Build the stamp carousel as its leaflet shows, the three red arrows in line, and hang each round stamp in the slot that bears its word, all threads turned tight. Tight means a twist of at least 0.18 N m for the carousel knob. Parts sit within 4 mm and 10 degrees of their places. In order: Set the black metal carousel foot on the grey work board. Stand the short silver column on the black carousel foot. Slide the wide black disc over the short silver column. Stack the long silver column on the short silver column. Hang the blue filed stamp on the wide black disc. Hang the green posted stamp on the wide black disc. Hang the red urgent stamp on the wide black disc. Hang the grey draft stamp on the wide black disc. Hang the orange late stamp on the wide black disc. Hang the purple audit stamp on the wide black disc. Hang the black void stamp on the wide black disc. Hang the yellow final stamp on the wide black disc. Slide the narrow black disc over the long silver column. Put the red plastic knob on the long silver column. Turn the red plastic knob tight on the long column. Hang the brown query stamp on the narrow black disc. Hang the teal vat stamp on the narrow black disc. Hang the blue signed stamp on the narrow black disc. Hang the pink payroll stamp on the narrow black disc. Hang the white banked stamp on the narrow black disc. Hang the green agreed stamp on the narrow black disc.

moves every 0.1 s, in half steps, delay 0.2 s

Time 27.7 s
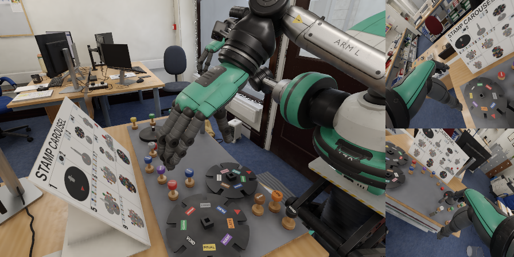C529 R523546452500600500409500459096t515488623i521606624m504606625r487607622l472604602e581566494 L502549322500600500591500542096t515512623i521394624m504394625r487393622l472396602e587537287

hold
R503494501 L503492501e496504502
R504478503e479496495 L504476503e489504508
R505462502498500501500e468486495 L505456502499500503500e489498517
R504454500499500503500e468476492 L504452503e489492522
R502470499e482478496 L503468501e492492515
R500480500e493484499 L500482500e496492509
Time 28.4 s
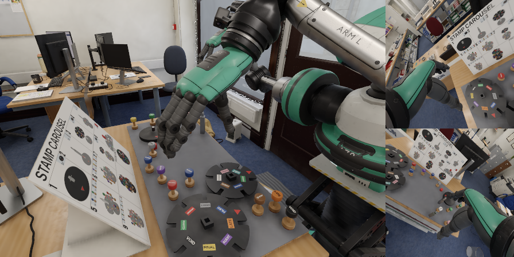C529 R524539453499600499409499459096t515488623i521606624m504606625r487607622l472604602e576563493 L502541322499600500591501542096t515512623i521394624m504394625r487393622l472396602e585537291

R500480500e496480500 L499480498e498490508
R500482500e498482501 L500482500e499488507
R502486499e501486502 L500486500e500490504
R502488499e503486501 L500488500e500492504
R500488500e498488501 L500488500e500494504
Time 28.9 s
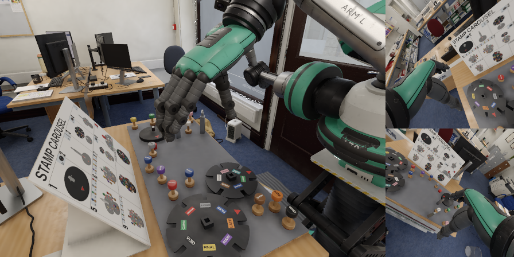C529 R524534453499600499409499459096t515488623i521606624m504606625r487607622l472604602e575559493 L502536322499600500591501542096t515512623i521394624m504394625r487393622l472396602e585534293

R500490500e499490498 L500490500e499498507
R500492500e498492501 L500492500e499496503
R500492500e500492500 L502494499e502496504
R500494500e500492500 L502492499e504496503
R502490499e500492500 L501490502e501496506
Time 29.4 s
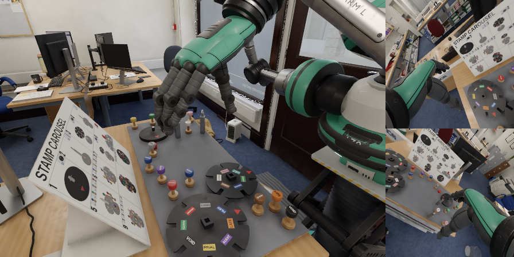C529 R524532453499600499409499459096t515488623i521606624m504606625r487607622l472604602e575557493 L502534322499600500591501542096t515512623i521394624m504394625r487393622l472396602e585533294

R502492499e500492500 L500492500e501496506
R500490500e500490500 L500492500e503496505
R500486500e499486498 L500486500e502492508
R500480500e498480496 L500482500e501488511
R499476498e497476499 L499478498e500484516
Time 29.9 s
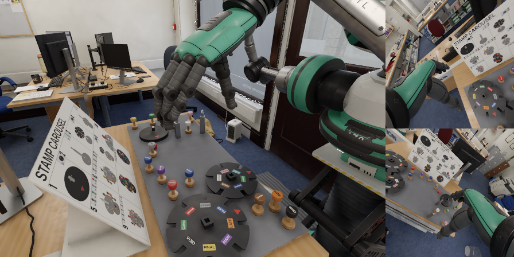C529 R524529453499600499409499459096t515488623i521606624m504606625r487607622l472604602e575554493 L502531322499600500591501542096t515512623i521394624m504394625r487393622l472396602e585531296

R499474498e500470500 L497476499e499486519
R496482497502500499500e503474501 L497484499e497494520
L496498497501500497500e495506516
hold
R497504499499500498500
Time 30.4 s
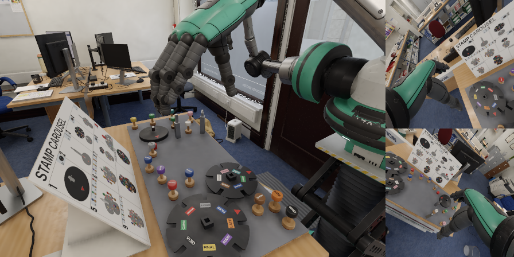C529 R524524452499600500409500459096t515488623i521606624m504606625r487607622l472604602e575548493 L502526322500600500591500542096t515512623i521394624m504394625r487393622l472396602e584529300

L500496500
hold
B500499500
B499495500
B497489499
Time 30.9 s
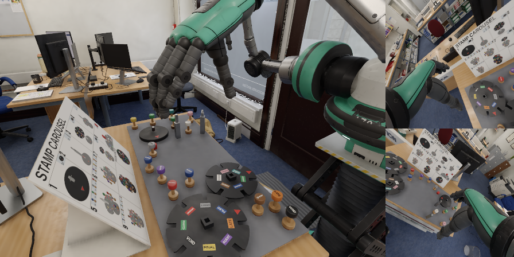C529 R523524452500600500409500459096t515488623i521606624m504606625r487607622l472604602e574548493 L502527322501600500591499542096t515512623i521394624m504394625r487393622l472396602e584530300

B495483499
B494476499
B493470499
B492465499
B491461498
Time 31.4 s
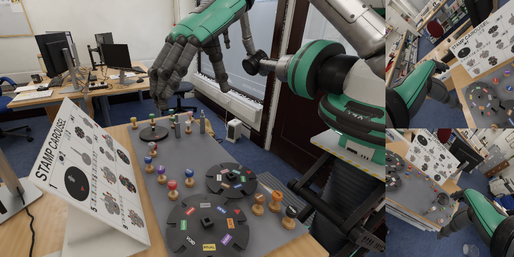C529 R521524465500600500409500459096t515488623i521606624m504606625r487607622l472604602e573548503 L499527334501600500591499542096t515512623i521394624m504394625r487393622l472396602e582530311

R501500502 B490457498
B489454498
B488452498
B488451498
B488451498
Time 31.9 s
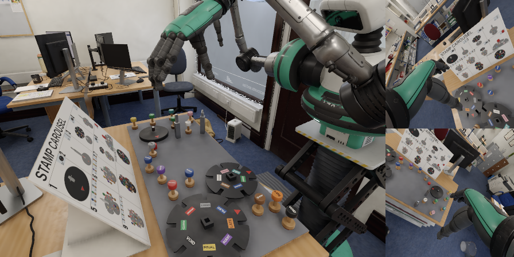C529 R517525487500600500408500460096t515488623i521606624m504606625r487607622l472604602e569548527 L494527357501600500591499541096t515512623i521394624m504394625r487393622l472396602e577530335

B488452498
B489453498
B490455498
B490459498
B491464499
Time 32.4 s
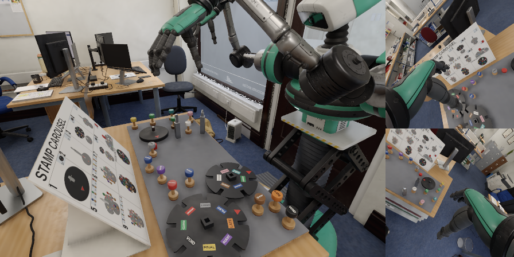C529 R513525514500600500408500460096t515488623i521606624m504606625r487607622l472604602e565548553 L489527384501600500591500541096t515512623i521394624m504394625r487393622l472396602e571529361

B492468499
B494473499
B495480499
B497487499
B498493499
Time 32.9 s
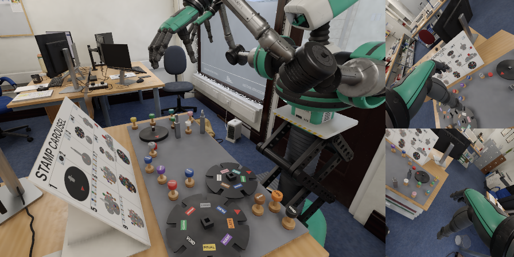C529 R511525531500600499408500461096t515488623i521606624m504606625r487607622l472604602e563548570 L486527401501600500592500540096t515512623i521394624m504394625r487393622l472396602e568529377

hold
hold
hold
hold
hold
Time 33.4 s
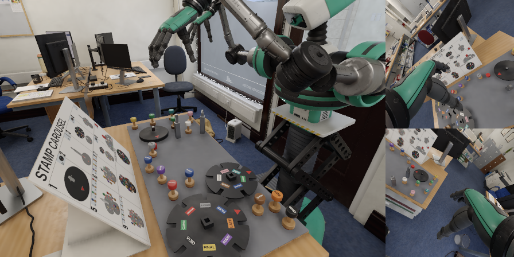C529 R511524532500600500408500461096t515488623i521606624m504606625r487607622l472604602e563548571 L486527402501600500592500540096t515512623i521394624m504394625r487393622l472396602e568529379

hold
hold
hold
hold
R498502501
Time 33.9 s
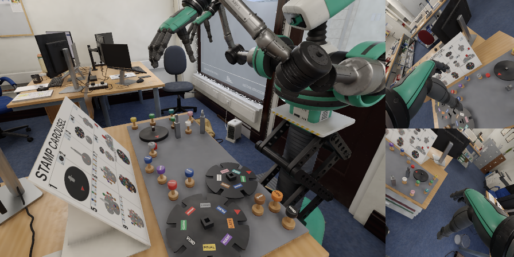C529 R511524532500600500408500461096t515488623i521606624m504606625r487607622l472604602e563548571 L486527402501600500592500540096t515512623i521394624m504394625r487393622l472396602e568529379

R496504500497500499500
R493506499495500498500
R489508497495502498500
R485510497494502497500e494512497
R482514496491502496500e490514494
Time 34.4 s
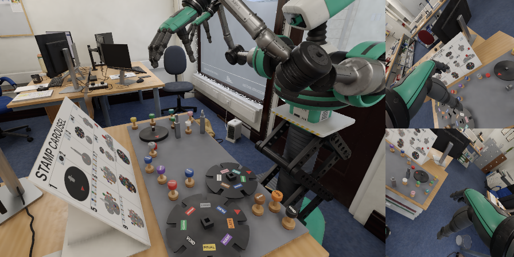C529 R509526532501600497408500461096t515488623i521606624m504606625r487607622l472604602e563549571 L486527402501600500592500540096t515512623i521394624m504394625r487393622l472396602e568529379

R478518493489500497500e493516495
R475520491489500497500e489516492
R471522488488502495500e486516491
R468524483488502495500e485520490
R465528478486500494500e482522487
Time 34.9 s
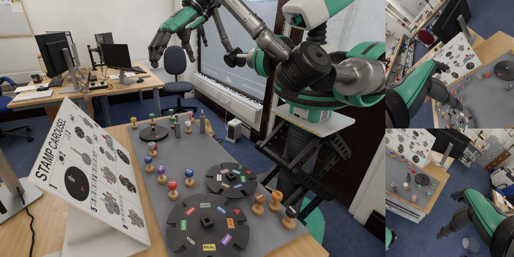C529 R503530529506599488407500462096t515488623i521606624m504606625r487607622l472604602e560553570 L486527402500600500592500540096t515512623i521394624m504394625r487393622l472396602e568529379

R463526472486498494500e482518487
R460530467486498494500e478518485
R459528461486498494500e473520480
R459528454487498493500e470518478
R458528447487496493500e469516476
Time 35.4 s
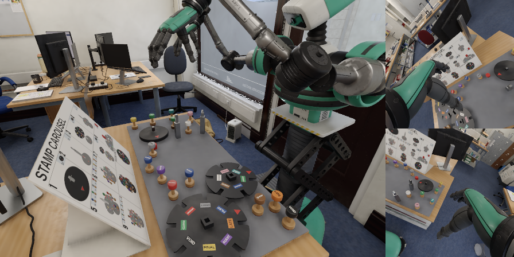C529 R492539520513596474408502461096t515488623i521606624m504606625r487607622l472604602e555558566 L486527402501600500592500540096t515512623i521394624m504394625r487393622l472396602e568529379

R458528439488496495500e468514474
R459526431491496496500e464510471
R462524425493494495500e462506468
R464522420494494497500e461502466
R466518416495494498500e461496466
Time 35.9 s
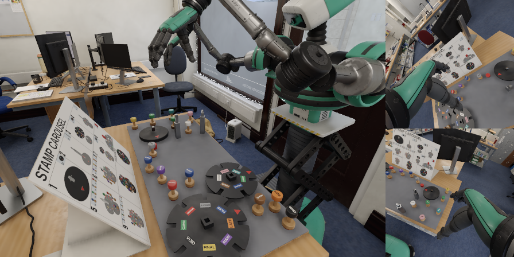C529 R482545504520593468410504457096t515488623i521606624m504606625r487607622l472604602e546560559 L486527402501600500592499540096t515512623i521394624m504394625r487393622l472396602e568530379

R470516414497492499500e461492466
R473512415500492500500e463484465
R474510414503494501500e466478466
R478508417504496503500e470474469
R483508421507496505500e470470469
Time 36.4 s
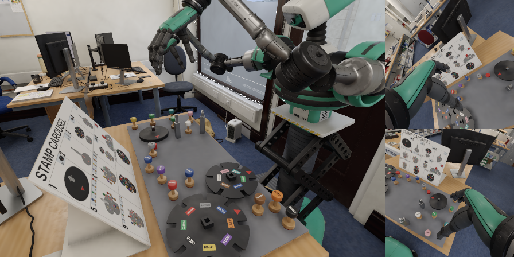C529 R474549481524592469413506450096t515488623i521606624m504606625r487607622l472604602e535557549 L486527402501600500592500540096t515512623i521394624m504394625r487393622l472396602e568529379

R484506427508496507500e473468471
R485506433508498507500e475464470
R486504440511498508500e481462474
R486502448512500510500e485462476
R485502456513500511500e485458476
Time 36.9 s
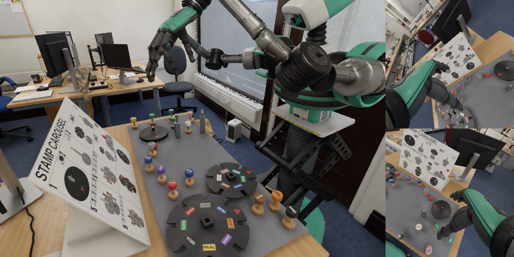C529 R469552463521595478415507448096t515488623i521606624m504606625r487607622l472604602e528548540 L486527402501600500592499540096t515512623i521394624m504394625r487393622l472396602e568529379

R484502466513500511500e490460481
R483500473511502512500e494464485
R482496480511504512500e493462483
R484496486513504511500e498462488
R484496491510504510500e498466488
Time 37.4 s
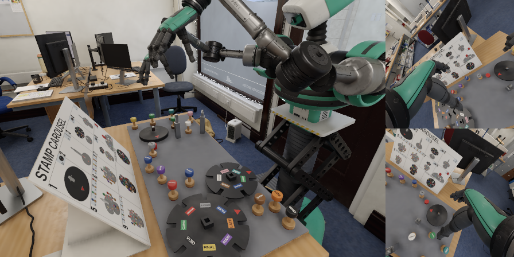C529 R464552454511599489414504450096t515488623i521606624m504606625r487607622l472604602e526537535 L486527402500600500592500540096t515512623i521394624m504394625r487393622l472396602e568529379

R485492492510504510500e502466492
R486496499509504509500e499476489
R488494502506504508500e503478496
R489496501506502506500e501482497
R491492500504502507500e503484496
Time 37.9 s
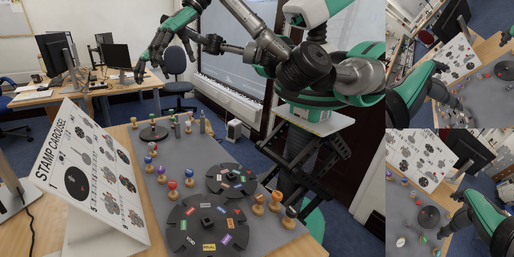C529 R460552453503600498412502453096t515488623i521606624m504606625r487607622l472604602e525529532 L486527402501600500592499540096t515512623i521394624m504394625r487393622l472396602e568530379

R496498502
R498494501501500502500
hold
hold
hold
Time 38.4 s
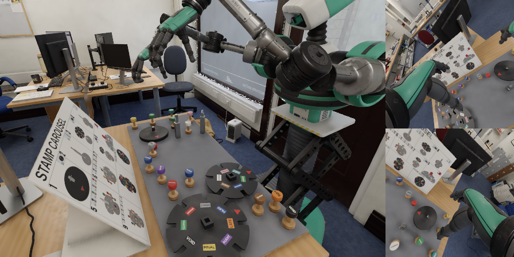C529 R458550453500600500411500454096t515488623i521606624m504606625r487607622l472604602e526527531 L486527402501600500592499540096t515512623i521394624m504394625r487393622l472396602e568529379

hold
hold
R502498504
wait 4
R502500499 Li501500500r500511501l500502501
Li502500500m501500500r500542494l502524507
Li502500500m502500500r502563467l506554496
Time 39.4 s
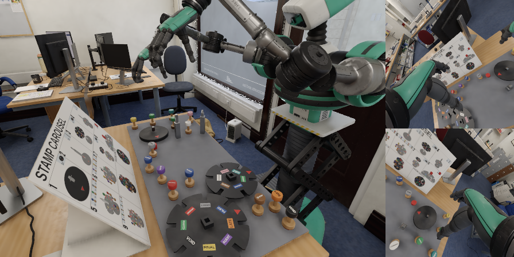C529 R458550453500600500411500454096t515488623i521606624m504606625r487607622l472604602e526527531 L486527402501600500592499540096t515512623i521394624m504394625r488396622l472396603e568529379

Lr503551448l507561468
Ll504537454
Ll502511463
Ll500500484
Lr500499495l501500495
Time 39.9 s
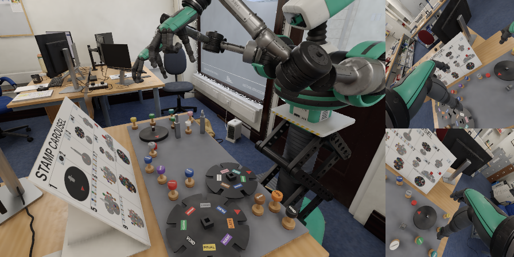C529 R458550453500600500411500454096t515488623i521606624m504606625r487607622l472604602e526527531 L486527402501600500592499540096t515512623i523394624m506394625r490460571l478461565e568529379

Rm500498500 Ll500500498
Ri498500500m500481499r500489501l500498501
Ri496500500m500456485r500458494l502476507 Lr500500499
Ri495500500m502445462r502437467l506446496
Rm502459456r503449447l507439468
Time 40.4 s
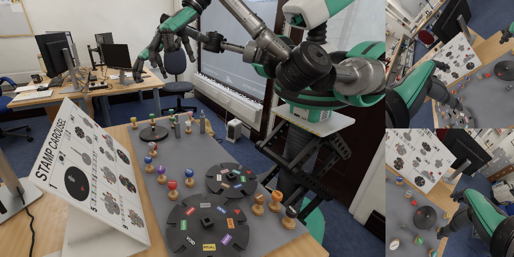C529 R458550453500600500411500454086t515488623i518605624m504573617r487577620l473589608e526527531 L486527402501600500592499540096t515512623i523394624m506394625r490460566l479461560e568529379

Ri498500500m502482469r502476457l505461455
Rl501489465
Rm500499494r500500496l500501484
Ri500499500m500500495r500501495 Li501502501
R500514500t500506501i500494501l501500497 L505512488t500494501i501509501m500506500e504506482
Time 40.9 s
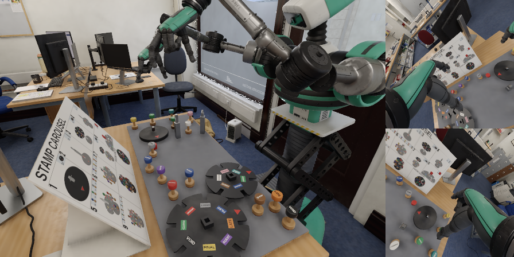C529 R458550453500600500411500454072t515488623i516605624m506544578r490539571l478539563e526527531 L486527402501600500592499540096t515512623i523394624m506394625r490460566l479461560e568529379

R496540497t500511501i500489501 L510530468t500489501i500514501m500512500e516514453
R494570494t500512501i500485501 L515550447t500489501i500512500m500512500e528522429
R493588490t500513500i500486500 L517564434t500488500i500510500m500512500e538526418
R492604493500502500500t500513500i500487500 L520574428t500487500i500511500m500512500e542538421
R490604494t500513500i500487500 L522572427t500487500i500512500m500512500e544546429
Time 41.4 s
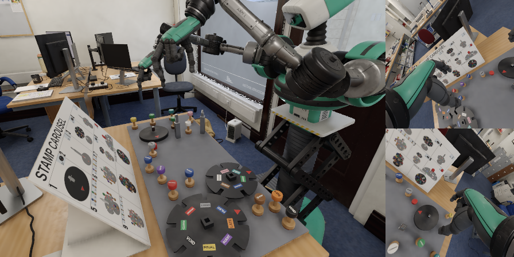C529 R457564452500600500411500454050t515501624i516589625m506544574r490540567l479539560e525532532 L489537392500600500592500540076t515500624i524410625m506407625r490460566l479461560e573534365

R493606495t500513500i500487500 L520572428t500487500i500511500m500512500
R492602493t500511500i500488500e494532494 L520572428t500489500i500510500m500512500
R492588493t500510500i500489500e496522493 L520570428t500491500i500505500m500505500
R494570497t500509500i500496500 L521572425t500498500i500504500m500505500
R499544498t500508500i499496500 L521572425t500498500
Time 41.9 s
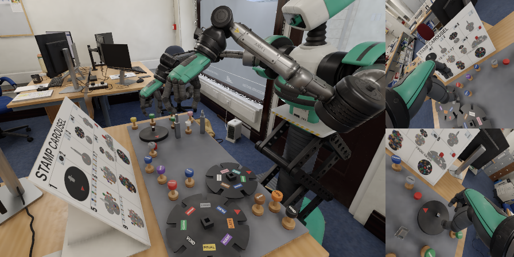C529 R454591450500600500411500455022t515520624i516570625m506544574r490540567l479539560e524541531 L494557373500600500592500540040t515481624i524427626m506425625r490460566l479461560e585546349

R500518500t500504499i500493499r500500499l500500499 L520572428t500498499i500503499m500503499r500500499e551548468
Rt502518495i503478494m500500497r500500497l500500498 L520570428t501489498i499506499m500506498r500500497l500500498
Rt500501500i500499500m500500501r500501500l500500499 L520572428t500498500i500501500m500501500r499500500l501500500
Rt501511497i501492497m500500499r500501499l500500499 L520572428t500494500i500502500m500503500r500500499l500500499
Rt499493502i498512503m500500502r500500501l500500501 L520572428501498502500t499505501i501496500m500497501r500500502l500500501
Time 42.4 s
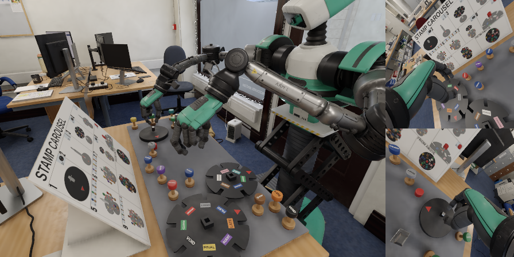C529 R453597450500600500411500455000t516535622i517554622m506544573r490540565l479539559e524542531 L500576353501600500592499540027t516474623i523432625m506431624r490460565l479461559e599558341

L522572427i500497500r500500501
L520572428
L517564434
L515552447
L511534465
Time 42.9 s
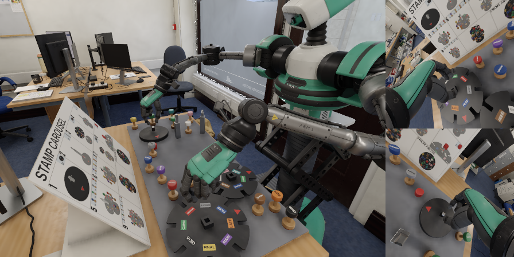C529 R453597450500600500411500455011t515529624i515565625m506544575r490540566l478539559e524542531 L505595335500600501591500541035t515478624i523428625m506428625r490460566l478461560e611564337

hold
hold
L501498502
hold
R502504499
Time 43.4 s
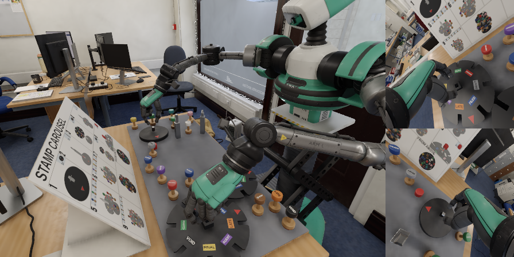C529 R453597450500600500411500455011t515528624i515565625m506544575r490540566l478539559e524542531 L506600330500600500591500541035t515478624i523428625m506428625r490460566l478461560e613565337

R500518500
R496534502t500503500i500497500
R496540502t500504500i500495500
R501536502
R503520501498500501500t499503500i500495500
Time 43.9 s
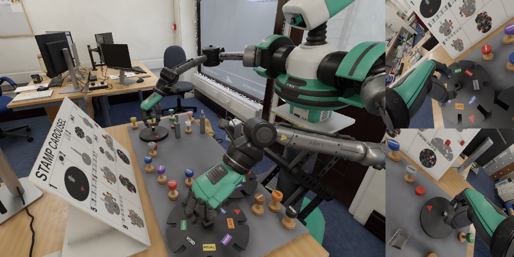C529 R453603450500600500411500455008t515530624i516563626m506544575r490540566l478539559e523545530 L506600330500600500591500541035t515478624i523428625m506428625r490460566l478461560e613565337

Rt500503500i501495500
Rt500503500i501495500
R500500500t500504500i501494500
Rt500501500i500498499
Rt501512496i502487495m500500498r500500499l501500499
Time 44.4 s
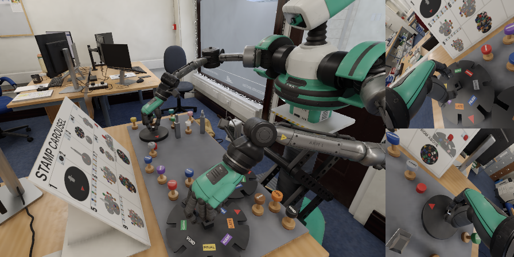C529 R453605450500600499411499455002t515534624i516557626m506544575r490540566l478539559e524546530 L506600330500600500591500541035t515478624i523428625m506428625r490460566l478461560e613565337

Rt503523491i504477489m500500497r500500497l501500497
Rt504530486i506472485m500500497
Rm500500497r500500497l501500497
R500494500i506472485m500500497r500500497l501501497
R503472496500498500500m500500497
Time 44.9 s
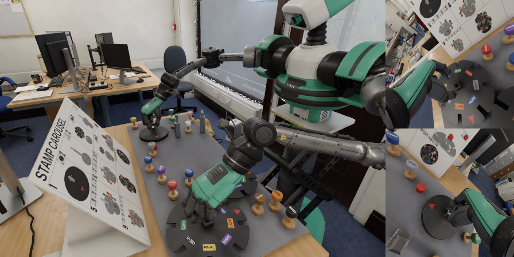C529 R453605450500600499411500455000t515535624i516555625m506544571r490540563l479539556e524546530 L506600330500600500591500541035t515478624i523428625m506428625r490460566l478461560e613565337

R505446493500494500500m500500497r500500497l500500498
R508414485498488501500m500500497r500501497l500500498
R511392478498484501500e497464495
R516380475499480503500i506471485m500500497r500501498l500501498e498460492 Le501494497
R516388475501480502500e500464491
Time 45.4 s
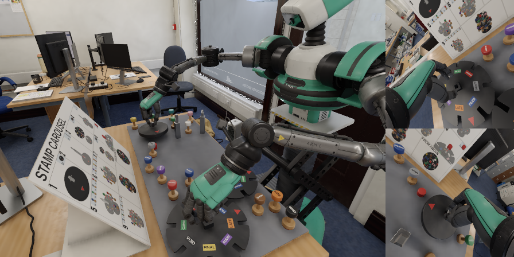C529 R454593447501600499414500448000t515535624i516555625m506544567r490540558l479540553e523542530 L506600330500600500591500541035t515478624i523428625m506428625r490460566l478461560e613565337

R514406475500482500500e496474484
R516436475500484500500m500501498r499501499l500501499e496482484
R522468465500484500500e495490482
R527490454500484500500e495494478
R537516442500484500500i506471484m500500499r500502499l500501500e489508472
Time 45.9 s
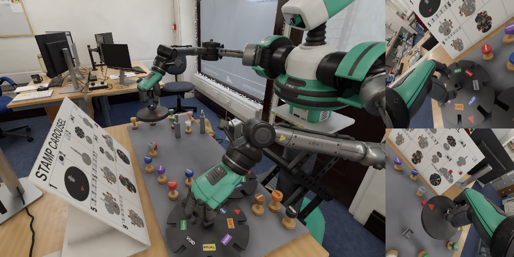C529 R458575440500600499424500435000t515535624i516555625m506545564r490541557l478541551e523536527 L506600330500600500591500541035t515478624i523428625m506428625r490460566l478461560e613564336

R545526435500482500500e491510471
R553534438500480500500e491514475 L504500500
R559526446498480501500e496510484
R573528459500480500500e498512492
R579520465498480501500e500506500
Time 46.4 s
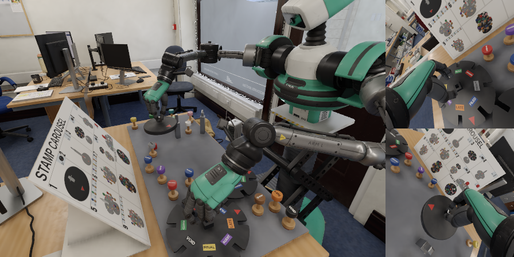C529 R469585424500600500437500423000t515535624i516555625m506545563r490543556l478542551e520540520 L506601330500600500591499541035t515478624i523428625m506428625r490460566l478461560e613565336

R583520469499480498500e500508500
R583522469499482498500e499510498
R582520467500482500500e499508494
R581524470500480500500e497510490
R573520472500482500500e497508486
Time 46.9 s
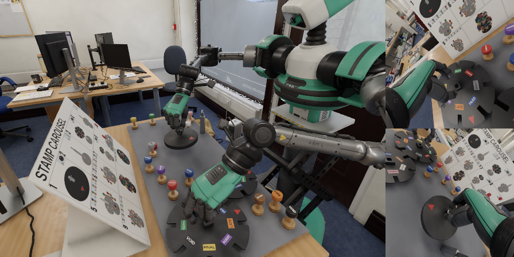C529 R490594415500600500451500413000t515535624i516555625m506545563r490543556l478542551e520543520 L506600330500600500591500541035t515478624i523428625m506428625r490460566l478461560e613564336

R563516478500486500500e498508488
R540514485500490500500e499508489
R522516495499494498500e499508494
R507506501e499504498
R503494501e500498500
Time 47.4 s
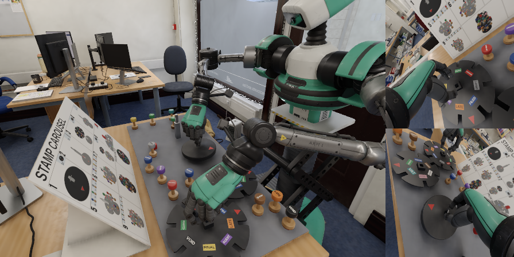C529 R503602410500600500462500408000t515535624i516555625m506545563r490543556l478542551e520546517 L506600330500600500591500541035t515478624i523428625m506428625r490460566l478461560e613564336

Re500496500
hold
hold
hold
R503486501
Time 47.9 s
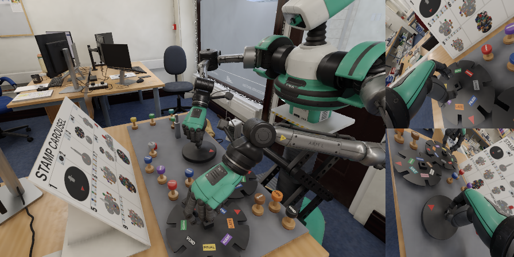C529 R503603410501600500462500408000t515535624i516555625m506545563r490543556l478542551e520546517 L506600330500600500591500541035t515478624i523428625m506428625r490460566l478461560e613564336

R504484503
hold
hold
hold
R503490501501500502500
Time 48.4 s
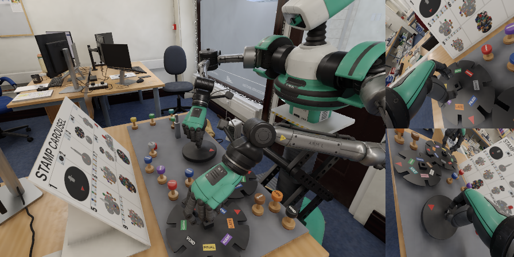C529 R503602410501600500462500408000t515535624i516555625m506545563r490543556l478542551e520546517 L506600330500600500591500541035t515478624i523428625m506428625r490460566l478461560e613564336

R504496500499500503500
R507510501498500505500t503522491i504477489
R508514502497500506500t501508498i501492497
R506508503497500506500t500499500i500501500
Rt500499500
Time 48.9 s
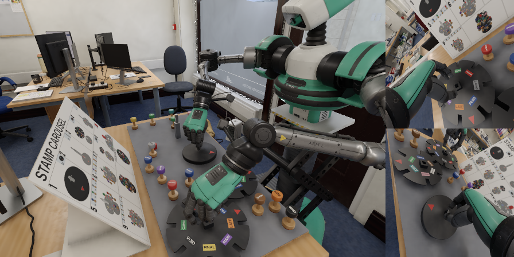C529 R503605410497600498462497408000t515535624i517555626m506545563r490543556l478542551e520547518 L506600330500600500591500541035t515478624i523428625m506428625r490460566l478461560e613564336

R504504503t500499500i500502500
Rt500498500i499502500
Rt500495499i499506499m500500502r500499501l500499501
Rt501492500i499508500m500501504r500500503l500500503
Rt501492501i500506500m500499506r500499504l500499504
Rt501493501i500503500m500497506r500497505l501498506
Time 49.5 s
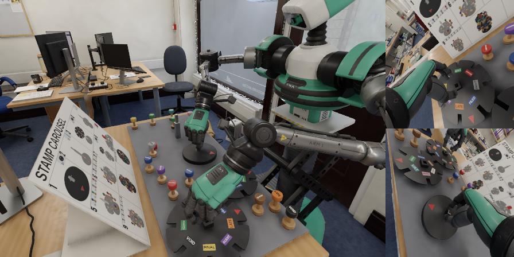C529 R504605410496600498462496408006t515532623i516561625m506545564r490543557l478542551e520548518 L506600330500600500591500541035t515478624i523428625m506428625r490460566l478461560e613564336

R501498502t500498501m500498505r500498506
R501480502t500501500m500500505l500499502
R497460504t500503500i500499500r500500504l501499502e500476504
R491454516500510500500t500507499i500495499r500500501
R480458531502520499500t499502500i499500500m500500501r500500501
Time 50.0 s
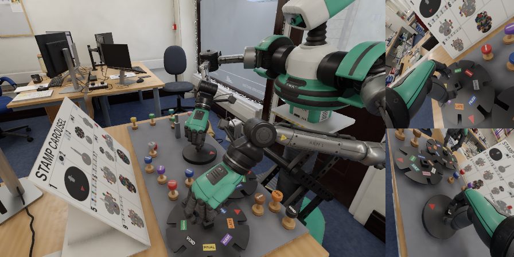C529 R504603410496600498462496408014t515526625i516566625m506543572r490540564l478540558e520546519 L506600330500600500591500541035t515478624i523428625m506428625r490460566l478461560e613564336

R468460547501530497500l500500501
R461454555501536497500t500498500
R461454559501538497500t500499500
R461454559502536499500
R460454557502536499500e513478532
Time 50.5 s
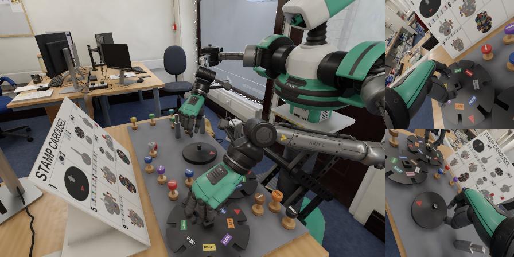C529 R496592421497600499441497419011t515528624i515565625m507543574r490540566l479539560e522541527 L506600330500600500591500541035t515478624i523428625m506428625r490460566l478461560e613564336

R459452558501538497500e512476527
R459454558501538497500e512480527
R460456557502538499500e510482519
R467460552502534499500
R473464542500528500500
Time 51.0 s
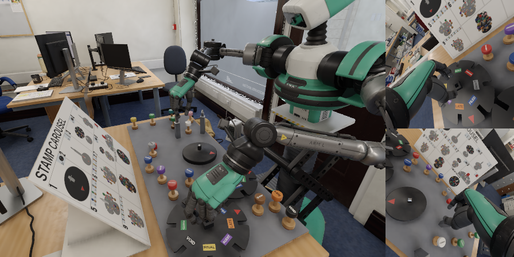C529 R486580437499600500417499444011t515528624i515565625m507544574r490540566l479539560e526536535 L506600330500600500591500541035t515478624i523428625m506428625r490460566l478461560e613564336

R484480525
R493492508502504499500
hold
R502500499
hold
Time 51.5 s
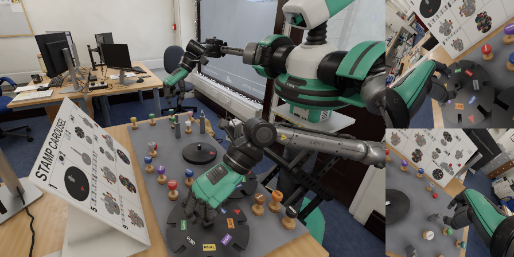C529 R481574444500600500409500458011t515528624i515565625m507544574r490540566l479539560e527535536 L506600330500600500591500541035t515478624i523428625m506428625r490460566l478461560e613564336

hold
hold
R500502500
hold
hold
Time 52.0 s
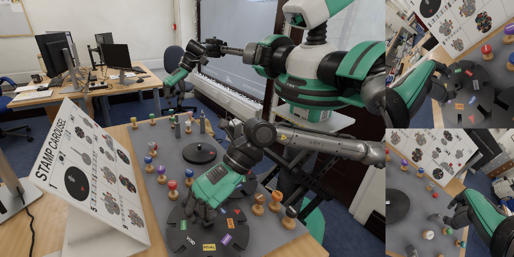C529 R481574444500600500409500458011t515528624i515565625m507544574r490540566l479539560e527535536 L506600330500600500591500541035t515478624i523428625m506428625r490460566l478461560e613564336

hold
Rt500499501i500502501m500500501
Rt500491502i500512502m499500509
Rt500477502i502523502m498513533
Rt501469500i505529500m497541547
Rt501470497i505528497m500560538
Rt500480496i506518496m502542518
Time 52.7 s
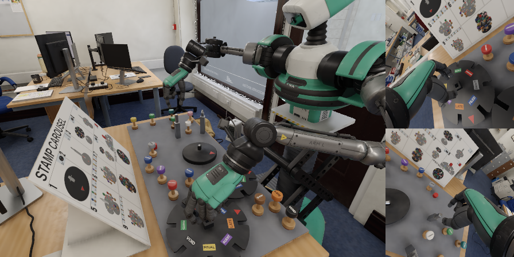C529 R481574444500600500409500458037t515513627i516582628m505548597r490540566l479539560e527535536 L506600330500600500591500541035t515478624i523428625m506428625r490460566l478461560e613564336

Ri505509498m502523502
Rm501510500
hold
Rt500506502i500497501m500498500
R500508500t500512502i500491501m500489500
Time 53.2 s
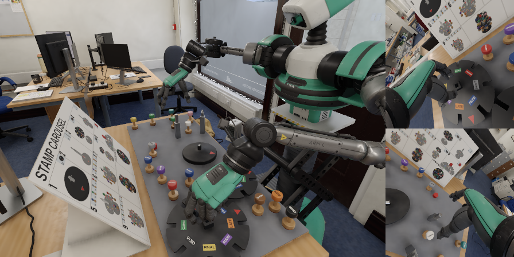C529 R481574444500600500409500458096t515488623i524605624m506604626r490540566l479539560e527535536 L506600330500600500591500541035t515478624i523428625m506428625r490460566l478461560e613564336

R500520500498502501500t500516501i500486501
R501526502i500489500m500489500
R501524502497502499500t500508499i500490499m500489499
R503516501t500510500i500489500m500488500
Rt500514500i500488500m500488500
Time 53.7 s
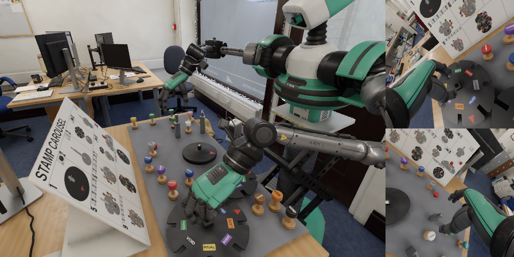C529 R480578444500600500409499459072t515504624i524591626m506592626r490540566l479539560e527537537 L506600330500600500591500541035t515478624i523428625m506428625r490460566l478461560e613564336

Rt500513500i500488500m500488500
R500498500t500510500i500488500m500488500
Rt500508500i500495500m500495500
Rt500502500i500495500m500495500
R500502500t500503500
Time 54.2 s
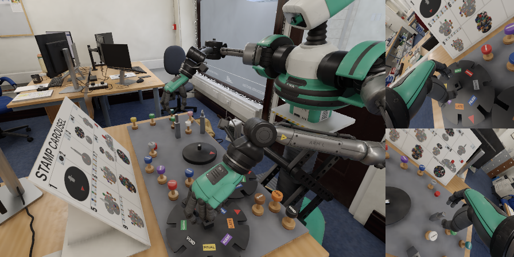C529 R481580444500600499409500460037t515520624i524572626m506573625r490540566l479539560e527537537 L506600330500600500591500541035t515478624i523428625m506428625r490460566l478461560e613564336

R500520500t501505499i500495499m500496499l500500499
R498542501t500501500i500499500m500499500l501500500
R499558503
R501564502e498516496
R503560501
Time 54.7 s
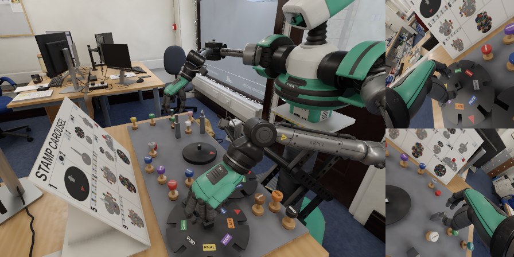C529 R480586444500600499409500460028t515525624i524568625m506569625r490540566l479539559e526540537 L506600330500600500591500541035t515478624i523428625m506428625r490460566l478461560e613564336

R502548499
R501528502
hold
hold
Rt500503500i500497500m500497500
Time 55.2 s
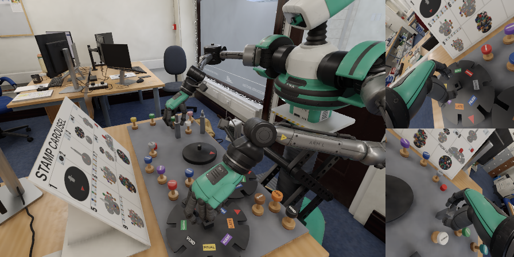C529 R480598444500600499408500460030t515524624i524569625m506569625r490540566l479539560e526543537 L506600330500600500591500541035t515478624i523428625m506428625r490460566l478461560e613564336

Rt500505500i500495500m500495500
Rt500505500i500495500m500495500
Rt500505500i500495500m500495500
Rt500505500i500496500m500496500
Rt500501500i500499500m500499500
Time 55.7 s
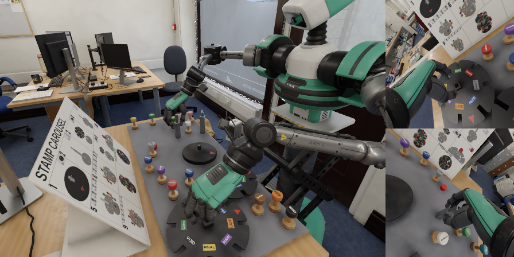C529 R480598444500600499408499460020t515529625i524564626m506564625r490540566l479539560e526543537 L506600330500600500591500541035t515478624i523428625m506428625r490460566l478461560e613564336

Rt501512496i499494498m500495497r500500499l500500499
Rt502523491i498489496m500490495r500500497l500500497
Rt502525490i498488495m500488494
Ri498487495r500500497l501500497
Rt502524491m499488495r500500497l501501497
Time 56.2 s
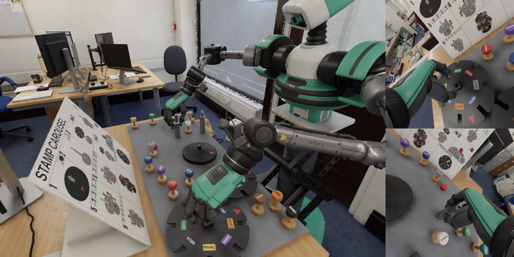C529 R480598444500600499408500460015t515532624i523562625m507562625r490540563l479539557e526543537 L506600330500600500591500541035t515478624i523428625m506428625r490460566l478461560e613564336

hold
Rr500500497l500500498
Rt502523491i498488496r500501497l500500498
R502498499t502522492m499489495l500500498
R504486495502498499500t502521493i498489497m500490496r500501498l500501498
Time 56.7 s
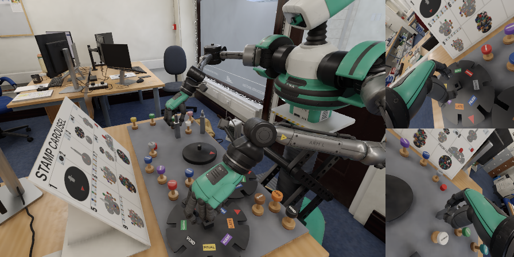C529 R480598444500600499408499460014t515532624i524561625m506562625r490540559l479539554e526543537 L506600330500600500591500541035t515478624i523428625m506428625r490460566l478461560e613564336

R508474489502494499500t502520493r500501498
R516472475500484500500m500490496l500501499
R527476461500474500500t502519493i499490496r499501499l500501499
R534478453500468500500t502518494m499491496r499501499
R536478449500466500500t502517495i499491497m499491497e490488478
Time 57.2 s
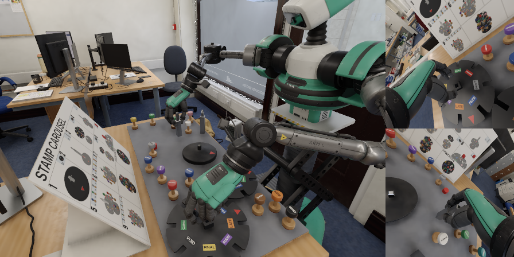C529 R483593439500600500413500450015t515532624i523562625m507562625r490542557l478541551e525541535 L506600330500600500591500541035t515478624i523428625m506428625r490460566l478461560e613564336

R536480449500464500500r500501499l500501500e490488478
R535478447498464501500t502518494e490492478
R536478449498466501500t501518494e490494473
R536478449500466500500t501517494m500492496e490494469
R535478447499464498500t501515495e490494469
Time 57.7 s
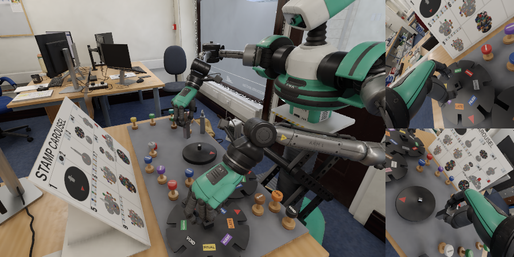C529 R493588425500600500434500425015t515532624i524562625m506561625r490543556l478542551e523539528 L506600330500600500591500541035t515478624i523428625m506428625r490460566l478461560e613564336

R536480449499466498500i499492498m500493497
R534482453500468500500
R529484457500470500500t501516495i499492497
R519500472500478500500
R511512487498488501500
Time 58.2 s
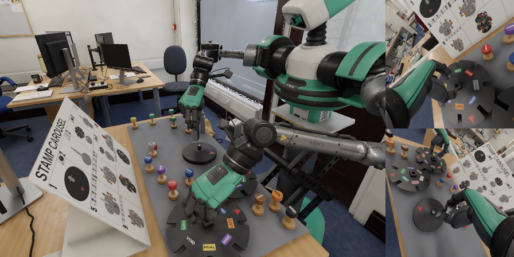C529 R502583412500600500460500408015t515531624i524561625m507562625r490543556l478542551e520538519 L506600330500600500591500541035t515478624i523428625m506428625r490460566l478461560e613564336

R505512497498494501500
R502504499499498498500
hold
Rt501517495m499492497
R503500501
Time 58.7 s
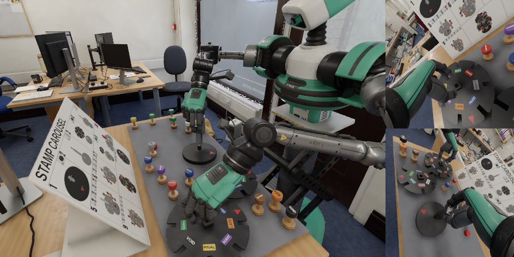C529 R503585410501600500466500406015t515531624i524561625m507562625r490543556l478542551e520540517 L506600330500600500591500541035t515478624i523428625m506428625r490460566l478461560e613564336

R502504504498500501500
R502508504
R501510502
R501510502
R501510502
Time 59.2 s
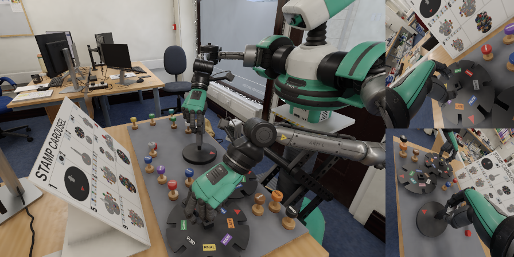C529 R503587410500600499466499406015t515531624i524561625m506562625r490543556l478542551e520540518 L506600330500600500591500541035t515478624i523428625m506428625r490460566l478461560e613564336

R501510502
R500510500t502516495
R500510500
R500510500
R500510500
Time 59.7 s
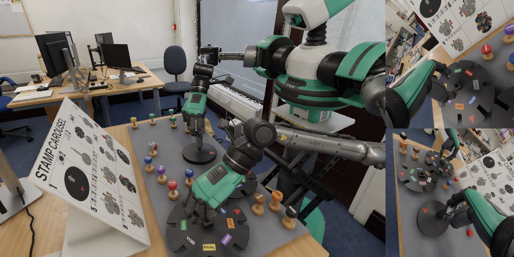C529 R503590410501600499466499406015t515531624i524561625m506561625r490543556l478542551e520542518 L506600330500600500591500541035t515478624i523428625m506428625r490460566l478461560e613564336

R501510502
R503508501
hold
hold
hold
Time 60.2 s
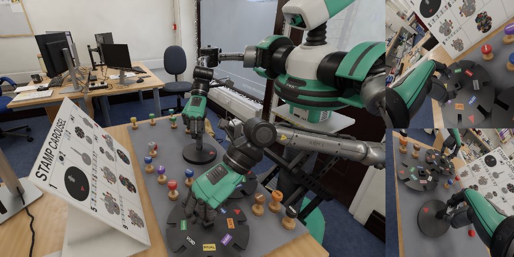C529 R503592410500600499466499406015t516531624i524561625m506561625r490543556l478542551e520543518 L506600330500600500591500541035t515478624i523428625m506428625r490460566l478461560e613564336

R500500500t500509497i499496499m500496498
R500498500t500502500i500499500m500499500 L500502500
Rt500499500i500501500m500501500 L498516501
Rt500499500i500502500m500502500 L498530501497500499500
Rt500499500i500502500m500502500 L500536500
R500494500t500498500i500503500m500503500 L500532500t500497500i500502500m500502500
R501474502t500495500i500505500m500506500r500498502l500499502e501484502 L501520502t500495500i500507500m500508500
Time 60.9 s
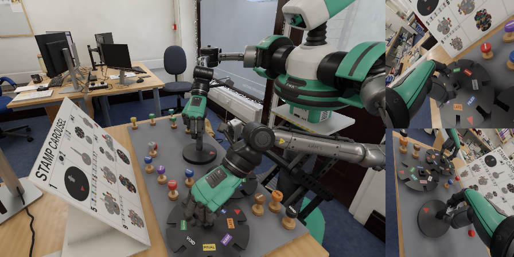C529 R503592410500600499466499406020t515529625i524563625m506563625r490543556l478542551e520543518 L506605330501600499591500541035t515478624i523428625m506428625r490460566l478461560e613566337

R501452502r500499504l500499503e502472504 Lt500495500i500510500m500510500
R501436502i500503500r500497505l501498506 Lt500495500i500504500m500505500
R500432504r500499506l501499503 Lt500496500i500504500m500504500
R501446511500490500500i500501500r500500504l501498503 Lt501500500i500501500m501500500
R502464517500478500500r500501503l501499503 Lt501485496i499508498m500508497r500500499l501500499
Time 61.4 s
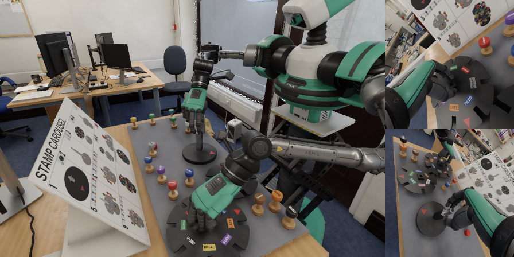C529 R504582410500600499466499406030t515524625i524568625m506569625r490540560l478540555e520537518 L506608330500600499591500541023t515474624i524436625m506436625r490460566l478461560e613567337

R503480523500470500500r500500502 Lt503470489i498515495m499514493r500500497l501500497
R503484528500466500500r500500502l500500502 L500496500t504465485i497517494m499517492
R504486529500464500500 L500478504500502500500t504468487i498515494m499515493r500500497l501500497
R503484530500464500500r500500501l500500501 L497454511500506500500t503469488i498516494r500500497l501499497
R504488529502464499500 L494430523500512500500t503473490i498515495m500514494
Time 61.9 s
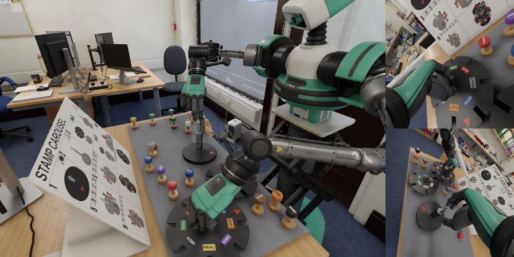C529 R504574416500600499489499401030t515524625i524569625m506569625r490541565l479539559e521538523 L506607330501600499591500540018t515471624i523438625m506438625r490460563l479461557e613566337

R505492531502464499500 L492416536500518500500t502475491i498513496m500513495r500500497l500500498
R505496531500464500500 L489410547500522500500t502478492i499511496m500511496r500499497l500500498
R504498532500464500500e502504508 L487410552500522500500t502481494i499510497m499509497l500500498
R504502532502464499500 L484420563500522500500t501484495i499509497m500508497r500499497l500499498
R504504532502464499500 L481432574500524500500t501485496i499508498e461474512
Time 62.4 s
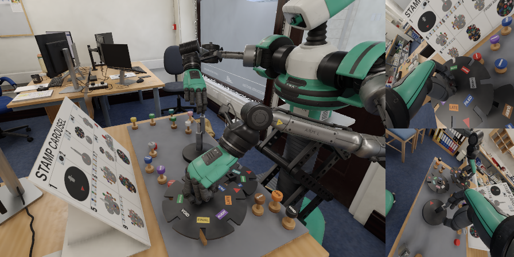C529 R505572424500600499522499403030t515524625i524569625m506569625r490541566l479539560e522541525 L504588338500600499596500527018t515471624i524438625m506438625r490459559l479460553e608561337

R505508531500464500500 L477450585500526500500t501487497i499507498r500499498l500499499
R505508531500464500500 L477466592500524500500m499508497l500499499
R505510531502464499500 L479482600500522500500m499507497r499499499
R504510532502464499500 L482490603500522500500t501487496i499506498r499498499
R506510533500464500500 L489494603502522499500m500506497
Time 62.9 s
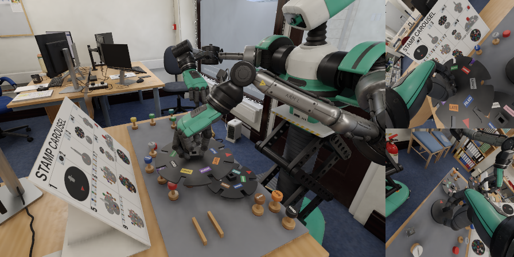C529 R506574433500600499556499417030t515524625i524569625m506569625r490541566l479539560e522543526 L497574363500600499600500504019t515472624i524438625m506438625r490458556l478459551e597557342

R506508533500464500500 L498494603503522501500m500506498
R506508533502464499500e498498496 L512494603501522502500t502485496e478500519
R505510531503464501500 L521496602500522500500t502482495i499508497m499508497e482500517
R505510531501464502500 L528496599500522500500m499509496e482502517
R505510531500464500500 L530498595500522500500
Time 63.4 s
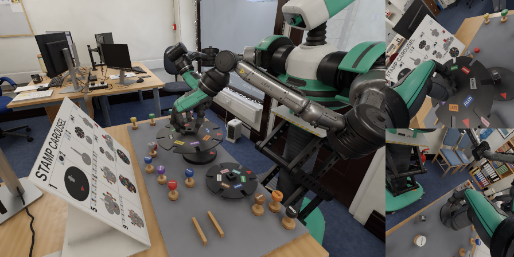C529 R507576441501600499578499438030t515524625i524569625m506569625r490541566l479539560e522544526 L497573387500600499599500485019t515472624i524438625m507438626r490457556l478458551e589558348

R505510531502464499500 L526496579500518500500
R505508531502464499500 L522498563502514499500t502481494i498509497
R505510531503464501500 L515510537502510499500
R506508528501466502500 L508518519
R505504518500478500500 L503512505500502500500m500510496
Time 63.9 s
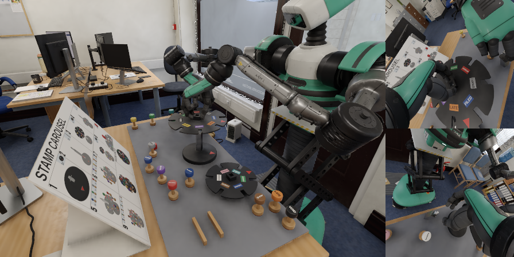C529 R508579450500600500595499467030t515524625i524569625m506569625r490541566l479539560e522546525 L503573408500600499595500469019t515472624i524438625m506438625r490457556l478458551e586559352

Lt502480494
R501500502502500499500
hold
L503500501
L503504501499498503500t502481494m499509496
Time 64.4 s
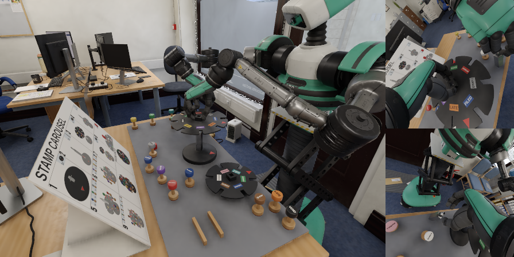C529 R509580453500600500598500480030t515524625i524569625m506569625r490541566l479539560e522546525 L503575410500600499595500468019t515472624i524438625m507438625r490457556l478458551e586560352

L502508499497498504500
L502508499
L500508500
L501510502
L501510502
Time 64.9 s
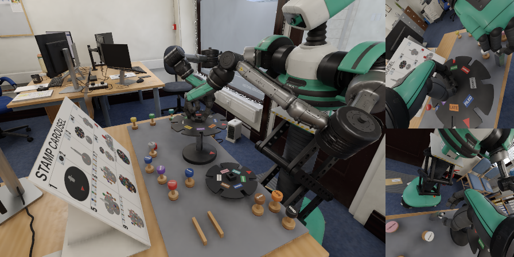C529 R509580453500600500598500480030t515524625i524569625m506569625r490541566l479539560e522546525 L503577409499600498595501468019t515472624i524438625m507438625r490457556l478458551e587561351

L502510499
L502510499
L501510502
L501510502
L501510502
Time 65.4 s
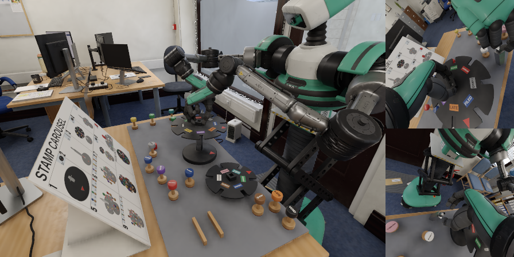C529 R509580453500600500598500480030t515524625i524569625m506569625r490541566l479539560e522546525 L503581409499600498595501468019t515472624i524438625m507438625r490457556l478458551e587563351

L502510499
L502510499
L503510501
L501510502
L500508500
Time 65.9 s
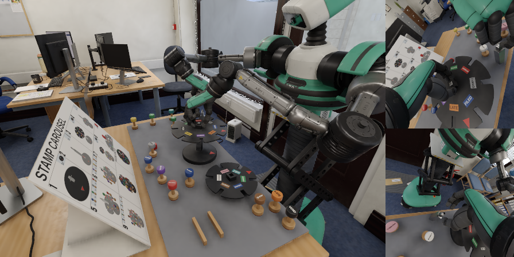C529 R509580453500600500598500480030t515524625i524569625m506569625r490541566l479539560e522546525 L503584409499600498595501468019t515472624i524438625m507438625r490457556l478458551e588564351

L500508500
L502510499
L503508501
L501504502
hold
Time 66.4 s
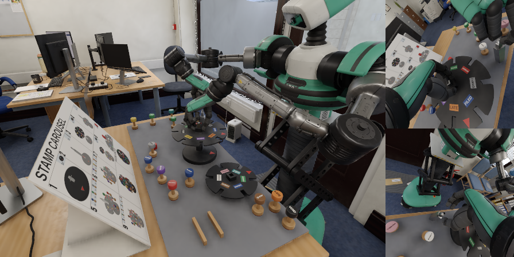C529 R509580453500600500598500480030t515524625i524569625m506569625r490541566l479539560e522546525 L503587409499600498595501468019t515472624i524438625m507438625r490457556l478458551e589566351

hold
R501520502 L502498499t502483496i499508498
R501540502 Lt501492498i500504499m500504498
R501554502e503514505 L500498500t500501500i500499500m500499500
R500554500500502500500t500503500i500497500m500497500
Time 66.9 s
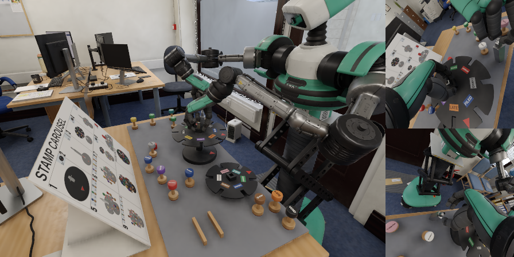C529 R509583453500600500598500480030t515524625i524569625m506569625r490541566l479539560e522548525 L503587409499600498595501468019t515472624i524438625m507438625r490457556l478458551e589566351

R501550502t500506500i500495500m500495500 L501498502t500501500i500498500m500498500
R501542502m500495500 L501494502t500502500i500498500m500498500
R503526501t500505500i500495500m500495500 L503476501t500504500i500496500m500496500
Rt500505500i500495500m500495500 L502460499t500506500i500493500m500493500r500502504l500501504
Rt501510497i499495499m500495498r500500499l500500499 L501456493t500503500r500501503l500501503
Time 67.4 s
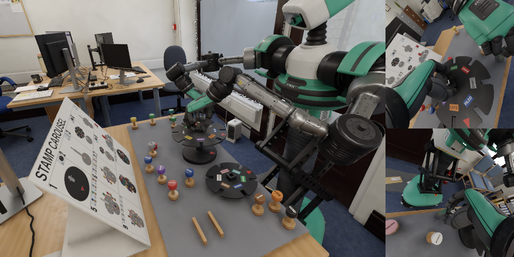C529 R509596453501600500598499479020t515529625i524565625m506565625r490541566l479539560e523552526 L503586410499600498595501468025t515475624i524435625m507435625r490457556l478458551e588565351

R500498500t502522492i498491497m500491496r500500497l501500497 L499464482r500502507l501502506
Rt503527489i498488495m499489494 L496478463r500501504l501501503
R500494500t502522491i498489496m499490495r500500497l501501497 L496490441r500500504l500500503
R502472499t502522492i498487496m499488495r500500497l501500497 L496496420r500500502l500500502e530492471
R501444497501502502500l500500498 L493494406502500499500r500500502e533490469
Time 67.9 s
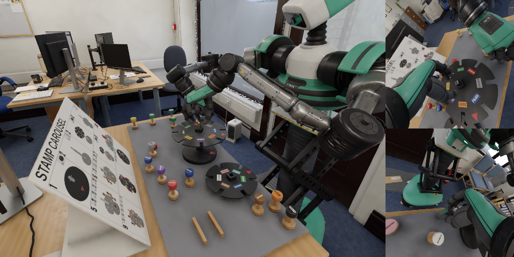C529 R509596453501600500598500479014t516533624i524563625m506562625r490540563l479539557e523552526 L503578404498600498595501468035t515479624i524429625m507429625r490459562l478461557e590562349

R501416488501506502500r500500497l500500498 L491494398r500500502
R499400473500508500500t501521492i499488496m500490496l500500498e491462475 L493496397r500500502l501500501
R494402451500506500500t501520493i499489496m500491496r500501497l500501498e486456453 L493496397r500501501
R492416430500506500500t501518494i499490497l500501498e484460427 L493496397r500501501
R491436412500506500500t501517494i498491497m500492496r500501498e486468410 L493496397
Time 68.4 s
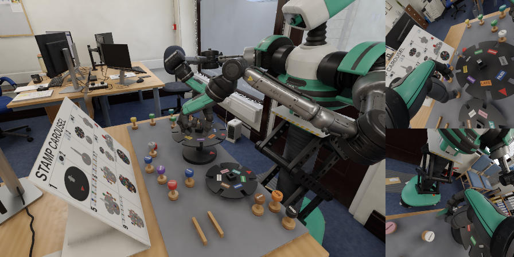C529 R508577449500600500597500475015t515532624i524562625m506562625r490540559l479539553e521544521 L501576378499600499595500468035t515479624i524429625m507429625r490459565l478461559e598559342

R487446400500506500500t501517495m500492497l500501499e493466397 L493494402502500499500
R488458397500508500500t501516495i499492497r499501499l500501499e500468394 L493498420
R488460397 L495496439
R490466410499506503500r500501499 L499496469
R494474429 L502496490
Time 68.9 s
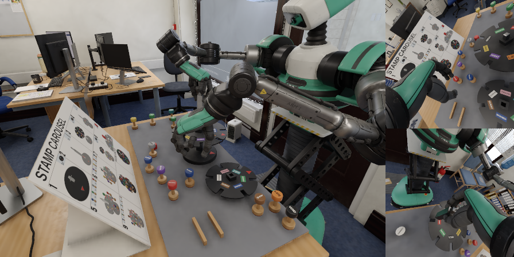C529 R505562424501600501595499469015t515532624i524562625m506562625r490542557l478541551e520535493 L499576354500600501595500468035t515479624i524429625m507429625r490460566l479461559e599557341

R494494455
R498510479499502503500
R499512494
R498504501 L499500503
R498500501498500501500
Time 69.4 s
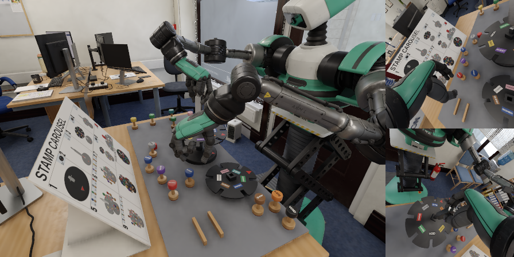C529 R504560411501600501594500467015t515532624i524562625m506562625r490542556l478541551e523533480 L499576351500600500595500468035t515479624i524429625m507429625r490460566l479461559e599557340

hold
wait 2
L501498502
hold
R503498501
hold
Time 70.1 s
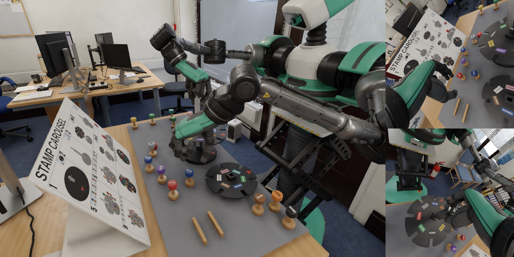C529 R504560411500600500594500467015t515532624i524562625m506562625r490542556l478541551e523533481 L499576351500600500595500468035t515479624i524429625m507429625r490460566l479461559e599557341

L501498502
hold
R501500502
R502504504497498499500
R502508504496496497500
R501510502
R503510501
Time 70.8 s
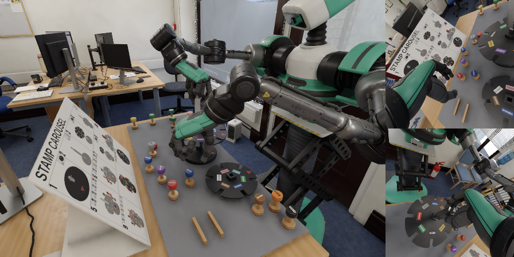C529 R504561411501600499595499468015t515532624i524562625m506562625r490542556l478541551e523534482 L499575351500600500595500468035t515479624i524429625m507429625r490460566l479461559e599557341

R503510501
R501510502
R501510502
R500510500
R500510500
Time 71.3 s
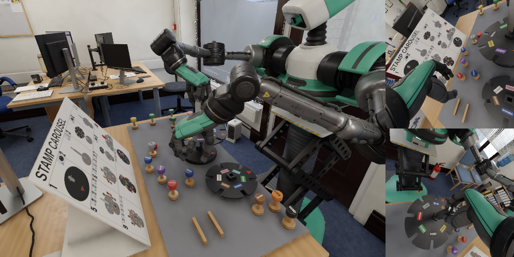C529 R504564411502600499595498468015t515532624i524562625m506562625r490542556l478541551e522536482 L499576351500600500595500468035t515479624i524429625m507429625r490460566l479461559e599557341

R500510500
R501510502
hold
hold
Rt502516495
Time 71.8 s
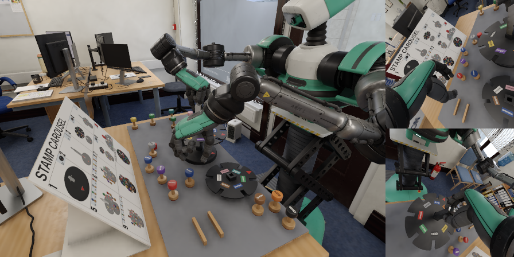C529 R504567411502600499595498468015t515532624i524562625m506562625r490542556l478541551e522537483 L499576351500600500595500468035t515479624i524429625m507429625r490460566l479461559e599557341

hold
Rt502511497i499495499m500494498
Rt500503499i500498499m500498499
R500496500t500499500i500501500m500501500
Rt499499500i500501500m500502500
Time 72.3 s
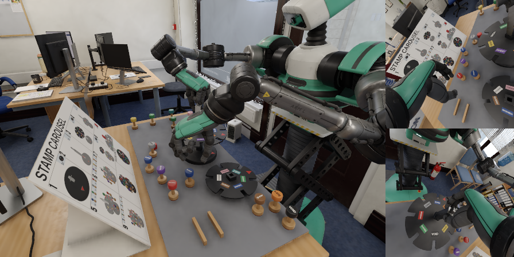C529 R504567411502600499595498468016t516532624i524562625m507562625r490542556l478541551e522537483 L499576351500600500595500468035t515479624i524429625m507429625r490460566l479461559e599557341

R503496501t500499500i500502500m500502500
Rt500498500i500503500m500502500
R501492502m500502500
R500470500t500493500i500507500m500507500r500500503l500500502e505478497
R500448500i500505500r500499504l500499503 L497500504500498500500t500499500
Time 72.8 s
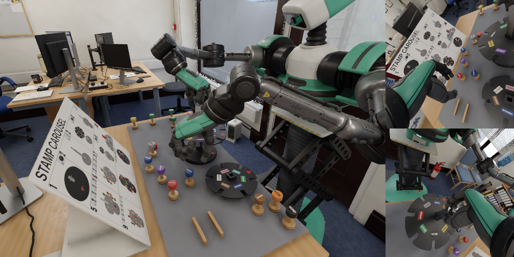C529 R504566411501600499595498468022t515528625i524566625m507565625r490542556l478541551e522537483 L499576351500600500595500468035t515479624i524429625m507429625r490460566l479461559e599557341

R497436504500502500500r500497504l501498506 L483508518500492500500
R493440513500506500500r500499505 L465518537500486500500
R476454531500516500500r500499505l500500503 L447526553500482500500
R459470551500526500500l500500502 L434532563498478501500
R446480565500532500500l500500502 L429534570498476501500
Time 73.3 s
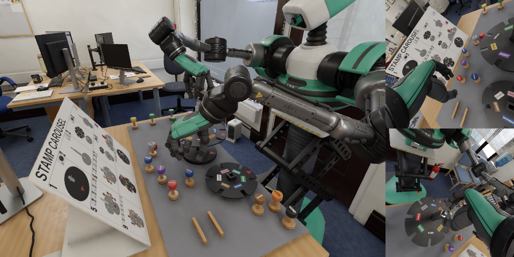C529 R503553413501600499594498465034t515522624i524571625m507571625r490540562l479539557e523529483 L494578356500600500597500475034t515478624i524429625m507429625r490460566l479461559e594558344

R439484573500536500500i499501500r500500502e489496565 L429534570498474501500
R440496575500538500500e491500573 L430534569500474500500
R444510573500540500500e492506574 L430532569498474501500
R445532570502538499500 L430536569498474501500
R445542566500538500500 L432530564499476503500
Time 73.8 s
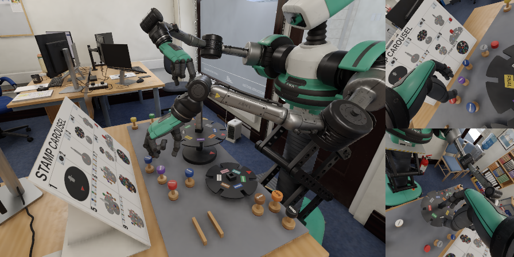C529 R488550430501600499578498438034t515522624i523571625m507571625r490540566l478540559e520530500 L475588374501600500600499497034t515478624i524429625m507429625r490460566l479461559e578558360

R446556565500538500500 L444528553498480501500
R450558563500538500500 L459520538498486501500
R450560563500538500500 L479508520
R450560563501538502500e507520555
R450560563501538502500
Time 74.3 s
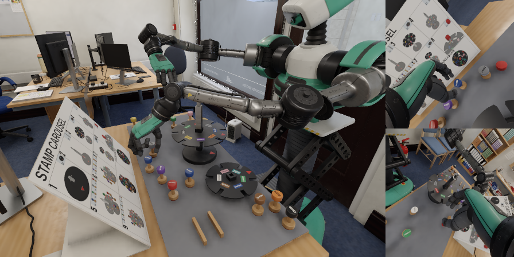C529 R473563447501600499551498414034t515522624i523572625m507571625r490540566l478540559e520538517 L460595387501600500599499514034t515478624i524429625m507428625r490460566l479461559e568554379

R450560563500540500500
R450560563500540500500
R448562564500538500500
R448562564501538502500
R452560562501536502500
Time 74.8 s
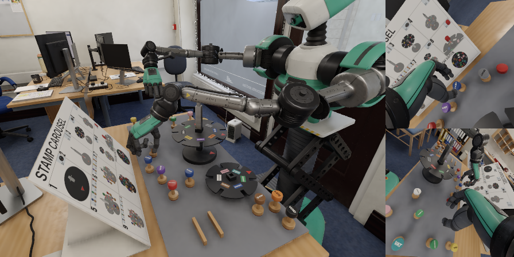C529 R459580464502600499517499401034t515522624i523572625m507571625r490540566l478540559e523544528 L460595387501600499599499515034t515478624i524429625m507429625r490460566l479461559e568554378

R459550554501532502500
R468538542501526502500
R483520523501514502500
R495506507e501496502
Re501492502
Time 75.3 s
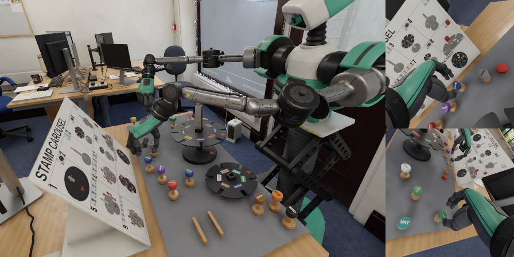C529 R448593478501600499488499401034t515522624i523572625m507571625r490540566l478540559e524548532 L460595387501600499599499515034t515478624i524429625m507428625r490460566l479461559e568554378

hold
hold
hold
L500500500
L502514499500498500500
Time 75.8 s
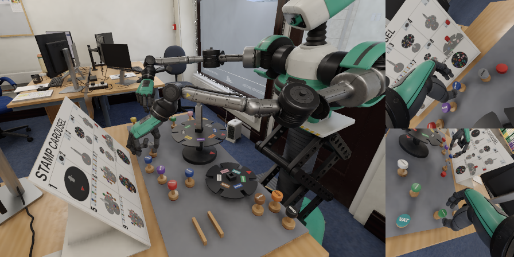C529 R447593478501600499488499401034t515522624i523572625m507571625r490540566l478540559e524547532 L460595387501600499599499515034t515478624i524429625m507428625r490460566l479461559e568554378

L502528499t500498500i500503500m500503500
L502534499t500495500i500505500m500505500
L500530500i500505500
L500518500t500496500i500505500m500505500
Lt500496500i500504500m500504500
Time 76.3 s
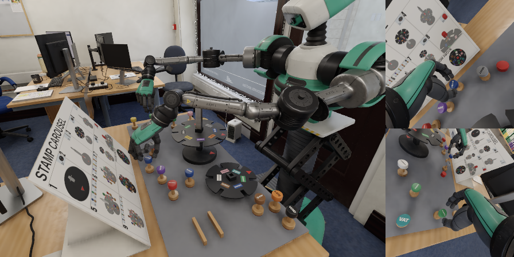C529 R447593478501600499488499401034t515522624i523572625m507571625r490540566l478540559e524547532 L460601387501600499599499515026t515474624i524433625m507433625r490460566l479461559e568557379

Lt499500500i500501500m499500500
L503496501t501487496i499506498m499505497r500500499l500500499
L506480499t502475491i498511496m499511495r500500497l500500497
L513458495t503472489i498514495m500513494e508486473
L528434492t503474490r500500497
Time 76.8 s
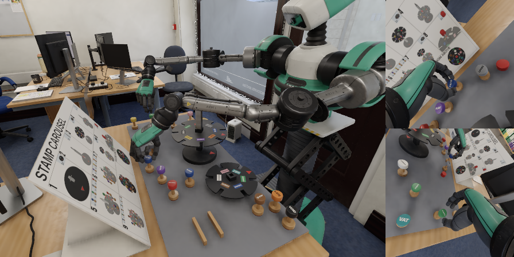C529 R447593478501600499488499401034t515522624i523572625m507571625r490540566l478540559e524547532 L461601387501600499599499515019t515470624i524436625m506436624r490460565l479461558e568557378

L543422486i498514495m500513495r500500497l501499498
L559420482t503475491l501499498
L572428477t503477492i497513496m499512496r500500497l501499498
L586446474t503479493i497512496m499511496r500499497l500500498
L596466471t503481494i498510497m499510497l500500498
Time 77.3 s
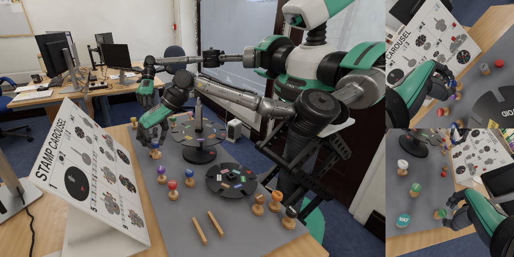C529 R447593478501600499488499401034t515522624i523572625m507571625r490540566l478540559e524547532 L473582383500600499599500516018t515470624i524437625m507436625r490460561l479460554e576555362

L602480475t502483495m499508497r500499497l500500498e570512426
L605486480t501484495i499509497l500499498e573508434
L606488491t501485495m500507497r500499498
L608490503t501485496i498508498m500506498
L607492518r500499499
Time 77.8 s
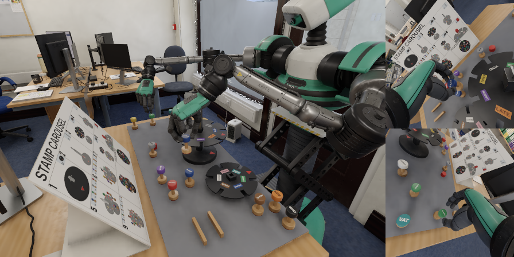C529 R447593478501600499488499401034t515522624i523572625m507571625r490540566l478540559e524547532 L502576378499600499599501516019t515470624i524436625m506437625r490458557l478459551e594558344

L602490529r500498499
L595492547
L584492564
L566492580t501487496e487494505
L549490592i499508498
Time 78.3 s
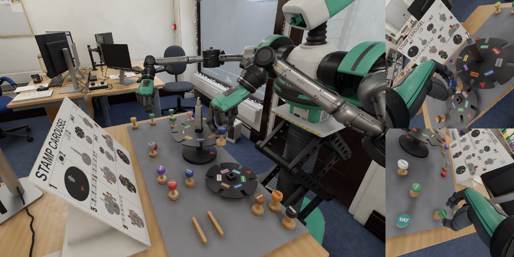C529 R447593478501600499488499401034t515522624i523572625m507571625r490540566l478540559e524547532 L525574388499600499599501516019t515470624i523436625m505436625r490457556l478459551e606560338

L537496589m501505498
L527508581i499507498
L518526559t500488497
L512540539
L506548520
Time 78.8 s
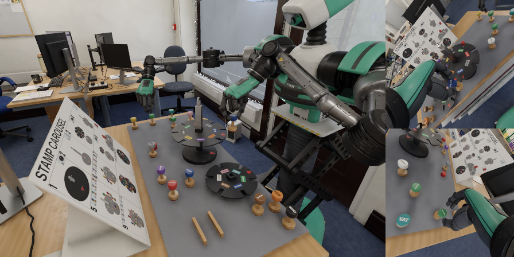C529 R447593478501600499488499401034t515522624i523572625m507571625r490540566l478540559e524547532 L534576409500600499599500516019t515470624i523436625m506436625r490457556l478459551e596560344

L504544507
L503528501
hold
Lt501488497i499506498
hold
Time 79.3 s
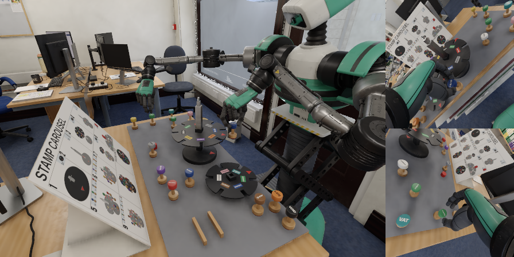C529 R447593478501600499488499401034t515522624i523572625m507571625r490540566l478540559e524547532 L535584412500600500599500516019t515471624i523436625m507436625r490457556l478459551e597565345

R500502500 L498500501
R500516500 L482500501501500502500
R502530499499500498500t500503500i500498500m500497500 L467500497
R502534499t500505500i500496500m500495500 L461500498
R500530500t500505500i500496500m500495500 L462502497t501490497i499505498m500504498
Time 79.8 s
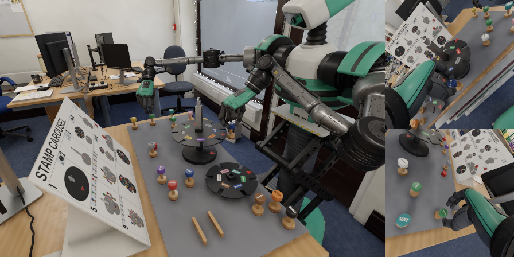C529 R447596478501600499488499401033t515523624i523571625m507571625r490540566l478540559e524548531 L531584412500600500599500516020t515471624i523436625m507436625r490457556l478459551e596565345

R500518500t500505500i500496500m500495500 L472506499t500497499i500502499m500501499
Rt500504500i500496500m500496500 L486510499t500501500i500499500m500499500
Ri500496500 L496508500t500501500i500499500m500499500
R502496499t501511497i500495499m499495498r500500499 Lt500502500i500498500m500498500
R504486495t502523492i499491497m499490495r500500497l500500498 Lt500502500i500497500m500497500
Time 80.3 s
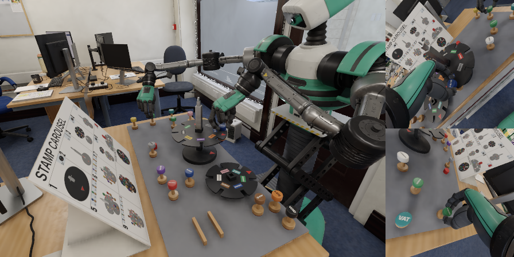C529 R447601477501600499488499401022t515528625i523566626m507565626r490540566l478540559e524550531 L525586411500600500599500516023t515473624i524435625m507435625r490457556l478459551e594565347

R510476488t502526490i499489496m499489494l501500497 L500496500t500505500i500495500m500494500r500501501l500501501
R522474473t502521493i498490497m500490496r500500497 L502482499i500495500r500501502l501502503
R535478454i498489497m500489496r500500497l501501498 L501468497r500502506l501502505
R546476437t501520493l500500498 L497470486r500501504l500501503
R554474423t501519494m500490497r500500497l500500498e505488513 L495482469500504500500r500502506l500500502e517486482
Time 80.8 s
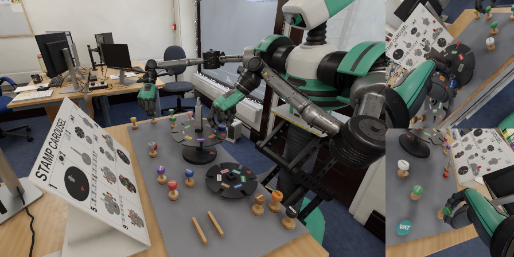C529 R452596472501600499488499401019t516531624i523566625m506564625r491540562l479540556e525549533 L524583411500600500599500516033t515477624i524429625m507429625r490458558l479461554e593564347

R559472416t501518494i499490497m500491497r500500497l500500498e502484508 L488494443500506500500r500501505l500500502e536488469
R561472415t500517495l500501498 L479500423500508500500
R561472415t500516495i499491497m500492496r499501497l500501498 L468502411500508500500
R560472418t500514496i499492498m500493497l500501498 L455500408500510500500l500500502
R559472419i499493498 L439500417500510500500
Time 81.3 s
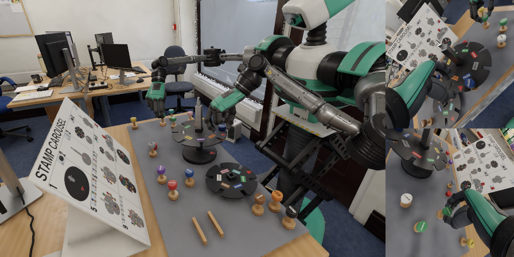C529 R467589450501600500488500401019t515530624i524565625m506563625r490540558l479541553e525546534 L520581395500600500599500510034t515478624i524429625m507429625r490460565l478461557e601562341

R556474422r500501499l500501499e489484474 L430500424499510503500
R547480436t500514496r500502499e490480478 L423500428499510503500r500500501l501500501
R535484452e494488480 L421500429498510501500
R520490473m500494498 L422500431500508500500
R507494492498500501500 L423500432499508503500
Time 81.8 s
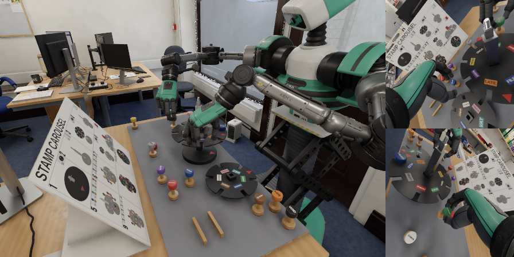C529 R480583432501600500488500401019t515530624i524565625m506563625r490542556l478542551e523542528 L501582374501600500600499500034t515478624i524429625m507428625r490460566l479461559e599560341

Rt501513496 L431510439499508503500
L441516450498508501500
L459530465498508501500
L474542477499508503500
L487548489499506503500
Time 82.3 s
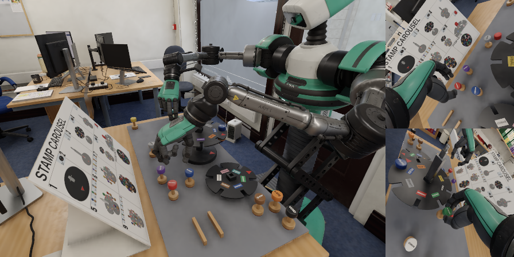C529 R481583431501600499488499401019t515530624i524565625m507564625r490542556l478542551e523542528 L485586358501600500600499492034t515478624i524429625m507428625r490460566l479461559e590558348

L496546497498504501500
Rt501514496m500493497 L498528501
L501510502
hold
hold
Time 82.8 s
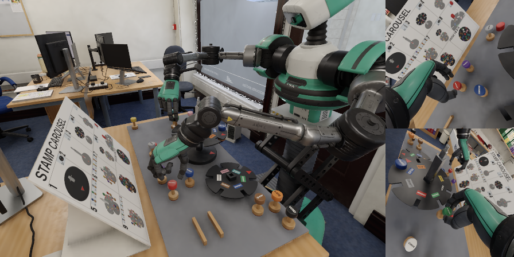C529 R481583431501600499488499401019t515530624i524565625m507563625r490542556l478542551e523542528 L483595357501600499599499489034t515478624i524429625m507428625r490460566l479461559e589561349

R512500489500500496500 L500514500
R524502478501500493500 L500530500t500498500i500502500m500502500
R529502473 L500536500t500495500i500504500m500504500
R527502474499500498500t501511497i499494498m499495498 L500530500m500504500
R520506482t500504499i499498499m500498499 L503518501t500496500i500504500m500504500
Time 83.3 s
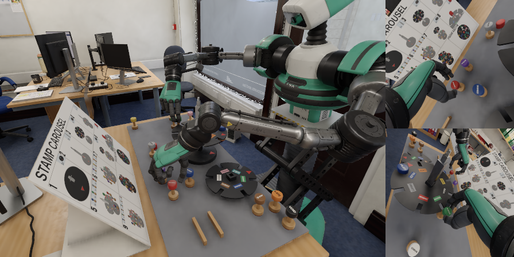C529 R485583427504600500488500401019t515530624i524565625m507563625r490542556l478542551e522542526 L483600357500600499599499489031t515476624i524430625m507430625r490460566l479461559e590563350

R515510490t500499500i500501500m500501500 Lt500496500i500504500m500504500
Rt500499500i500501500 Lt500496500i500504500m500504500
Rt500498500i500502500m500502500 L499494503t501494498m500502499r500500499
Rt500498500i500502500m500502500 L500474504500502500500t502479493i498509497m499509496r500500497l500500498e497484495
R501496502t500494500i500505500m500506500r500499501l500499501 L501448511t504467486i497515494m499515493
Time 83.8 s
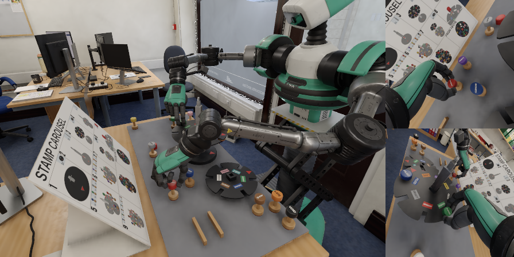C529 R488585425504600499487500401024t515528624i524567625m507566625r490542556l478542551e522543525 L483602357500600499599499489021t515471624i524435625m507435625r490460566l479461559e590564350

R501480502t500495500r500497503l500500503 L501422522500504500500t503470488m499514494r500500497l501500497
R497466504i500502500r500498506l500499504 L499404537500506500500i498516494r500500497
R483468511l501497504 L499396544500506500500t503473489i499516495l501500498
R467478522501500502500r500500503l501498504 L500398550500506500500t503474490i499515496m500513495r500500497l500500498
R444486539r500500502e502492504 L499412566500506500500t503476491i498513496m500512496l500500498
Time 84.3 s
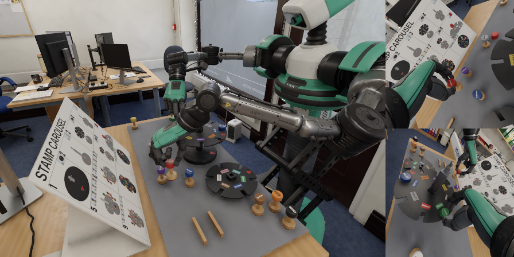C529 R487580426504600499488500401034t515523624i524571625m507571625r490540561l478540555e522542525 L483582364500600499599500485018t515469623i524435625m506436624r491460562l480461556e587556350

R424488552502500504500r500500502e501492502 L498426581500506500500t502478492i498512496m500511496r499500497l500500498
R414488560501500506500r500500502l500500502e498496496 L498442594499506498500t502481493i498511496m500509496r499500497l500499498
R416488559r500500502e498498492 L501458604499506498500t502483495i498510497m500508497l500499498
R428488548500500504500r500500502 L510464608500506500500t501485495i498509497m500507497r500499498
R448490535 L520468605502506499500t501485496i499508498l500499499e481484524
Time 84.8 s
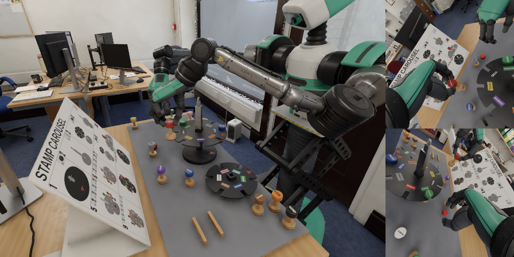C529 R467577439502600500488500401034t515522624i524571625m507571625r490540565l478539559e522541524 L482564386500600499598499480018t515469624i524435625m506436625r490460558l479460552e579548357

R474494519 L532470603502506499500m500506498e485484519
R492496506 L540472601500506500500t501484495m500507497r500498499l500499499
L545474601500506500500
L546476603500506500500
L547480600500506500500t501485496m499506498
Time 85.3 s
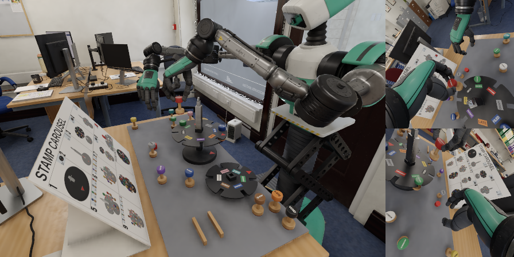C529 R460575443500600499488499401034t515522624i524571625m507571625r490540566l478539559e521540522 L490556413500600499597500475019t515470624i524435625m506436625r490458556l478459551e574545362

L547486595502508499500
L539506581502508499500
L530528564500506500500
L521558543500506500500
L513582529502506499500t502487496e506540494
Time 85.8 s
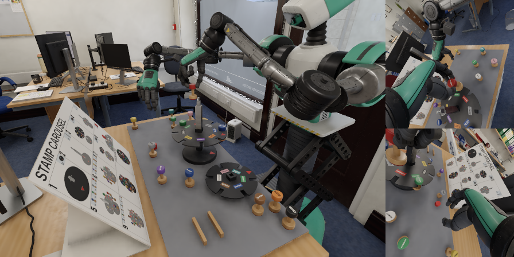C529 R460575443500600499488500401034t515522624i524571625m507571625r490540566l478539559e521540522 L500556436500600499595500469019t514469624i524435625m506436625r490458556l478459551e571545369

L507600512502506499500
L502602504500506500500i498507498
L502586499500504500500
L500562500500504500500
L500534500
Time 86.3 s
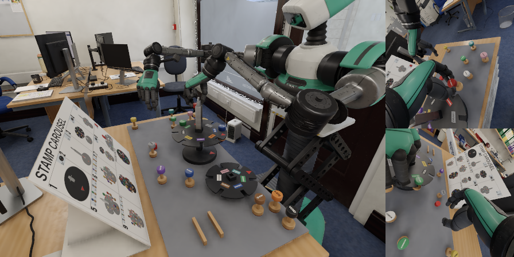C529 R460575443500600500488500401034t515522624i524571625m507571625r490540566l478539559e521540522 L502580440500600499593500464019t515470624i523435625m506436625r490458556l478459551e573558367

hold
Lt501486496i499508498
hold
L501498497
L502500483501500497500
L503500467
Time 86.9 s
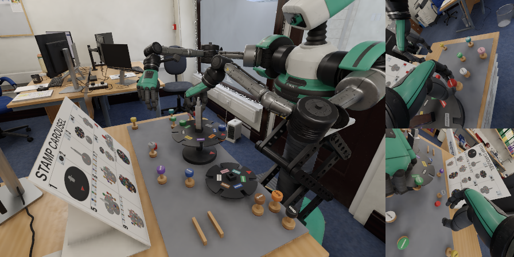C529 R460575443500600499488500401034t515522624i524571625m507571625r490540566l478539559e521540522 L502584440500600499593500463019t515470624i523435625m506436625r490458556l478459551e574560367

L503500460501500497500
L504502461t500490497i499506498m501504498
L504506473t500497499i500502499m500501499
L501510486t500501500i500499500m500499500
L501508493t500501500i500498500
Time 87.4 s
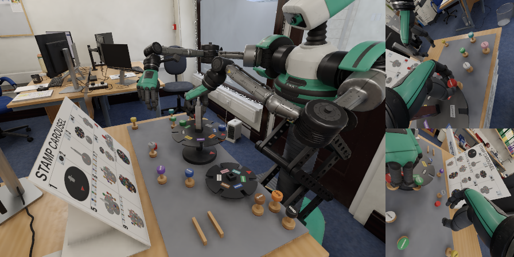C529 R460575443500600500488500401034t515522624i524571625m507571625r490540566l478539559e521540522 L503585431502600500593498463020t514470624i524435625m506436625r490458556l478459551e578561361

Lt500501500i500498500m500498500
Lt500502500i500498500m500497500
R501500497500502500500 L501496502t500506500i500495500m500494500r500501501l500501501
R501512477500506500500 L504476503i500496500r500503503l501502503
R500526453500512500500 L507454501500498500500r500502506l501502505e494474497
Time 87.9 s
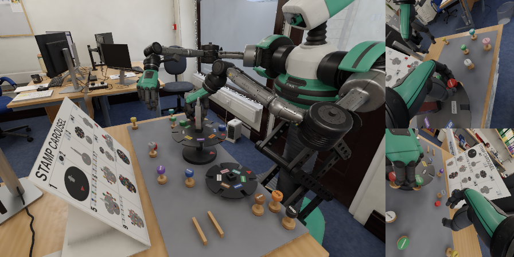C529 R460575443500600499487500401034t515522624i524571625m507571625r490540566l478539559e521540522 L503586430502600500593498463027t514474624i524431625m506432625r490458556l478459551e579562361

R499542426500518500500 L522440502500490500500e493466495
R499548410500520500500 L539436504500480500500r500500503
R500552402500522500500 L552446508500476500500t501500500r500500502l500500502
R500550407500522500500 L562464510498474501500r500500502
R500542423498518501500e498506437 L575492510497472499500r500500502l500500502
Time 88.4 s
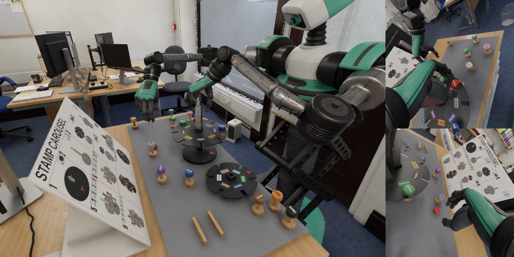C529 R459585426502600500474500403034t515522624i524571625m507571625r490540566l478539559e519543509 L508573431501600500596499473034t514478624i524428625m506429625r490460562l479461556e578555359

R498530442499514503500 L583514503500472500500r500500502l500500502
R499516469499508503500 L579524487500472500500r500500502
L568526466499472498500
L552526436499470498500l500500501
L541526412499468498500
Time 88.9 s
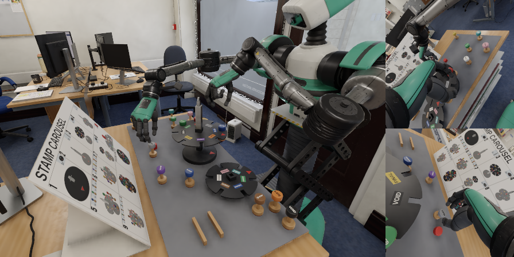C529 R459594411502600500462501407034t515522624i524571625m507571625r490540566l478539559e519545498 L528574431500600500600500498034t515478624i524428625m506429625r490460565l478461559e582556355

L537524399499468498500
L534524393499468498500e580504441
L531524393499466498500e587498442
L528524392499466498500
L527524393497468499500
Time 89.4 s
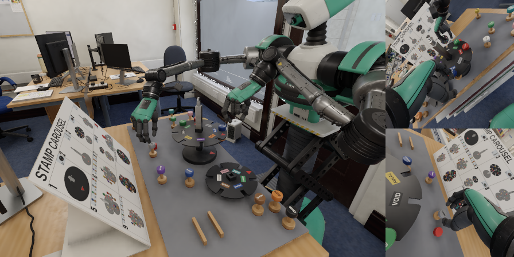C529 R459594411501600500462500407034t515522624i524571625m507571625r490540566l478539559e519545499 L538580406500600500596500526034t515478624i524428625m506429625r490460566l478461560e602559339

L525524394497468499500
L524524392500466500500
L524524392500466500500
L524524392497468499500
L525522394498468501500
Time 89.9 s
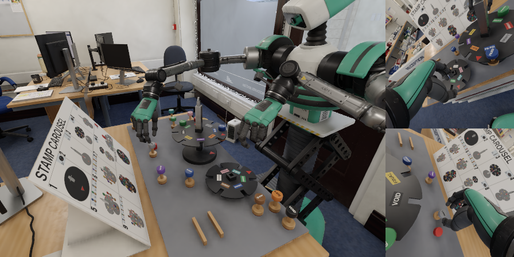C529 R459594411501600500462500407034t515522624i524571625m507571625r490540566l478539559e519545499 L545587378500600501584500555034t515478624i524428625m506429625r490460566l478461560e627557331

L525522394498468501500
L524522396498468501500
L519518413500474500500
L514514433500480500500
L508506464498488501500
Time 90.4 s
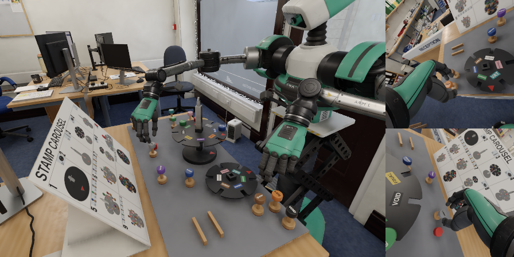C529 R459594411501600500462500407034t515522624i524571625m507571625r490540566l478539559e519545499 L552594348500600500563500577034t515478624i524428625m506429625r490460566l478461560e646551330

L503502489
hold
hold
R500514500
R502530499t500503500i500498500m500497500
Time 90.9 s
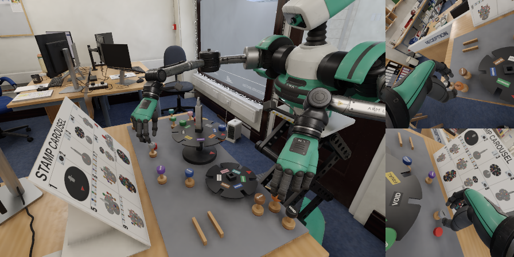C529 R459594411501600500462500407034t515522624i524571625m507571625r490540566l478539559e519545499 L553595343500600499559501581034t515478624i524428625m506429625r490460566l478461560e648550331

R502536499t500505500i500496500m500495500
R500530500m500495500 L500498500
R501518502t500504500i500496500m500495500
R501506502t500504500i500496500m500496500
Rt500501500i500498500m500499500
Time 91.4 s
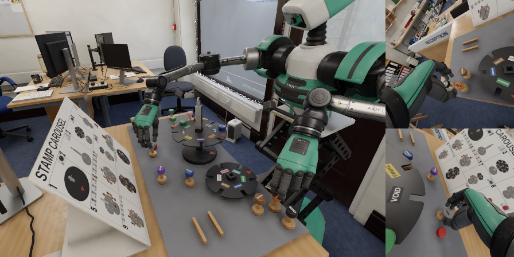C529 R459601411501600500462500407025t515527624i524567625m507566625r490540566l478539559e519548498 L553595343500600499559501581034t515478624i524428625m506429625r490460566l478461560e648550331

R501496502t501513496i499495498m499494497r500501499l501500499
R503480505t502525491i498490497m499488495r500500497l501500497
R505462513t502527489i498488496m499487494
R515444528t502526490i498487496m500486494r500500497
R524438544t502524491r500500497l500500498e501468561
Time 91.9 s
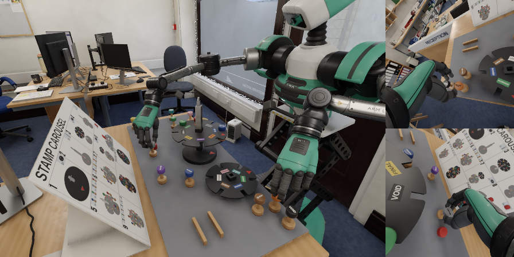C529 R459599411501600500462500407019t516531624i524565625m506564625r490540564l479539557e519547500 L553595343500600499559501581034t515478624i524428625m506429625r490460566l478461560e648550331

R530444561t502525491l500500498e505470577
R537460573t501524491i498488496r500500497l500501498e511480587
R544480583t501522492i498490497m499487495r500500497l501501498e518490597
R551490586t501520493m499488495l500501498e526494599
R563496584t501518494i498491498m499489496r500501498l500501498
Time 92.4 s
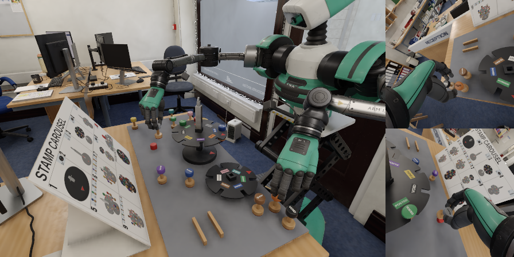C529 R467586426500600499462500408018t516531624i524564625m507564625r490540560l479540554e521541522 L553595343500600499559501581034t515478624i524428625m506429625r490460566l478461560e648550331

R576494575i499492498
R588494559t501517495m499490496r500501499l500501498
R597496546t501516495r499501499
R602496529t501515495
R604496512i498493498m500491497r500501499e533496544
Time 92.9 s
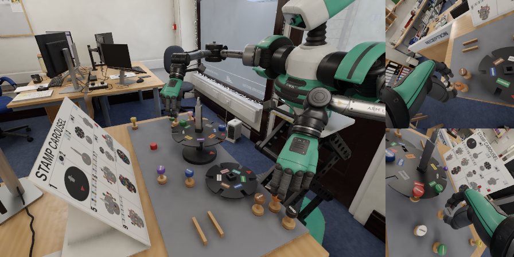C529 R485584445500600500462499408019t515530624i524564625m506564625r490541557l478541551e531541545 L553594343500600499559501581034t515478624i524428625m506429625r490460566l478461560e648550331

R603496488t501515496r500502499e516490521
R600498467 Le500494500
R591498449t501516495m500491496
R580496441
R563500448
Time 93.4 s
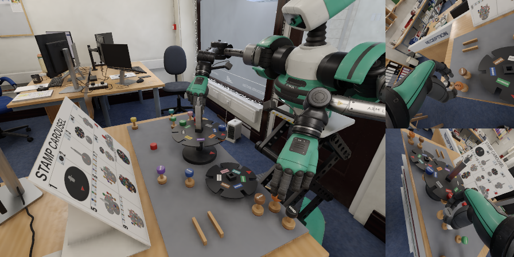C529 R512584444500600500462500408019t515530624i523564625m506564625r490543556l478542551e534538549 L553594343500600499559501581034t515478624i524428625m506429625r490460566l478461560e648549331

R545498462t500515496
R525498480499500498500
hold
hold
hold
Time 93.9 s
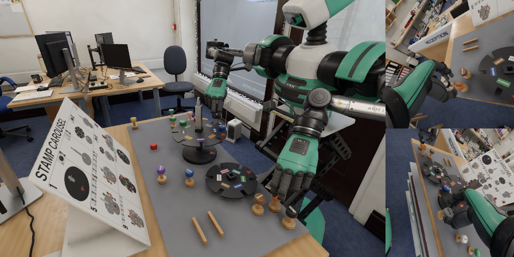C529 R524583434501600500462501408019t515530624i523564625m506564625r490543556l478542551e529538541 L553595343500600499559501581034t515478624i524428625m506429625r490460566l478461560e648549331

hold
Rt500515495i500494498m500492497
hold
R500498500
hold
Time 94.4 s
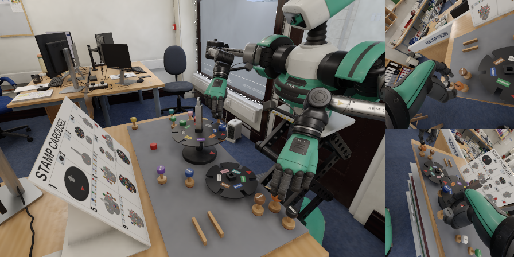C529 R524583434501600500462500408019t515530624i524564625m506564625r490543556l478542551e529538541 L553594343500600499559501581034t515478624i524428625m506429625r490460566l478461560e648549331

hold
R500500500
Rt501516495i498494498m500491497
R494500494 L500508504
R485500481 L498522510
R476500472 L497532511501500497500t500496500i500505500m501504500
R475502470499500503500 L498534505
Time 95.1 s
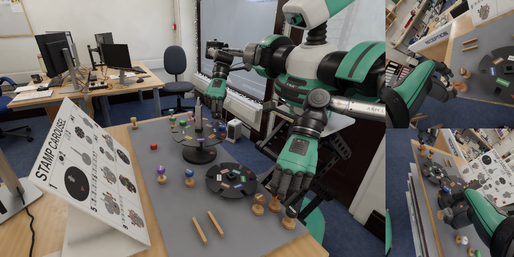C529 R522583432501600500462500408019t515530624i523564625m506564625r490543556l478542551e528538539 L553597344500600499559501581034t515478624i524428625m506429625r490460566l478461560e647550331

R481506476t500508498i500496499m500495498 L499526503500500500500t500496500i500505500m500504500
R488510486t500499500i500499500m500499500 L501512502t500496500i500505500m500504500
R494508494i500501500m500501500 Lm500504500
R497504499t500499500i500502500m500502500 Lt500496500m500504500
Rt500499500i500503500m500503500 L501488502500502500500t501487496i499506498m500505498r500500499l501500499
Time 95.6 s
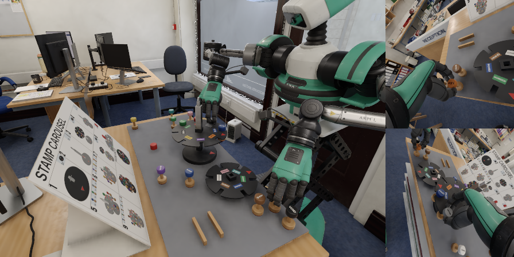C529 R518585426500600500462500408022t515528624i524564625m506565626r490543556l478542551e525539534 L553602345501600499559500581023t515473624i524435626m506435625r490460566l478461560e646552331

R500500500t500498500i500503500m500503500 L499468503500508500500t502474491i498512496m499510496r500500497l501500497
R502488499t500495500i500505500m500505500r500498504l500499503 L494454510500514500500t503474490i498513495m499510495
R500470500r500499503 L488454524500518500500t502483494i498510497m499507497r500500497l501500497
R490458507r500498507l501498506 L478462544500520500500t502485495r500500497l501500497
R477460517499498498500l500499503 L466474564500520500500t502486496m500506498
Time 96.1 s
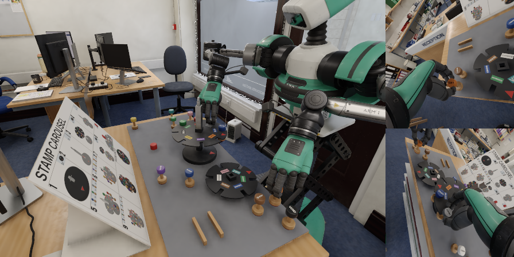C529 R518583426500600500462499408032t514524624i524570625m506570626r490542559l478541553e525538534 L551594347500600499566500575018t515469624i524435625m506436624r490460563l479461557e646551330

R461466528497496499500r500500504 L456480575500522500500t501487496i499509497m501505498r500500497l500500498e428524500
R444474539498494501500r500500502l500500502 L452482585500524500500r500500497l500500498e419522505
R431486548498494501500r500500502 L451482587500524500500t501487496
R424502552496494500500 L452482589500524500500i499508498m500504498r499499498l500499498
R422516542496494500500l500500502 L453484586500526500500m499505498
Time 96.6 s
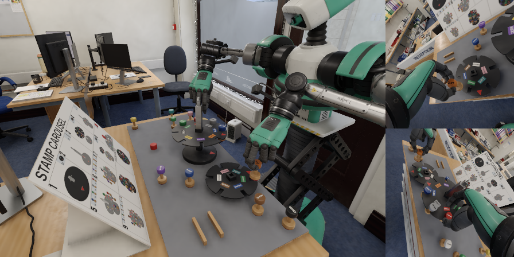C529 R506575434500600498465498406034t514523624i524571625m506571626r490541564l478540557e529537540 L540588367500600499580500560019t515470624i524436625m507436624r491460558l479461553e627557331

R425518520496494502500r500499501 L453482586501526502500
R426514490498494501500l501500501e482502471 L458484575501522502500t502486496r500499499l500499499
R429514461498494501500e469500446 L466488559501516502500t502485496i498510497m500507498e443502524
R432512437496494502500e463504427 L480494538501510502500e465496514
R435514421496494502500e464510412 L492496518r500498499l500499499
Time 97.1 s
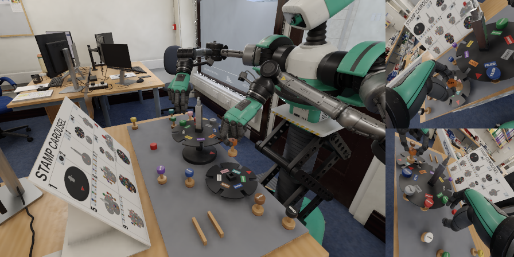C529 R486579436500600495471495404034t514523624i524571625m506571626r490540566l479540559e526540537 L528585387500600499591500542019t515470624i524436625m506436624r490459557l478459551e607560338

R442514413496492502500e469510403 L500498504502502499500
R454514406495492503500
R468514402496494505500 L502500499500500500500t501486496i499509498m500505498
R480512395496494505500
R493512393495494503500 Lt501487496
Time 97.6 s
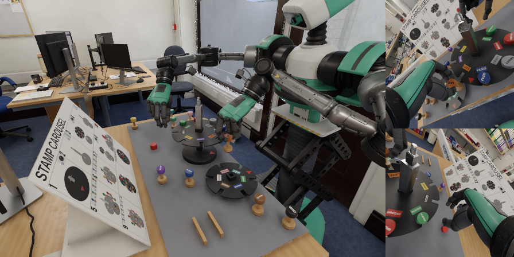C529 R472583412501600491478492403034t514522624i524571625m506571626r490540566l479540559e519543511 L527584390500600500592500540019t515470624i524436625m506437625r490457556l478458550e605559338

R503512392496494502500
R510512395496494502500 Lt501488497i499508497m500504498
R511512399496494505500 Lt501489497
R508512414496494505500 Li499507498m500504499
R507516437496496502500 Lt501488497m500504499
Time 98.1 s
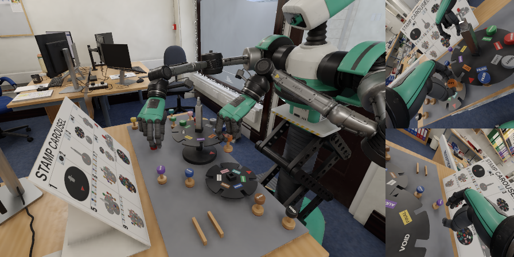C529 R472586385501599488484488402034t514522624i524571625m506571626r490540566l479540559e522546482 L527584389500600499592500540019t515471624i524436625m506437624r490457556l478458550e605559338

R504524461496496502500 Lt502487497i498508498
R501534481
R501528493498498501500
R502514499 Lt501489497i499508498
hold
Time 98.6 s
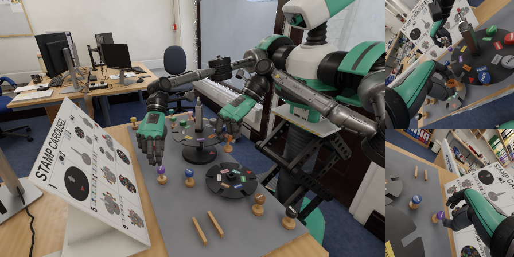C529 R473593375501599486488486402034t514522624i524571625m506571626r490540566l479540559e529548467 L527584390500600499592500540019t515470624i524436626m506436625r490457556l478458550e605559338

Lt501490498i499507498
Lt501491498m500503499
hold
L499500503t501491498i499506498
L488500511502500499500
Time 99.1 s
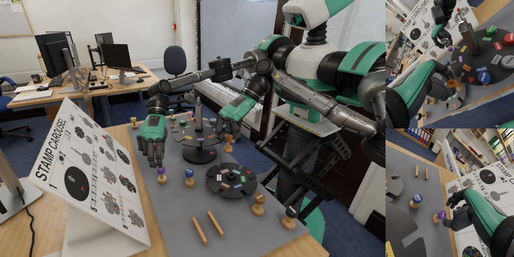C529 R473594375500599486488486402034t514523624i524571625m506571626r490540566l479540559e529549468 L527584390500600499592500540020t515471624i524436625m506436625r490457556l478458550e605559338

L477500521504500500500t501492498
L473500526m500502499
R500500500 L473502526t501493498i499504499
L481506519t500498500i500501500m500501500
L490510510t500501500i500499500m500499500
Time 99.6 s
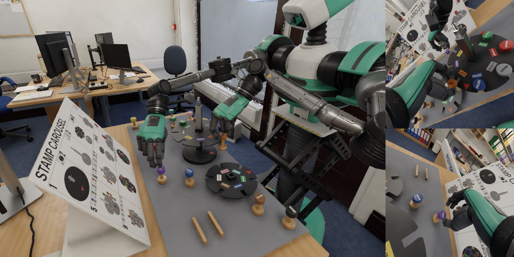C529 R473594375500599486488486402034t514522624i524571625m506571626r490540566l479540559e529549468 L521585394501600501592499540020t515471624i524436625m506436625r490457556l478458550e598560342

L496508505t500501500i500499500
Lt500502500i500498500m500498500
Lt500502500i500497500m500497500
L503496501t500505500i500495500m500494500r500501501l500501501
L502480499r500501502l501503503
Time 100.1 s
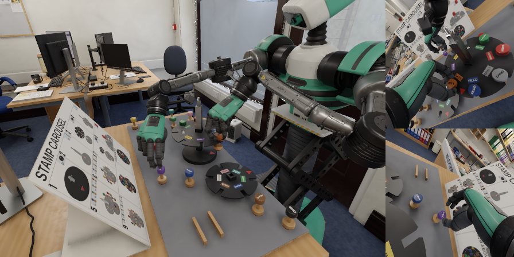C529 R473594375500599486488486402034t514522624i524571625m506571626r490540566l479540559e529549467 L520586396500600501592499540025t515474625i524433626m506434625r490457556l478458550e597561343

R500498500500502500500 L503466496i500497500r500502506l500501504
R500498500501514502500e486494528 L510466485500506500500r500501504l500501503
R501498502501528502500 L518474470500512500500l500501506
R504500503500536500500 L531476447500518500500r500502503l501501504
R504500500499534498500 L544476429500524500500r500502503l501500504
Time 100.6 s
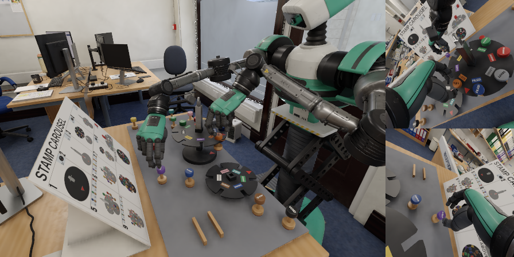C529 R472594375498599487478487403034t514522624i524571625m506571626r490540566l479540559e526548472 L522580392500600501593499536034t515478625i524429626m506429625r490459561l478461555e600559341

R504516498500520500500 L550484416500530500500r500501503
R504528498t501502500i500499500m500497499 L552496411498532501500e621478460
R503534501t501505500i500496500m500494499 L551512409498532501500r500499501e627474470
R499530503m500495500 L550524412500532500500r500499501e625472483
R499520503t500504500i500497500m500496500 L551532414500530500500r500499501
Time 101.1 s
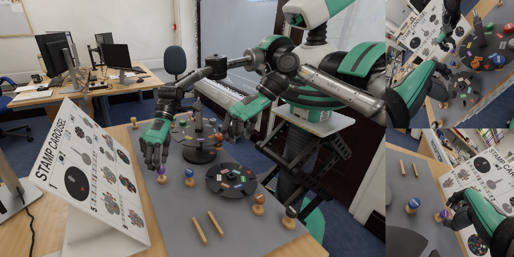C529 R473599375496599487463487408030t515524624i524570625m506569625r490540566l479540559e525548476 L534578371500600500599500511034t515478625i524429626m506429625r490461564l479461559e628554331

Rt500503500i500497500m500496500 L551536414500530500500
Rt500503500i500497500 L549538414500530500500r500500501
R502496499500502500500t500499500i500496500m501500500 L549538413500530500500
R507480501500504500500t500507499i500498500m500497499 L547538414500530500500
R515460503498510501500t502523492i499491497m499490495r500501498l500500498 L547536418498530501500
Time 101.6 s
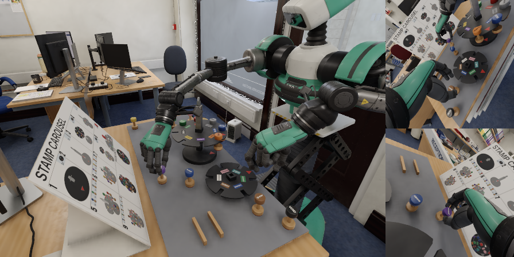C529 R473601375496599487462487409023t515527625i524565625m507564625r490540566l479540559e525549476 L549589346500600500598500480034t515478625i524429626m506429625r490460566l479461559e654545332

R533442507498520501500t503527490i498490496m499488495r500500497e484442534 L539530434498526501500
R555438509499528498500t503524491r500500497l500500497 L530520450498518501500
R572444511499534498500t502524491i498487496m500488495r500500497 L517512473499510498500
R584458512502538499500t502525491i498485496m500487495r500500497l501501498
R591472513502538499500t501524491r500500497l501501498 L500500500
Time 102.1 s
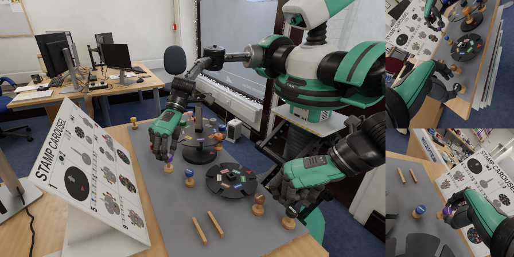C529 R483588377493599487445486418018t516531624i524566625m506563624r490540563l479540556e522535484 L557595332500600500593500464034t515478625i524429626m506429625r490460566l479461559e661541334

R592484512502538499500t501523492i498487496m500488496r500500497l500501498e510456497
R581490511500532500500t501521493i498489496m500490496l500500498e510464490
R563494507500524500500t501518494i498491497m500492497r500501497l500500498
R534496504502514499500t501516495i498492498m500493497l500501498
Rt500514496m500494498
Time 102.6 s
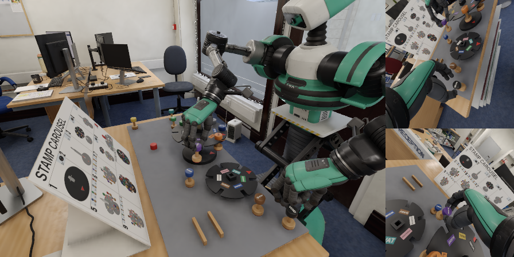C529 R504583380489599490423485438018t516530624i524565625m506562625r490540559l479541553e524525485 L557595332501600500593499463034t515478625i524429626m506429625r490460566l479461559e661541334

Ri499492498r499501499l500501499
Rl500500499
R502498504t500513496i499493498r500501499 L503502501
R502500517500500496500m500494498r500501499 L503514501
R499500532500500491500r500502499 L501528502t500496500i500503500m500502500
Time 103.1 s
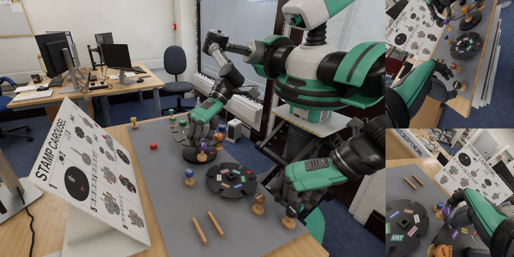C529 R506583380490599491421486440019t515530624i524565625m506563625r490542557l478542551e524524484 L557595332501600499593499463034t515478625i524429626m506429625r490460566l479461559e661541334

R498500539 L499534503t500494500i500506500m500504500
R496502539t500510497i499495498m500495498r500501500 L499532503m500504500
R498506530t500503499i500498499m500498499r500499500 L500520500t500495500i500506500m500504501
R499510519t500499500i500501500m500501500 L502506499t500496500m500504500
R500506509t500499500i500502500m500502500 Lt501494498i499503499m500502499
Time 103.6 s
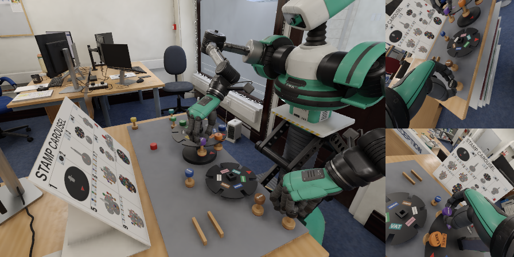C529 R505584389493599491421489440020t515529624i524565625m506563625r490543556l478542551e522525493 L557602332501600500593499463023t515472625i524435626m506433625r490460566l479461559e660542333

R502502504t500499500i500502500m500502500 L501496502t502481494i498509497m500507497r500499498l500500498
Rt500498500i500502500m500502500 L496480505t503473489i498514495m499511495r500500497
R500496500t500494500i500505500m500506500r500499502l500499501 L490460507t502479493i498512496m500508496l501500497
R500480500t500493500m500506500r500497503e504486498 L478440519t502485496i498511497m500507498r500500497
R497462499t500496500i500502500r500499506l501498505e504480500 L466428530500502500500t502486496r500500497l501499498
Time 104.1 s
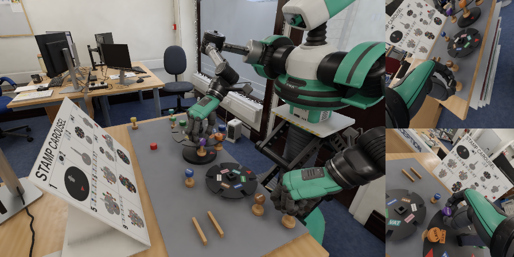C529 R505584390493599491421489440030t515524624i524570625m506568625r490541557l478541551e522525494 L556597333501600499593499464019t515469624i524436625m506435624r491460563l479461557e660542333

R482454496l501499504 L455420535t502486496i499510497m500506498l500500498
R466460491r500500503 L451420540t502487496i499509497m500505498r499500497l500500498
R450472486502500499500r500500502l500500502 L445426545t502488497i499508498m500504498l500500498
R437482484r500500502 L436436550t502489497i498507498r500499497l500499498e416524491
R426500485502500499500r500500502l500500502e501510477 L428454557m500504499l500499498
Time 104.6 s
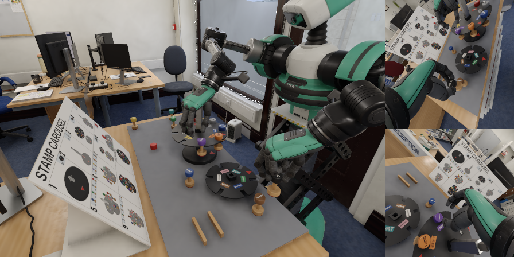C529 R499575388494599491421490440034t515522624i524571625m506571625r490540562l479540556e523522493 L544578342501600499593499463019t515470624i524436625m506436625r490460559l479460554e647548330

R422512490r500500502 L422474562t501489497r500499498l500499498
R427516507500500500500r500500502l500500502 L420496566i499507498
R436516530500500500500 L420508566
R445514559502500499500 L420516566t502487497i499508498m500505498r500499499l500499499
R449514579l501500501 L420518566t502486496i499509497
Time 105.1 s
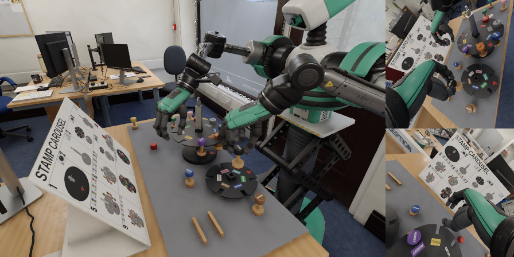C529 R480578388495600493421492439034t515522624i524571625m506571625r490540566l478539559e522527490 L523573358501600500593499463020t514470624i524436626m506435625r490459557l478459552e621554332

R451516590501500497500e493506572 L420518566m500506498r500498499
R449516591 L419518564
R446514590502500499500 L416518559m499505498
R445518588504500498500 L414520555
R444516587e500516547 L412516552
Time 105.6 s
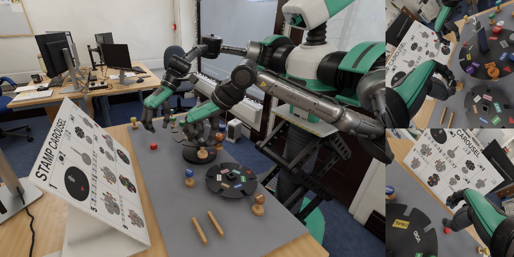C529 R466582411497600494421494439034t515522624i524571625m506571625r490540566l479539560e520530507 L501578374502600500593498463019t515470624i524436625m506436625r490457556l478458551e598556341

R443516588501500497500e504512546 L413516553
R443516588502500499500e503514539 L421514565
R443516588504500498500e505516534 L434516576e443488562
R443516588e503518528 L452514585
R443512588502500499500e503516523 L468510588
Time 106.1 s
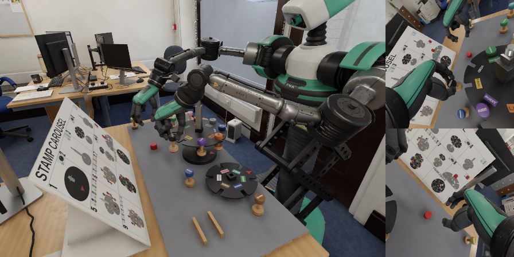C529 R450587434499600496421497439034t515522624i524571625m506571625r490540566l479539560e520534518 L479582391502600499593498463019t515470624i524436625m506436625r490457556l478458551e578554358

R445516588504500498500e501520515 L482512576
R444516587e500520509 L488508554
R442516586502500499500e498518501 L495504528t502488497i498508498m500504499
R444514582502500499500 Lt502490497i498507498m501503499
R455512569
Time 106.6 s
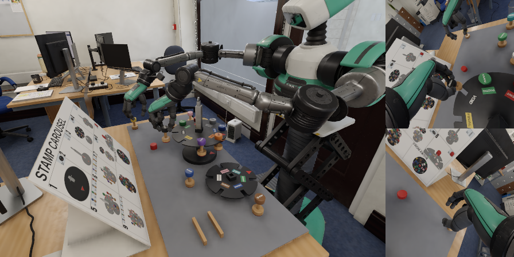C529 R434592457501600498421499438034t515522624i524571625m506571625r490540566l479539560e521539522 L474584408501600499593499463019t515470624i524436625m506436625r490457556l478458551e572553368

R465508553502500499500
R480504531 Lm500503499
hold
Lt501489497i499508498
Lt501488497m500504499
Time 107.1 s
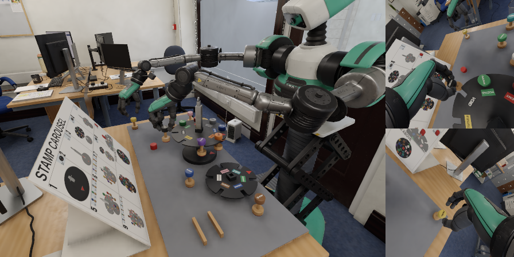C529 R426594468502600499421500438034t515522624i524571625m506571625r490540566l479539560e520543519 L474585408501600499593499463020t515470624i524436625m506435625r490457556l478458551e572553368

hold
hold
R502514499 L517498502
R504528500500502500500t500502500i499498500m500497500 L536498503t502490498
R504534500t500504500i499496500m500495500 L542500502i499507498m500503499
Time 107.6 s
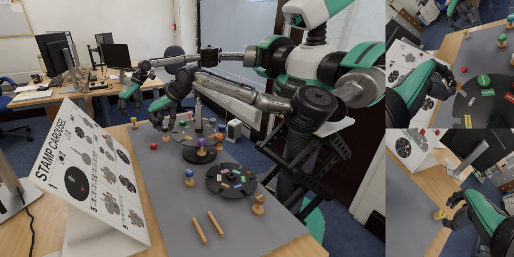C529 R426595468501600499421500438034t515522624i524571625m506571625r490540566l479539560e520543519 L475585408500600499593499463020t514470624i524436626m506435625r490457556l478458551e573553367

R503530501t500504500m500495500 L538502503t501492498i499506498
R500518500t500504500i500496500m500495500 L529508503t500497499i500502499m500501499
Rt500503500i500496500m500496500 L517512502501500497500t500500499i500499500m500499500
Rt500503500 L507508501t500501500i500498500m500498500
R502498499t500499500i500499500m501500500 Lt500501500i500498500m500498500
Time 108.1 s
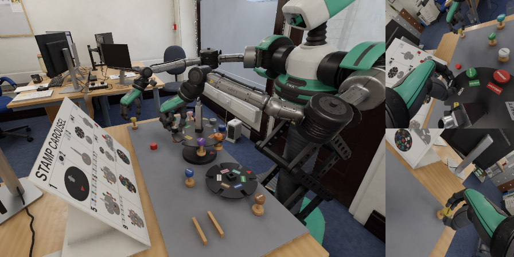C529 R427601468502600499421500439023t515527624i523565625m506564625r490540566l479539560e520546519 L483586409501600500593499463022t514472624i524435625m506435625r490457556l478458551e577557360

R506486494500498500500t501514496i499495498m500494497r500500499l500500499 Lt500502500i500497500m500497500
R510476485500496500500t503528490i498488496m499487494r500500497l500500497 L503494501t500502500
R520476465500490500500t504533487i498485495m499484493 L502478499t500505500i500494500m500495500r500501504l500502503
R531482440500484500500t503530488i498484495m499486494r500500497l501500497e503486496 L505462497500498500500i499496500l500501503
R544484417500480500500t502523492i499486496m500488495r500500497l501501498e499482489 L516456487500492500500t501504500r500502507l501502506
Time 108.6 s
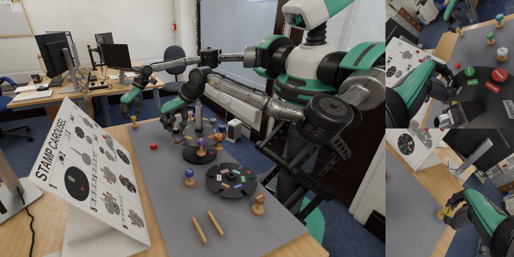C529 R429598465502600499423500436018t515530623i523565625m506562624r490540563l479539557e520544519 L483585408501600500593499463029t514475624i524431626m506431625r490457557l478458551e577556360

R552484406500476500500t501517495i499489497m500491496l501501498 L531458472500486500500l500500504
R556482402500474500500t501514496i499491497m500492497r500500497l500500498 L547454457500478500500r499500503l500500503
R555482400500474500500t501512497i498492498m500494498l500500498 L562454446500472500500r500500502l500500502
R554482401500476500500t501511497i498493498m500495498r500501497l500500498 L570470440500470500500r500500502
R555482400499476498500t501510497i499494498m500496498l500501498e497492456 L572494436500468500500
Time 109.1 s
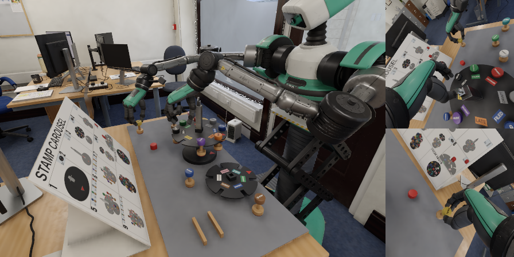C529 R442593441501600499439500421019t515529624i524564625m506561625r490540560l479540554e519542514 L493573400500600500598499478035t515478624i523428625m506428625r490459564l478460557e584553352

R555482400499474498500i499495499m500496499r500501498e499490451 L573518434499468498500l500500501
R554482401500474500500t501509498m500497499r499501498l500501499 L573536434499468498500r500501501
R558484405500474500500t501510497i499494498m500496498l500501499 L573546434499468498500
R564482407498474501500r499501499 L573548434499468498500l501501501e583510460
R571482412498474501500m500496498r500502499 L569550438499470498500e583504465
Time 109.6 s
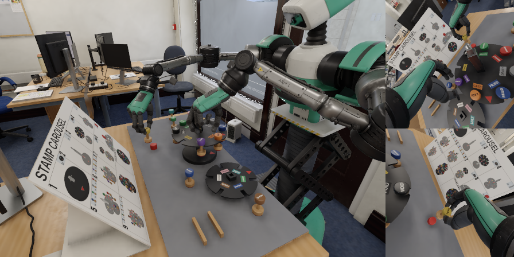C529 R457589414502600500459501409019t515529624i524565625m506562625r490542556l478541552e519540501 L512578383500600500600500507035t515478624i523428625m506428625r490460566l478460559e603556338

R575480416498476501500t501512497m500496499 L564554445499470498500
R579480424500476500500t501515496i498492498m500494498e506488460 L547558461500472500500
R579482431500476500500e506484460 L530562475500474500500
R567488444500480500500 L514560488499478498500
R549492460499486498500t501514496 L505550497499484498500
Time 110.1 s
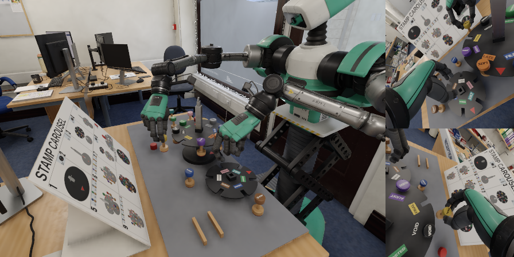C529 R477584393501600500481500402019t515530624i523565625m506562625r490543556l478542551e520538490 L526593370499600499594501534035t515478624i523428625m506428625r490460566l479461560e621558333

R525494480499492498500t501513497 L500528500
L501510502500498500500
Rt501512497i499492498m500495498 L501500502
R501498502i499493498
Rt501511496m500496498
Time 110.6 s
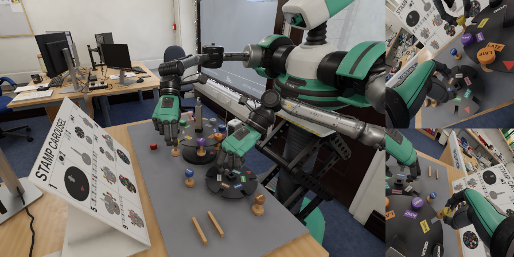C529 R484583387502600500488500401019t515529624i523565625m506562625r490543556l478542551e521538486 L527600370500600499591500541035t515478624i523428625m506428625r490460566l479461560e621561333

Rt501510497i499494498m500496499
R504498507501500497500 L500508500
R513498520502500495500t501512497i499493498 L500522500
R521500527502500495500t501513497m500495498 L501532502
R525502530 L501534502
R520504525t500506498i499496499m500497499 L500526500t500495500i500505500m500505500
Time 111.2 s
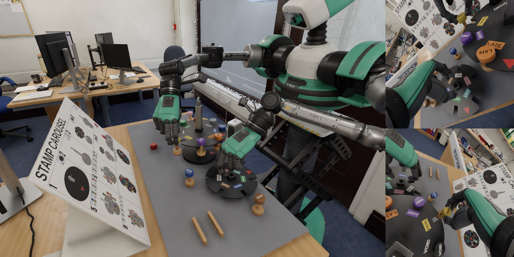C529 R486583390504600501488501401019t515529624i523565625m506562625r490543556l478542551e520537490 L527603370500600499591500540035t515478624i523428625m506428625r490460566l479461560e621562333

R513508516t500499500i499500500m500500501 L500512500t500490500m500510500
R508510507i500501500m500501500 Li500505500m500505500
Rt500499500i500502500m500502500 Lt500500501i500505500m500505500
Rt500498500i500502500m500503500 Lt500501500i500501500m500501500
Rt500497500i500503500m500503500 Lt501485496i499507498m499509497r500499499l500500499
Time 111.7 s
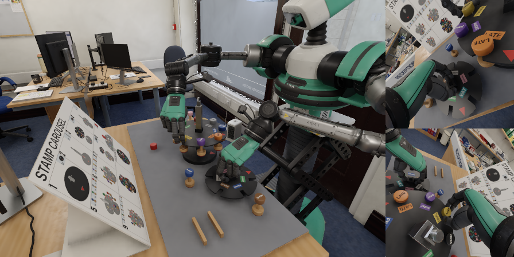C529 R489585394505600501488501401022t515527624i523566625m506562626r490543556l478542551e519538496 L527608370500600499591500540022t515471624i523434626m507434625r490460566l479461560e622563334

R501488502t500496500i500504500m500505500 Lt503468487i498514495m499515493r500500497l500500497
R499470503t500496500i500504500m500507500r500499502l500500503 Lt504464484i498517494m499517492l501500497
R491460509m500506500r500498506l501498505 L502484499500502500500t503468486i498515494m499516492r500500497
R477462521r500498504l500499503 L502456499500508500500t503470487i498516494m499516493r500500497l501499497
R463470536r500498506l501498505e501490518 L501424502500514500500t503473489i498515495m499515494r500500497
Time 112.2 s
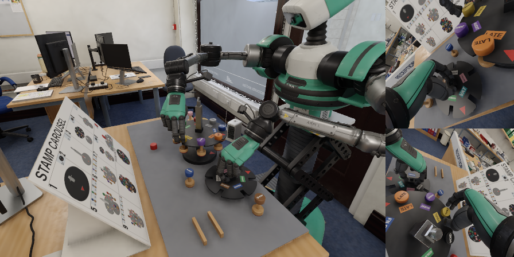C529 R489581395505600501488501401033t515523624i523571625m506570626r490543557l478542553e520536496 L527607370500600499592500540018t515469624i523436625m506436625r490460563l479461557e622563334

R452480546498500501500r500499505l500499504e499494523 L501402502500520500500t502475490i499514496m500514494r500500497l500500498
R448500551l501499503e499504523 L501390502500522500500t502477491i499512496m500513495r500500497l500500498e495458491
R446526552499500503500r500500502l500500502 L500384500500524500500t501479492i499511496m500512495l500500498
R449554552r500500501 L501384502500524500500t501481494i498510497m500511496r500499498l500499498
R445570554 L501388502500524500500t501482494i499509497m500510496
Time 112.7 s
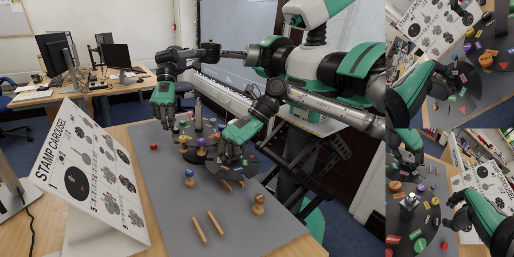C529 R476579407504600500488500401035t515522624i523572625m506572625r490540565l479539559e519537501 L527582370500600499597500523018t515470624i524436625m506436625r491460559l479460553e621554332

R443576555501500502500 L496392509500524500500r499499499l500499499
R443576555499500503500 L488398520499524498500i499508498r499499499l500499499
R450568550499500503500 L480414538499524498500t501480494i498509498
R458554541 L469436557500526500500t502479493i498510497m499511495r500499499l500499499e435472523
R475534525 L458460575500526500500r500499499e430478531
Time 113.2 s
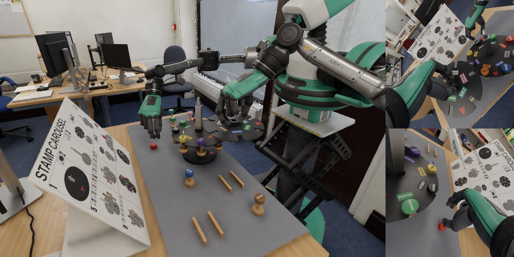C529 R462596419503600499488500401035t515522624i523572625m506572625r490540566l479539560e519547504 L525556373500600499600500503019t515470624i524436625m507436625r490459557l478459551e611546334

R490514510 L451480587500524500500e422486542
L446492595501522502500i499509497m499510496r500499499e422490549
L445496597501522502500e427490550
L449498591501522502500e436490550
L456498578501518502500
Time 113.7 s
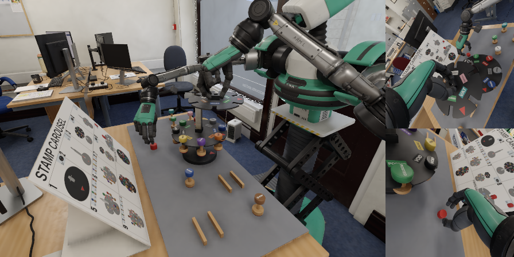C529 R458603424502600499488500401035t515522624i523572625m506572625r490540566l479539560e519550503 L512549394501600499598499481019t515470624i523436625m507437625r490458556l478458551e591542345

L469504557501514502500
L485516531500508500500
L495518512
L499510503501500502500
hold
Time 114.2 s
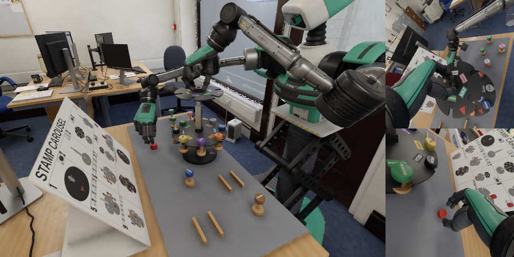C529 R457603424502600499488500401035t515522624i523572625m506572625r490540566l479539560e519550503 L503551410501600499595499468019t515470624i523436625m506437625r490457556l478458551e582542353

hold
hold
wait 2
L501502502500502500500
L501506502
L503510501
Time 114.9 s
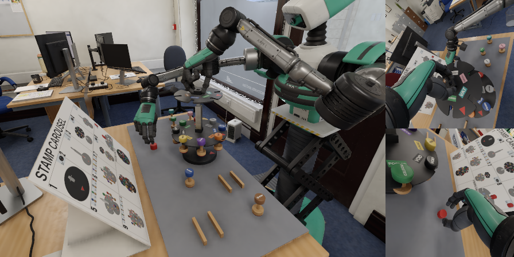C529 R458603424502600500488500401035t515522624i523572625m506572625r490540566l479539560e519550503 L503552410500600499595499468019t515470624i523436625m506437625r490457556l478458551e582542352

L503510501
L503510501501502502500
L503510501
L502510499
L502510499
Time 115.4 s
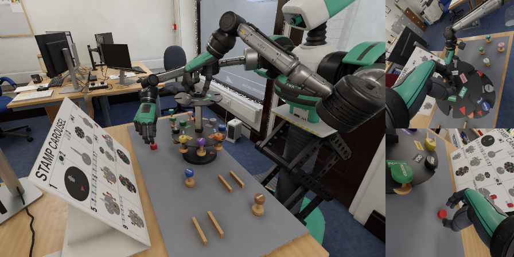C529 R458603424502600500488500401035t515522624i523572625m506572625r490540566l479539560e519550503 L504555410500600500594500467019t515470624i523436625m506437625r490457556l478458551e583544351

L502510499
L503510501
L501510502
L501510502
L500510500
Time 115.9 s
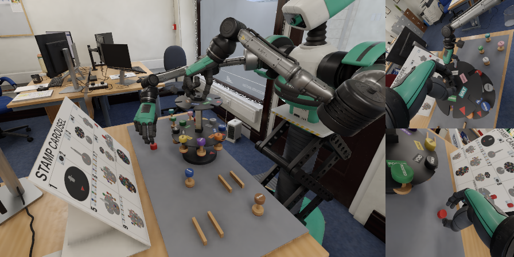C529 R458603424502600500488500401035t515522624i523572625m506572625r490540566l479539560e519550503 L504558410500600500594500466019t515470624i523436625m506437625r490457556l478458551e584546351

L500510500
L503510501
L503506501
hold
hold
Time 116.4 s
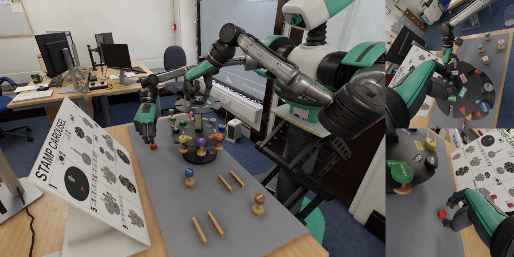C529 R458603424502600500488500401035t515522624i523572625m506572625r490540566l479539560e519550503 L504561410500600500594500466019t515470624i523436625m506437625r490457556l478458551e584548350

R501516502499500503500 Lt501481494i499508498
R501532502t500502500i500498500m500497500 L501496502t500491498i500504499m500504499
R501538502t500504500i500496500m500495500 Lt500501500i500499500m500499500
R502532499m500495500e501508493 Lt500501500
R502520499t500504500i501496500m500495500 Lt500501500i500498500m500498500
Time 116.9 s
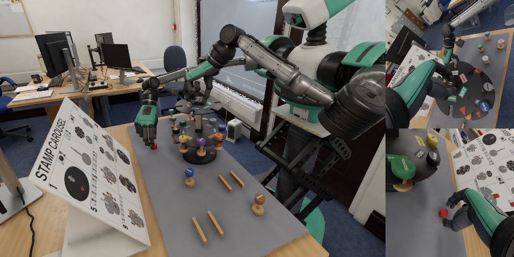C529 R457607424501600499488499401033t515523624i523571625m506571625r490540566l479539560e519552503 L504561410500600500594500466020t515471624i524436625m506436626r490457556l478458551e584547351

Rt500503500i501496500 L502494499t500502500i500498500m500498500
Rt500503500i500497500 L502478499t500503500i500496500m500496500
Rt501505499m500497499 L504460498t500502500i500498500m500498500r500501502l500501501
Rt502516496i499493498m500492497r500500498l500500498 L508460489t500504500i500496500m500496500r500502506l501503503
R501494502t503524491i498489496m499488494r500500497l501500497 L516468471r500501505l500501504
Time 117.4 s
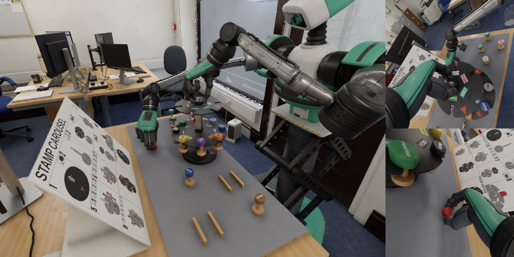C529 R458611424501600499488499401023t515527624i524566625m506565626r490540566l479539560e519553503 L504556410500600500594500466028t515475624i523431625m506432626r490458556l478458551e584545351

R501474502500494500500t502520494m499490496 L530474445r500501503l500501503
R502448499500488500500t501517494i498489497r500500497l501501497 L542476425500502500500r500500502l500501506
R501420497500482500500t501516495i499489497m500491497r500500497 L550490412r500500502
R502402499502478499500t501515496i499491498m500492498l500500498 L552508406r500500502e573512450
R502394499502476499500t501513497i499492498m500493498r500500497l500500498 L548534411r500500502e581520452
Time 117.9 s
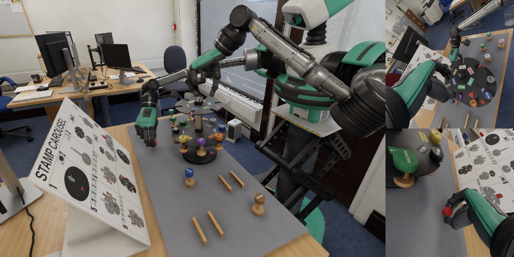C529 R458603424501600499494499400019t515530623i523565625m506563625r490540562l479540556e519549501 L511550397499600500594501466033t515477624i523429625m507429626r490459562l478461557e593545343

R502394499500476500500t501511497i499494499m500494498l500500498 L544554417501502497500r500500502
R510396497500476500500t501509498i500495499m500495498r500501497l500501498 L543568423r500500502
R520398496502474499500t500506498i500496499m500497498l500501498 L542572425r500500502
R540406490502472499500t500504499i500497499m500498499 L542574425
R560418481500472500500t500503499i499498499r499502500 L542574425500502500500
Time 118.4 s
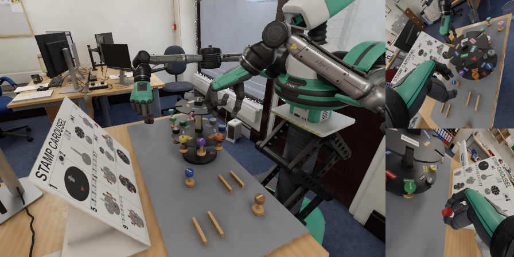C529 R459576423501600499516499401020t515529624i524565625m506563625r490541558l479541553e520537491 L523563374500600500594500465034t515477624i523429625m507429626r490459565l478461559e616552333

R576436477500472500500t501505499r499501501l500500501e499472528 L540574426
R587450476500474500500t501507498i499497499m500497499r500501500 L540572426
R593460475501476497500t501510498i500495499m500496499l500501500 L540574426
R597464473501476497500t501511497m500495498r500501499 L539570429
R597466473499476498500t501512497i499493498m500494498r500501498l500500499 L533560439
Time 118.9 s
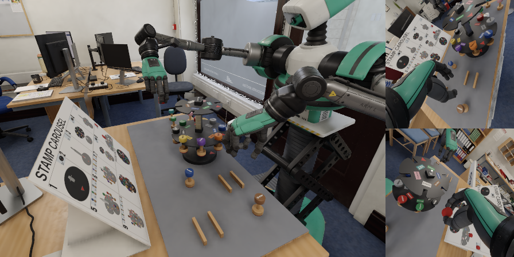C529 R477558418500600500540500409020t515529624i523565625m506563625r490542558l478541553e520530496 L534583355500600500593500464034t515477624i523429625m507429626r490459566l478461559e638554330

R594466472499476498500l500500499e502488508 L525546453499502498500
R581470477499480498500t501510497i499494498e504484498 L514526475e518490499
R561480483501484497500t501510498
R540496490499488498500t501509498i499495499m500495499 L500496500
R522516495
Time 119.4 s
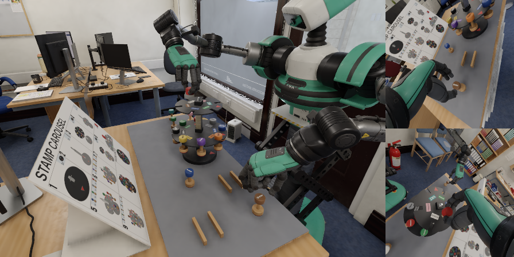C529 R500549412500600500558500419020t515529624i524564625m506563625r490543556l478542551e521527498 L541595342501600500593499463034t515477624i523429625m507429626r490459566l478461559e646551331

R508512498m500496499
Rt500508498i500496499
Rt500506499i500497500m500497499
Rt500505499m500498499r500500501
R500500500t500503499i500498499r500499502l501499501
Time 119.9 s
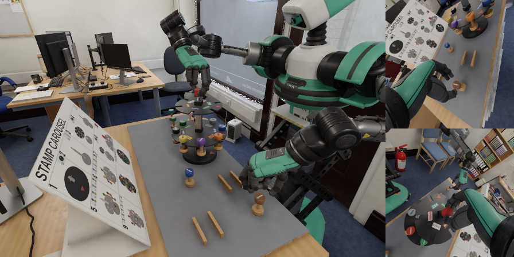C529 R504551411501600500561499421020t514529624i524565625m506563626r490543556l478542551e520529499 L541595342501600500593499463034t515477624i523429625m507429626r490459566l478461559e645552331

R500504500501500497500m500499499r500499503l501499502
R499508498502500495500t500502500i500499500r500499503l501499503
R499510498t501504500i499499500r500499503l501499503
R500512500t501508499i499496499m500496499r500500501l500500501
R501512502t501506499i499497499m500497499r500500499l500500499
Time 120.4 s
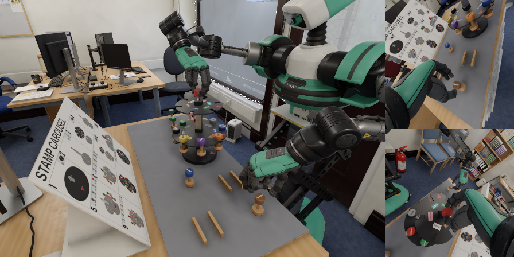C529 R504552410503600501561498421022t514528624i524565626m506563625r490542560l479540554e520530497 L541595342501600500593499463034t515477624i523429625m507429626r490459566l478461559e645552331

R501510502t501504499i500498499m500498499
R502510499
R502508499t500503499m500499500r500500501l500500501
R500500500
R501498502t500505499m500498500
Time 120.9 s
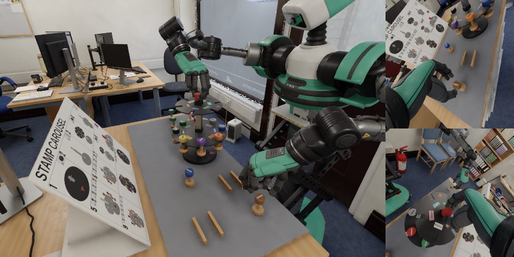C529 R504555410503600500561498421021t515528624i524565625m506563625r490542559l478540553e520531498 L541595342501600500593499463034t515477624i523429625m507429626r490459566l478461559e645552331

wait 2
Ri499497500r500500499l501500499
hold
Ri499498500
R499500503501526502500t501504499
R500500504500566504500r499500501l500500501
R501500506500594504500t501503499m500499499e506476583
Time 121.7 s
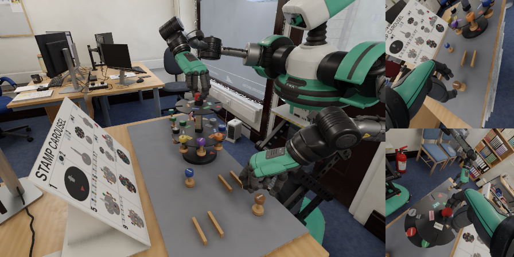C529 R504555410503600501560499420021t514528624i523565625m506563626r490542559l479540554e520531500 L541595342501600500593499463034t515477624i523429625m507429626r490459566l478461559e645552331

R503498505499602503500r500500502
R504498503498602501500m500499500l500500501
R504500500498602501500t502506499m500497499
R504500498500604500500t502508499i500496499m500496499r500500499l500500499e519442506
R502498499501604502500r500500497l500501498
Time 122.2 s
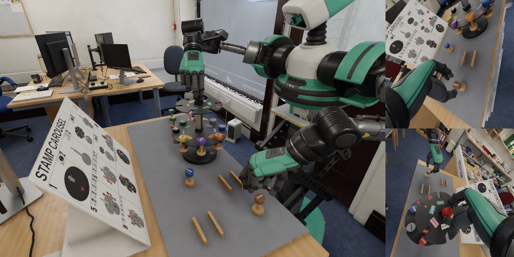C529 R504555411501600500478501402021t514528624i523565625m506564626r490542561l478540555e523523516 L541595342501600500593499463034t515477624i523429625m507429626r490459566l478461559e645552331

R502498499501604502500
R502500499501604502500t502505499i500497499r500501498e517448439
R502498499501604502500t502504499i499498499m499498499l501500500
R500498500501604502500t502503499r500500501l501499501e522460413
R501498497501604502500t502502500i499499500r500499502l501499502
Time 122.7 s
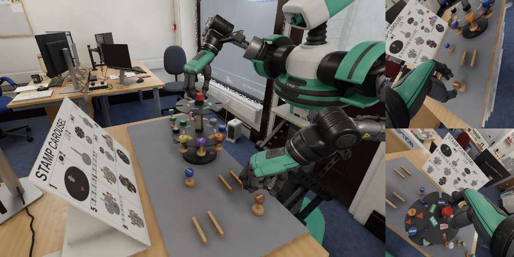C529 R504555411502600499408501461020t514529624i524565625m507563626r490542558l478541553e527509505 L541595342501600500593499463034t515477624i523429625m507429626r490459566l478461559e645552331

R502498499503604501500m500499500r500499503
R502498499503604501500t502505499i500497500m500498500e526496400
R500500500503604501500i500497499e534496402
R500500500503604501500t501504499e541498403
R502500499503602501500t501503499e547504405
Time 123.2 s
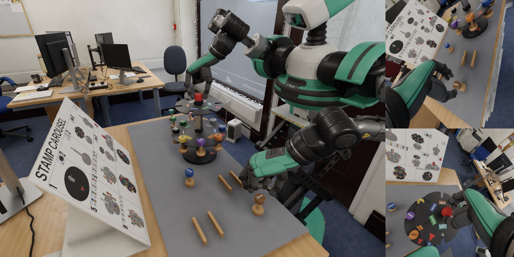C529 R504555410501600499414502551021t514528624i524565626m506563626r490541561l479540555e534505481 L541595342501600500593499463034t515477624i523429625m507429626r490459566l478461559e645552330

R502498499503548501500t501502500i500499500m500499500
R500496500500464500500t501500500i500500501m500501500
R499496503500410500500t500499500i500501500
R501498506500394500500t500498500i500502500m500502500
R502498504500392500500t499498500i500503500m500503500
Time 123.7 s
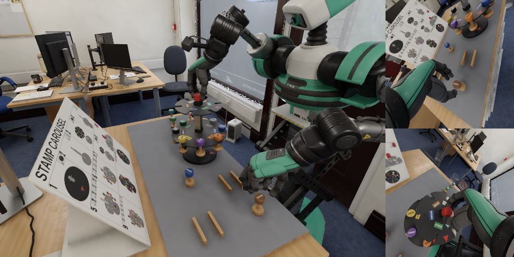C529 R504555410501600500433501574022t515527625i524566626m506563626r490541561l479540555e538502477 L541595342501600500593499463034t515477624i523429625m507429626r490459566l478461559e645552331

R503498501499390498500t500497500i500504500m500504500
R503498501499390498500t500494500i500505500m500508500r500500502l500500502
R501500502497392499500t500496500m500506500
R499500503497392499500t500498500
R500500504500392500500r500500502l500500502
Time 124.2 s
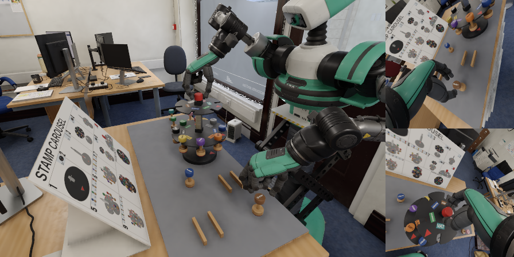C529 R505555410501600500401501484033t515522625i524571626m506570626r490541562l479540556e530505503 L541595342501600500593499463034t515477624i523429625m507429626r490459566l478461559e646552331

R499500503500392500500e481554562
R498500501499392498500
R497498499498394496500r500499501l500499501
R498500501498396496500
R498500501499396498500r500499501e480548467
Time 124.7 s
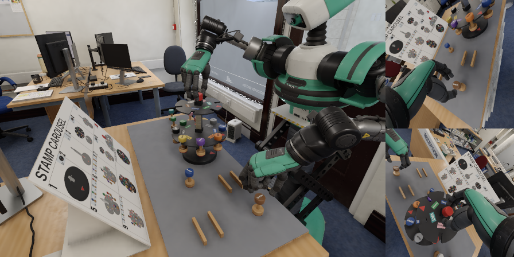C529 R504555411500600501460501408036t515521625i524572626m506572626r490541565l479540559e524519516 L541595342501600500593499463034t515477624i523429625m507429626r490459566l478461559e645552330

R497500499499394498500
R499500498501390497500
R499502498501390497500
R501502497501390497500t500506500i500494500m501494500e510506383
R502500499501390497500
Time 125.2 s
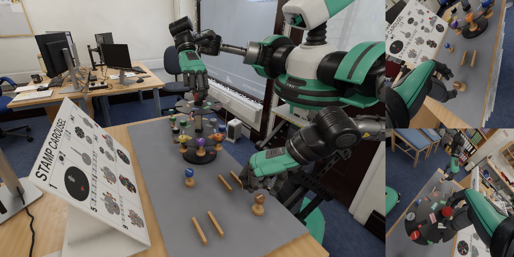C529 R504554411500600500562500422036t515521625i524572626m506572626r491540566l478539559e520530499 L541595342501600499593499463034t515477624i523429625m507429626r490459566l478461559e645552331

R504498500502416499500i500494500m500494500
R504498500502458499500t501503499i499498499m500498499
Rt501512497i499493498m499494497r499500498l501500499
Rt502518495i499490497m500491496r500500497l501500497
Rt502521494i499488497m500489496r500500497
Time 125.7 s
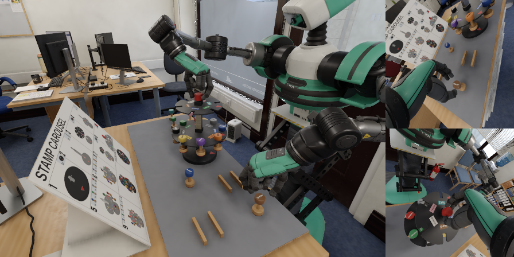C529 R504555411501600499595499470024t515527624i524566625m506566625r490540566l478539559e525529479 L541595342501600500593499463034t515477624i523429625m507429626r490459566l478461559e645552330

R503498501t502520493r500500497l501500497
Rt501519494i498490497m499491497r500500497l501500498
Rt501516495i498492497m499493497r500500497l500500498
Rt501513496i498493498m499494498r500500497l500500498
Rt501510497i499495498m500495498l500500498
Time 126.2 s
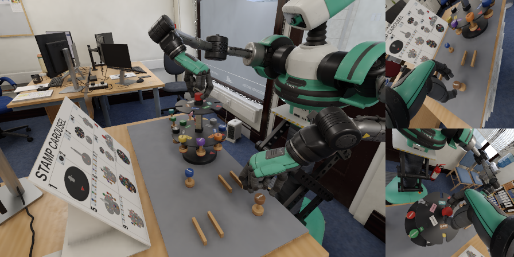C529 R504555411501600500595499469020t515529624i524564625m506564625r490540561l479539555e525529479 L541595342501600500593499463034t515477624i523429625m507429626r490459566l478461559e645552331

R500500500500524500500t500508498i500496499m500496499r500501498l500501498
R502500499501566502500l500501498e476504586
R502500504500596500500t500509498i499495499r499501498
R501500506499608498500t501510498r499501499l500501499
R502500504497610499500t502509498i499496499e498488615
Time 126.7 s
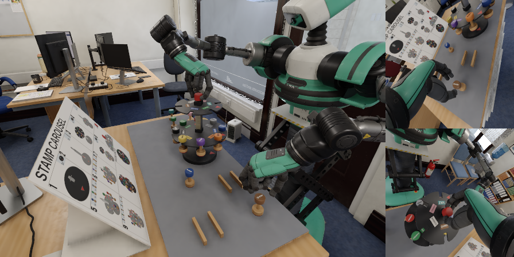C529 R504555411500600501581501442021t514529624i524564625m506564625r491541558l479540552e521529493 L541595342501600500593499463034t515477624i523429625m507429626r490459566l478461559e645552330

R503500501498610501500r500502499l500501499
R504500500498608501500t502508498i500497499e518456576
R504502500498606501500t502507498
R503500501498606501500m500497499
R503500501498608501500m500496499
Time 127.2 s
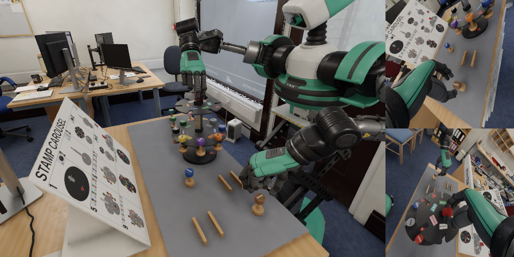C529 R504555411501600501496501400021t514529624i524564625m506565625r490543556l478541551e523521515 L541595342501600500593499463034t515477624i523429625m507429626r490459566l478461559e645552330

R502500499498610501500t502509498i499496499m500495498e523436476
R502500499501610502500t502511497
R502500499501610502500t503511497i499495499m500494498e524442430
R501500497501610502500
R499500498501610502500t503512497e527464402
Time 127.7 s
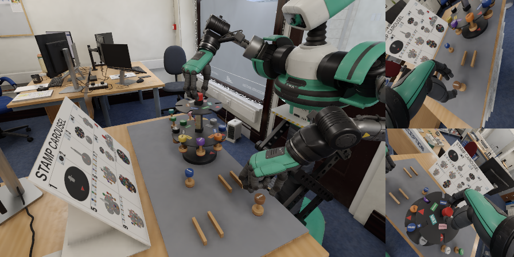C529 R505555411502600500414501449020t514529624i524564625m506564625r490543556l478541551e529506507 L541595342501600500593499463034t515477624i523429625m507429626r490459566l478461559e645552331

R500500500501610502500t502511497
R500500500503610501500e527492395
R502500499503610501500
R502500499503610501500
R502500499503610501500t502510498m500495498e529530403
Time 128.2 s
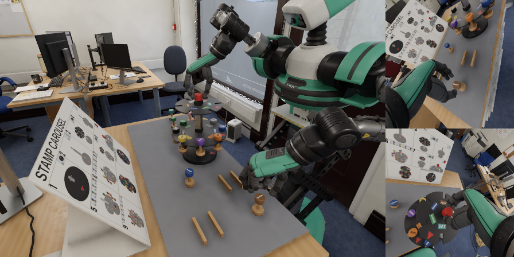C529 R505555410501600499415501553020t515529624i524564625m506564625r490543556l478541551e536502482 L541595342501600499593499463034t515477624i523429625m507429626r490459566l478461559e645551331

R502500499503568501500t501505499i499498499m500497499e530512437
R503498501501484502500t500501500i500499500m500499500e499492512
R500498504500420500500t500499500i500501500m500501500
R501498506499394498500t500499500i500501500m500502500
R502498504499390498500t499498500i500502500m500503500e478478598
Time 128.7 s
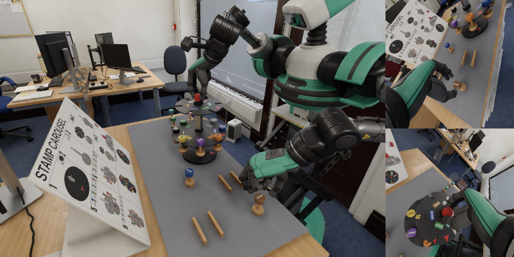C529 R505555410500600500436500577022t515528624i524565625m506565625r490543556l478541551e537503476 L541595342501600500593499463034t515477624i523429625m507429626r490459566l478461559e645552331

R503498501500392500500t500498500i500503500m500503500
R502500499500392500500t500495500i500506500m500505500r500498502l500499502
R501500502499392498500t500496500r500498506l501498505
R499498503499392498500i500503500m500503500r500500505l500499504
R499500503497392499500r500500503l501498503
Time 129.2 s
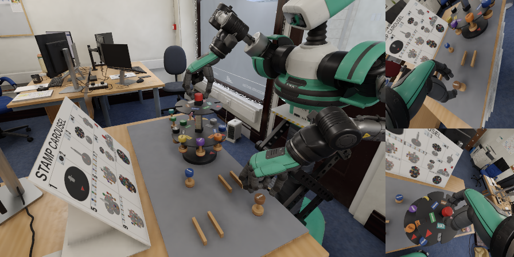C529 R505555410501600501401501488031t515524624i524570625m506570625r490541557l478541552e530504502 L541595342501600500593499463034t515477624i523429625m507429626r490459566l478461559e646552331

R499500503497392499500r500500502l500499504
R499500503499392498500r500500502e482556546
R498500501499392498500r500500502l500501503
R497498499498392496500r500500502l501500502
R496500500498392496500r500500502l501500501
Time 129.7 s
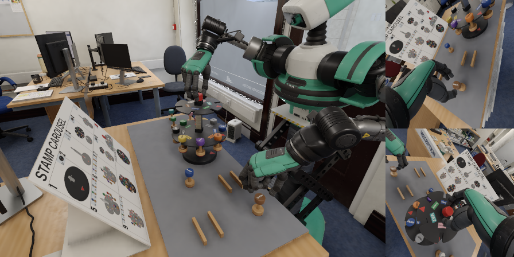C529 R505555411500600501456501410035t515522624i524572625m506572625r490541563l478539558e524518516 L541595343501600500593499463034t515477624i523429625m507429626r490459566l478461559e645552330

R497502499501392497500e482542441
R499500498501390497500r500499501
R502498499500390496500r500499501
R502504499501390497500t500504500i500495500m500495500
R499500498501392497500
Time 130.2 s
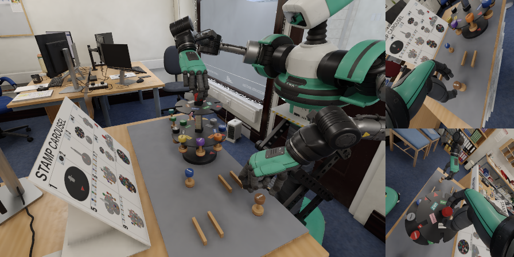C529 R504554411500600501561500421035t515522624i524572625m506572625r490540566l479539560e520529500 L541595342501600499593499463034t515477624i523429625m507429626r490459566l478461559e645551331

R502500499501412497500t500504500i500495500m500495500
R504500500502452499500t500504500i500496500m500496500
hold
R502498504t500506499i499496499m500497499
Rt501517495i498492497m499492496r500500497l500500498
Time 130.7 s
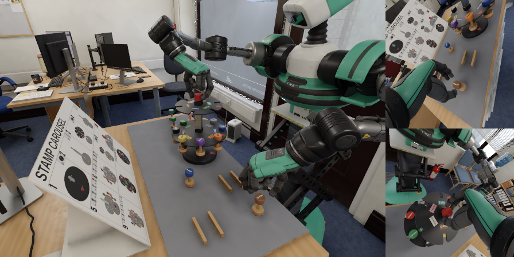C529 R504555411501600500595499470024t515527624i524566626m506565625r490540566l479539560e525529479 L541595342501600500593499463034t515477624i523429625m507429626r490459566l478461559e645551331

Rt502523492i498489496m499489495l501500497
Rt502520493i499490497m500491496r500500497
Rt502518494i499489497m500491497r500500497l501501497
Rr500500497
Rt501516495i498490497m500492497r500500497l500500498
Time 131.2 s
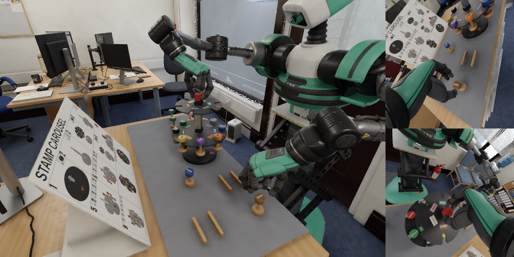C529 R504555411501600500595499470019t515530623i524564625m506564624r490540562l479539556e525529478 L541595342501600500593499463034t515477624i523429625m507429626r490459566l478461559e646551331

R501498502500516500500t501513496i498492498m500493498r500500497l500500498e491496525
R500500500501558502500t501511497i498493498m500494498l500500498
R499500503501592502500t501510497i499494498m500495498r500501498l500501498
R498498505498608501500t501510498i499495499l500501498e481498626
R501500506497610499500m500496499r499501498
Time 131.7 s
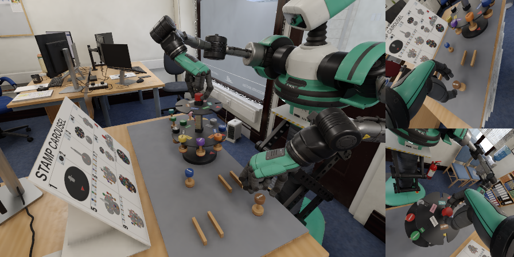C529 R504555410500600502584501445020t515529624i524564625m506563625r491540558l479540553e521529491 L541595342501600500593499463034t515477624i523429625m507429626r490459566l478461559e645552330

R504500503498610501500r499501499l500501499
R504500500498610501500e514464581 Le500498500
R502500499498608501500t502509498i499495499r500502499l500501499
R503500501498604501500t502507498i499496499m500497499
R503500501499604503500t502506498e523438506
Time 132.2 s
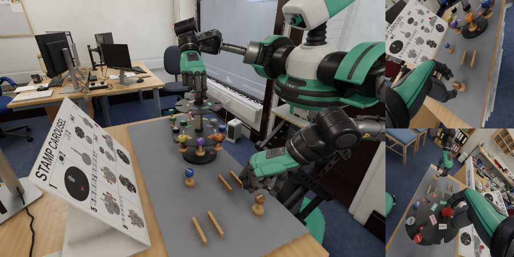C529 R504555411501600501499501400021t514529624i524564625m506564625r490541557l478541551e522522515 L541595342501600500593499463034t515477624i523429625m507429626r490459566l478461559e645551330

R503500501499604503500i499497499
R502500499499606503500l500500501e524436460
R502500499501610502500t503510498i499496499m500496499
R502500499501610502500t503513497i499494498m500495498e525448416
R501498497501610502500t503515496i499493498m500494498
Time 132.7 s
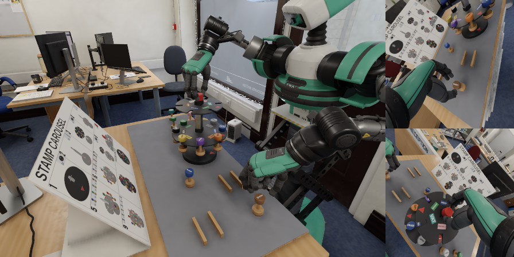C529 R504555411501600500412501452021t514528624i523564625m506564625r490543556l478542551e528507509 L541595342501600500593499463034t515477624i523429625m507429626r490459566l478461559e645551330

R501498497501610502500t502514496l501500499e528472396
R502498499501610502500t502513496
R502498499501610502500t502512497
R500498500503610501500e527518397
R502500499502610499500t502511497m500495498
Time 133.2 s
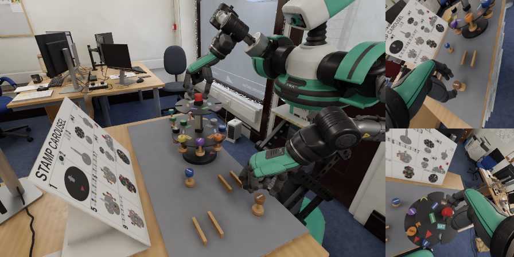C529 R504555410501600499408501539020t515529624i524564625m506564625r490543556l478542551e535502484 L541595342501600500593499463034t515477624i523429625m507429626r490459566l478461559e645551330

R502500499503590501500t502508498i499496499m500496499e533520421
R502498499501512502500t500502500i500499500m500499500e508500485
R501496502500434500500t500499500i500501500m500501500
R501498506499398498500t500499500i500501500m500502500
R502498504499392498500t500499500i500502500m500502500
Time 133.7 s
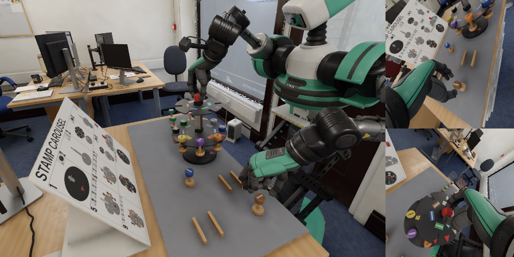C529 R505555410500600500441500580022t515528624i524565625m506564625r490543556l478542551e538504474 L541595342501600500593499463034t515477624i523429625m507429626r490459566l478461559e645551330

R503498501500390500500t499498500i500503500m500503500
R503500501500390500500t499495500i500505500m500505500r500499502l500499501
R501500502499392498500t500496500m500505500r500498504l500499503
R499500503499392498500i500503500r500499503l500498506e474536596
R499498503499392498500m500502500r500499506
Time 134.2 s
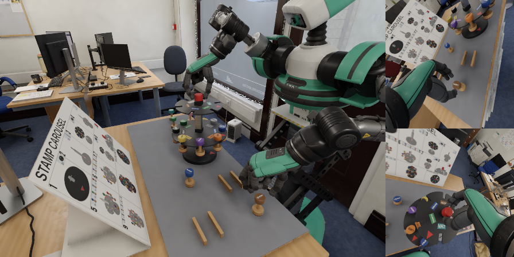C529 R505555410501600500401501484032t514523624i524570625m506570625r490542558l478541552e530504500 L541595342501600500593499463034t515477624i523429625m507429626r490459566l478461559e646551330

R501500502499392498500r500499505l500499502e480552572
R498500501499392498500r500500504l501500502
R498500501499392498500r500500502
R496500502498394496500r500500502e480556506
R496502502498396496500l500500502
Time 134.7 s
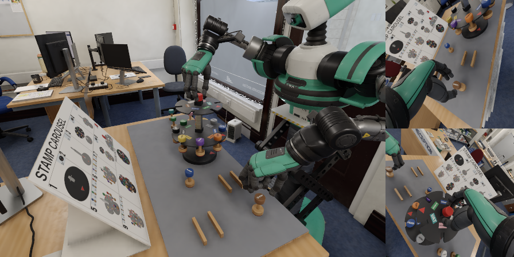C529 R505555411500600502451501413034t515522624i524571625m506572625r490541564l479539557e524518516 L541595342501600500593499463034t515477624i523429625m507429626r490459566l478461559e646551330

R497500499498396496500
R499502498499392498500
R499500498501390497500e492526404
R501500497501390497500t500502500i500498500m500498500
R504498498501392497500t500505500i500496500m500495500
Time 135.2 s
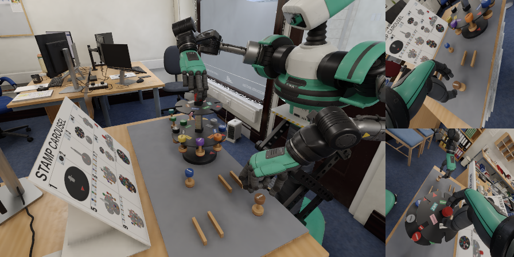C529 R504555411500600500545500411035t515522624i524571625m506572625r490541566l479539559e520529502 L541595342501600499593499463034t515477624i523429625m507429626r490459566l478461559e646551331

R504500498502398499500i500496500
R504500498502434499500t500504500i500496500m500495500
Rt500501500i499500500m500499500
Rt501510498i499496499m500496499r500500499l500500499
Rt502521493i499490497m499491496r500500497l500500497
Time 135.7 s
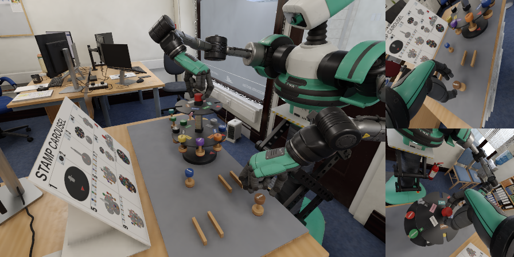C529 R504555410501600500595499470025t515527624i524567625m506566625r490541566l479539559e525529479 L541595342501600500593499463034t515477624i523429625m507429626r490459566l478461559e645551331

Rt503529489i499485496m499486494l501500497
Rt502525491m499488495r500500497
Rt502523492r500500497l501501498
Rt501519494i498489497m500491497l500501498
Rt501511497i498494499m501495499r500500497l500500498
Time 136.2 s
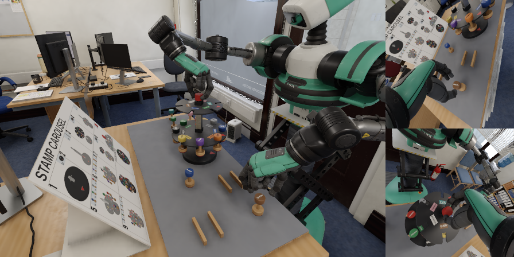C529 R504555411501600500595499469018t515531624i524565625m505564624r490540562l479539556e525529478 L541595342501600500593499463034t515477624i523429625m507429626r490459566l478461559e646551331

Rt501509498i499495499m501497499r500500497l500500498
Rt501507498i499496499m500497499l500501498
Rt500506499m500498499r500501497l500501498
R500500500500524500500t500504499i499497499r500501499e489498535
R501500502500566500500t500503499m500499499r499502499
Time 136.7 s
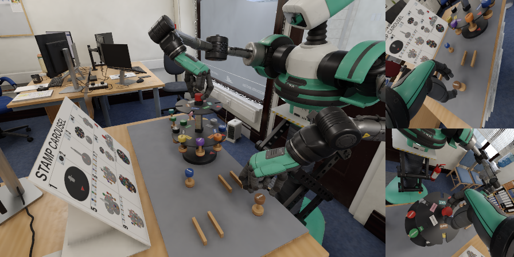C529 R504555411501600500595499469021t515529624i524566625m506565625r490541558l479541552e525529478 L541595342501600500593499463034t515477624i523429625m507429626r490459566l478461559e646551331

R500500504500596500500t501504499r499501500l500500501
R500500504498608501500t502508498m500498499e485500628
R504500503498610501500t502512497i500495499m500495499l500501500
R505500502497610499500t503515496i499493498m500493498r500501499e508472600
R504500500497608499500i499492498l500500499
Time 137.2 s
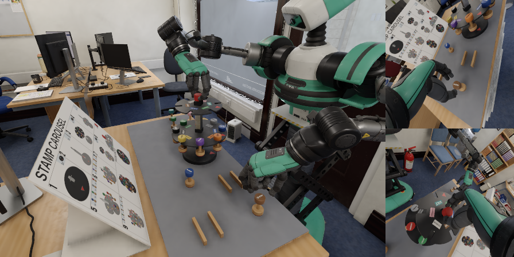C529 R504555411500600502552501415021t514529624i523565625m506565624r490542557l478541552e520528505 L541595343501600500593499463034t515477624i523429625m507429626r490459566l478461559e645552330

R503498501498606501500t503515496i499492498
R503498501498604501500t503513496i499493498
R504500500498604501500r500500499e524436503
R504498498499606503500t503511498i499494499m500495499
R504498498499608503500t502510498
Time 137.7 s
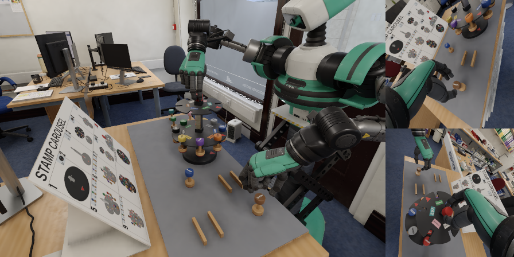C529 R504555411502600501459501409020t515530624i524565625m507564625r490543557l478541551e525516516 L541595342501600500593499463034t515477624i523429625m507429626r490459566l478461559e645552330

R501500497499610503500e523444433
R499500498501610502500t502508498i499495499m499497499
R499498498503610501500t502506499i499497499m499498499e527462402
R502498499501610502500t502504499m500499499r500500501
R502500499501610502500t502503499i499498499r500499502l501500502e529490394
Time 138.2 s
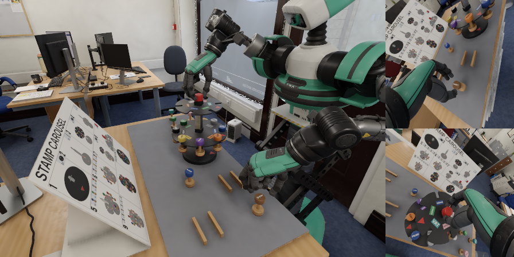C529 R504555410501600499401501484020t515529624i524565626m506564625r490543556l478541551e531502498 L541595342501600500593499463034t515477624i523429625m507429626r490459566l478461559e645551331

R500500500503610501500m500499500r500499503l501499503
R501498497503610501500t503504499r500499503
R501500497503610501500t503509498i500496499m500497499e527532402
R502500499503576501500t502506499i500497499m500498499r500500499l500500499e528516430
R503498501501494502500t500501500i500499500m500500499e502494504
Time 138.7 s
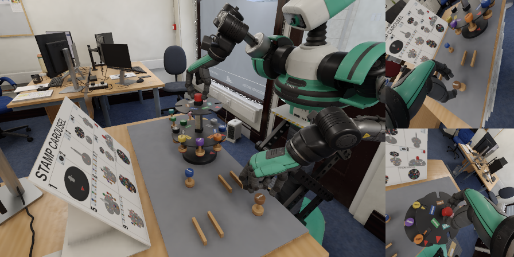C529 R505556410501600499433501575022t515528624i523565625m506565625r490541559l479540554e538505472 L541595342501600500593499463034t515477624i523429625m507429626r490459566l478461559e645552330

R502498504500424500500t500498500i500501500m500501500e480476565
R501496506500396500500t499497500i500502500m500502500
R500498504500392500500t499497500i500502500m500503501
R503498501499392498500t499497500i500503500m500504500
R502500499499392498500t500496500i500504500m500505500r500500502l500500502
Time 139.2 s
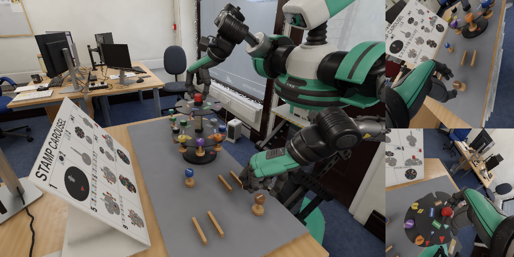C529 R504555410500600500408500539026t515526624i524567625m506567625r490541558l478540553e535501485 L541595343501600500593499463034t515477624i523429625m507429626r490459566l478461559e645551331

R501500502499392498500l500499504
R500500504499392498500l500500503
R499498503497392499500i500501500r500500502l500500503e478546582
R499500503497392499500
R500500500499392498500r500500502
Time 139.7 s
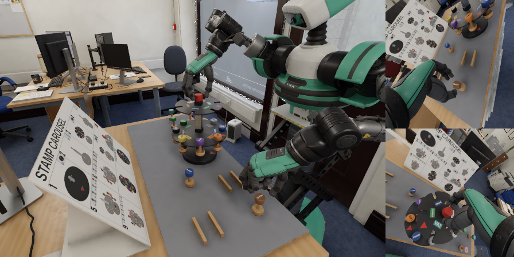C529 R505555411501600501412501452034t515522624i524571625m506571625r490541560l478540556e527509510 L541595342501600500593499463034t515477624i523429625m507429626r490459566l478461559e646551330

R498500501499392498500r500500502l501500501
R496500500499394498500r500500502l501500501e480558501
R496500502498396496500r500500502
R498500501500394496500r500500502l500499501
R499502498501392497500e486534423
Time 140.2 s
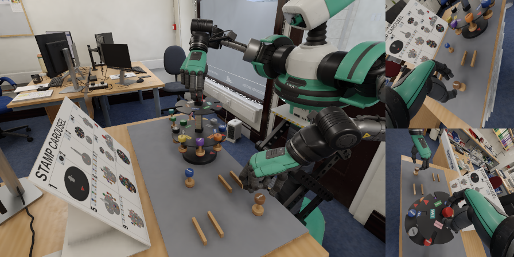C529 R504555411500600501492501400035t515522624i524572625m506571625r490541564l479540558e522524514 L541595342501600500593499463034t515477624i523429625m507429626r490459566l478461559e646551331

R501502497501392497500r500499501
R501500497501392497500t500504500i500497500m500496500r500499501
R502500499501390497500t500505500i500495500m500495500
R504500498501404497500t500505500
R506500499503444496500t500504500i500495500m500496500
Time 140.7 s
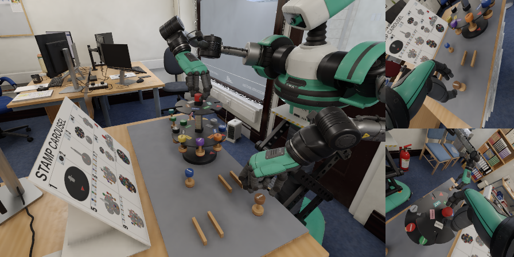C529 R503555411500600500579500439031t515524624i524570625m506570625r490540566l478539559e522530488 L541595342501600500593499463034t515477624i523429625m507429626r490459566l478461559e645551330

R505498502504480498500t500506499i500497499m500497499l501500500
Rt501517495i499492498m500492497r500500498l501500498e504490491
Rt503527490i498488496m499488495r500500497
Rt503524492i498489497m499489496l501500497
Rt502522493i498488497r500500497
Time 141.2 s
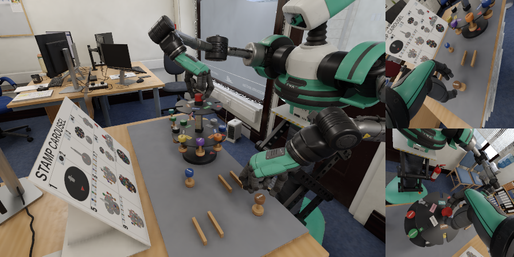C529 R504555411501600500595499470021t515530624i524565625m506565625r490540565l479539558e525528479 L541595342501600500593499463034t515477624i523429625m507429626r490459566l478461559e645551331

Rt501519493i499489497r500500497l501501497
R500498500t501517495i499491498m501492497
R500498500500514500500t501513496i499493498m501494498r500500497l500500498
R501500502499554503500t500510497i499495498m500495498l500500498
R500500504499590503500t500508498i499496499m500496499r500501497l500500498e468510619
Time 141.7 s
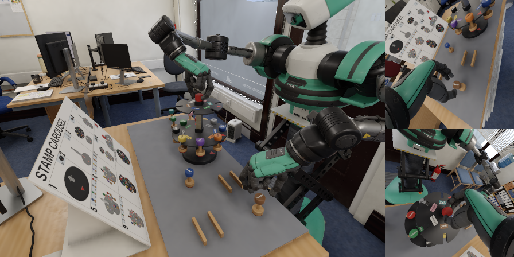C529 R504555411501600501595499469020t515530624i524565625m506564625r490540561l479540554e525528479 L541595342501600500593499463034t515477624i523429625m507429626r490459566l478461559e645551331

R501500506498606501500l500501498
R502500504497610499500t502510497i500496499m500495498e493488615
R503500501497610499500r499501499l500501499
R504500500497608499500l500501499
R504500500497606499500t502511497i499495499r500501499e519454556
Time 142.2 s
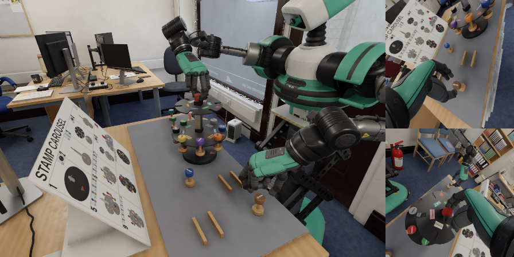C529 R504555411500600501540501408021t514529624i524565625m506565625r490541557l479541552e521527508 L541595343501600500593499463034t515477624i523429625m507429626r490459566l478461559e646551331

R503500501498606501500t502514496i499494499m500493498r500501499
R503500501498604501500t502515496
R502500499498604501500t502516496i499493498m500492498r500501499e524436485
R502500499501608502500t503514496i499494498
R502500499501610502500t503513497m499493498
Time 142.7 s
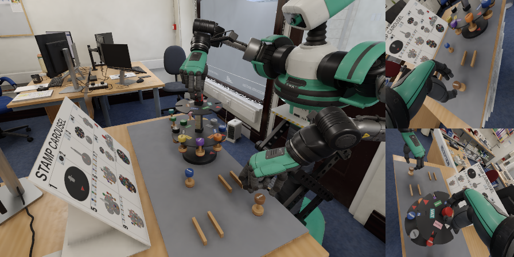C529 R504555411501600500447501415020t514529624i524564625m507565625r490542556l478541551e526513515 L541595342501600500593499463034t515477624i523429625m507429626r490459566l478461559e645551330

R501500497501610502500t503511497i499496499m499494498e524450417
R499500498501610502500t502510498m500495498
R500500500501610502500t502509498i499497499e528470396
R502500499503610501500t502508498
R502500499503610501500m500496499
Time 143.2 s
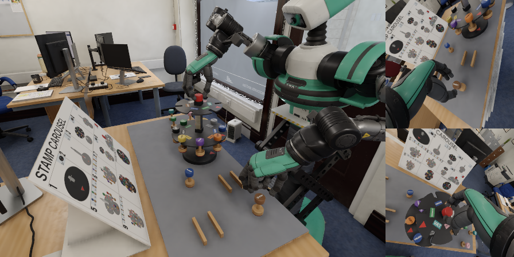C529 R504555410501600499400501498021t515529624i524565625m506564625r490543556l478541551e532502495 L541595342501600500593499463034t515477624i523429625m507429626r490459566l478461559e645551330

R500500500503610501500e527516397
R500500500501610502500t502509498
R502500499501596502500t501507499m499496499e532522415
R502500499502522499500t500502500i500499500m500499500e511504478
R501498502502440499500t500499500i500501500m500501500
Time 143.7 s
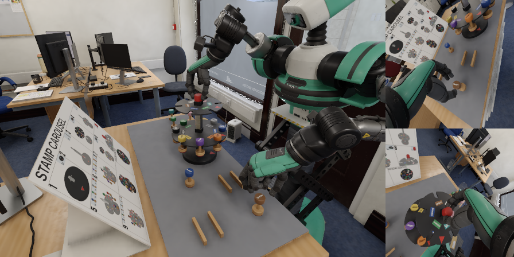C529 R505556410500600499444501583021t515529624i524565625m507565625r490543556l478541551e539505470 L541595342501600500593499463034t515477624i523429625m507429626r490459566l478461559e645551330

R500498504500398500500t500499500i500501500
R502498504500392500500t500498500i500502500m500502500
R501498502500392500500t500498500i500502500m500503500
R503500501500392500500t500495500i500505500m500506500r500499501l500499501
R503500501500390500500i500504500r500499502l501497503
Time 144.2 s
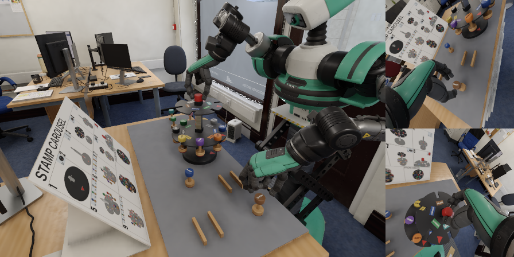C529 R505555410501600500406501535025t515527625i524567625m506566625r490543556l478541551e534501489 L541595343501600500593499463034t515477624i523429625m507429626r490459566l478461559e645551331

R501500502499390498500r500498506l500498505
R500500504499392498500r500499504e476546590
R497500504499394498500l500500503
R498500501499394498500r500500502l500501503
R498500501499396498500
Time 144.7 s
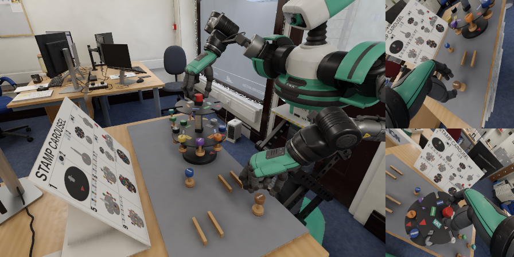C529 R505555411500600501420501440035t515522625i524571625m506572625r490541561l478539555e526511512 L541595343501600500593499463034t515477624i523429625m507429626r490459566l478461559e646551331

R496500502498396496500r500500502l501500502e480556506
R496500502498396496500r500500502
R497500499498396496500l501500501
R497502499501394497500r500500502l500500501
R499500498501390497500e491524407
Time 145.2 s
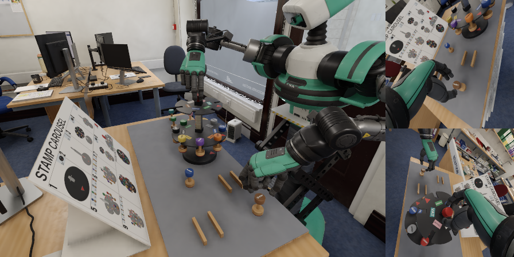C529 R504555411500600500505500400035t515522625i524571625m506572625r490541564l479539559e521526512 L541595342501600500593499463034t515477624i523429625m507429626r490459566l478461559e646551331

R501500497501390497500t500502500i500499500m500498500r500500502
R502500499501390497500t500506500i500496500m500495500
R503500501502392499500
R504500500502426499500t500505500i500496500m500495500
R504498500504470498500t500501500i499500500m500499500
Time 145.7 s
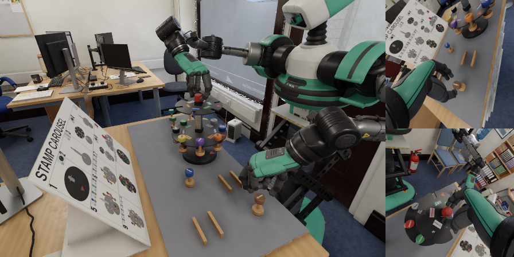C529 R504555411501600499587499450029t515525625i524569625m506569625r490541566l479539559e523530484 L541595342501600499593499463034t515477624i523429625m507429626r490459566l478461559e645551331

Rt500511497i499495499m500495498r500500499l500500499
R502500504t501521493i499491497m499491496r500500497l500500497
R503500501500500500500t502524491i499488496m499489495l501500497
Rt502521492i499489497r500500497
R502498499500502500500r500500497l501501498
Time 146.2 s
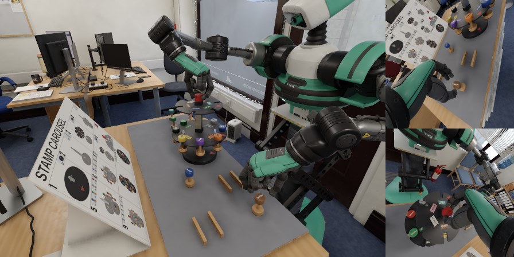C529 R504555411501600500596499471020t515531624i524566625m506565624r490541564l478539558e525529478 L541595343501600500593499463034t515477624i523429625m507429626r490459566l478461559e645551331

R501498502501536502500t502520493m500490497l501500498e484498550
R499498503501578502500r499500497l500500498
R499500507500604500500t501518494r499500497l500500498e474504630
R500500504498610501500t502516495i498491498m500492497l500500498
R502500504498610501500t502515496i498492498r500501497l500501498e500482611
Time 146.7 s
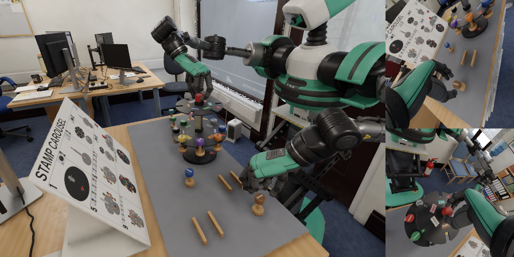C529 R504555410501600501579500439019t515531623i524566625m506565624r490540560l479540554e521530494 L541595342501600500593499463034t515477624i523429625m507429626r490459566l478461559e645552330

R503500501498610501500t502514496i498493498m500493498l500501498
R503500501498610501500t502513496i499494498m500494498
R503500501498606501500t502512497i499494499m501495499r500501499l500501499e521450548
R503500501498604501500
R503500501498606501500r500501499
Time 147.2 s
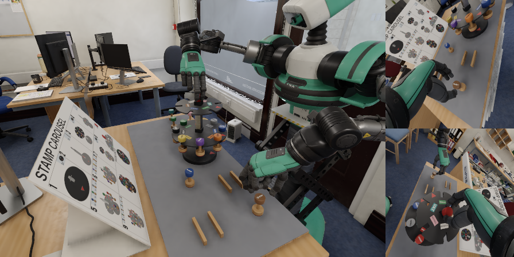C529 R504555411501600501491501400020t515530624i524565625m506565624r490541557l478541551e523521516 L541595342501600500593499463034t515477624i523429625m507429626r490459566l478461559e646551331

R504500498498608501500t502511497i499495499r500501499e523436472
R502500499501608502500t502510497m500496498
R502500499501610502500t502509498i499496499m500497499e525442423
R501500497501610502500t502508498
R499500498501610502500e527466397
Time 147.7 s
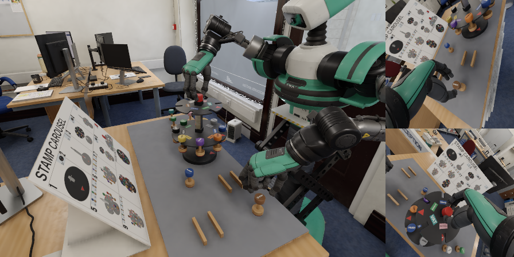C529 R505556411501600499413501451021t515530624i524566625m507565625r490543556l478542551e529506507 L541595342501600500593499463034t515477624i523429625m507429626r490459566l478461559e645551330

R500500500503612501500
R500500500503612501500e528496392
R499500498501610502500
R501500497501610502500
R502502499502610499500t502508498e532528403
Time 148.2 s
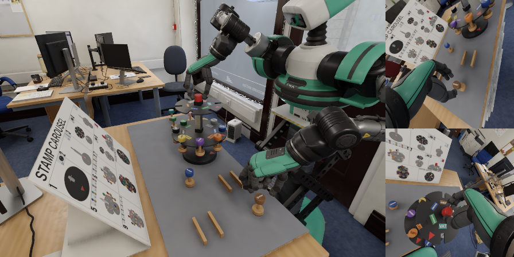C529 R505556410500600499412501548021t515530624i524566625m506565625r490543556l478542551e536503481 L541595342501600500593499463034t515477624i523429625m507429626r490459566l478461559e645552330

R501500502502556499500t501504499i499498499m500498499
R501498502500470500500t500499500i500501500m500501500e493488524
R500498504500412500500t500499500i500501500
R500498504500396500500t499498500i500502500m500502500
R502498504500394500500t499498500i500502500m500502500
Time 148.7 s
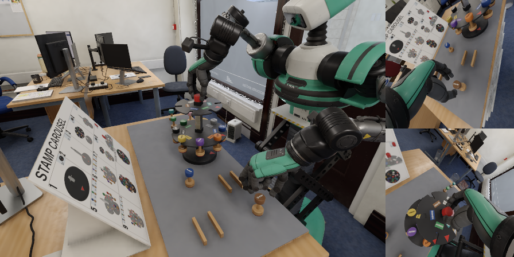C529 R505556410501600500426501568024t516528624i524567625m506566625r490543556l478542551e537503477 L541595342501600500593499463034t515477624i523429625m507429626r490459566l478461559e646551331

R503498501500394500500t499497500i500504500m500504500
R502500499499392498500t500495500m500504500r500498503l500499501
R501500502499392498500i500503500r500498506l501498505
R500498504497394499500r500499505l500499504e478538594
R499500503497394499500r500500503l500499503
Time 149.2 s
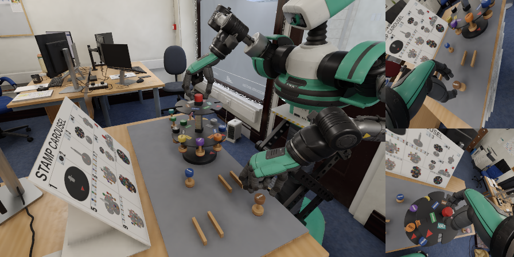C529 R505556410501600500401501486032t515524624i524571625m506571625r490541557l478541552e529505502 L541595342501600500593499463034t515477624i523429625m507429626r490459566l478461559e646551331

R498500501499394498500r500500502l500500502
R498500501499394498500r500500502e482556546
R498500501499394498500r500500502l501500502
R496498502499394498500r500500502
R496500500499394498500r500500502l500500502
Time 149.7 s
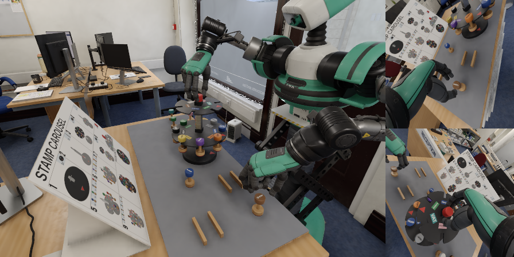C529 R505555411500600501457501410035t515522624i524572625m506571625r490541563l478540557e524519516 L541595342501600500593499463034t515477624i523429625m507429626r490459566l478461559e646551330

R497502499499392498500r500499502l500499502e481544444
R499502498501392497500t500505500i500496500m500496500
R500500500501392497500
R502500499500420496500i500496500m500496500
R504500498501462497500t500504500i500496500m500496500
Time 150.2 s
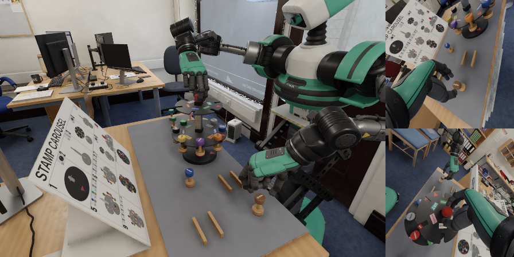C529 R504555411500600500551501414031t515524624i524570625m506569625r490540566l479539559e520530500 L541595342501600499593499463034t515477624i523429625m507429626r490459566l478461559e645551331

Rt500501500i500501500m500501500
Rt501510497i499496499m500496499r500501499l500501499
Rt502521493i499491497m499491496r500500497l501500498
Rt503527490i498487496m499487495l501501497
Ri498487496m499487495r500500497
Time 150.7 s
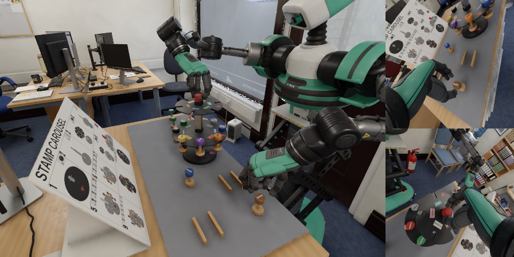C529 R504555411501600500572500431022t515530624i523567625m506566625r490540565l478539559e520530495 L541595343501600500593499463034t515477624i523429625m507429626r490459566l478461559e645551331

Rt502524491i498487496m500487495r500500497l501500497
Rt501523491r500500497l500500498
Rt500515495i500492498m500492497r500500497l500500498
R501498502500528500500t500513496i500494499m500493498r500500497l500500498e498490530
R501500502500570500500t500511497m500494498l500501498
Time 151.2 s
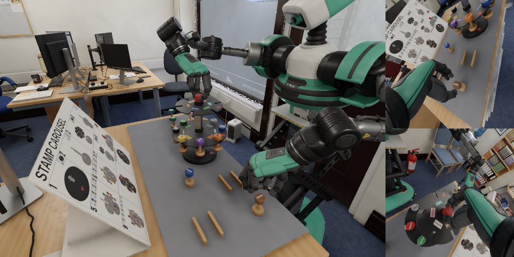C529 R504555411501600500572500431019t516531623i523565624m506565624r491540560l479539555e520530495 L541595342501600500593499463034t515477624i523429625m507429626r490459566l478461559e646551331

R500500504498598501500r500501498l500501498
R502500504498606501500t501513497m500493498e511470587
R503500501498606501500t502514496l500501499
R502500499498606501500r499501499l500501499
R502500499498608501500t502513496i499496499
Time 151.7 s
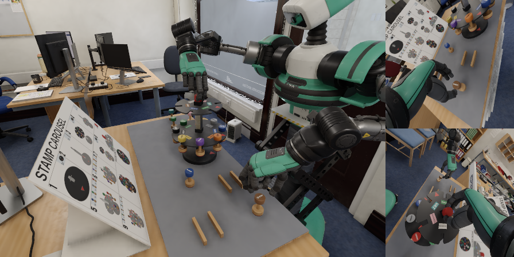C529 R504556411501600501509501400020t514530624i524565625m506566625r491541557l479541552e522524514 L541595343501600500593499463034t515477624i523429625m507429626r490459566l478461559e645552330

R503500501500608500500t502512497m500494498r499501499e523436492
R503500501500606500500t502511497r500502499
R502500499501606502500i499496499e523438445
R501500497501608502500
R499500498501608502500e524456410
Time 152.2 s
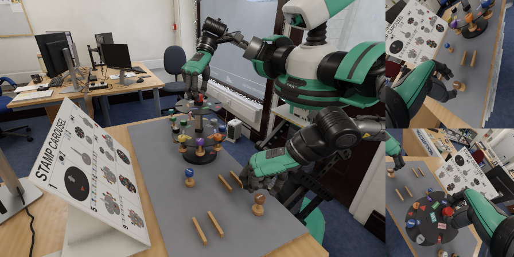C529 R505556411502600499422501437020t515530624i524565625m507566625r490543556l478542551e528509510 L541595342501600500593499463034t515477624i523429625m507429626r490459566l478461559e645551330

R500500500501608502500
R500500500503608501500e528480396
R500500500502608499500
R502500499502606499500
R502500499502606499500e524524401
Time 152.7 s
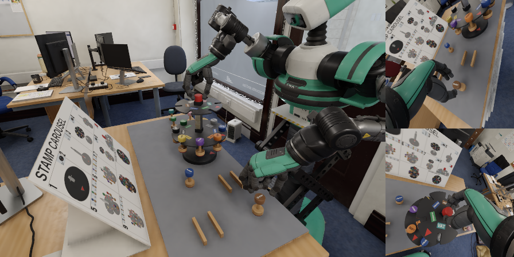C529 R504556410501600499405501530020t515530624i524565625m507566625r490543556l478542551e534502486 L541595342501600500593499463034t515477624i523429625m507429626r490459566l478461559e645551330

R502500499503606501500t501510497e531526406
R502500499503554501500t501505499i500498500m500497500
R502498499500472500500t500499500i500501500m500501500e501482520
R500498504499418498500
R501498506500400500500t499498500i500502500m500502500
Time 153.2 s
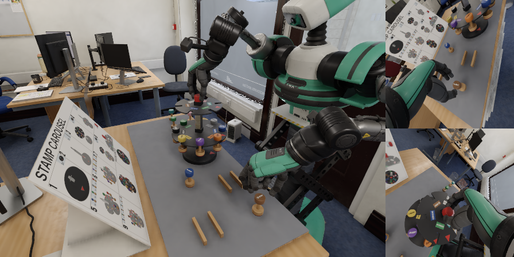C529 R505556410500600500447500585021t515530624i524565625m507566625r490543556l478542551e539504472 L541595342501600500593499463034t515477624i523429625m507429626r490459566l478461559e645551330

R502498504500398500500t499498500i500502500m500502500
R501500502500398500500t499497500i500504500m500503500
R501498502500398500500t500495500i500504500m500503500r500499502l500499503e476506599
R501498502499400498500m500503500r500498506
R501498502499400498500r500499504l501498506
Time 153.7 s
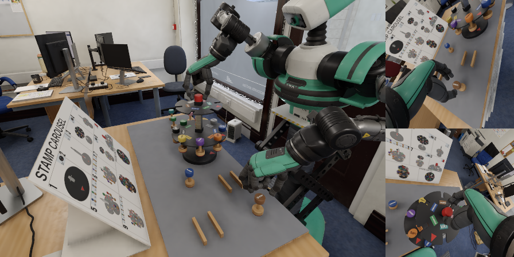C529 R504556410501600500401501510028t515526624i524569625m507569625r490543556l478542551e532502496 L541595342501600500593499463034t515477624i523429625m507429626r490459566l478461559e646551330

R501500502497400499500r500497504e478542582
R499500503497400499500t500499500r500498504l500500503
R499500503499398498500t500501500r500499505l500500503
R498498501499398498500t500505500i500496500m500496500
R498500501497400499500e480554509
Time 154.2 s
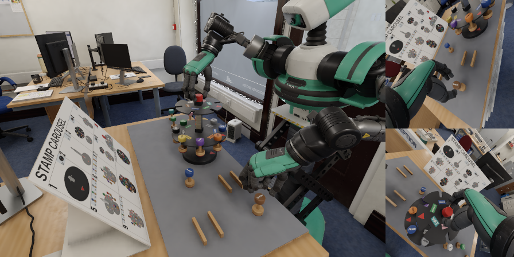C529 R505556411501600500432501427034t515522624i524571625m507572625r490539563l478540558e526513515 L541595342501600500593499463034t515477624i523429625m507429626r490459566l478461559e645552330

R497500499497426499500t500504500i500496500m500496500
R497498499497464499500t500504500i500496500m500496500
Ri500496500m500496500
Rt500501500i500496500m500496500
Ri500499500m499500500
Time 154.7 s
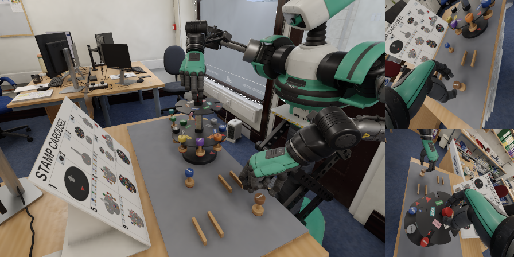C529 R504556411500600500488500401024t515528624i524566625m507566625r490540566l479539560e523521516 L541595342501600500593499463034t515477624i523429625m507429626r490459566l478461559e645552330

R501500502t501513496i499495498m499495498r500501498l500500499
R501500502500506500500t502525492i498490497m499491496r500500497l501500497
R501500502502524499500t503529488i498487495m500487494
R503500501502542499500t503527490r500500497
R503500501500550500500i498486495m500486494r500500497l500500498
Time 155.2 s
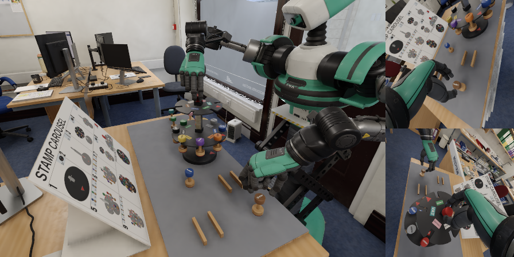C529 R504556411501600500481500402019t515531624i524564625m506565625r490540563l479539557e523520516 L541595342501600500593499463034t515477624i523429625m507429626r490459566l478461559e645552330

R503500501500550500500t503527490l500500498e512466498
R501500502500550500500i498487496r500500497l500500498
R500500500500550500500t503527489l501501498
R502500499500550500500
R502500499500552500500r500501498l500501498
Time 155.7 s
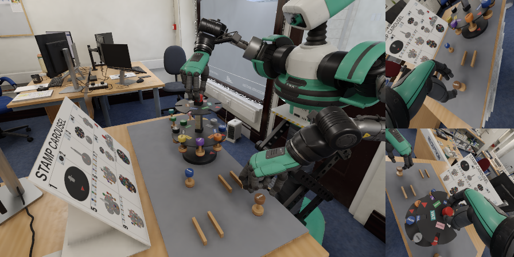C529 R504556411501600499439500421019t515531624i524564625m506565624r490540559l479540554e526513515 L541595342501600500593499463034t515477624i523429625m507429626r490459566l478461559e645551331

R503500501501552502500e513466470
R501500502503550501500
R502500499502550499500r499501499l500501498
R502500499500552500500
R500498500500552500500e513478457
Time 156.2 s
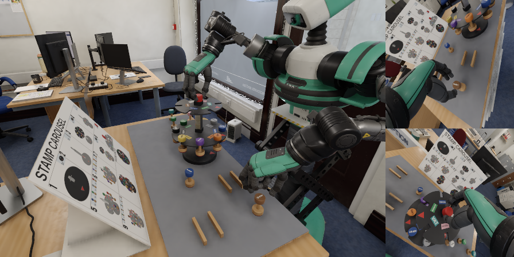C529 R505556410501600499408501461018t514531624i524563625m506565625r490541557l478541551e529506508 L541595342501600500593499463034t515477624i523429625m507429626r490459566l478461559e645551331

R500498500500550500500r500501499
R502498499500550500500
R503498501500548500500t508527489r500501499
R501498502502536499500e512488464
R501498502502524499500
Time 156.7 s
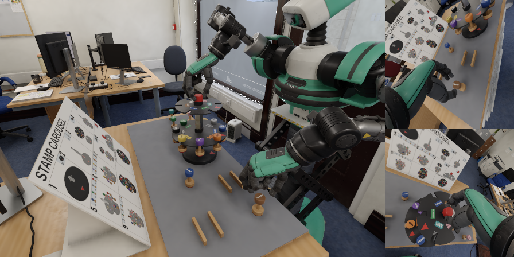C529 R505556410500600499400500505018t510531623i524563625m506566625r490542556l478542551e532502496 L541595342501600500593499463034t515477624i523429625m507429626r490459566l478461559e645551330

R501498502500518500500t511527489m499485494
R501498502500494500500
L501498502
hold
hold
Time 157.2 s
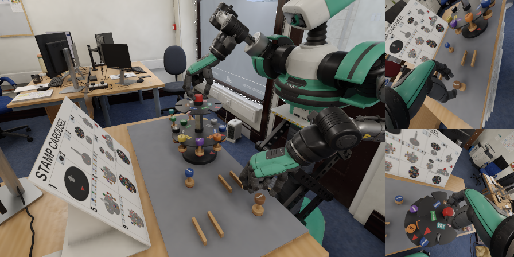C529 R505556410500600499400500508018t512531623i525563625m506565625r490543556l478542551e533501494 L541595342501600500593499463034t515477624i523429625m507429626r490459566l478461559e645551330

hold
R501498502500514500500t511527489i497487496
R501498502500526500500
R503498501500530500500
R501498502499530498500
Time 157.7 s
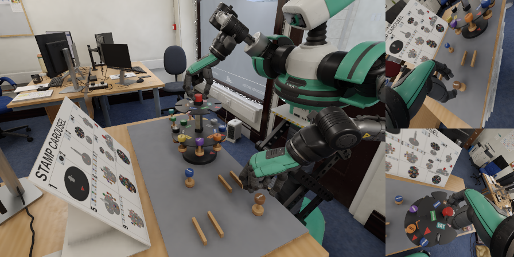C529 R505556410500600499401500516018t512531623i525563625m506565625r490543556l478542551e533501492 L541595342501600500593499463034t515477624i523429625m507429626r490459566l478461559e646551330

R501498502499532498500
R501498502502530499500t513527489i497487495
R503498501502520499500
hold
hold
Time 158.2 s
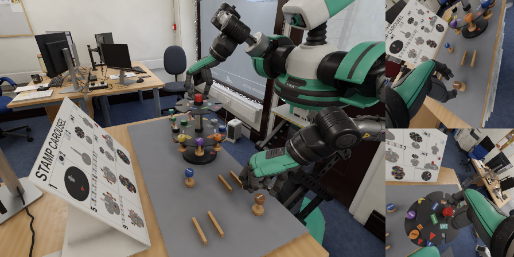C529 R505556410500600499408501539017t511531623i525562625m506565625r490543556l478542551e535501486 L541595342501600500593499463034t515477624i523429625m507429626r490459566l478461559e645551330

Rt515528489
hold
Rt508514496i498493498m500492497
Rt499500500i500499500m500499500
Rt500499500i500501500m500501500
Rt501499500i500502500m500501500
Rt501499500i500503500m500502500
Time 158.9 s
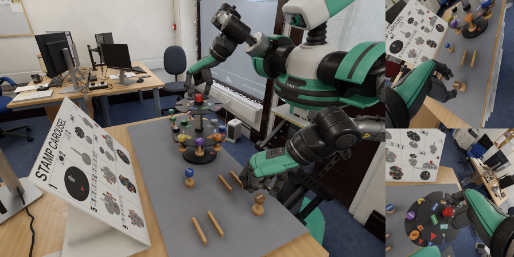C529 R505556410501600499408501540020t510529624i525562625m506567625r490543556l478542551e535501486 L541595342501600500593499463034t515477624i523429625m507429626r490459566l478461559e645551330

Rt501498500i500503500m500502500
Ri500503500
hold
R501498502t504500500i498500500m500498500r500498510l501497509
Rt505512497i498495499m500494498r500498509l501498508
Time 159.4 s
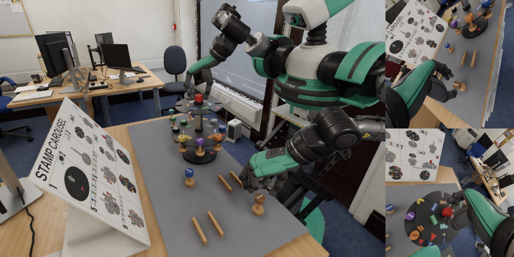C529 R505556410501600499408501540026t511527624i525567625m506569625r490543556l478542551e535501485 L541595342501600500593499463034t515477624i523429625m507429626r490459566l478461559e645551331

R499496503500496500500t503502500i499499500m500498500r500499508l500498507
R501498502500488500500t501503500i499499500m500499500e503492510
R500498500500484500500t502515496i498492498m500493498r500500499l500500499
R501498502500482500500t503528489i498485495m500487494r500500497l501500497
R501498502498482501500t503529488i498484495m500487494
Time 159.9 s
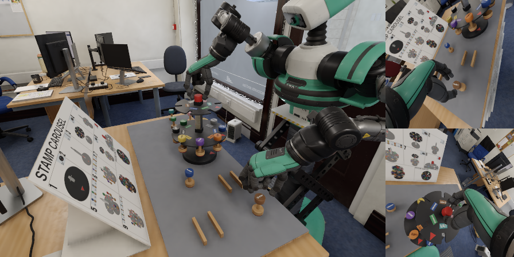C529 R505556410501600500406501533021t514530624i523567625m506566625r490541565l478539559e535500487 L541595342501600500593499463034t515477624i523429625m507429626r490459566l478461559e645551330

R501498502498482501500t503526490r500500497l501501497
R503496501500484500500t502523491i498485496m499489496r500500497
R503496501500486500500t501516495i499489498m499493498l500501498
R500498500500488500500t501512497i499493499m500495499r500500497l500500498
R500498500500490500500t501510497i499494498m500496499l500500498
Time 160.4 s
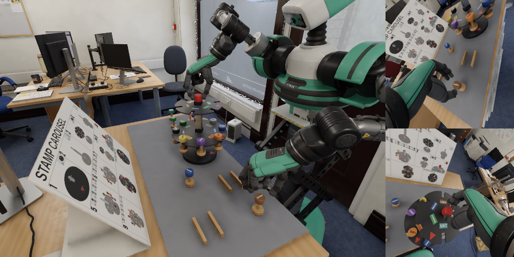C529 R505556410500600499402501519018t514531623i524566625m506564624r490541561l479540555e534501492 L541595342501600500593499463034t515477624i523429625m507429626r490459566l478461559e645551330

R501498502500492500500t500509498i499495499m500497499r500501497l500501498
Rt500508498m500498499l500501498
Ri499494499
Rt499509497i499494498r500501499l500501499
Rt499508498
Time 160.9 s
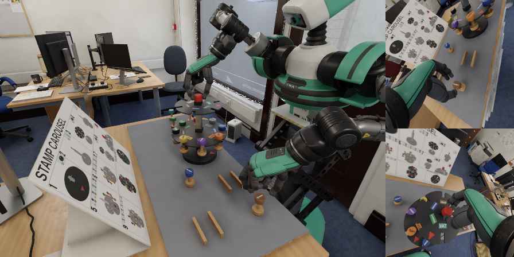C529 R505556411500600499401500513020t515530624i524566626m506565625r490541557l478541551e533501493 L541595342501600500593499463034t515477624i523429625m507429626r490459566l478461559e645551330

Rt499507498i499495498r499501499
Rt499509497r499501499
Rt500511497i499494499m500497499
Rt500513496i499493498m500496498
R501498502t500515496i499491498m500495498
Rt500514496
Rt500515496m500494499
Rt500514496m500495499
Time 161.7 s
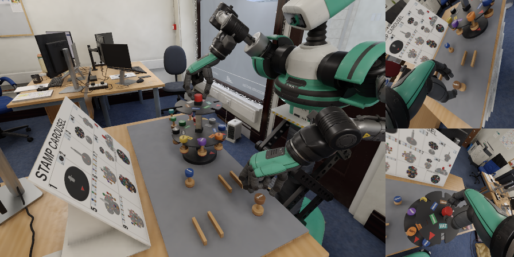C529 R505556411500600499401500513019t514531624i524566625m506564625r490543556l478542551e533501493 L541595342501600500593499463034t515477624i523429625m507429626r490459566l478461559e645551330

Rt499513496i499492498
Rt499510497i500494499m500497499
R501498502500506500500t499508498i500495499m500498499
R502498499500512500500t499507498
R502500499499514498500t499506498i499496499m500498499
R500500500499516498500m500498499
R501498502500516500500
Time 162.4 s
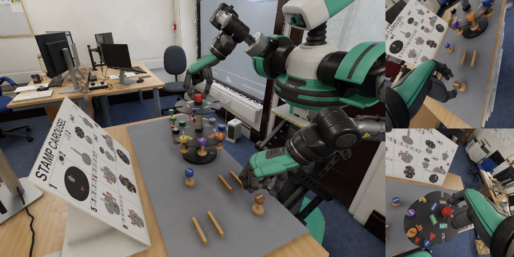C529 R505556411500600499402501520020t513530624i524566625m506565625r490543556l478542551e533501491 L541595342501600500593499463034t515477624i523429625m507429626r490459566l478461559e645551330

R503498501500516500500t500507498i499496499
R503498501500514500500t501509498i499495499m500496499
R502498499500510500500t502510497i499494498
R500498500500506500500t502511497m500495498
hold
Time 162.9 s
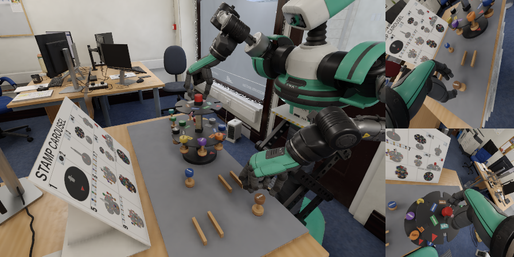C529 R505556410501600499406501533020t512530624i524565625m506565625r490543556l478542551e534501488 L541595342501600500593499463034t515477624i523429625m507429626r490459566l478461559e645551330

hold
R501496502500504500500t502512497i499494499
R501496502502510499500t502508498i499495499m499497499e508494489
R502496499502512499500
R502496499500510500500
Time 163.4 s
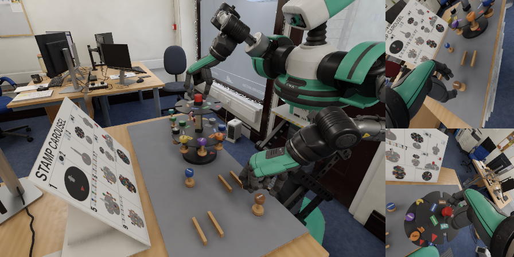C529 R505556411501600499407501537020t512530624i524565625m506565625r490543556l478542551e535501487 L541595342501600500593499463034t515477624i523429625m507429626r490459566l478461559e645551330

R501498502500510500500t502507498i499496499
R501498502500510500500m500497499
R501498502500508500500
hold
Rt503510498i499495499
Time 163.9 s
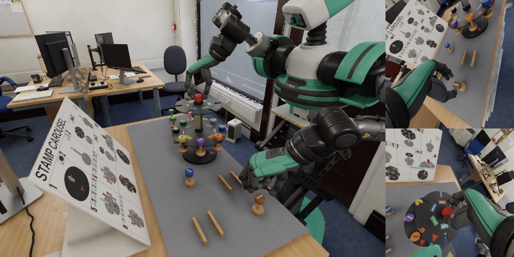C529 R505556410501600500411501545020t512530624i524565625m506565625r490543556l478542551e536501484 L541595342501600500593499463034t515477624i523429625m507429626r490459566l478461559e645551330

Rt504512498i499494499m500496499
Rt504513497i499493498m500495498
Rt504512497
R500498500500498500500t503508498i499496499m500497499
R500498500500492500500t503506498
R503498501501486502500t503505499i500497499m500498500
R503498501499484503500m500499500r500500501l501500501
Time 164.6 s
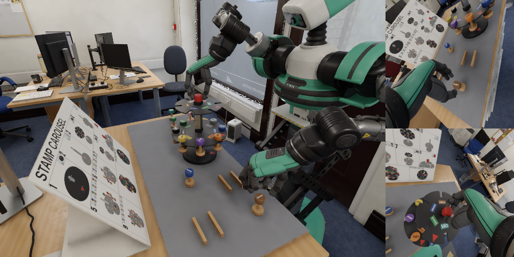C529 R505556410501600500410501543020t512530624i524565625m506565625r490543556l478542551e535501485 L541595342501600500593499463034t515477624i523429625m507429626r490459566l478461559e645551330

R501498502498482501500t502506499m500498500
R501498502500482500500i499496499
R501498502500482500500m500498499
R501498502500482500500
R500496500500482500500
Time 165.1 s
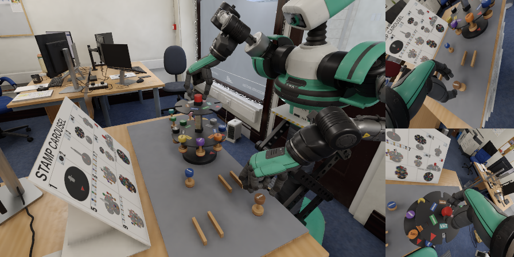C529 R505556411500600500404500528020t514530624i524566625m506564625r490543557l479542552e534501489 L541595342501600500593499463034t515477624i523429625m507429626r490459566l478461559e645551330

R502496499500486500500r500500501l500499501
R503498501499490498500
Rt500507498
R501498502m500499500
Rt499507498r500500499
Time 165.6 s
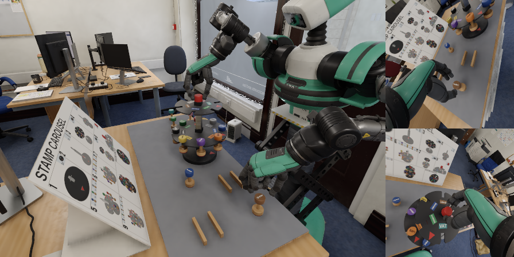C529 R505556410501600499401501517020t515530624i524566625m506564625r490542558l478541553e533501492 L541595342501600500593499463034t515477624i523429625m507429626r490459566l478461559e645551330

Ri499495499l500500499
Rm500498499
hold
R500498500500502500500
R500498500500508500500
R503498501501516502500e509492484
R503498501501518502500
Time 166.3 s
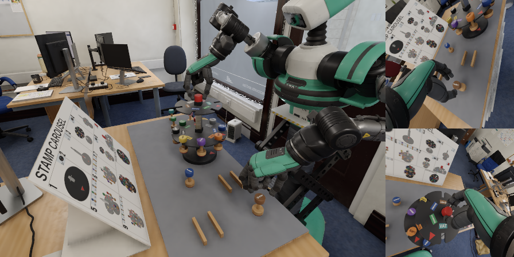C529 R504556410501600499402501520020t514530624i524566625m506564625r490542557l478541552e533501491 L541595342501600500593499463034t515477624i523429625m507429626r490459566l478461559e645551330

R502496499500518500500
R500498500500512500500
hold
hold
hold
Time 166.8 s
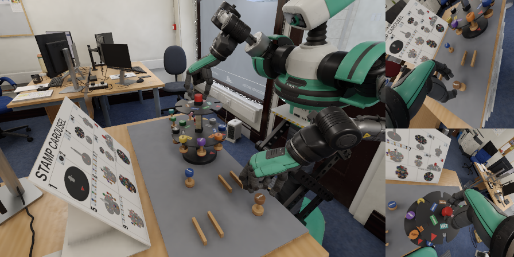C529 R505556410500600500405500532020t513530624i524566625m506565625r490542557l478541552e535500488 L541595342501600500593499463034t515477624i523429625m507429626r490459566l478461559e645551330

hold
R503498501500494500500 L501514502
R503498501499488498500t501505499i500497499m500499500 L501530502t500497500i500503500m500503500
R501496502499490498500t500502500i500499500 L501536502t500495500i500505500m500506500
Rt500499500i500501500m500501500 L501528502t500495500
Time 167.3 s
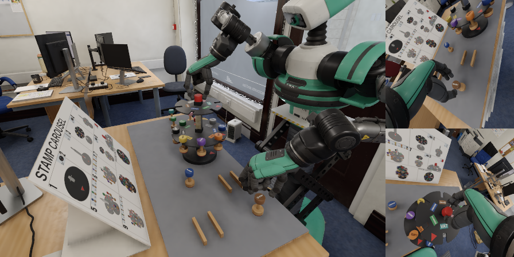C529 R505556410500600500404500528020t513530624i524566625m506565625r490542557l478541552e534500489 L541598343501600500593499463033t515477624i523429625m507429626r490459566l478461559e646552331

R503496501t500499500i500501500m500501500 L503518501t500495500i500505500m500506500
Rt500498500i500502500m500502500 L502506499t500499500i500501500m500501500
Rt500498500i500502500m500503500 Lt501486496i499506498m499507497r500500499l501500499
R501494502t501494500i500505500m500506500r500499501l500500501 L500496500t503474490i498512496m499513494r500500497l501500497
R501476502500492500500r500500502l500500503 L496484505t503470488i498514495m499515493
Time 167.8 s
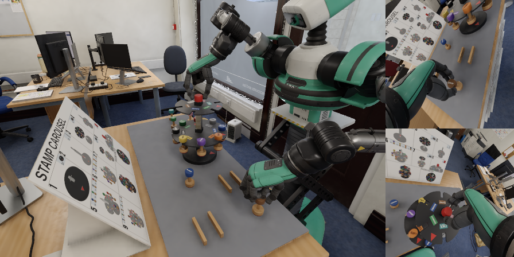C529 R505555410501600499403501526026t513527624i524568626m506567626r490542557l478541552e534500490 L541602342501600500593499463021t515471624i523435625m506435626r490459566l478461559e646553331

R500458504500486500500t502498500i499500500m500501500r500497504l500499503 L490468510t503474490m500514494r500500497
R496458514500480500500t501499500i499500500m500500499r500499506l501498504 L476456522m500515494r500500497l501499497
R489472526500478500500t501500500l501498503 L462452534t502476491i499513496m500514494
R482498543500476500500r500501503l501499503e492502566 L448446546t501478492i499512497m499513495r500500497
R475522559500474500500r500500502e489510581 L437444552t501480493i499511497m499512495r500500497l500500498
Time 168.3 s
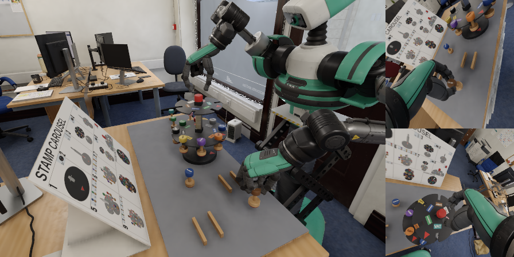C529 R504548413501600500401501513033t514523624i523571626m506571625r490540563l478539557e534499496 L536594347501600500593499463018t516469624i523436625m506436625r490459561l479460555e640554330

R470540575500470500500r500500502l501500502 L431446557t501481494i498509497m499511496l500500498
R466548584500468500500 L430450560t501483494i498508497m500510496r500499497
R466552589499468498500r500500501 L429456563t500485496i498507498m500509497l500499499
R466552589499468498500e504550609 L427458562t500486496i499507498m500508497l500499499
R468554588500466500500e514554606 L426458560t500485495r499499499
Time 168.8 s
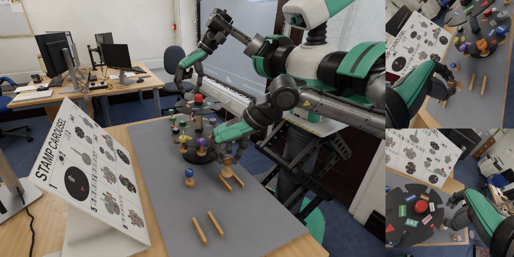C529 R495558432501600499401500485034t514523624i523571626m506571625r490541566l479539559e531507522 L518581361501600500593499463019t515470624i523436625m506436625r491459557l479460552e617557333

R467552586500466500500e522558600 L427458559l500499499
R467554586500468500500e527562592 L425462558r499499499e417476540
R465552587500468500500e532566585 L420462554
R466552589500468500500e538558575 L418462551t501483495i499508498m500510496r500499499
R466552589500466500500 L418468551r500499500
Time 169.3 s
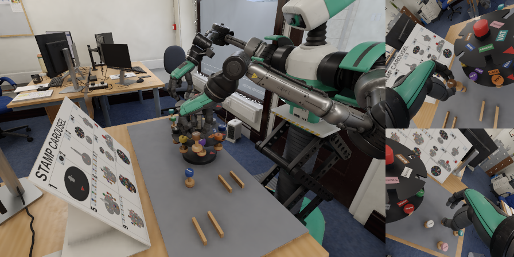C529 R485572455501600499410500456034t514523624i523571626m506571625r490540566l479539559e536523547 L497571376502600500593498463019t515470624i524436625m506436625r490458556l478459551e593552344

R465552587500466500500 L429470558
R463552588500468500500 L446470568
R465552587500468500500 L467470579
R467550586500468500500 L484472584
R472542574499472503500 L493476572t501484495m500509496
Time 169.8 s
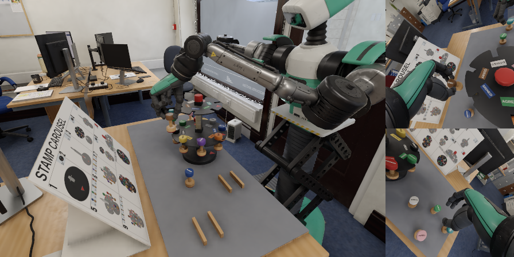C529 R475586478501600499428501431034t514523624i523571626m506571625r490540566l479539559e546536561 L480563393502600500593498463019t515470624i524436625m506436625r490457556l478458551e576544360

R477532558499478503500 L499482553
R487518532501488502500 L501490527t501485496i499507498
R496506509 L500496509
Lm499508497
hold
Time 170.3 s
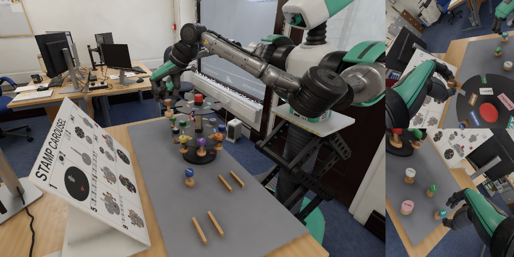C529 R470594491501600499440499420034t514523624i523571626m506571625r490540566l479539559e549539563 L479559405501600499593499463019t515470624i524436625m507436625r490457556l478458551e572542366

hold
hold
R500514500 L520500499
R500528500t501503500i500497500m500498501 L537500496501500497500t501486496i498506498
R502534499t501505500i500495500m500496501 L541500501
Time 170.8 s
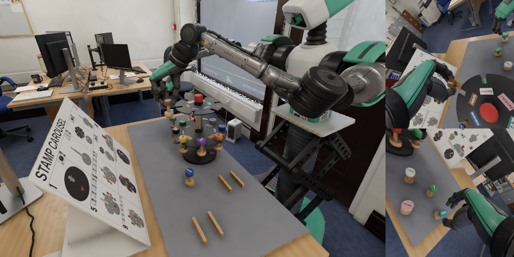C529 R470596491501600499439500420033t515523624i523571626m506571625r490540566l479539559e548539563 L481559405501600500593499463019t515470624i524436625m506436625r490457556l478458551e573542365

R502530499i500495500 L538502507t501490497i499505499m500506498
R503520501t500504500i500494500m501495500 L527508508t500496499i500502499m500502499e514506479
Rt500501500i500498500m501497500e496496502 L517510507t500501500i501500500m500499500
Rt501510498i500495499m500494498r500500499 Lt500501500i501499500
R500494500t502522493i499490497m499490496r500500497l500501498 L504500503t500501500i500498500m500498500
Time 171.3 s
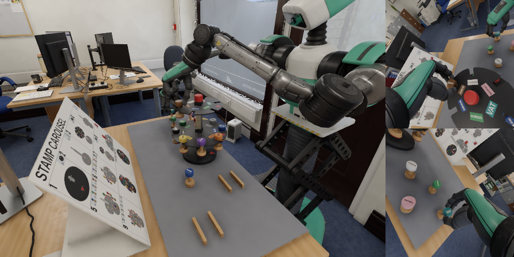C529 R470601491501600499439500420023t515528624i523565626m507566626r490540566l479539559e548540563 L488560406502600500593498463021t515472624i524436625m506435625r490457556l478458551e577545359

R505480497502498499500t502527490i498487495m499488494l501500497 Lt500502500i500497500m500498500
R510458488500496500500t502522492i498488496m500490495r500500497l501500497 L501496502t500505500i500495500m500494500r500501501l500501501
R518436474500494500500t501520493m500489496r500500497l501500497 L500482500r500500503l501503503
R529424464499492498500t501519494r500500497 L502466495i500497500r500501504l500502505
R535414456500488500500t501518494i499489497m499490497r500500497l500500498 L505462484r500503504
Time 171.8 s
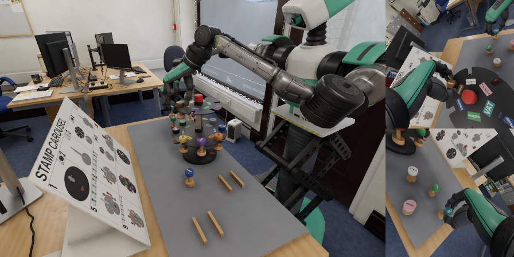C529 R472593488501600499442500419019t516531624i523564625m506565625r490540562l480539556e548538563 L488559406502600500593498463031t515476624i524430625m506430625r490458557l478460552e577544359

R536410453500488500500t501519493r500500497l500500498 L507466471r500502505l500500502
R535410452502488499500t501519494m500490496l500501498 L509472454r500501505l501500502
R537410451499486498500t501517494i498491497m500491496r500501497 L510482442
R541414446499486498500t501513496i498493498m500493497l500501499e485464481 L510506442r500500502l501500502
R546422441500488500500t501510497i499494498m500494498l500501499 L510530447r500500502l500500502
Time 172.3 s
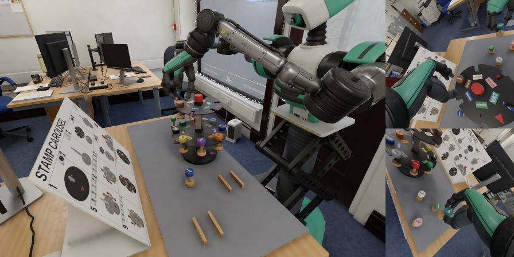C529 R482570476501600499451500413019t515531624i524564625m506565625r490540558l479540553e546533561 L490551397502600500593498463034t515477624i524429625m506428625r490460565l479461557e579541356

R551434434500488500500t501511497r499501499 L510554447r500500501
R557446429499486498500l500501499 L510570442499500503500l500500502
R560460422500486500500t501512497r500501499 L511578440
R565472418500488500500r500502499e481460465 L512580437e540536469
R567478417500488500500e481458460 L511580440e538532473
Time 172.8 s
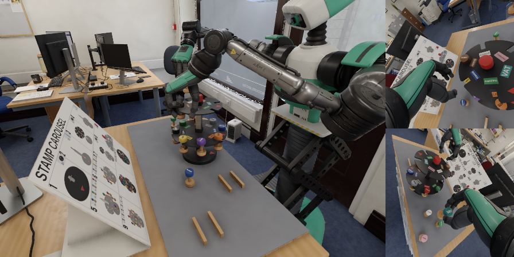C529 R498553456500600500463500407019t515530624i524564625m506565625r490542556l478541551e541524554 L493568380501600500593499463034t515477624i524429625m506428625r490460566l478461560e588550348

R567480418499488498500e481460456 L510582447
R567482418499486498500e478464451 L509584461
R565482418498486501500e480462445 L505580475
R565484418498488501500e482462441 L502566487m501500500
R564484420499488498500t501515496i498493498m500493497e485464438 L503552496
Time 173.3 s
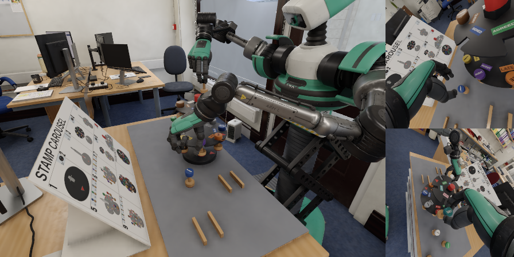C529 R516548434500600500475501403019t515530624i524564625m506565625r490543556l478541551e536513541 L495590370501600500593499463034t515477624i524429625m506428625r490460566l478461560e596559343

R557492429499488498500e487470441 L500526500
R549504440498490501500
R535522459498490501500i499492498
R523536474499492498500t501516495m500492497
R510544490499492498500
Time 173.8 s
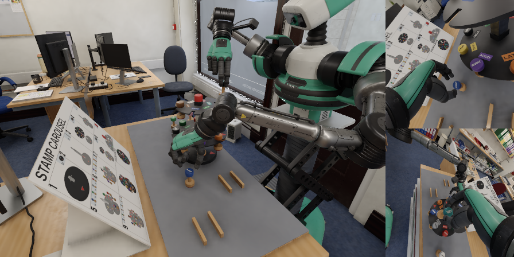C529 R528549418501600501483501401019t515530624i523564625m506564625r490543556l478541551e532506527 L495595369501600500593499463034t515477624i524429625m507429625r490460566l478461560e597562343

R505544497498494501500 L501498502
R500528500498496501500
R503510501t501514496m500493498
R501500502
hold
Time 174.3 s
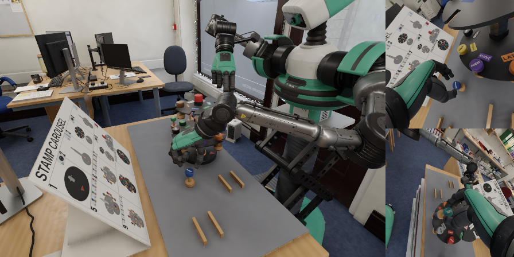C529 R529557417501600500488500401019t515530624i524564625m506565625r490543556l478541551e530510525 L495595369501600500593499463034t515477624i524429625m507429625r490460566l478461560e597562343

hold
Rt501513496i499493498
R492498498m499494497e503494496
R477500494
R466502491t501512497 L500508500
R463502490 L500522500
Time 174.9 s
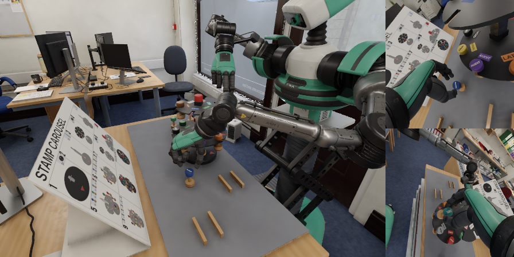C529 R528557416501600500488500401019t515530624i524564625m506565625r490543556l478541551e530509525 L495595369501600500593499463034t515477624i524429625m507429625r490460566l478461560e597562343

R470504491501500502500t501507498i499496499m500497499 L500534500498498501500t500495500i500504500m500505500
R481508494t500501500i500501500m500500501 L500534500
R492510498t500499500m500501500 L500524500i500504500m500506500
Rt500499500i500502500m500502500 L503512501t500496500i500504500m500505500
Rt500498500i500502500m500502500 Lt500496500i500504500
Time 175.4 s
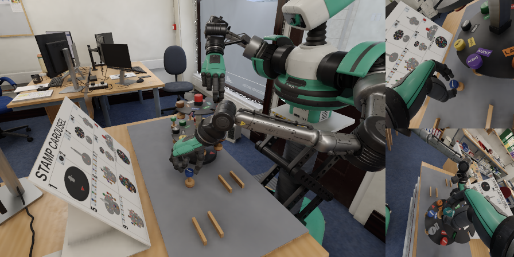C529 R520559414501600500488500401021t515529624i524565626m506566626r490543556l478541551e528511522 L495602369501600499593499464026t515473624i524433625m507433625r490460566l478461560e598565344

Rt500498500i500503500m500503500 Lt501494499i499502500m499503499l500500499
R500490500t500495500i500505500m500505500r500498503l500500502 L502486504t502481494i498508498m499509496r500500497l501500498
R500472500m500504500r500499503l500499503 L502464508500498500500t503470488i497514495m499514493l501500497
R498464510500502500500r500498507l501498506 L502436517500492500500t503475490i498512495m500512494r500500497
R494468526500504500500r500500504e512490523 L503414528500486500500t502477492i498514496m500513495r500500497l501500497
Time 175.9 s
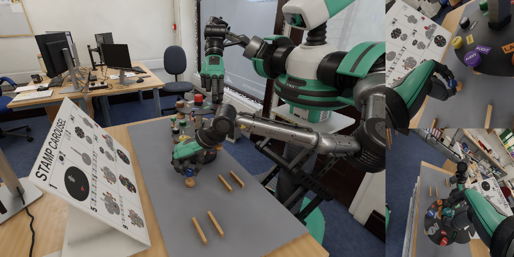C529 R520558414501600500488500401030t515525624i524569625m506570625r490542557l478541552e529511522 L495601370500600499593499464019t515470624i524435625m506436625r490460564l479461558e598564343

R485476549500508500500t500499500r500500502l500500503 L504402537500484500500t502479493i499513496m500512495r500500497
R477476571500512500500r500500502l500500502 L505398543500482500500t501480494i499512497m499512496r500500497l501499498
R469484587500516500500 L507398542500482500500t501481494i499511497m499510496r500500497l500500498
R468500592500518500500r500500502e527524576 L506400540500482500500t501484495i498509498m499509497l500500498e473450510
R469524589500520500500r500500502l500500501e530532573 L505410534500484500500t501486496i498507498m500507497r500499497l500500498
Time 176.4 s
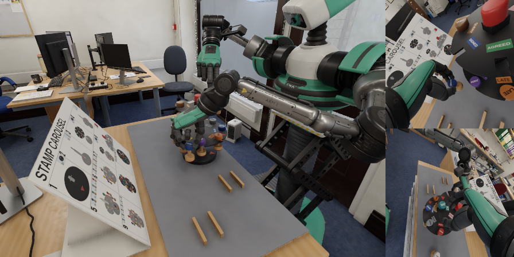C529 R515550428500600500479500402034t515522624i524571626m506572626r490541563l478539558e533512535 L496574379500600499598500479018t515470624i524436625m506437625r490460560l479460554e593555344

R472544583500518500500e530540568 L503428528500486500500t500488497i499506498m500506498l500499498
R472562579502518499500r500499501 L502454517t500490497i499505498m500505498
R473568576502518499500r500499501l501500501 L502480508500496500500t500490497r499499499l500499499
R474572575502518499500 Lt500491498l500499499
R476572574502516499500 Lt500488497i499506499r500498499
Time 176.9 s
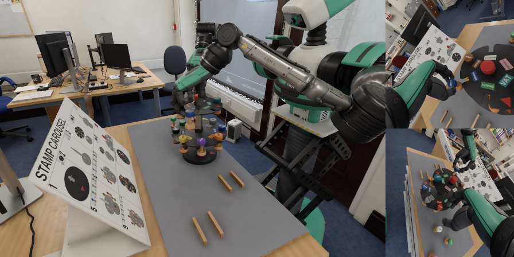C529 R507561448500600499464500407034t515522624i524571626m506572626r490541565l478539559e541524553 L497559385500600499599500489019t515471624i524436625m506437625r490459557l479460552e589546347

R476570574500516500500 Lt501486496i499507498m500506497l500499499
R474570575501518502500 L500498500l500499500
R474570575503518501500 Lm500506498
R475568572502518499500
R478562564500516500500 Lt501486496m500507498
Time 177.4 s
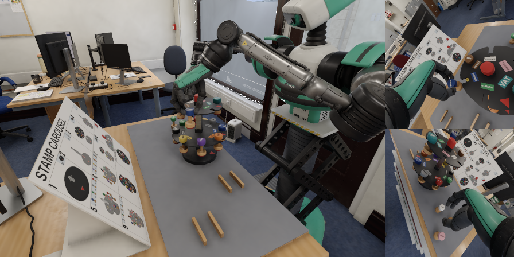C529 R500580468500600499449500414034t515522624i524571626m506572626r490540566l479539560e551538565 L497559385500600499599500489019t514471624i524436625m506437625r490457556l478458551e588546347

R481550553501512502500
R488534536501508502500
hold
R499502503
Lt501487496i499506498m500506497
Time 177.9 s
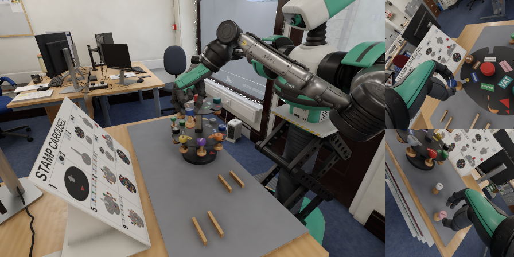C529 R495594482501600500440500420034t515522624i524571626m506572626r490540566l479539560e559545569 L497559385500600499599500489019t514470624i524436625m506437625r490457556l478458551e588546347

hold
R503506501 L503500510502500499500t501488497m500506498
R503522501 L509500525504500498500t501486496i499507498m500507498
R500534500t500505500i500494500m501494500 L510500536504500498500t501484495i499508498m500508497
R500534500 L509500538
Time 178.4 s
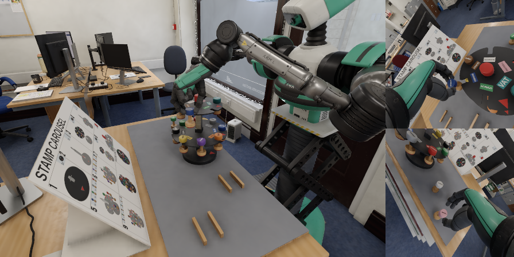C529 R495596482500600500440500420034t515522624i524571626m506572626r490540566l479539560e559545570 L497559387501600501599499489019t514470624i524436625m506437625r490457556l478458551e588547347

R501526502i500494500m500494500 L508506532t500492498i499504499m500504498
Rt500504500i500496500m500496500 L507510521t500501500i499500500m499500500
Rt500501500i499499500m500499500 L504510512t500501500i500499500m500499500
R502498499t501512497i499494498m500494497r500500499l500500499 Lt500501500i500498500m500498500
R503490496499502498500t502524492i498488496m499489495r500500497l500500497 Lt500501500i500498500m500497500
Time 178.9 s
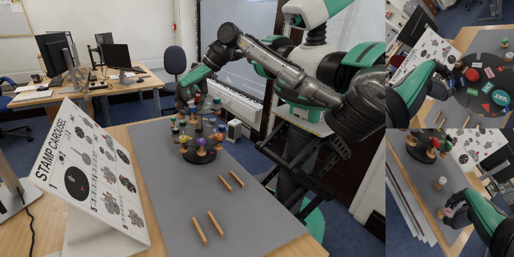C529 R494601482500600500440500420023t515527625i524565626m506565626r490540566l479539560e558545569 L499561394501600501599499489022t514472624i524435625m506436625r490457556l478458551e587548348

R504474491499504498500t503526490i498486495m499487494 Lt500503500i500497500m500497500
R509458475500508500500t502524491m499488495r500500497l501500497 L502490499t500505500i500495500m500494500r500500503l501502502
R517448455500514500500t502522493i498487496r500500497l501501498 L502474499t501504500i500496500r500501504l500501503
R523442438500520500500t502520493m500489496l501501498 L502468492r500503505l501502506
R526436425500524500500t502519494i498488497m500490497r500500497l500500498 L504476478r500502505l500500504
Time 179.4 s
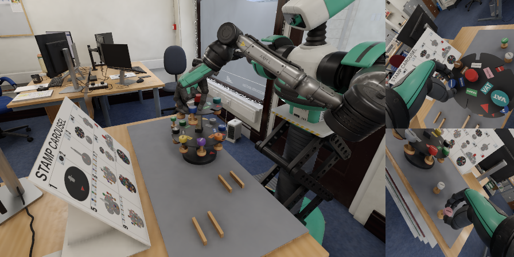C529 R496594477501600499435500424018t515530624i524563625m505563625r490540562l479540556e556543568 L499558394501600501599499489032t514477624i524429625m506430625r490458558l478459553e586547349

R527432420502524499500t501517495i498490497m500492497l500500498e441444454 L509488457r499500504l500500502
R529430419502524499500t501515495i498491497r500501497l500500498e440432444 L513496432r500499503l500500502
R530428420500526500500t501512497i499493498m500494498l500501498 L523498415498500501500r500500502
R532432419500526500500t501511497i499494498m500495498r500501498l500501498 L534500407r500500502
R529430419500526500500t501510497 L544498408l500500501
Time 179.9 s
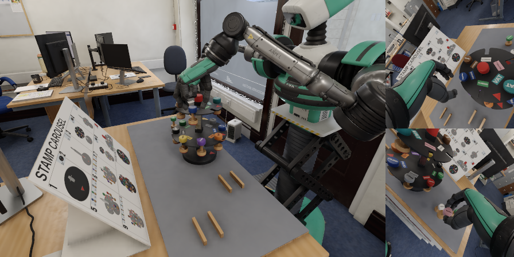C529 R504576456501600500419501441019t515529624i524563625m506563625r490541558l479540553e541528555 L502556381501600501599499489034t515477624i524429625m506429625r490459564l478460558e592546344

R528430421500526500500r499501499l500501499 L551500414r500500501e568504461
R526438429500522500500r499501499 L550500428498500501500
R522450443500518500500t501513497i499493498m500494498 L541498446l501501501
R512468464498512501500t501516496i498492498m500493498r500501499 L526500468
R504484486t501517495m500493497 L511500487
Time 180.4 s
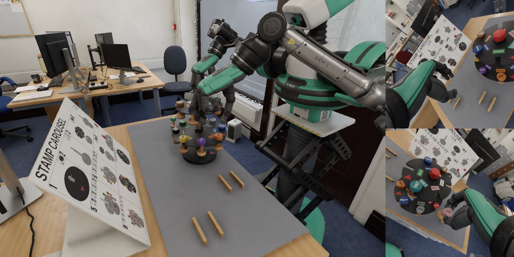C529 R511559437501600500409501459019t515529624i524563625m506563625r490542556l478542551e532512533 L514555360500600500599500489034t515477624i524429625m506429625r490459566l478460559e608548335

R500496500t501516495
R501500502500500500500t501514496
Rt501512497m500494498
Ri499492498
Rt501511497i499493498
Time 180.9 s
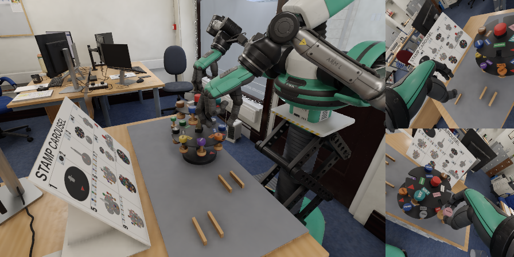C529 R512557435500600499408500462019t515529624i523563626m506563625r490543556l478542551e532510531 L515556358500600500599500489034t515477624i524429625m506429625r490459566l479461560e610548334

Rm501495498
R499500503t501510497i499494498
hold
R500500500m500496498
Rt501512497m499495498
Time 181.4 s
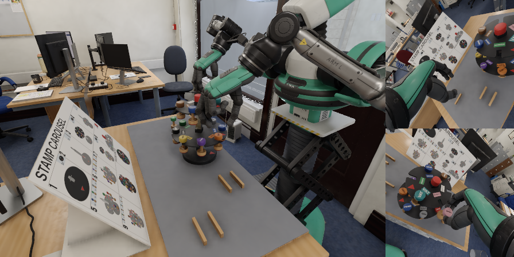C529 R512557435500600499408500461020t515528624i524563625m507563625r490543556l478542551e532510531 L515556358500600500599500489034t515477624i524429625m506429625r490459566l479461560e610548334

Rt501514497i499493498m499494498
R501500497t502515496i499492498
R496500484499500498500e499490485
R491500471498500496500t501514496
R491500462t501512497i498493498
R492502464t501508498i499495498m500496498
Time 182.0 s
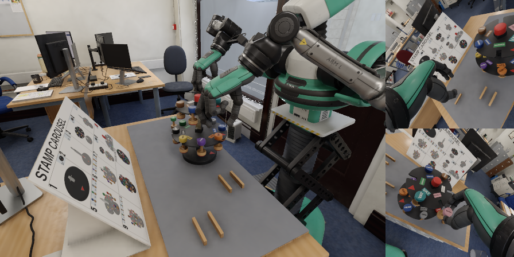C529 R511558433501600499408501461019t515529624i524563626m506563625r490543556l478542551e531509528 L515555358500600500599500489034t515477624i524429625m506429625r490459566l479461560e610548334

R495506473t500503499i500498499m500499499
R498510483t500499500i501500500m500501500
Rt500499500i500501500m500501500 L501498502
Rt500499500i500502500m500502500
Rt500498500i499503500m500503500
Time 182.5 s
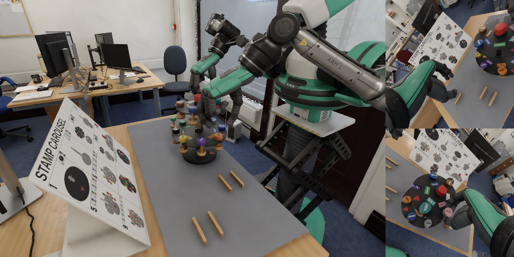C529 R509560425502600499408502461022t514527624i525564626m506564625r490543556l478542551e530509522 L515556358500600500599500489034t515477624i524429625m506429625r490459566l479461560e610548334

R500496500t500495500i500507500m500506500r500499501l500499501
R501480502r500497503l500500503
R498464505i500504500r500498506l500498505
R492458518l500499503
R483464532t501500500r500500503l501498505
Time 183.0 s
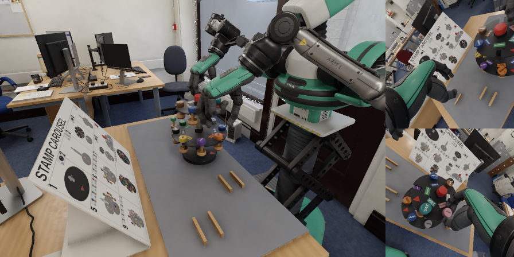C529 R509556426502600498408501461034t514522624i524571626m506571625r490540559l478541554e530508522 L515556358500600500599500489034t515477624i524429625m506429625r490459566l479461560e610548334

R477476542m501500500r500500502l501499503e513502536
R474494545r500500502l501499503
R479522541r500500502
R481550537r500500502l500500501
R480576538501500502500r500500502
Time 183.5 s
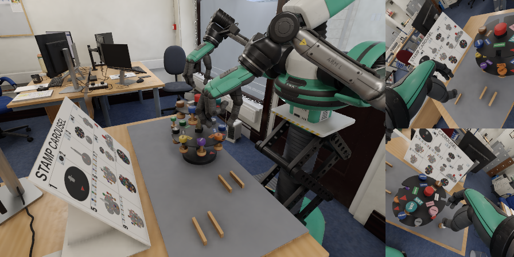C529 R504551435502600498408501461034t515522624i524571626m507571625r490540564l479539559e532510531 L515556358500600500599500489034t515477624i524429625m506429625r490459566l479461560e610548334

R479590541e501540536
R478596544e504540537
R479596545501500502500
R478596544
R479592541
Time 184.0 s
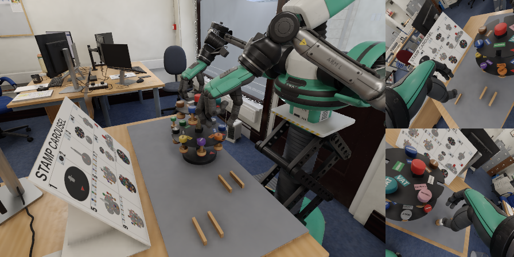C529 R497576446501600499408501462034t515522624i524571626m507571625r490540566l478539559e532521541 L515555358500600500599500489034t515477624i524429625m506429625r490459566l479461560e610548334

R482576535
R487556527e506522515
R494530514e504506507
hold
hold
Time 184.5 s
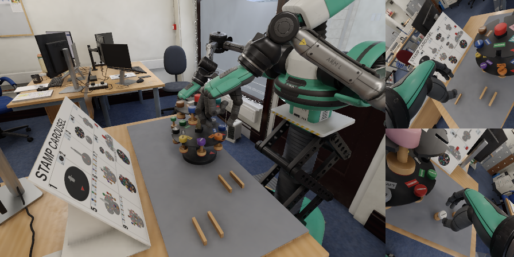C529 R492593454501600499408500462034t515522624i524571626m507571625r490540566l478539559e534529546 L515556358500600500599500489034t515477624i524429625m506429625r490459566l479461560e610548334

R500498500
hold
hold
R501514502
R501530502t500502500i500496500m500497500
R500536500t500504500i500494500m500495500
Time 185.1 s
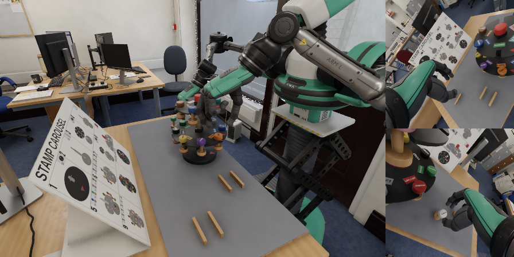C529 R492594454500600499408500462034t515522624i524571626m507571625r490540566l478539559e534529546 L515555358500600500599500489034t515477624i524429625m506429625r490459566l479461560e610548334

R500532500t500504500i500494500m500495500
R503520501t500504500i500495500m500495500
Rt500503500m500496500
R503498501501500502500t500503500
R500496500t500506499i499495499m499497499
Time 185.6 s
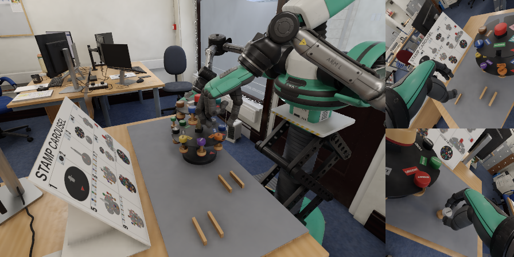C529 R492601454501600499408500462023t515527624i524564626m507564626r490540566l478539559e532532546 L515556358500600500599500489034t515477624i524429625m506429625r490459566l479461560e610548334

R500480496t501519494i498489496m499491496r500501498l501500498
R497460490t503528489i497485494m499487493r500500497
R494442476t503524492i498488496m500490496l501500497
R491430462t503522493i498487496m500490496r500500497e488464470
R490422451t502520493r500500497l501500497e486454457
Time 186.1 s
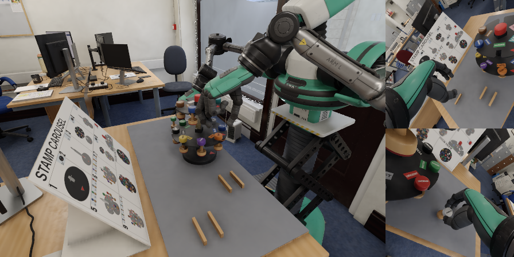C529 R492596453500600500408500462018t515529624i524563625m506562624r490540564l479539558e532529544 L515556358500600500599500489034t515477624i524429625m506429625r490459566l479461560e610548334

R488416448t502518495i498489497m500491497r500500497
R489416449t502515495i498491497m500493497r500500497l500500498
R487414450t502513497i498492498m500494498r500501497l500500498
R488418452t502511497i499493498m499495498l500501498
R489422454t501510497r500501498l500501498e495464453
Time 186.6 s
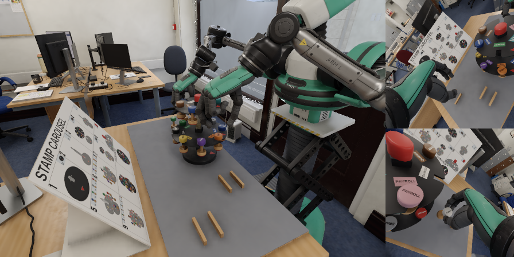C529 R489575440500600500408500462019t515529624i524563626m507563625r490540559l479539554e529519532 L515555358500600500599500489034t515477624i524429625m506429625r490459566l479461560e610548334

R492436459t501509498i499494498m500496499e498468458
R493450470r499501499l500501499
R497474486t501511497i499493498
Rt501512497r499501499l500501499
Rr500501499l500501499
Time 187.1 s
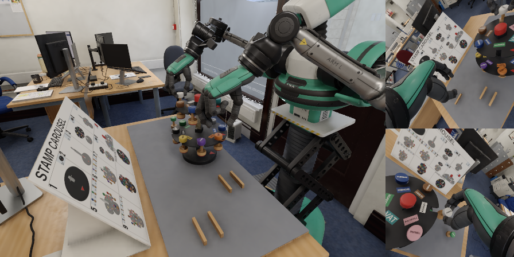C529 R487558429501600500408500461020t515528624i524563625m506562625r490541557l479541552e528512523 L515556358500600500599500489034t515477624i524429625m506429625r490459566l479461560e610548334

R501500502m500495498r500502499
R504500498
R511500487497500499500t502510497i498494498m500496498
R522500477496500497500
R526502472
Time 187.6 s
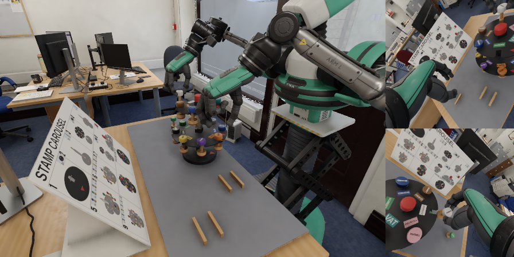C529 R487558429501600499408500461020t515528624i525563625m507562625r490543556l478542551e528512522 L515555358500600500599500489034t515477624i524429625m506429625r490459566l479461560e610548334

R527504474t501509498i499495499m500497499
R522508481t500503500i500498500m500499500
R513510491t500499500i500501500m500501500
R505506497t500499500m500501500
R502502499t500498500i500502500m500502500
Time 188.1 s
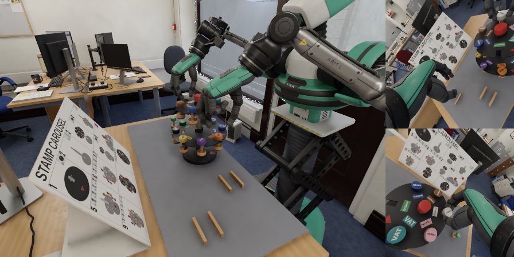C529 R493559423502600498408501461021t515527624i524563626m507563625r490543556l478542551e527512518 L515556358500600500599500489034t515477624i524429625m506429625r490459566l479461560e610548334

Rt500498500i500502500m500503500
R501496502t500495500i500507500m500507500r500499501l500499501
R501474502500496500500t500496500r500499502e507488505
R499454503500492500500t500498500r500498506l500499504
R497458511500488500500r500499504l501497505
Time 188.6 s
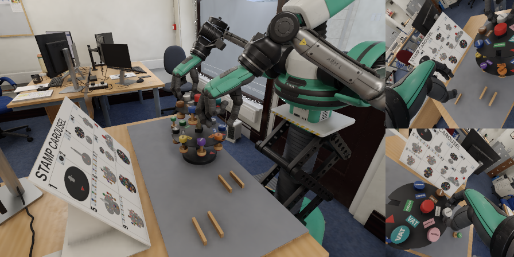C529 R493559423502600498408501461031t515523624i524569626m507568625r490543556l478541551e528511519 L515556358500600500599500489034t515477624i524429625m506429625r490459566l479461560e610548334

R493474522500486500500r500499506l501499506
R488506536500484500500r500499505
R482536551501482502500l500501503
R475558563500480500500l500500502
R471570572500480500500r500500501e511550571
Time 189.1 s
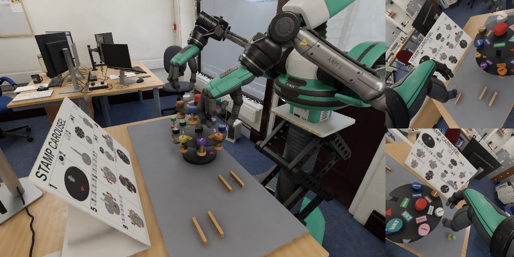C529 R491554428502600498413501450034t515522624i524571626m507571625r490540564l478539558e529514527 L515555358500600500599500489034t515477624i524429625m506429625r490459566l479461560e610548334

R471576577500480500500e516550568
R473576576500478500500e522548566
R473576576500478500500e523550560
R471576577500478500500e527544554
R471574577501480502500
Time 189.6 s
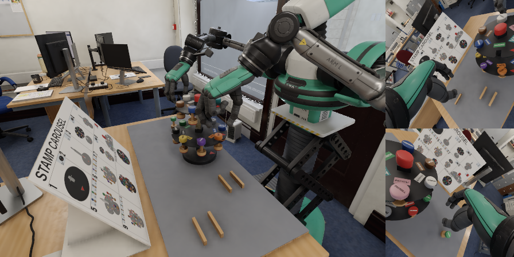C529 R483573447501600499425500434034t515522624i524571626m507571625r490540566l478539559e533527545 L515556358500600500599500489034t515477624i524429625m506429625r490459566l479461560e610548334

R472574574501480502500
R477562562500484500500
R483546548500488500500
R490524528500492500500
hold
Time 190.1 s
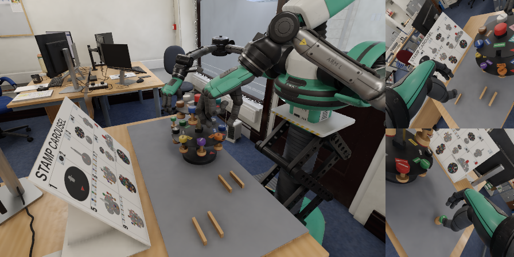C529 R476592465501600499437500422034t515522624i524571626m507571625r490540566l478539559e539536554 L515555358500600500599500489034t515477624i524429625m506429625r490459566l479461560e610548334

hold
hold
hold
R500516500
R500530500501500502500t500502500i500496500m500497500
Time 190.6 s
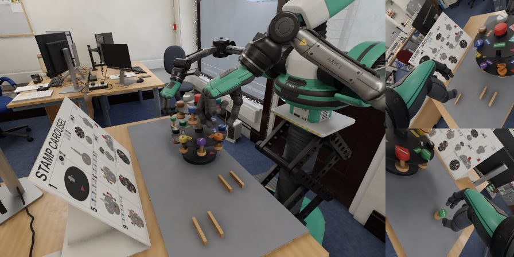C529 R475594468501600499439500421034t515522624i524571626m507571625r490540566l478539559e539537554 L515555358500600500599500489034t515477624i524429625m506429625r490459566l479461560e610548334

R500536500t500504500i500494500m500495500
R502530499t500504500i500494500m500495500
R503518501t500504500i500494500m500495500
R501506502t500504500m500496500
hold
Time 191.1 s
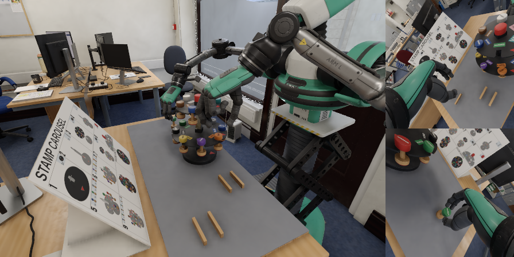C529 R475601467500600500439500421024t515526624i524565626m507565625r490540566l478539559e538538554 L515556358500600500599500489034t515477624i524429625m506429625r490459566l479461560e610548334

R502496499t500505499i499496499m500497499
R504476495t501516495i498490496m499492496r500500498l501500498
R508450489t503525491i498486495m499488494r500500497
R515424476t502522493i498488496m499490496l501500497e497476495
R521408464m500490496r500500497e492470489
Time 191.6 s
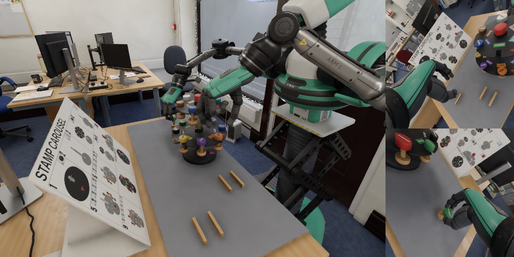C529 R475598467500600500439500421019t515528624i524562625m506563625r490540565l479539559e538537554 L515556358500600500599500489034t515477624i524429625m506429625r490459566l479461560e610548334

R525400457t502520494r500500497l501500498e491468482
R527400456t503519495i498490497m500491497l501500498e489466479
R525398457t502517495i499491497m499492497r500500497l500500498e486464474
R525396457t502515496i499492498m499493498l500500498e486460469
R528398455t502512497m500494498r500501497l500500498e487458466
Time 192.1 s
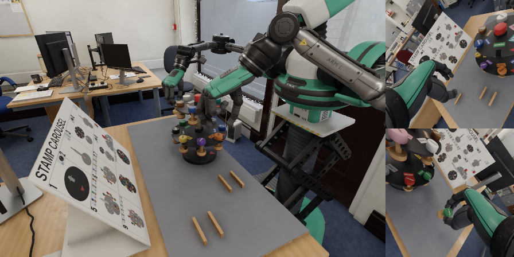C529 R481573457500600500439500421019t515529624i524562625m507563625r490540561l479539555e536529550 L515556358500600500599500489034t515477624i524429625m506429625r490459566l479461560e610548334

R531402452t501511497i498493498l500501498e487458464
R534410441t501509498i499494498m500495498r500501498e487450455
R542424430t501508498i499495498m500496498l500501499
R550444419t501507498r499501499l500501499
R555460412i499496499m500497499
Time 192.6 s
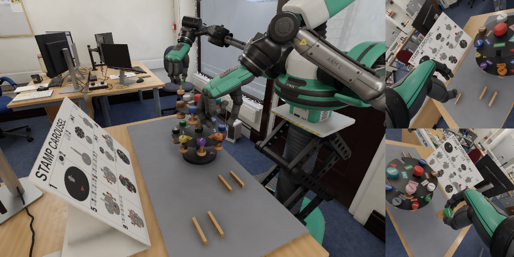C529 R489548443500600500439500420020t515528624i524562626m506563625r490541557l479540552e533517539 L515555358500600500599500489034t515477624i524429625m506429625r490459566l479461560e610548334

R556472406t501511498i499495499m500496499r500501499l500501499e489458429
R557480404t502515496i499493498m499494498r500502499e493458424
R558486405t502516496i498492498e496464420
R558486405t502514496e499468419
R558490405t502512497i498493498e505470416
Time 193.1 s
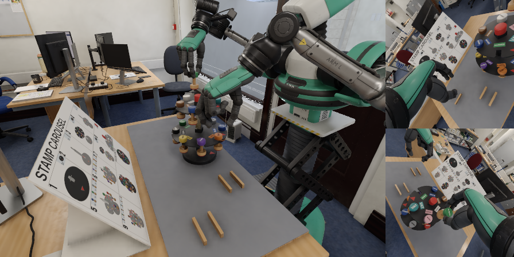C529 R504539419501600500439501420019t515528624i524562626m506563625r490543556l478542551e530506519 L515556358500600500599500489034t515477624i524429625m506429625r490459566l479461560e610548334

R557496408t501509498i499494498m500495498e507476417
R548514424t501507498i500495498m501496498e506488431
R537534442e504496448
R525560462t501509498
R516578475t501513497i499494499m499495499
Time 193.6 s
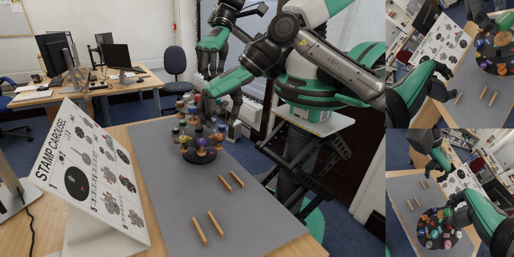C529 R519540396501600500439501420020t515527624i524562625m506563625r490543556l478542551e532501500 L515556358500600500599500489034t515477624i524429625m506429625r490459566l479461560e610548334

R508576489t501516496i498492498m499493498
R504560498
R503532501i498491497m500492497
Rt502513497i499492498m500493498
Rt501511497i499493498m500494498
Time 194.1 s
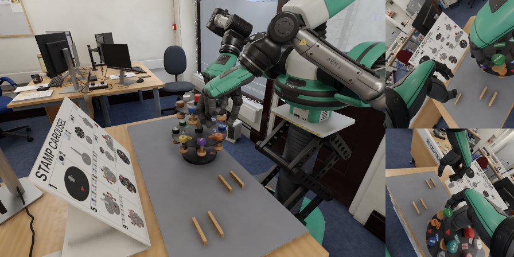C529 R521557391501600500439500420019t515528624i524562626m506563625r490543556l478542551e529506497 L515556358500600500599500489034t515477624i524429625m506429625r490459566l479461560e610548334

R501498502t501510498i499494498m500495498
Rt501508498m500496498
Rt501507499i499496499
R494500506t501506499m500497499r500499501l501499501e502496504
R482500517501500497500t501507498r500499502l501499502e499500514
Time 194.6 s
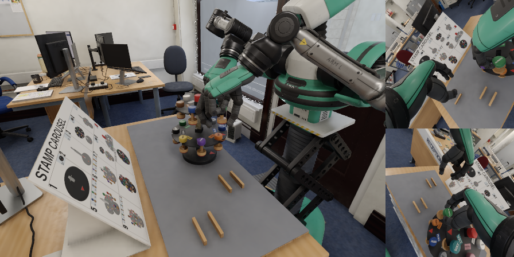C529 R522558392501600500439500421020t515527624i524562626m506563625r490543556l478542551e529506497 L515556358500600500599500489034t515477624i524429625m506429625r490459566l479461560e610548334

R475498525
R472500529t501506499
R478504523t500503500i500498500m500499500
R486510516t500500501i500499500m500499500r500500499l500500499
R493510508t500499500i500501500m500501500
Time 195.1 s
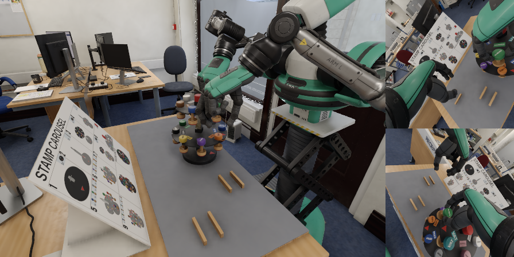C529 R516558396502600500439501421021t515527624i524562626m506563626r490542558l479541553e528507502 L515556358500600500599500489034t515477624i524429625m506429625r490459566l479461560e610548334

Rt500499500i500502500m500502500
Rt500498500i500503500m500503500
Rt500497500i500503500m500503500
R501490502t500495499i500508499m500507499r500499502l501499502
R501470502t500498499r500499504l501499505
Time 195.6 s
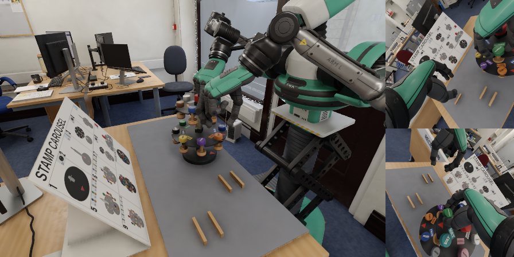C529 R515560398502600500439501421026t514524625i524564626m506566626r490542557l478541552e528508503 L515555358500600500599500489034t515477624i524429625m506429625r490459566l479461560e610548334

R497458511m500504500l500499505
R494460526l500499503
R487460548r500498503l500500502e507490544
R478452569r500498503l500500502
R472456583r500499503
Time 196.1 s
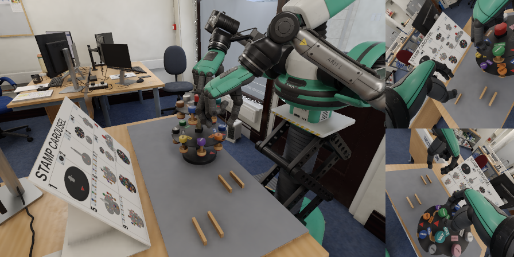C529 R514552402502600500439501420035t514522624i524572625m506572626r490541561l478539557e529506508 L515556358500600500599500489034t515477624i524429625m506429625r490459566l479461560e610548334

R470472593r500500502l500500502
R469492598501500502500e514520586
R467512599r500501501l501500501
R469524598r500501501
R471530597i499499500
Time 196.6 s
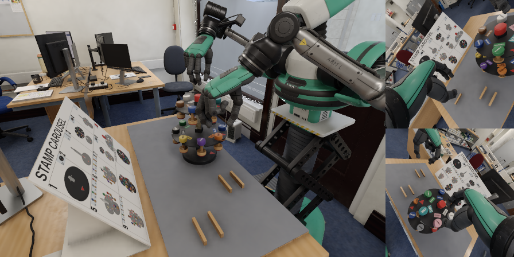C529 R505545425501600500439500420035t514522624i524572625m506572626r490539565l478539559e532510531 L515556358500600500599500489034t515477624i524429625m506429625r490459566l479461560e610548334

R470530596
R469530594e532538569
R473528585
R480520568
R487514543
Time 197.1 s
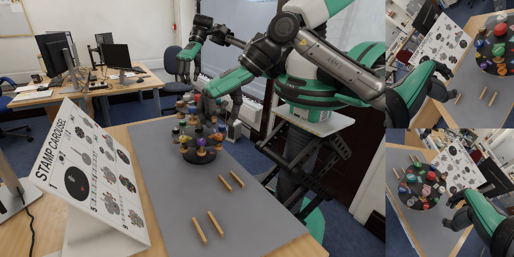C529 R497553450501600500439500420035t514522624i523571625m506572626r490540566l479539560e539522550 L515556358500600500599500489034t515477624i524429625m506429625r490459566l479461560e610548334

R496506518501500502500
hold
hold
R500498500
hold
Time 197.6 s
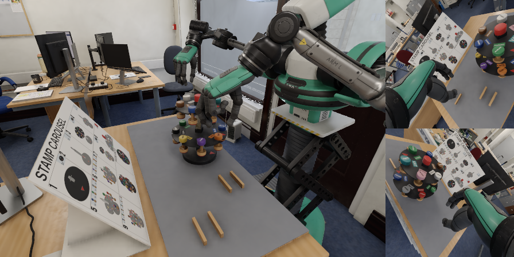C529 R494556458500600500439500420035t514522624i523571625m506572626r490540566l479539560e541525554 L515555358500600500599500489034t515477624i524429625m506429625r490459566l479461560e610548334

hold
R500498500
hold
hold
hold
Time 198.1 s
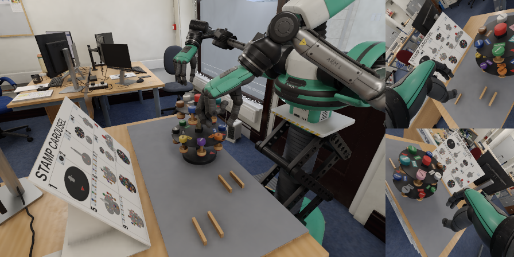C529 R494555458500600500439500420035t514522624i523571625m506572626r490540566l479539560e541525554 L515555358500600500599500489034t515477624i524429625m506429625r490459566l479461560e610548334

hold
hold
hold
hold
hold
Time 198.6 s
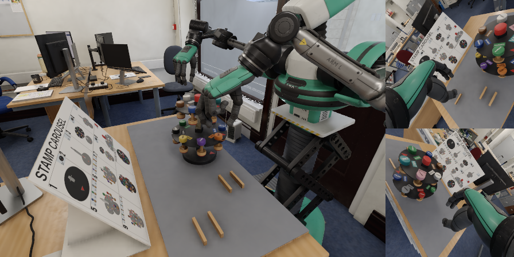C529 R494555458500600500439500420035t514522624i523571625m506572626r490540566l479539560e541525554 L515555358500600500599500489034t515477624i524429625m506429625r490459566l479461560e610548334

done
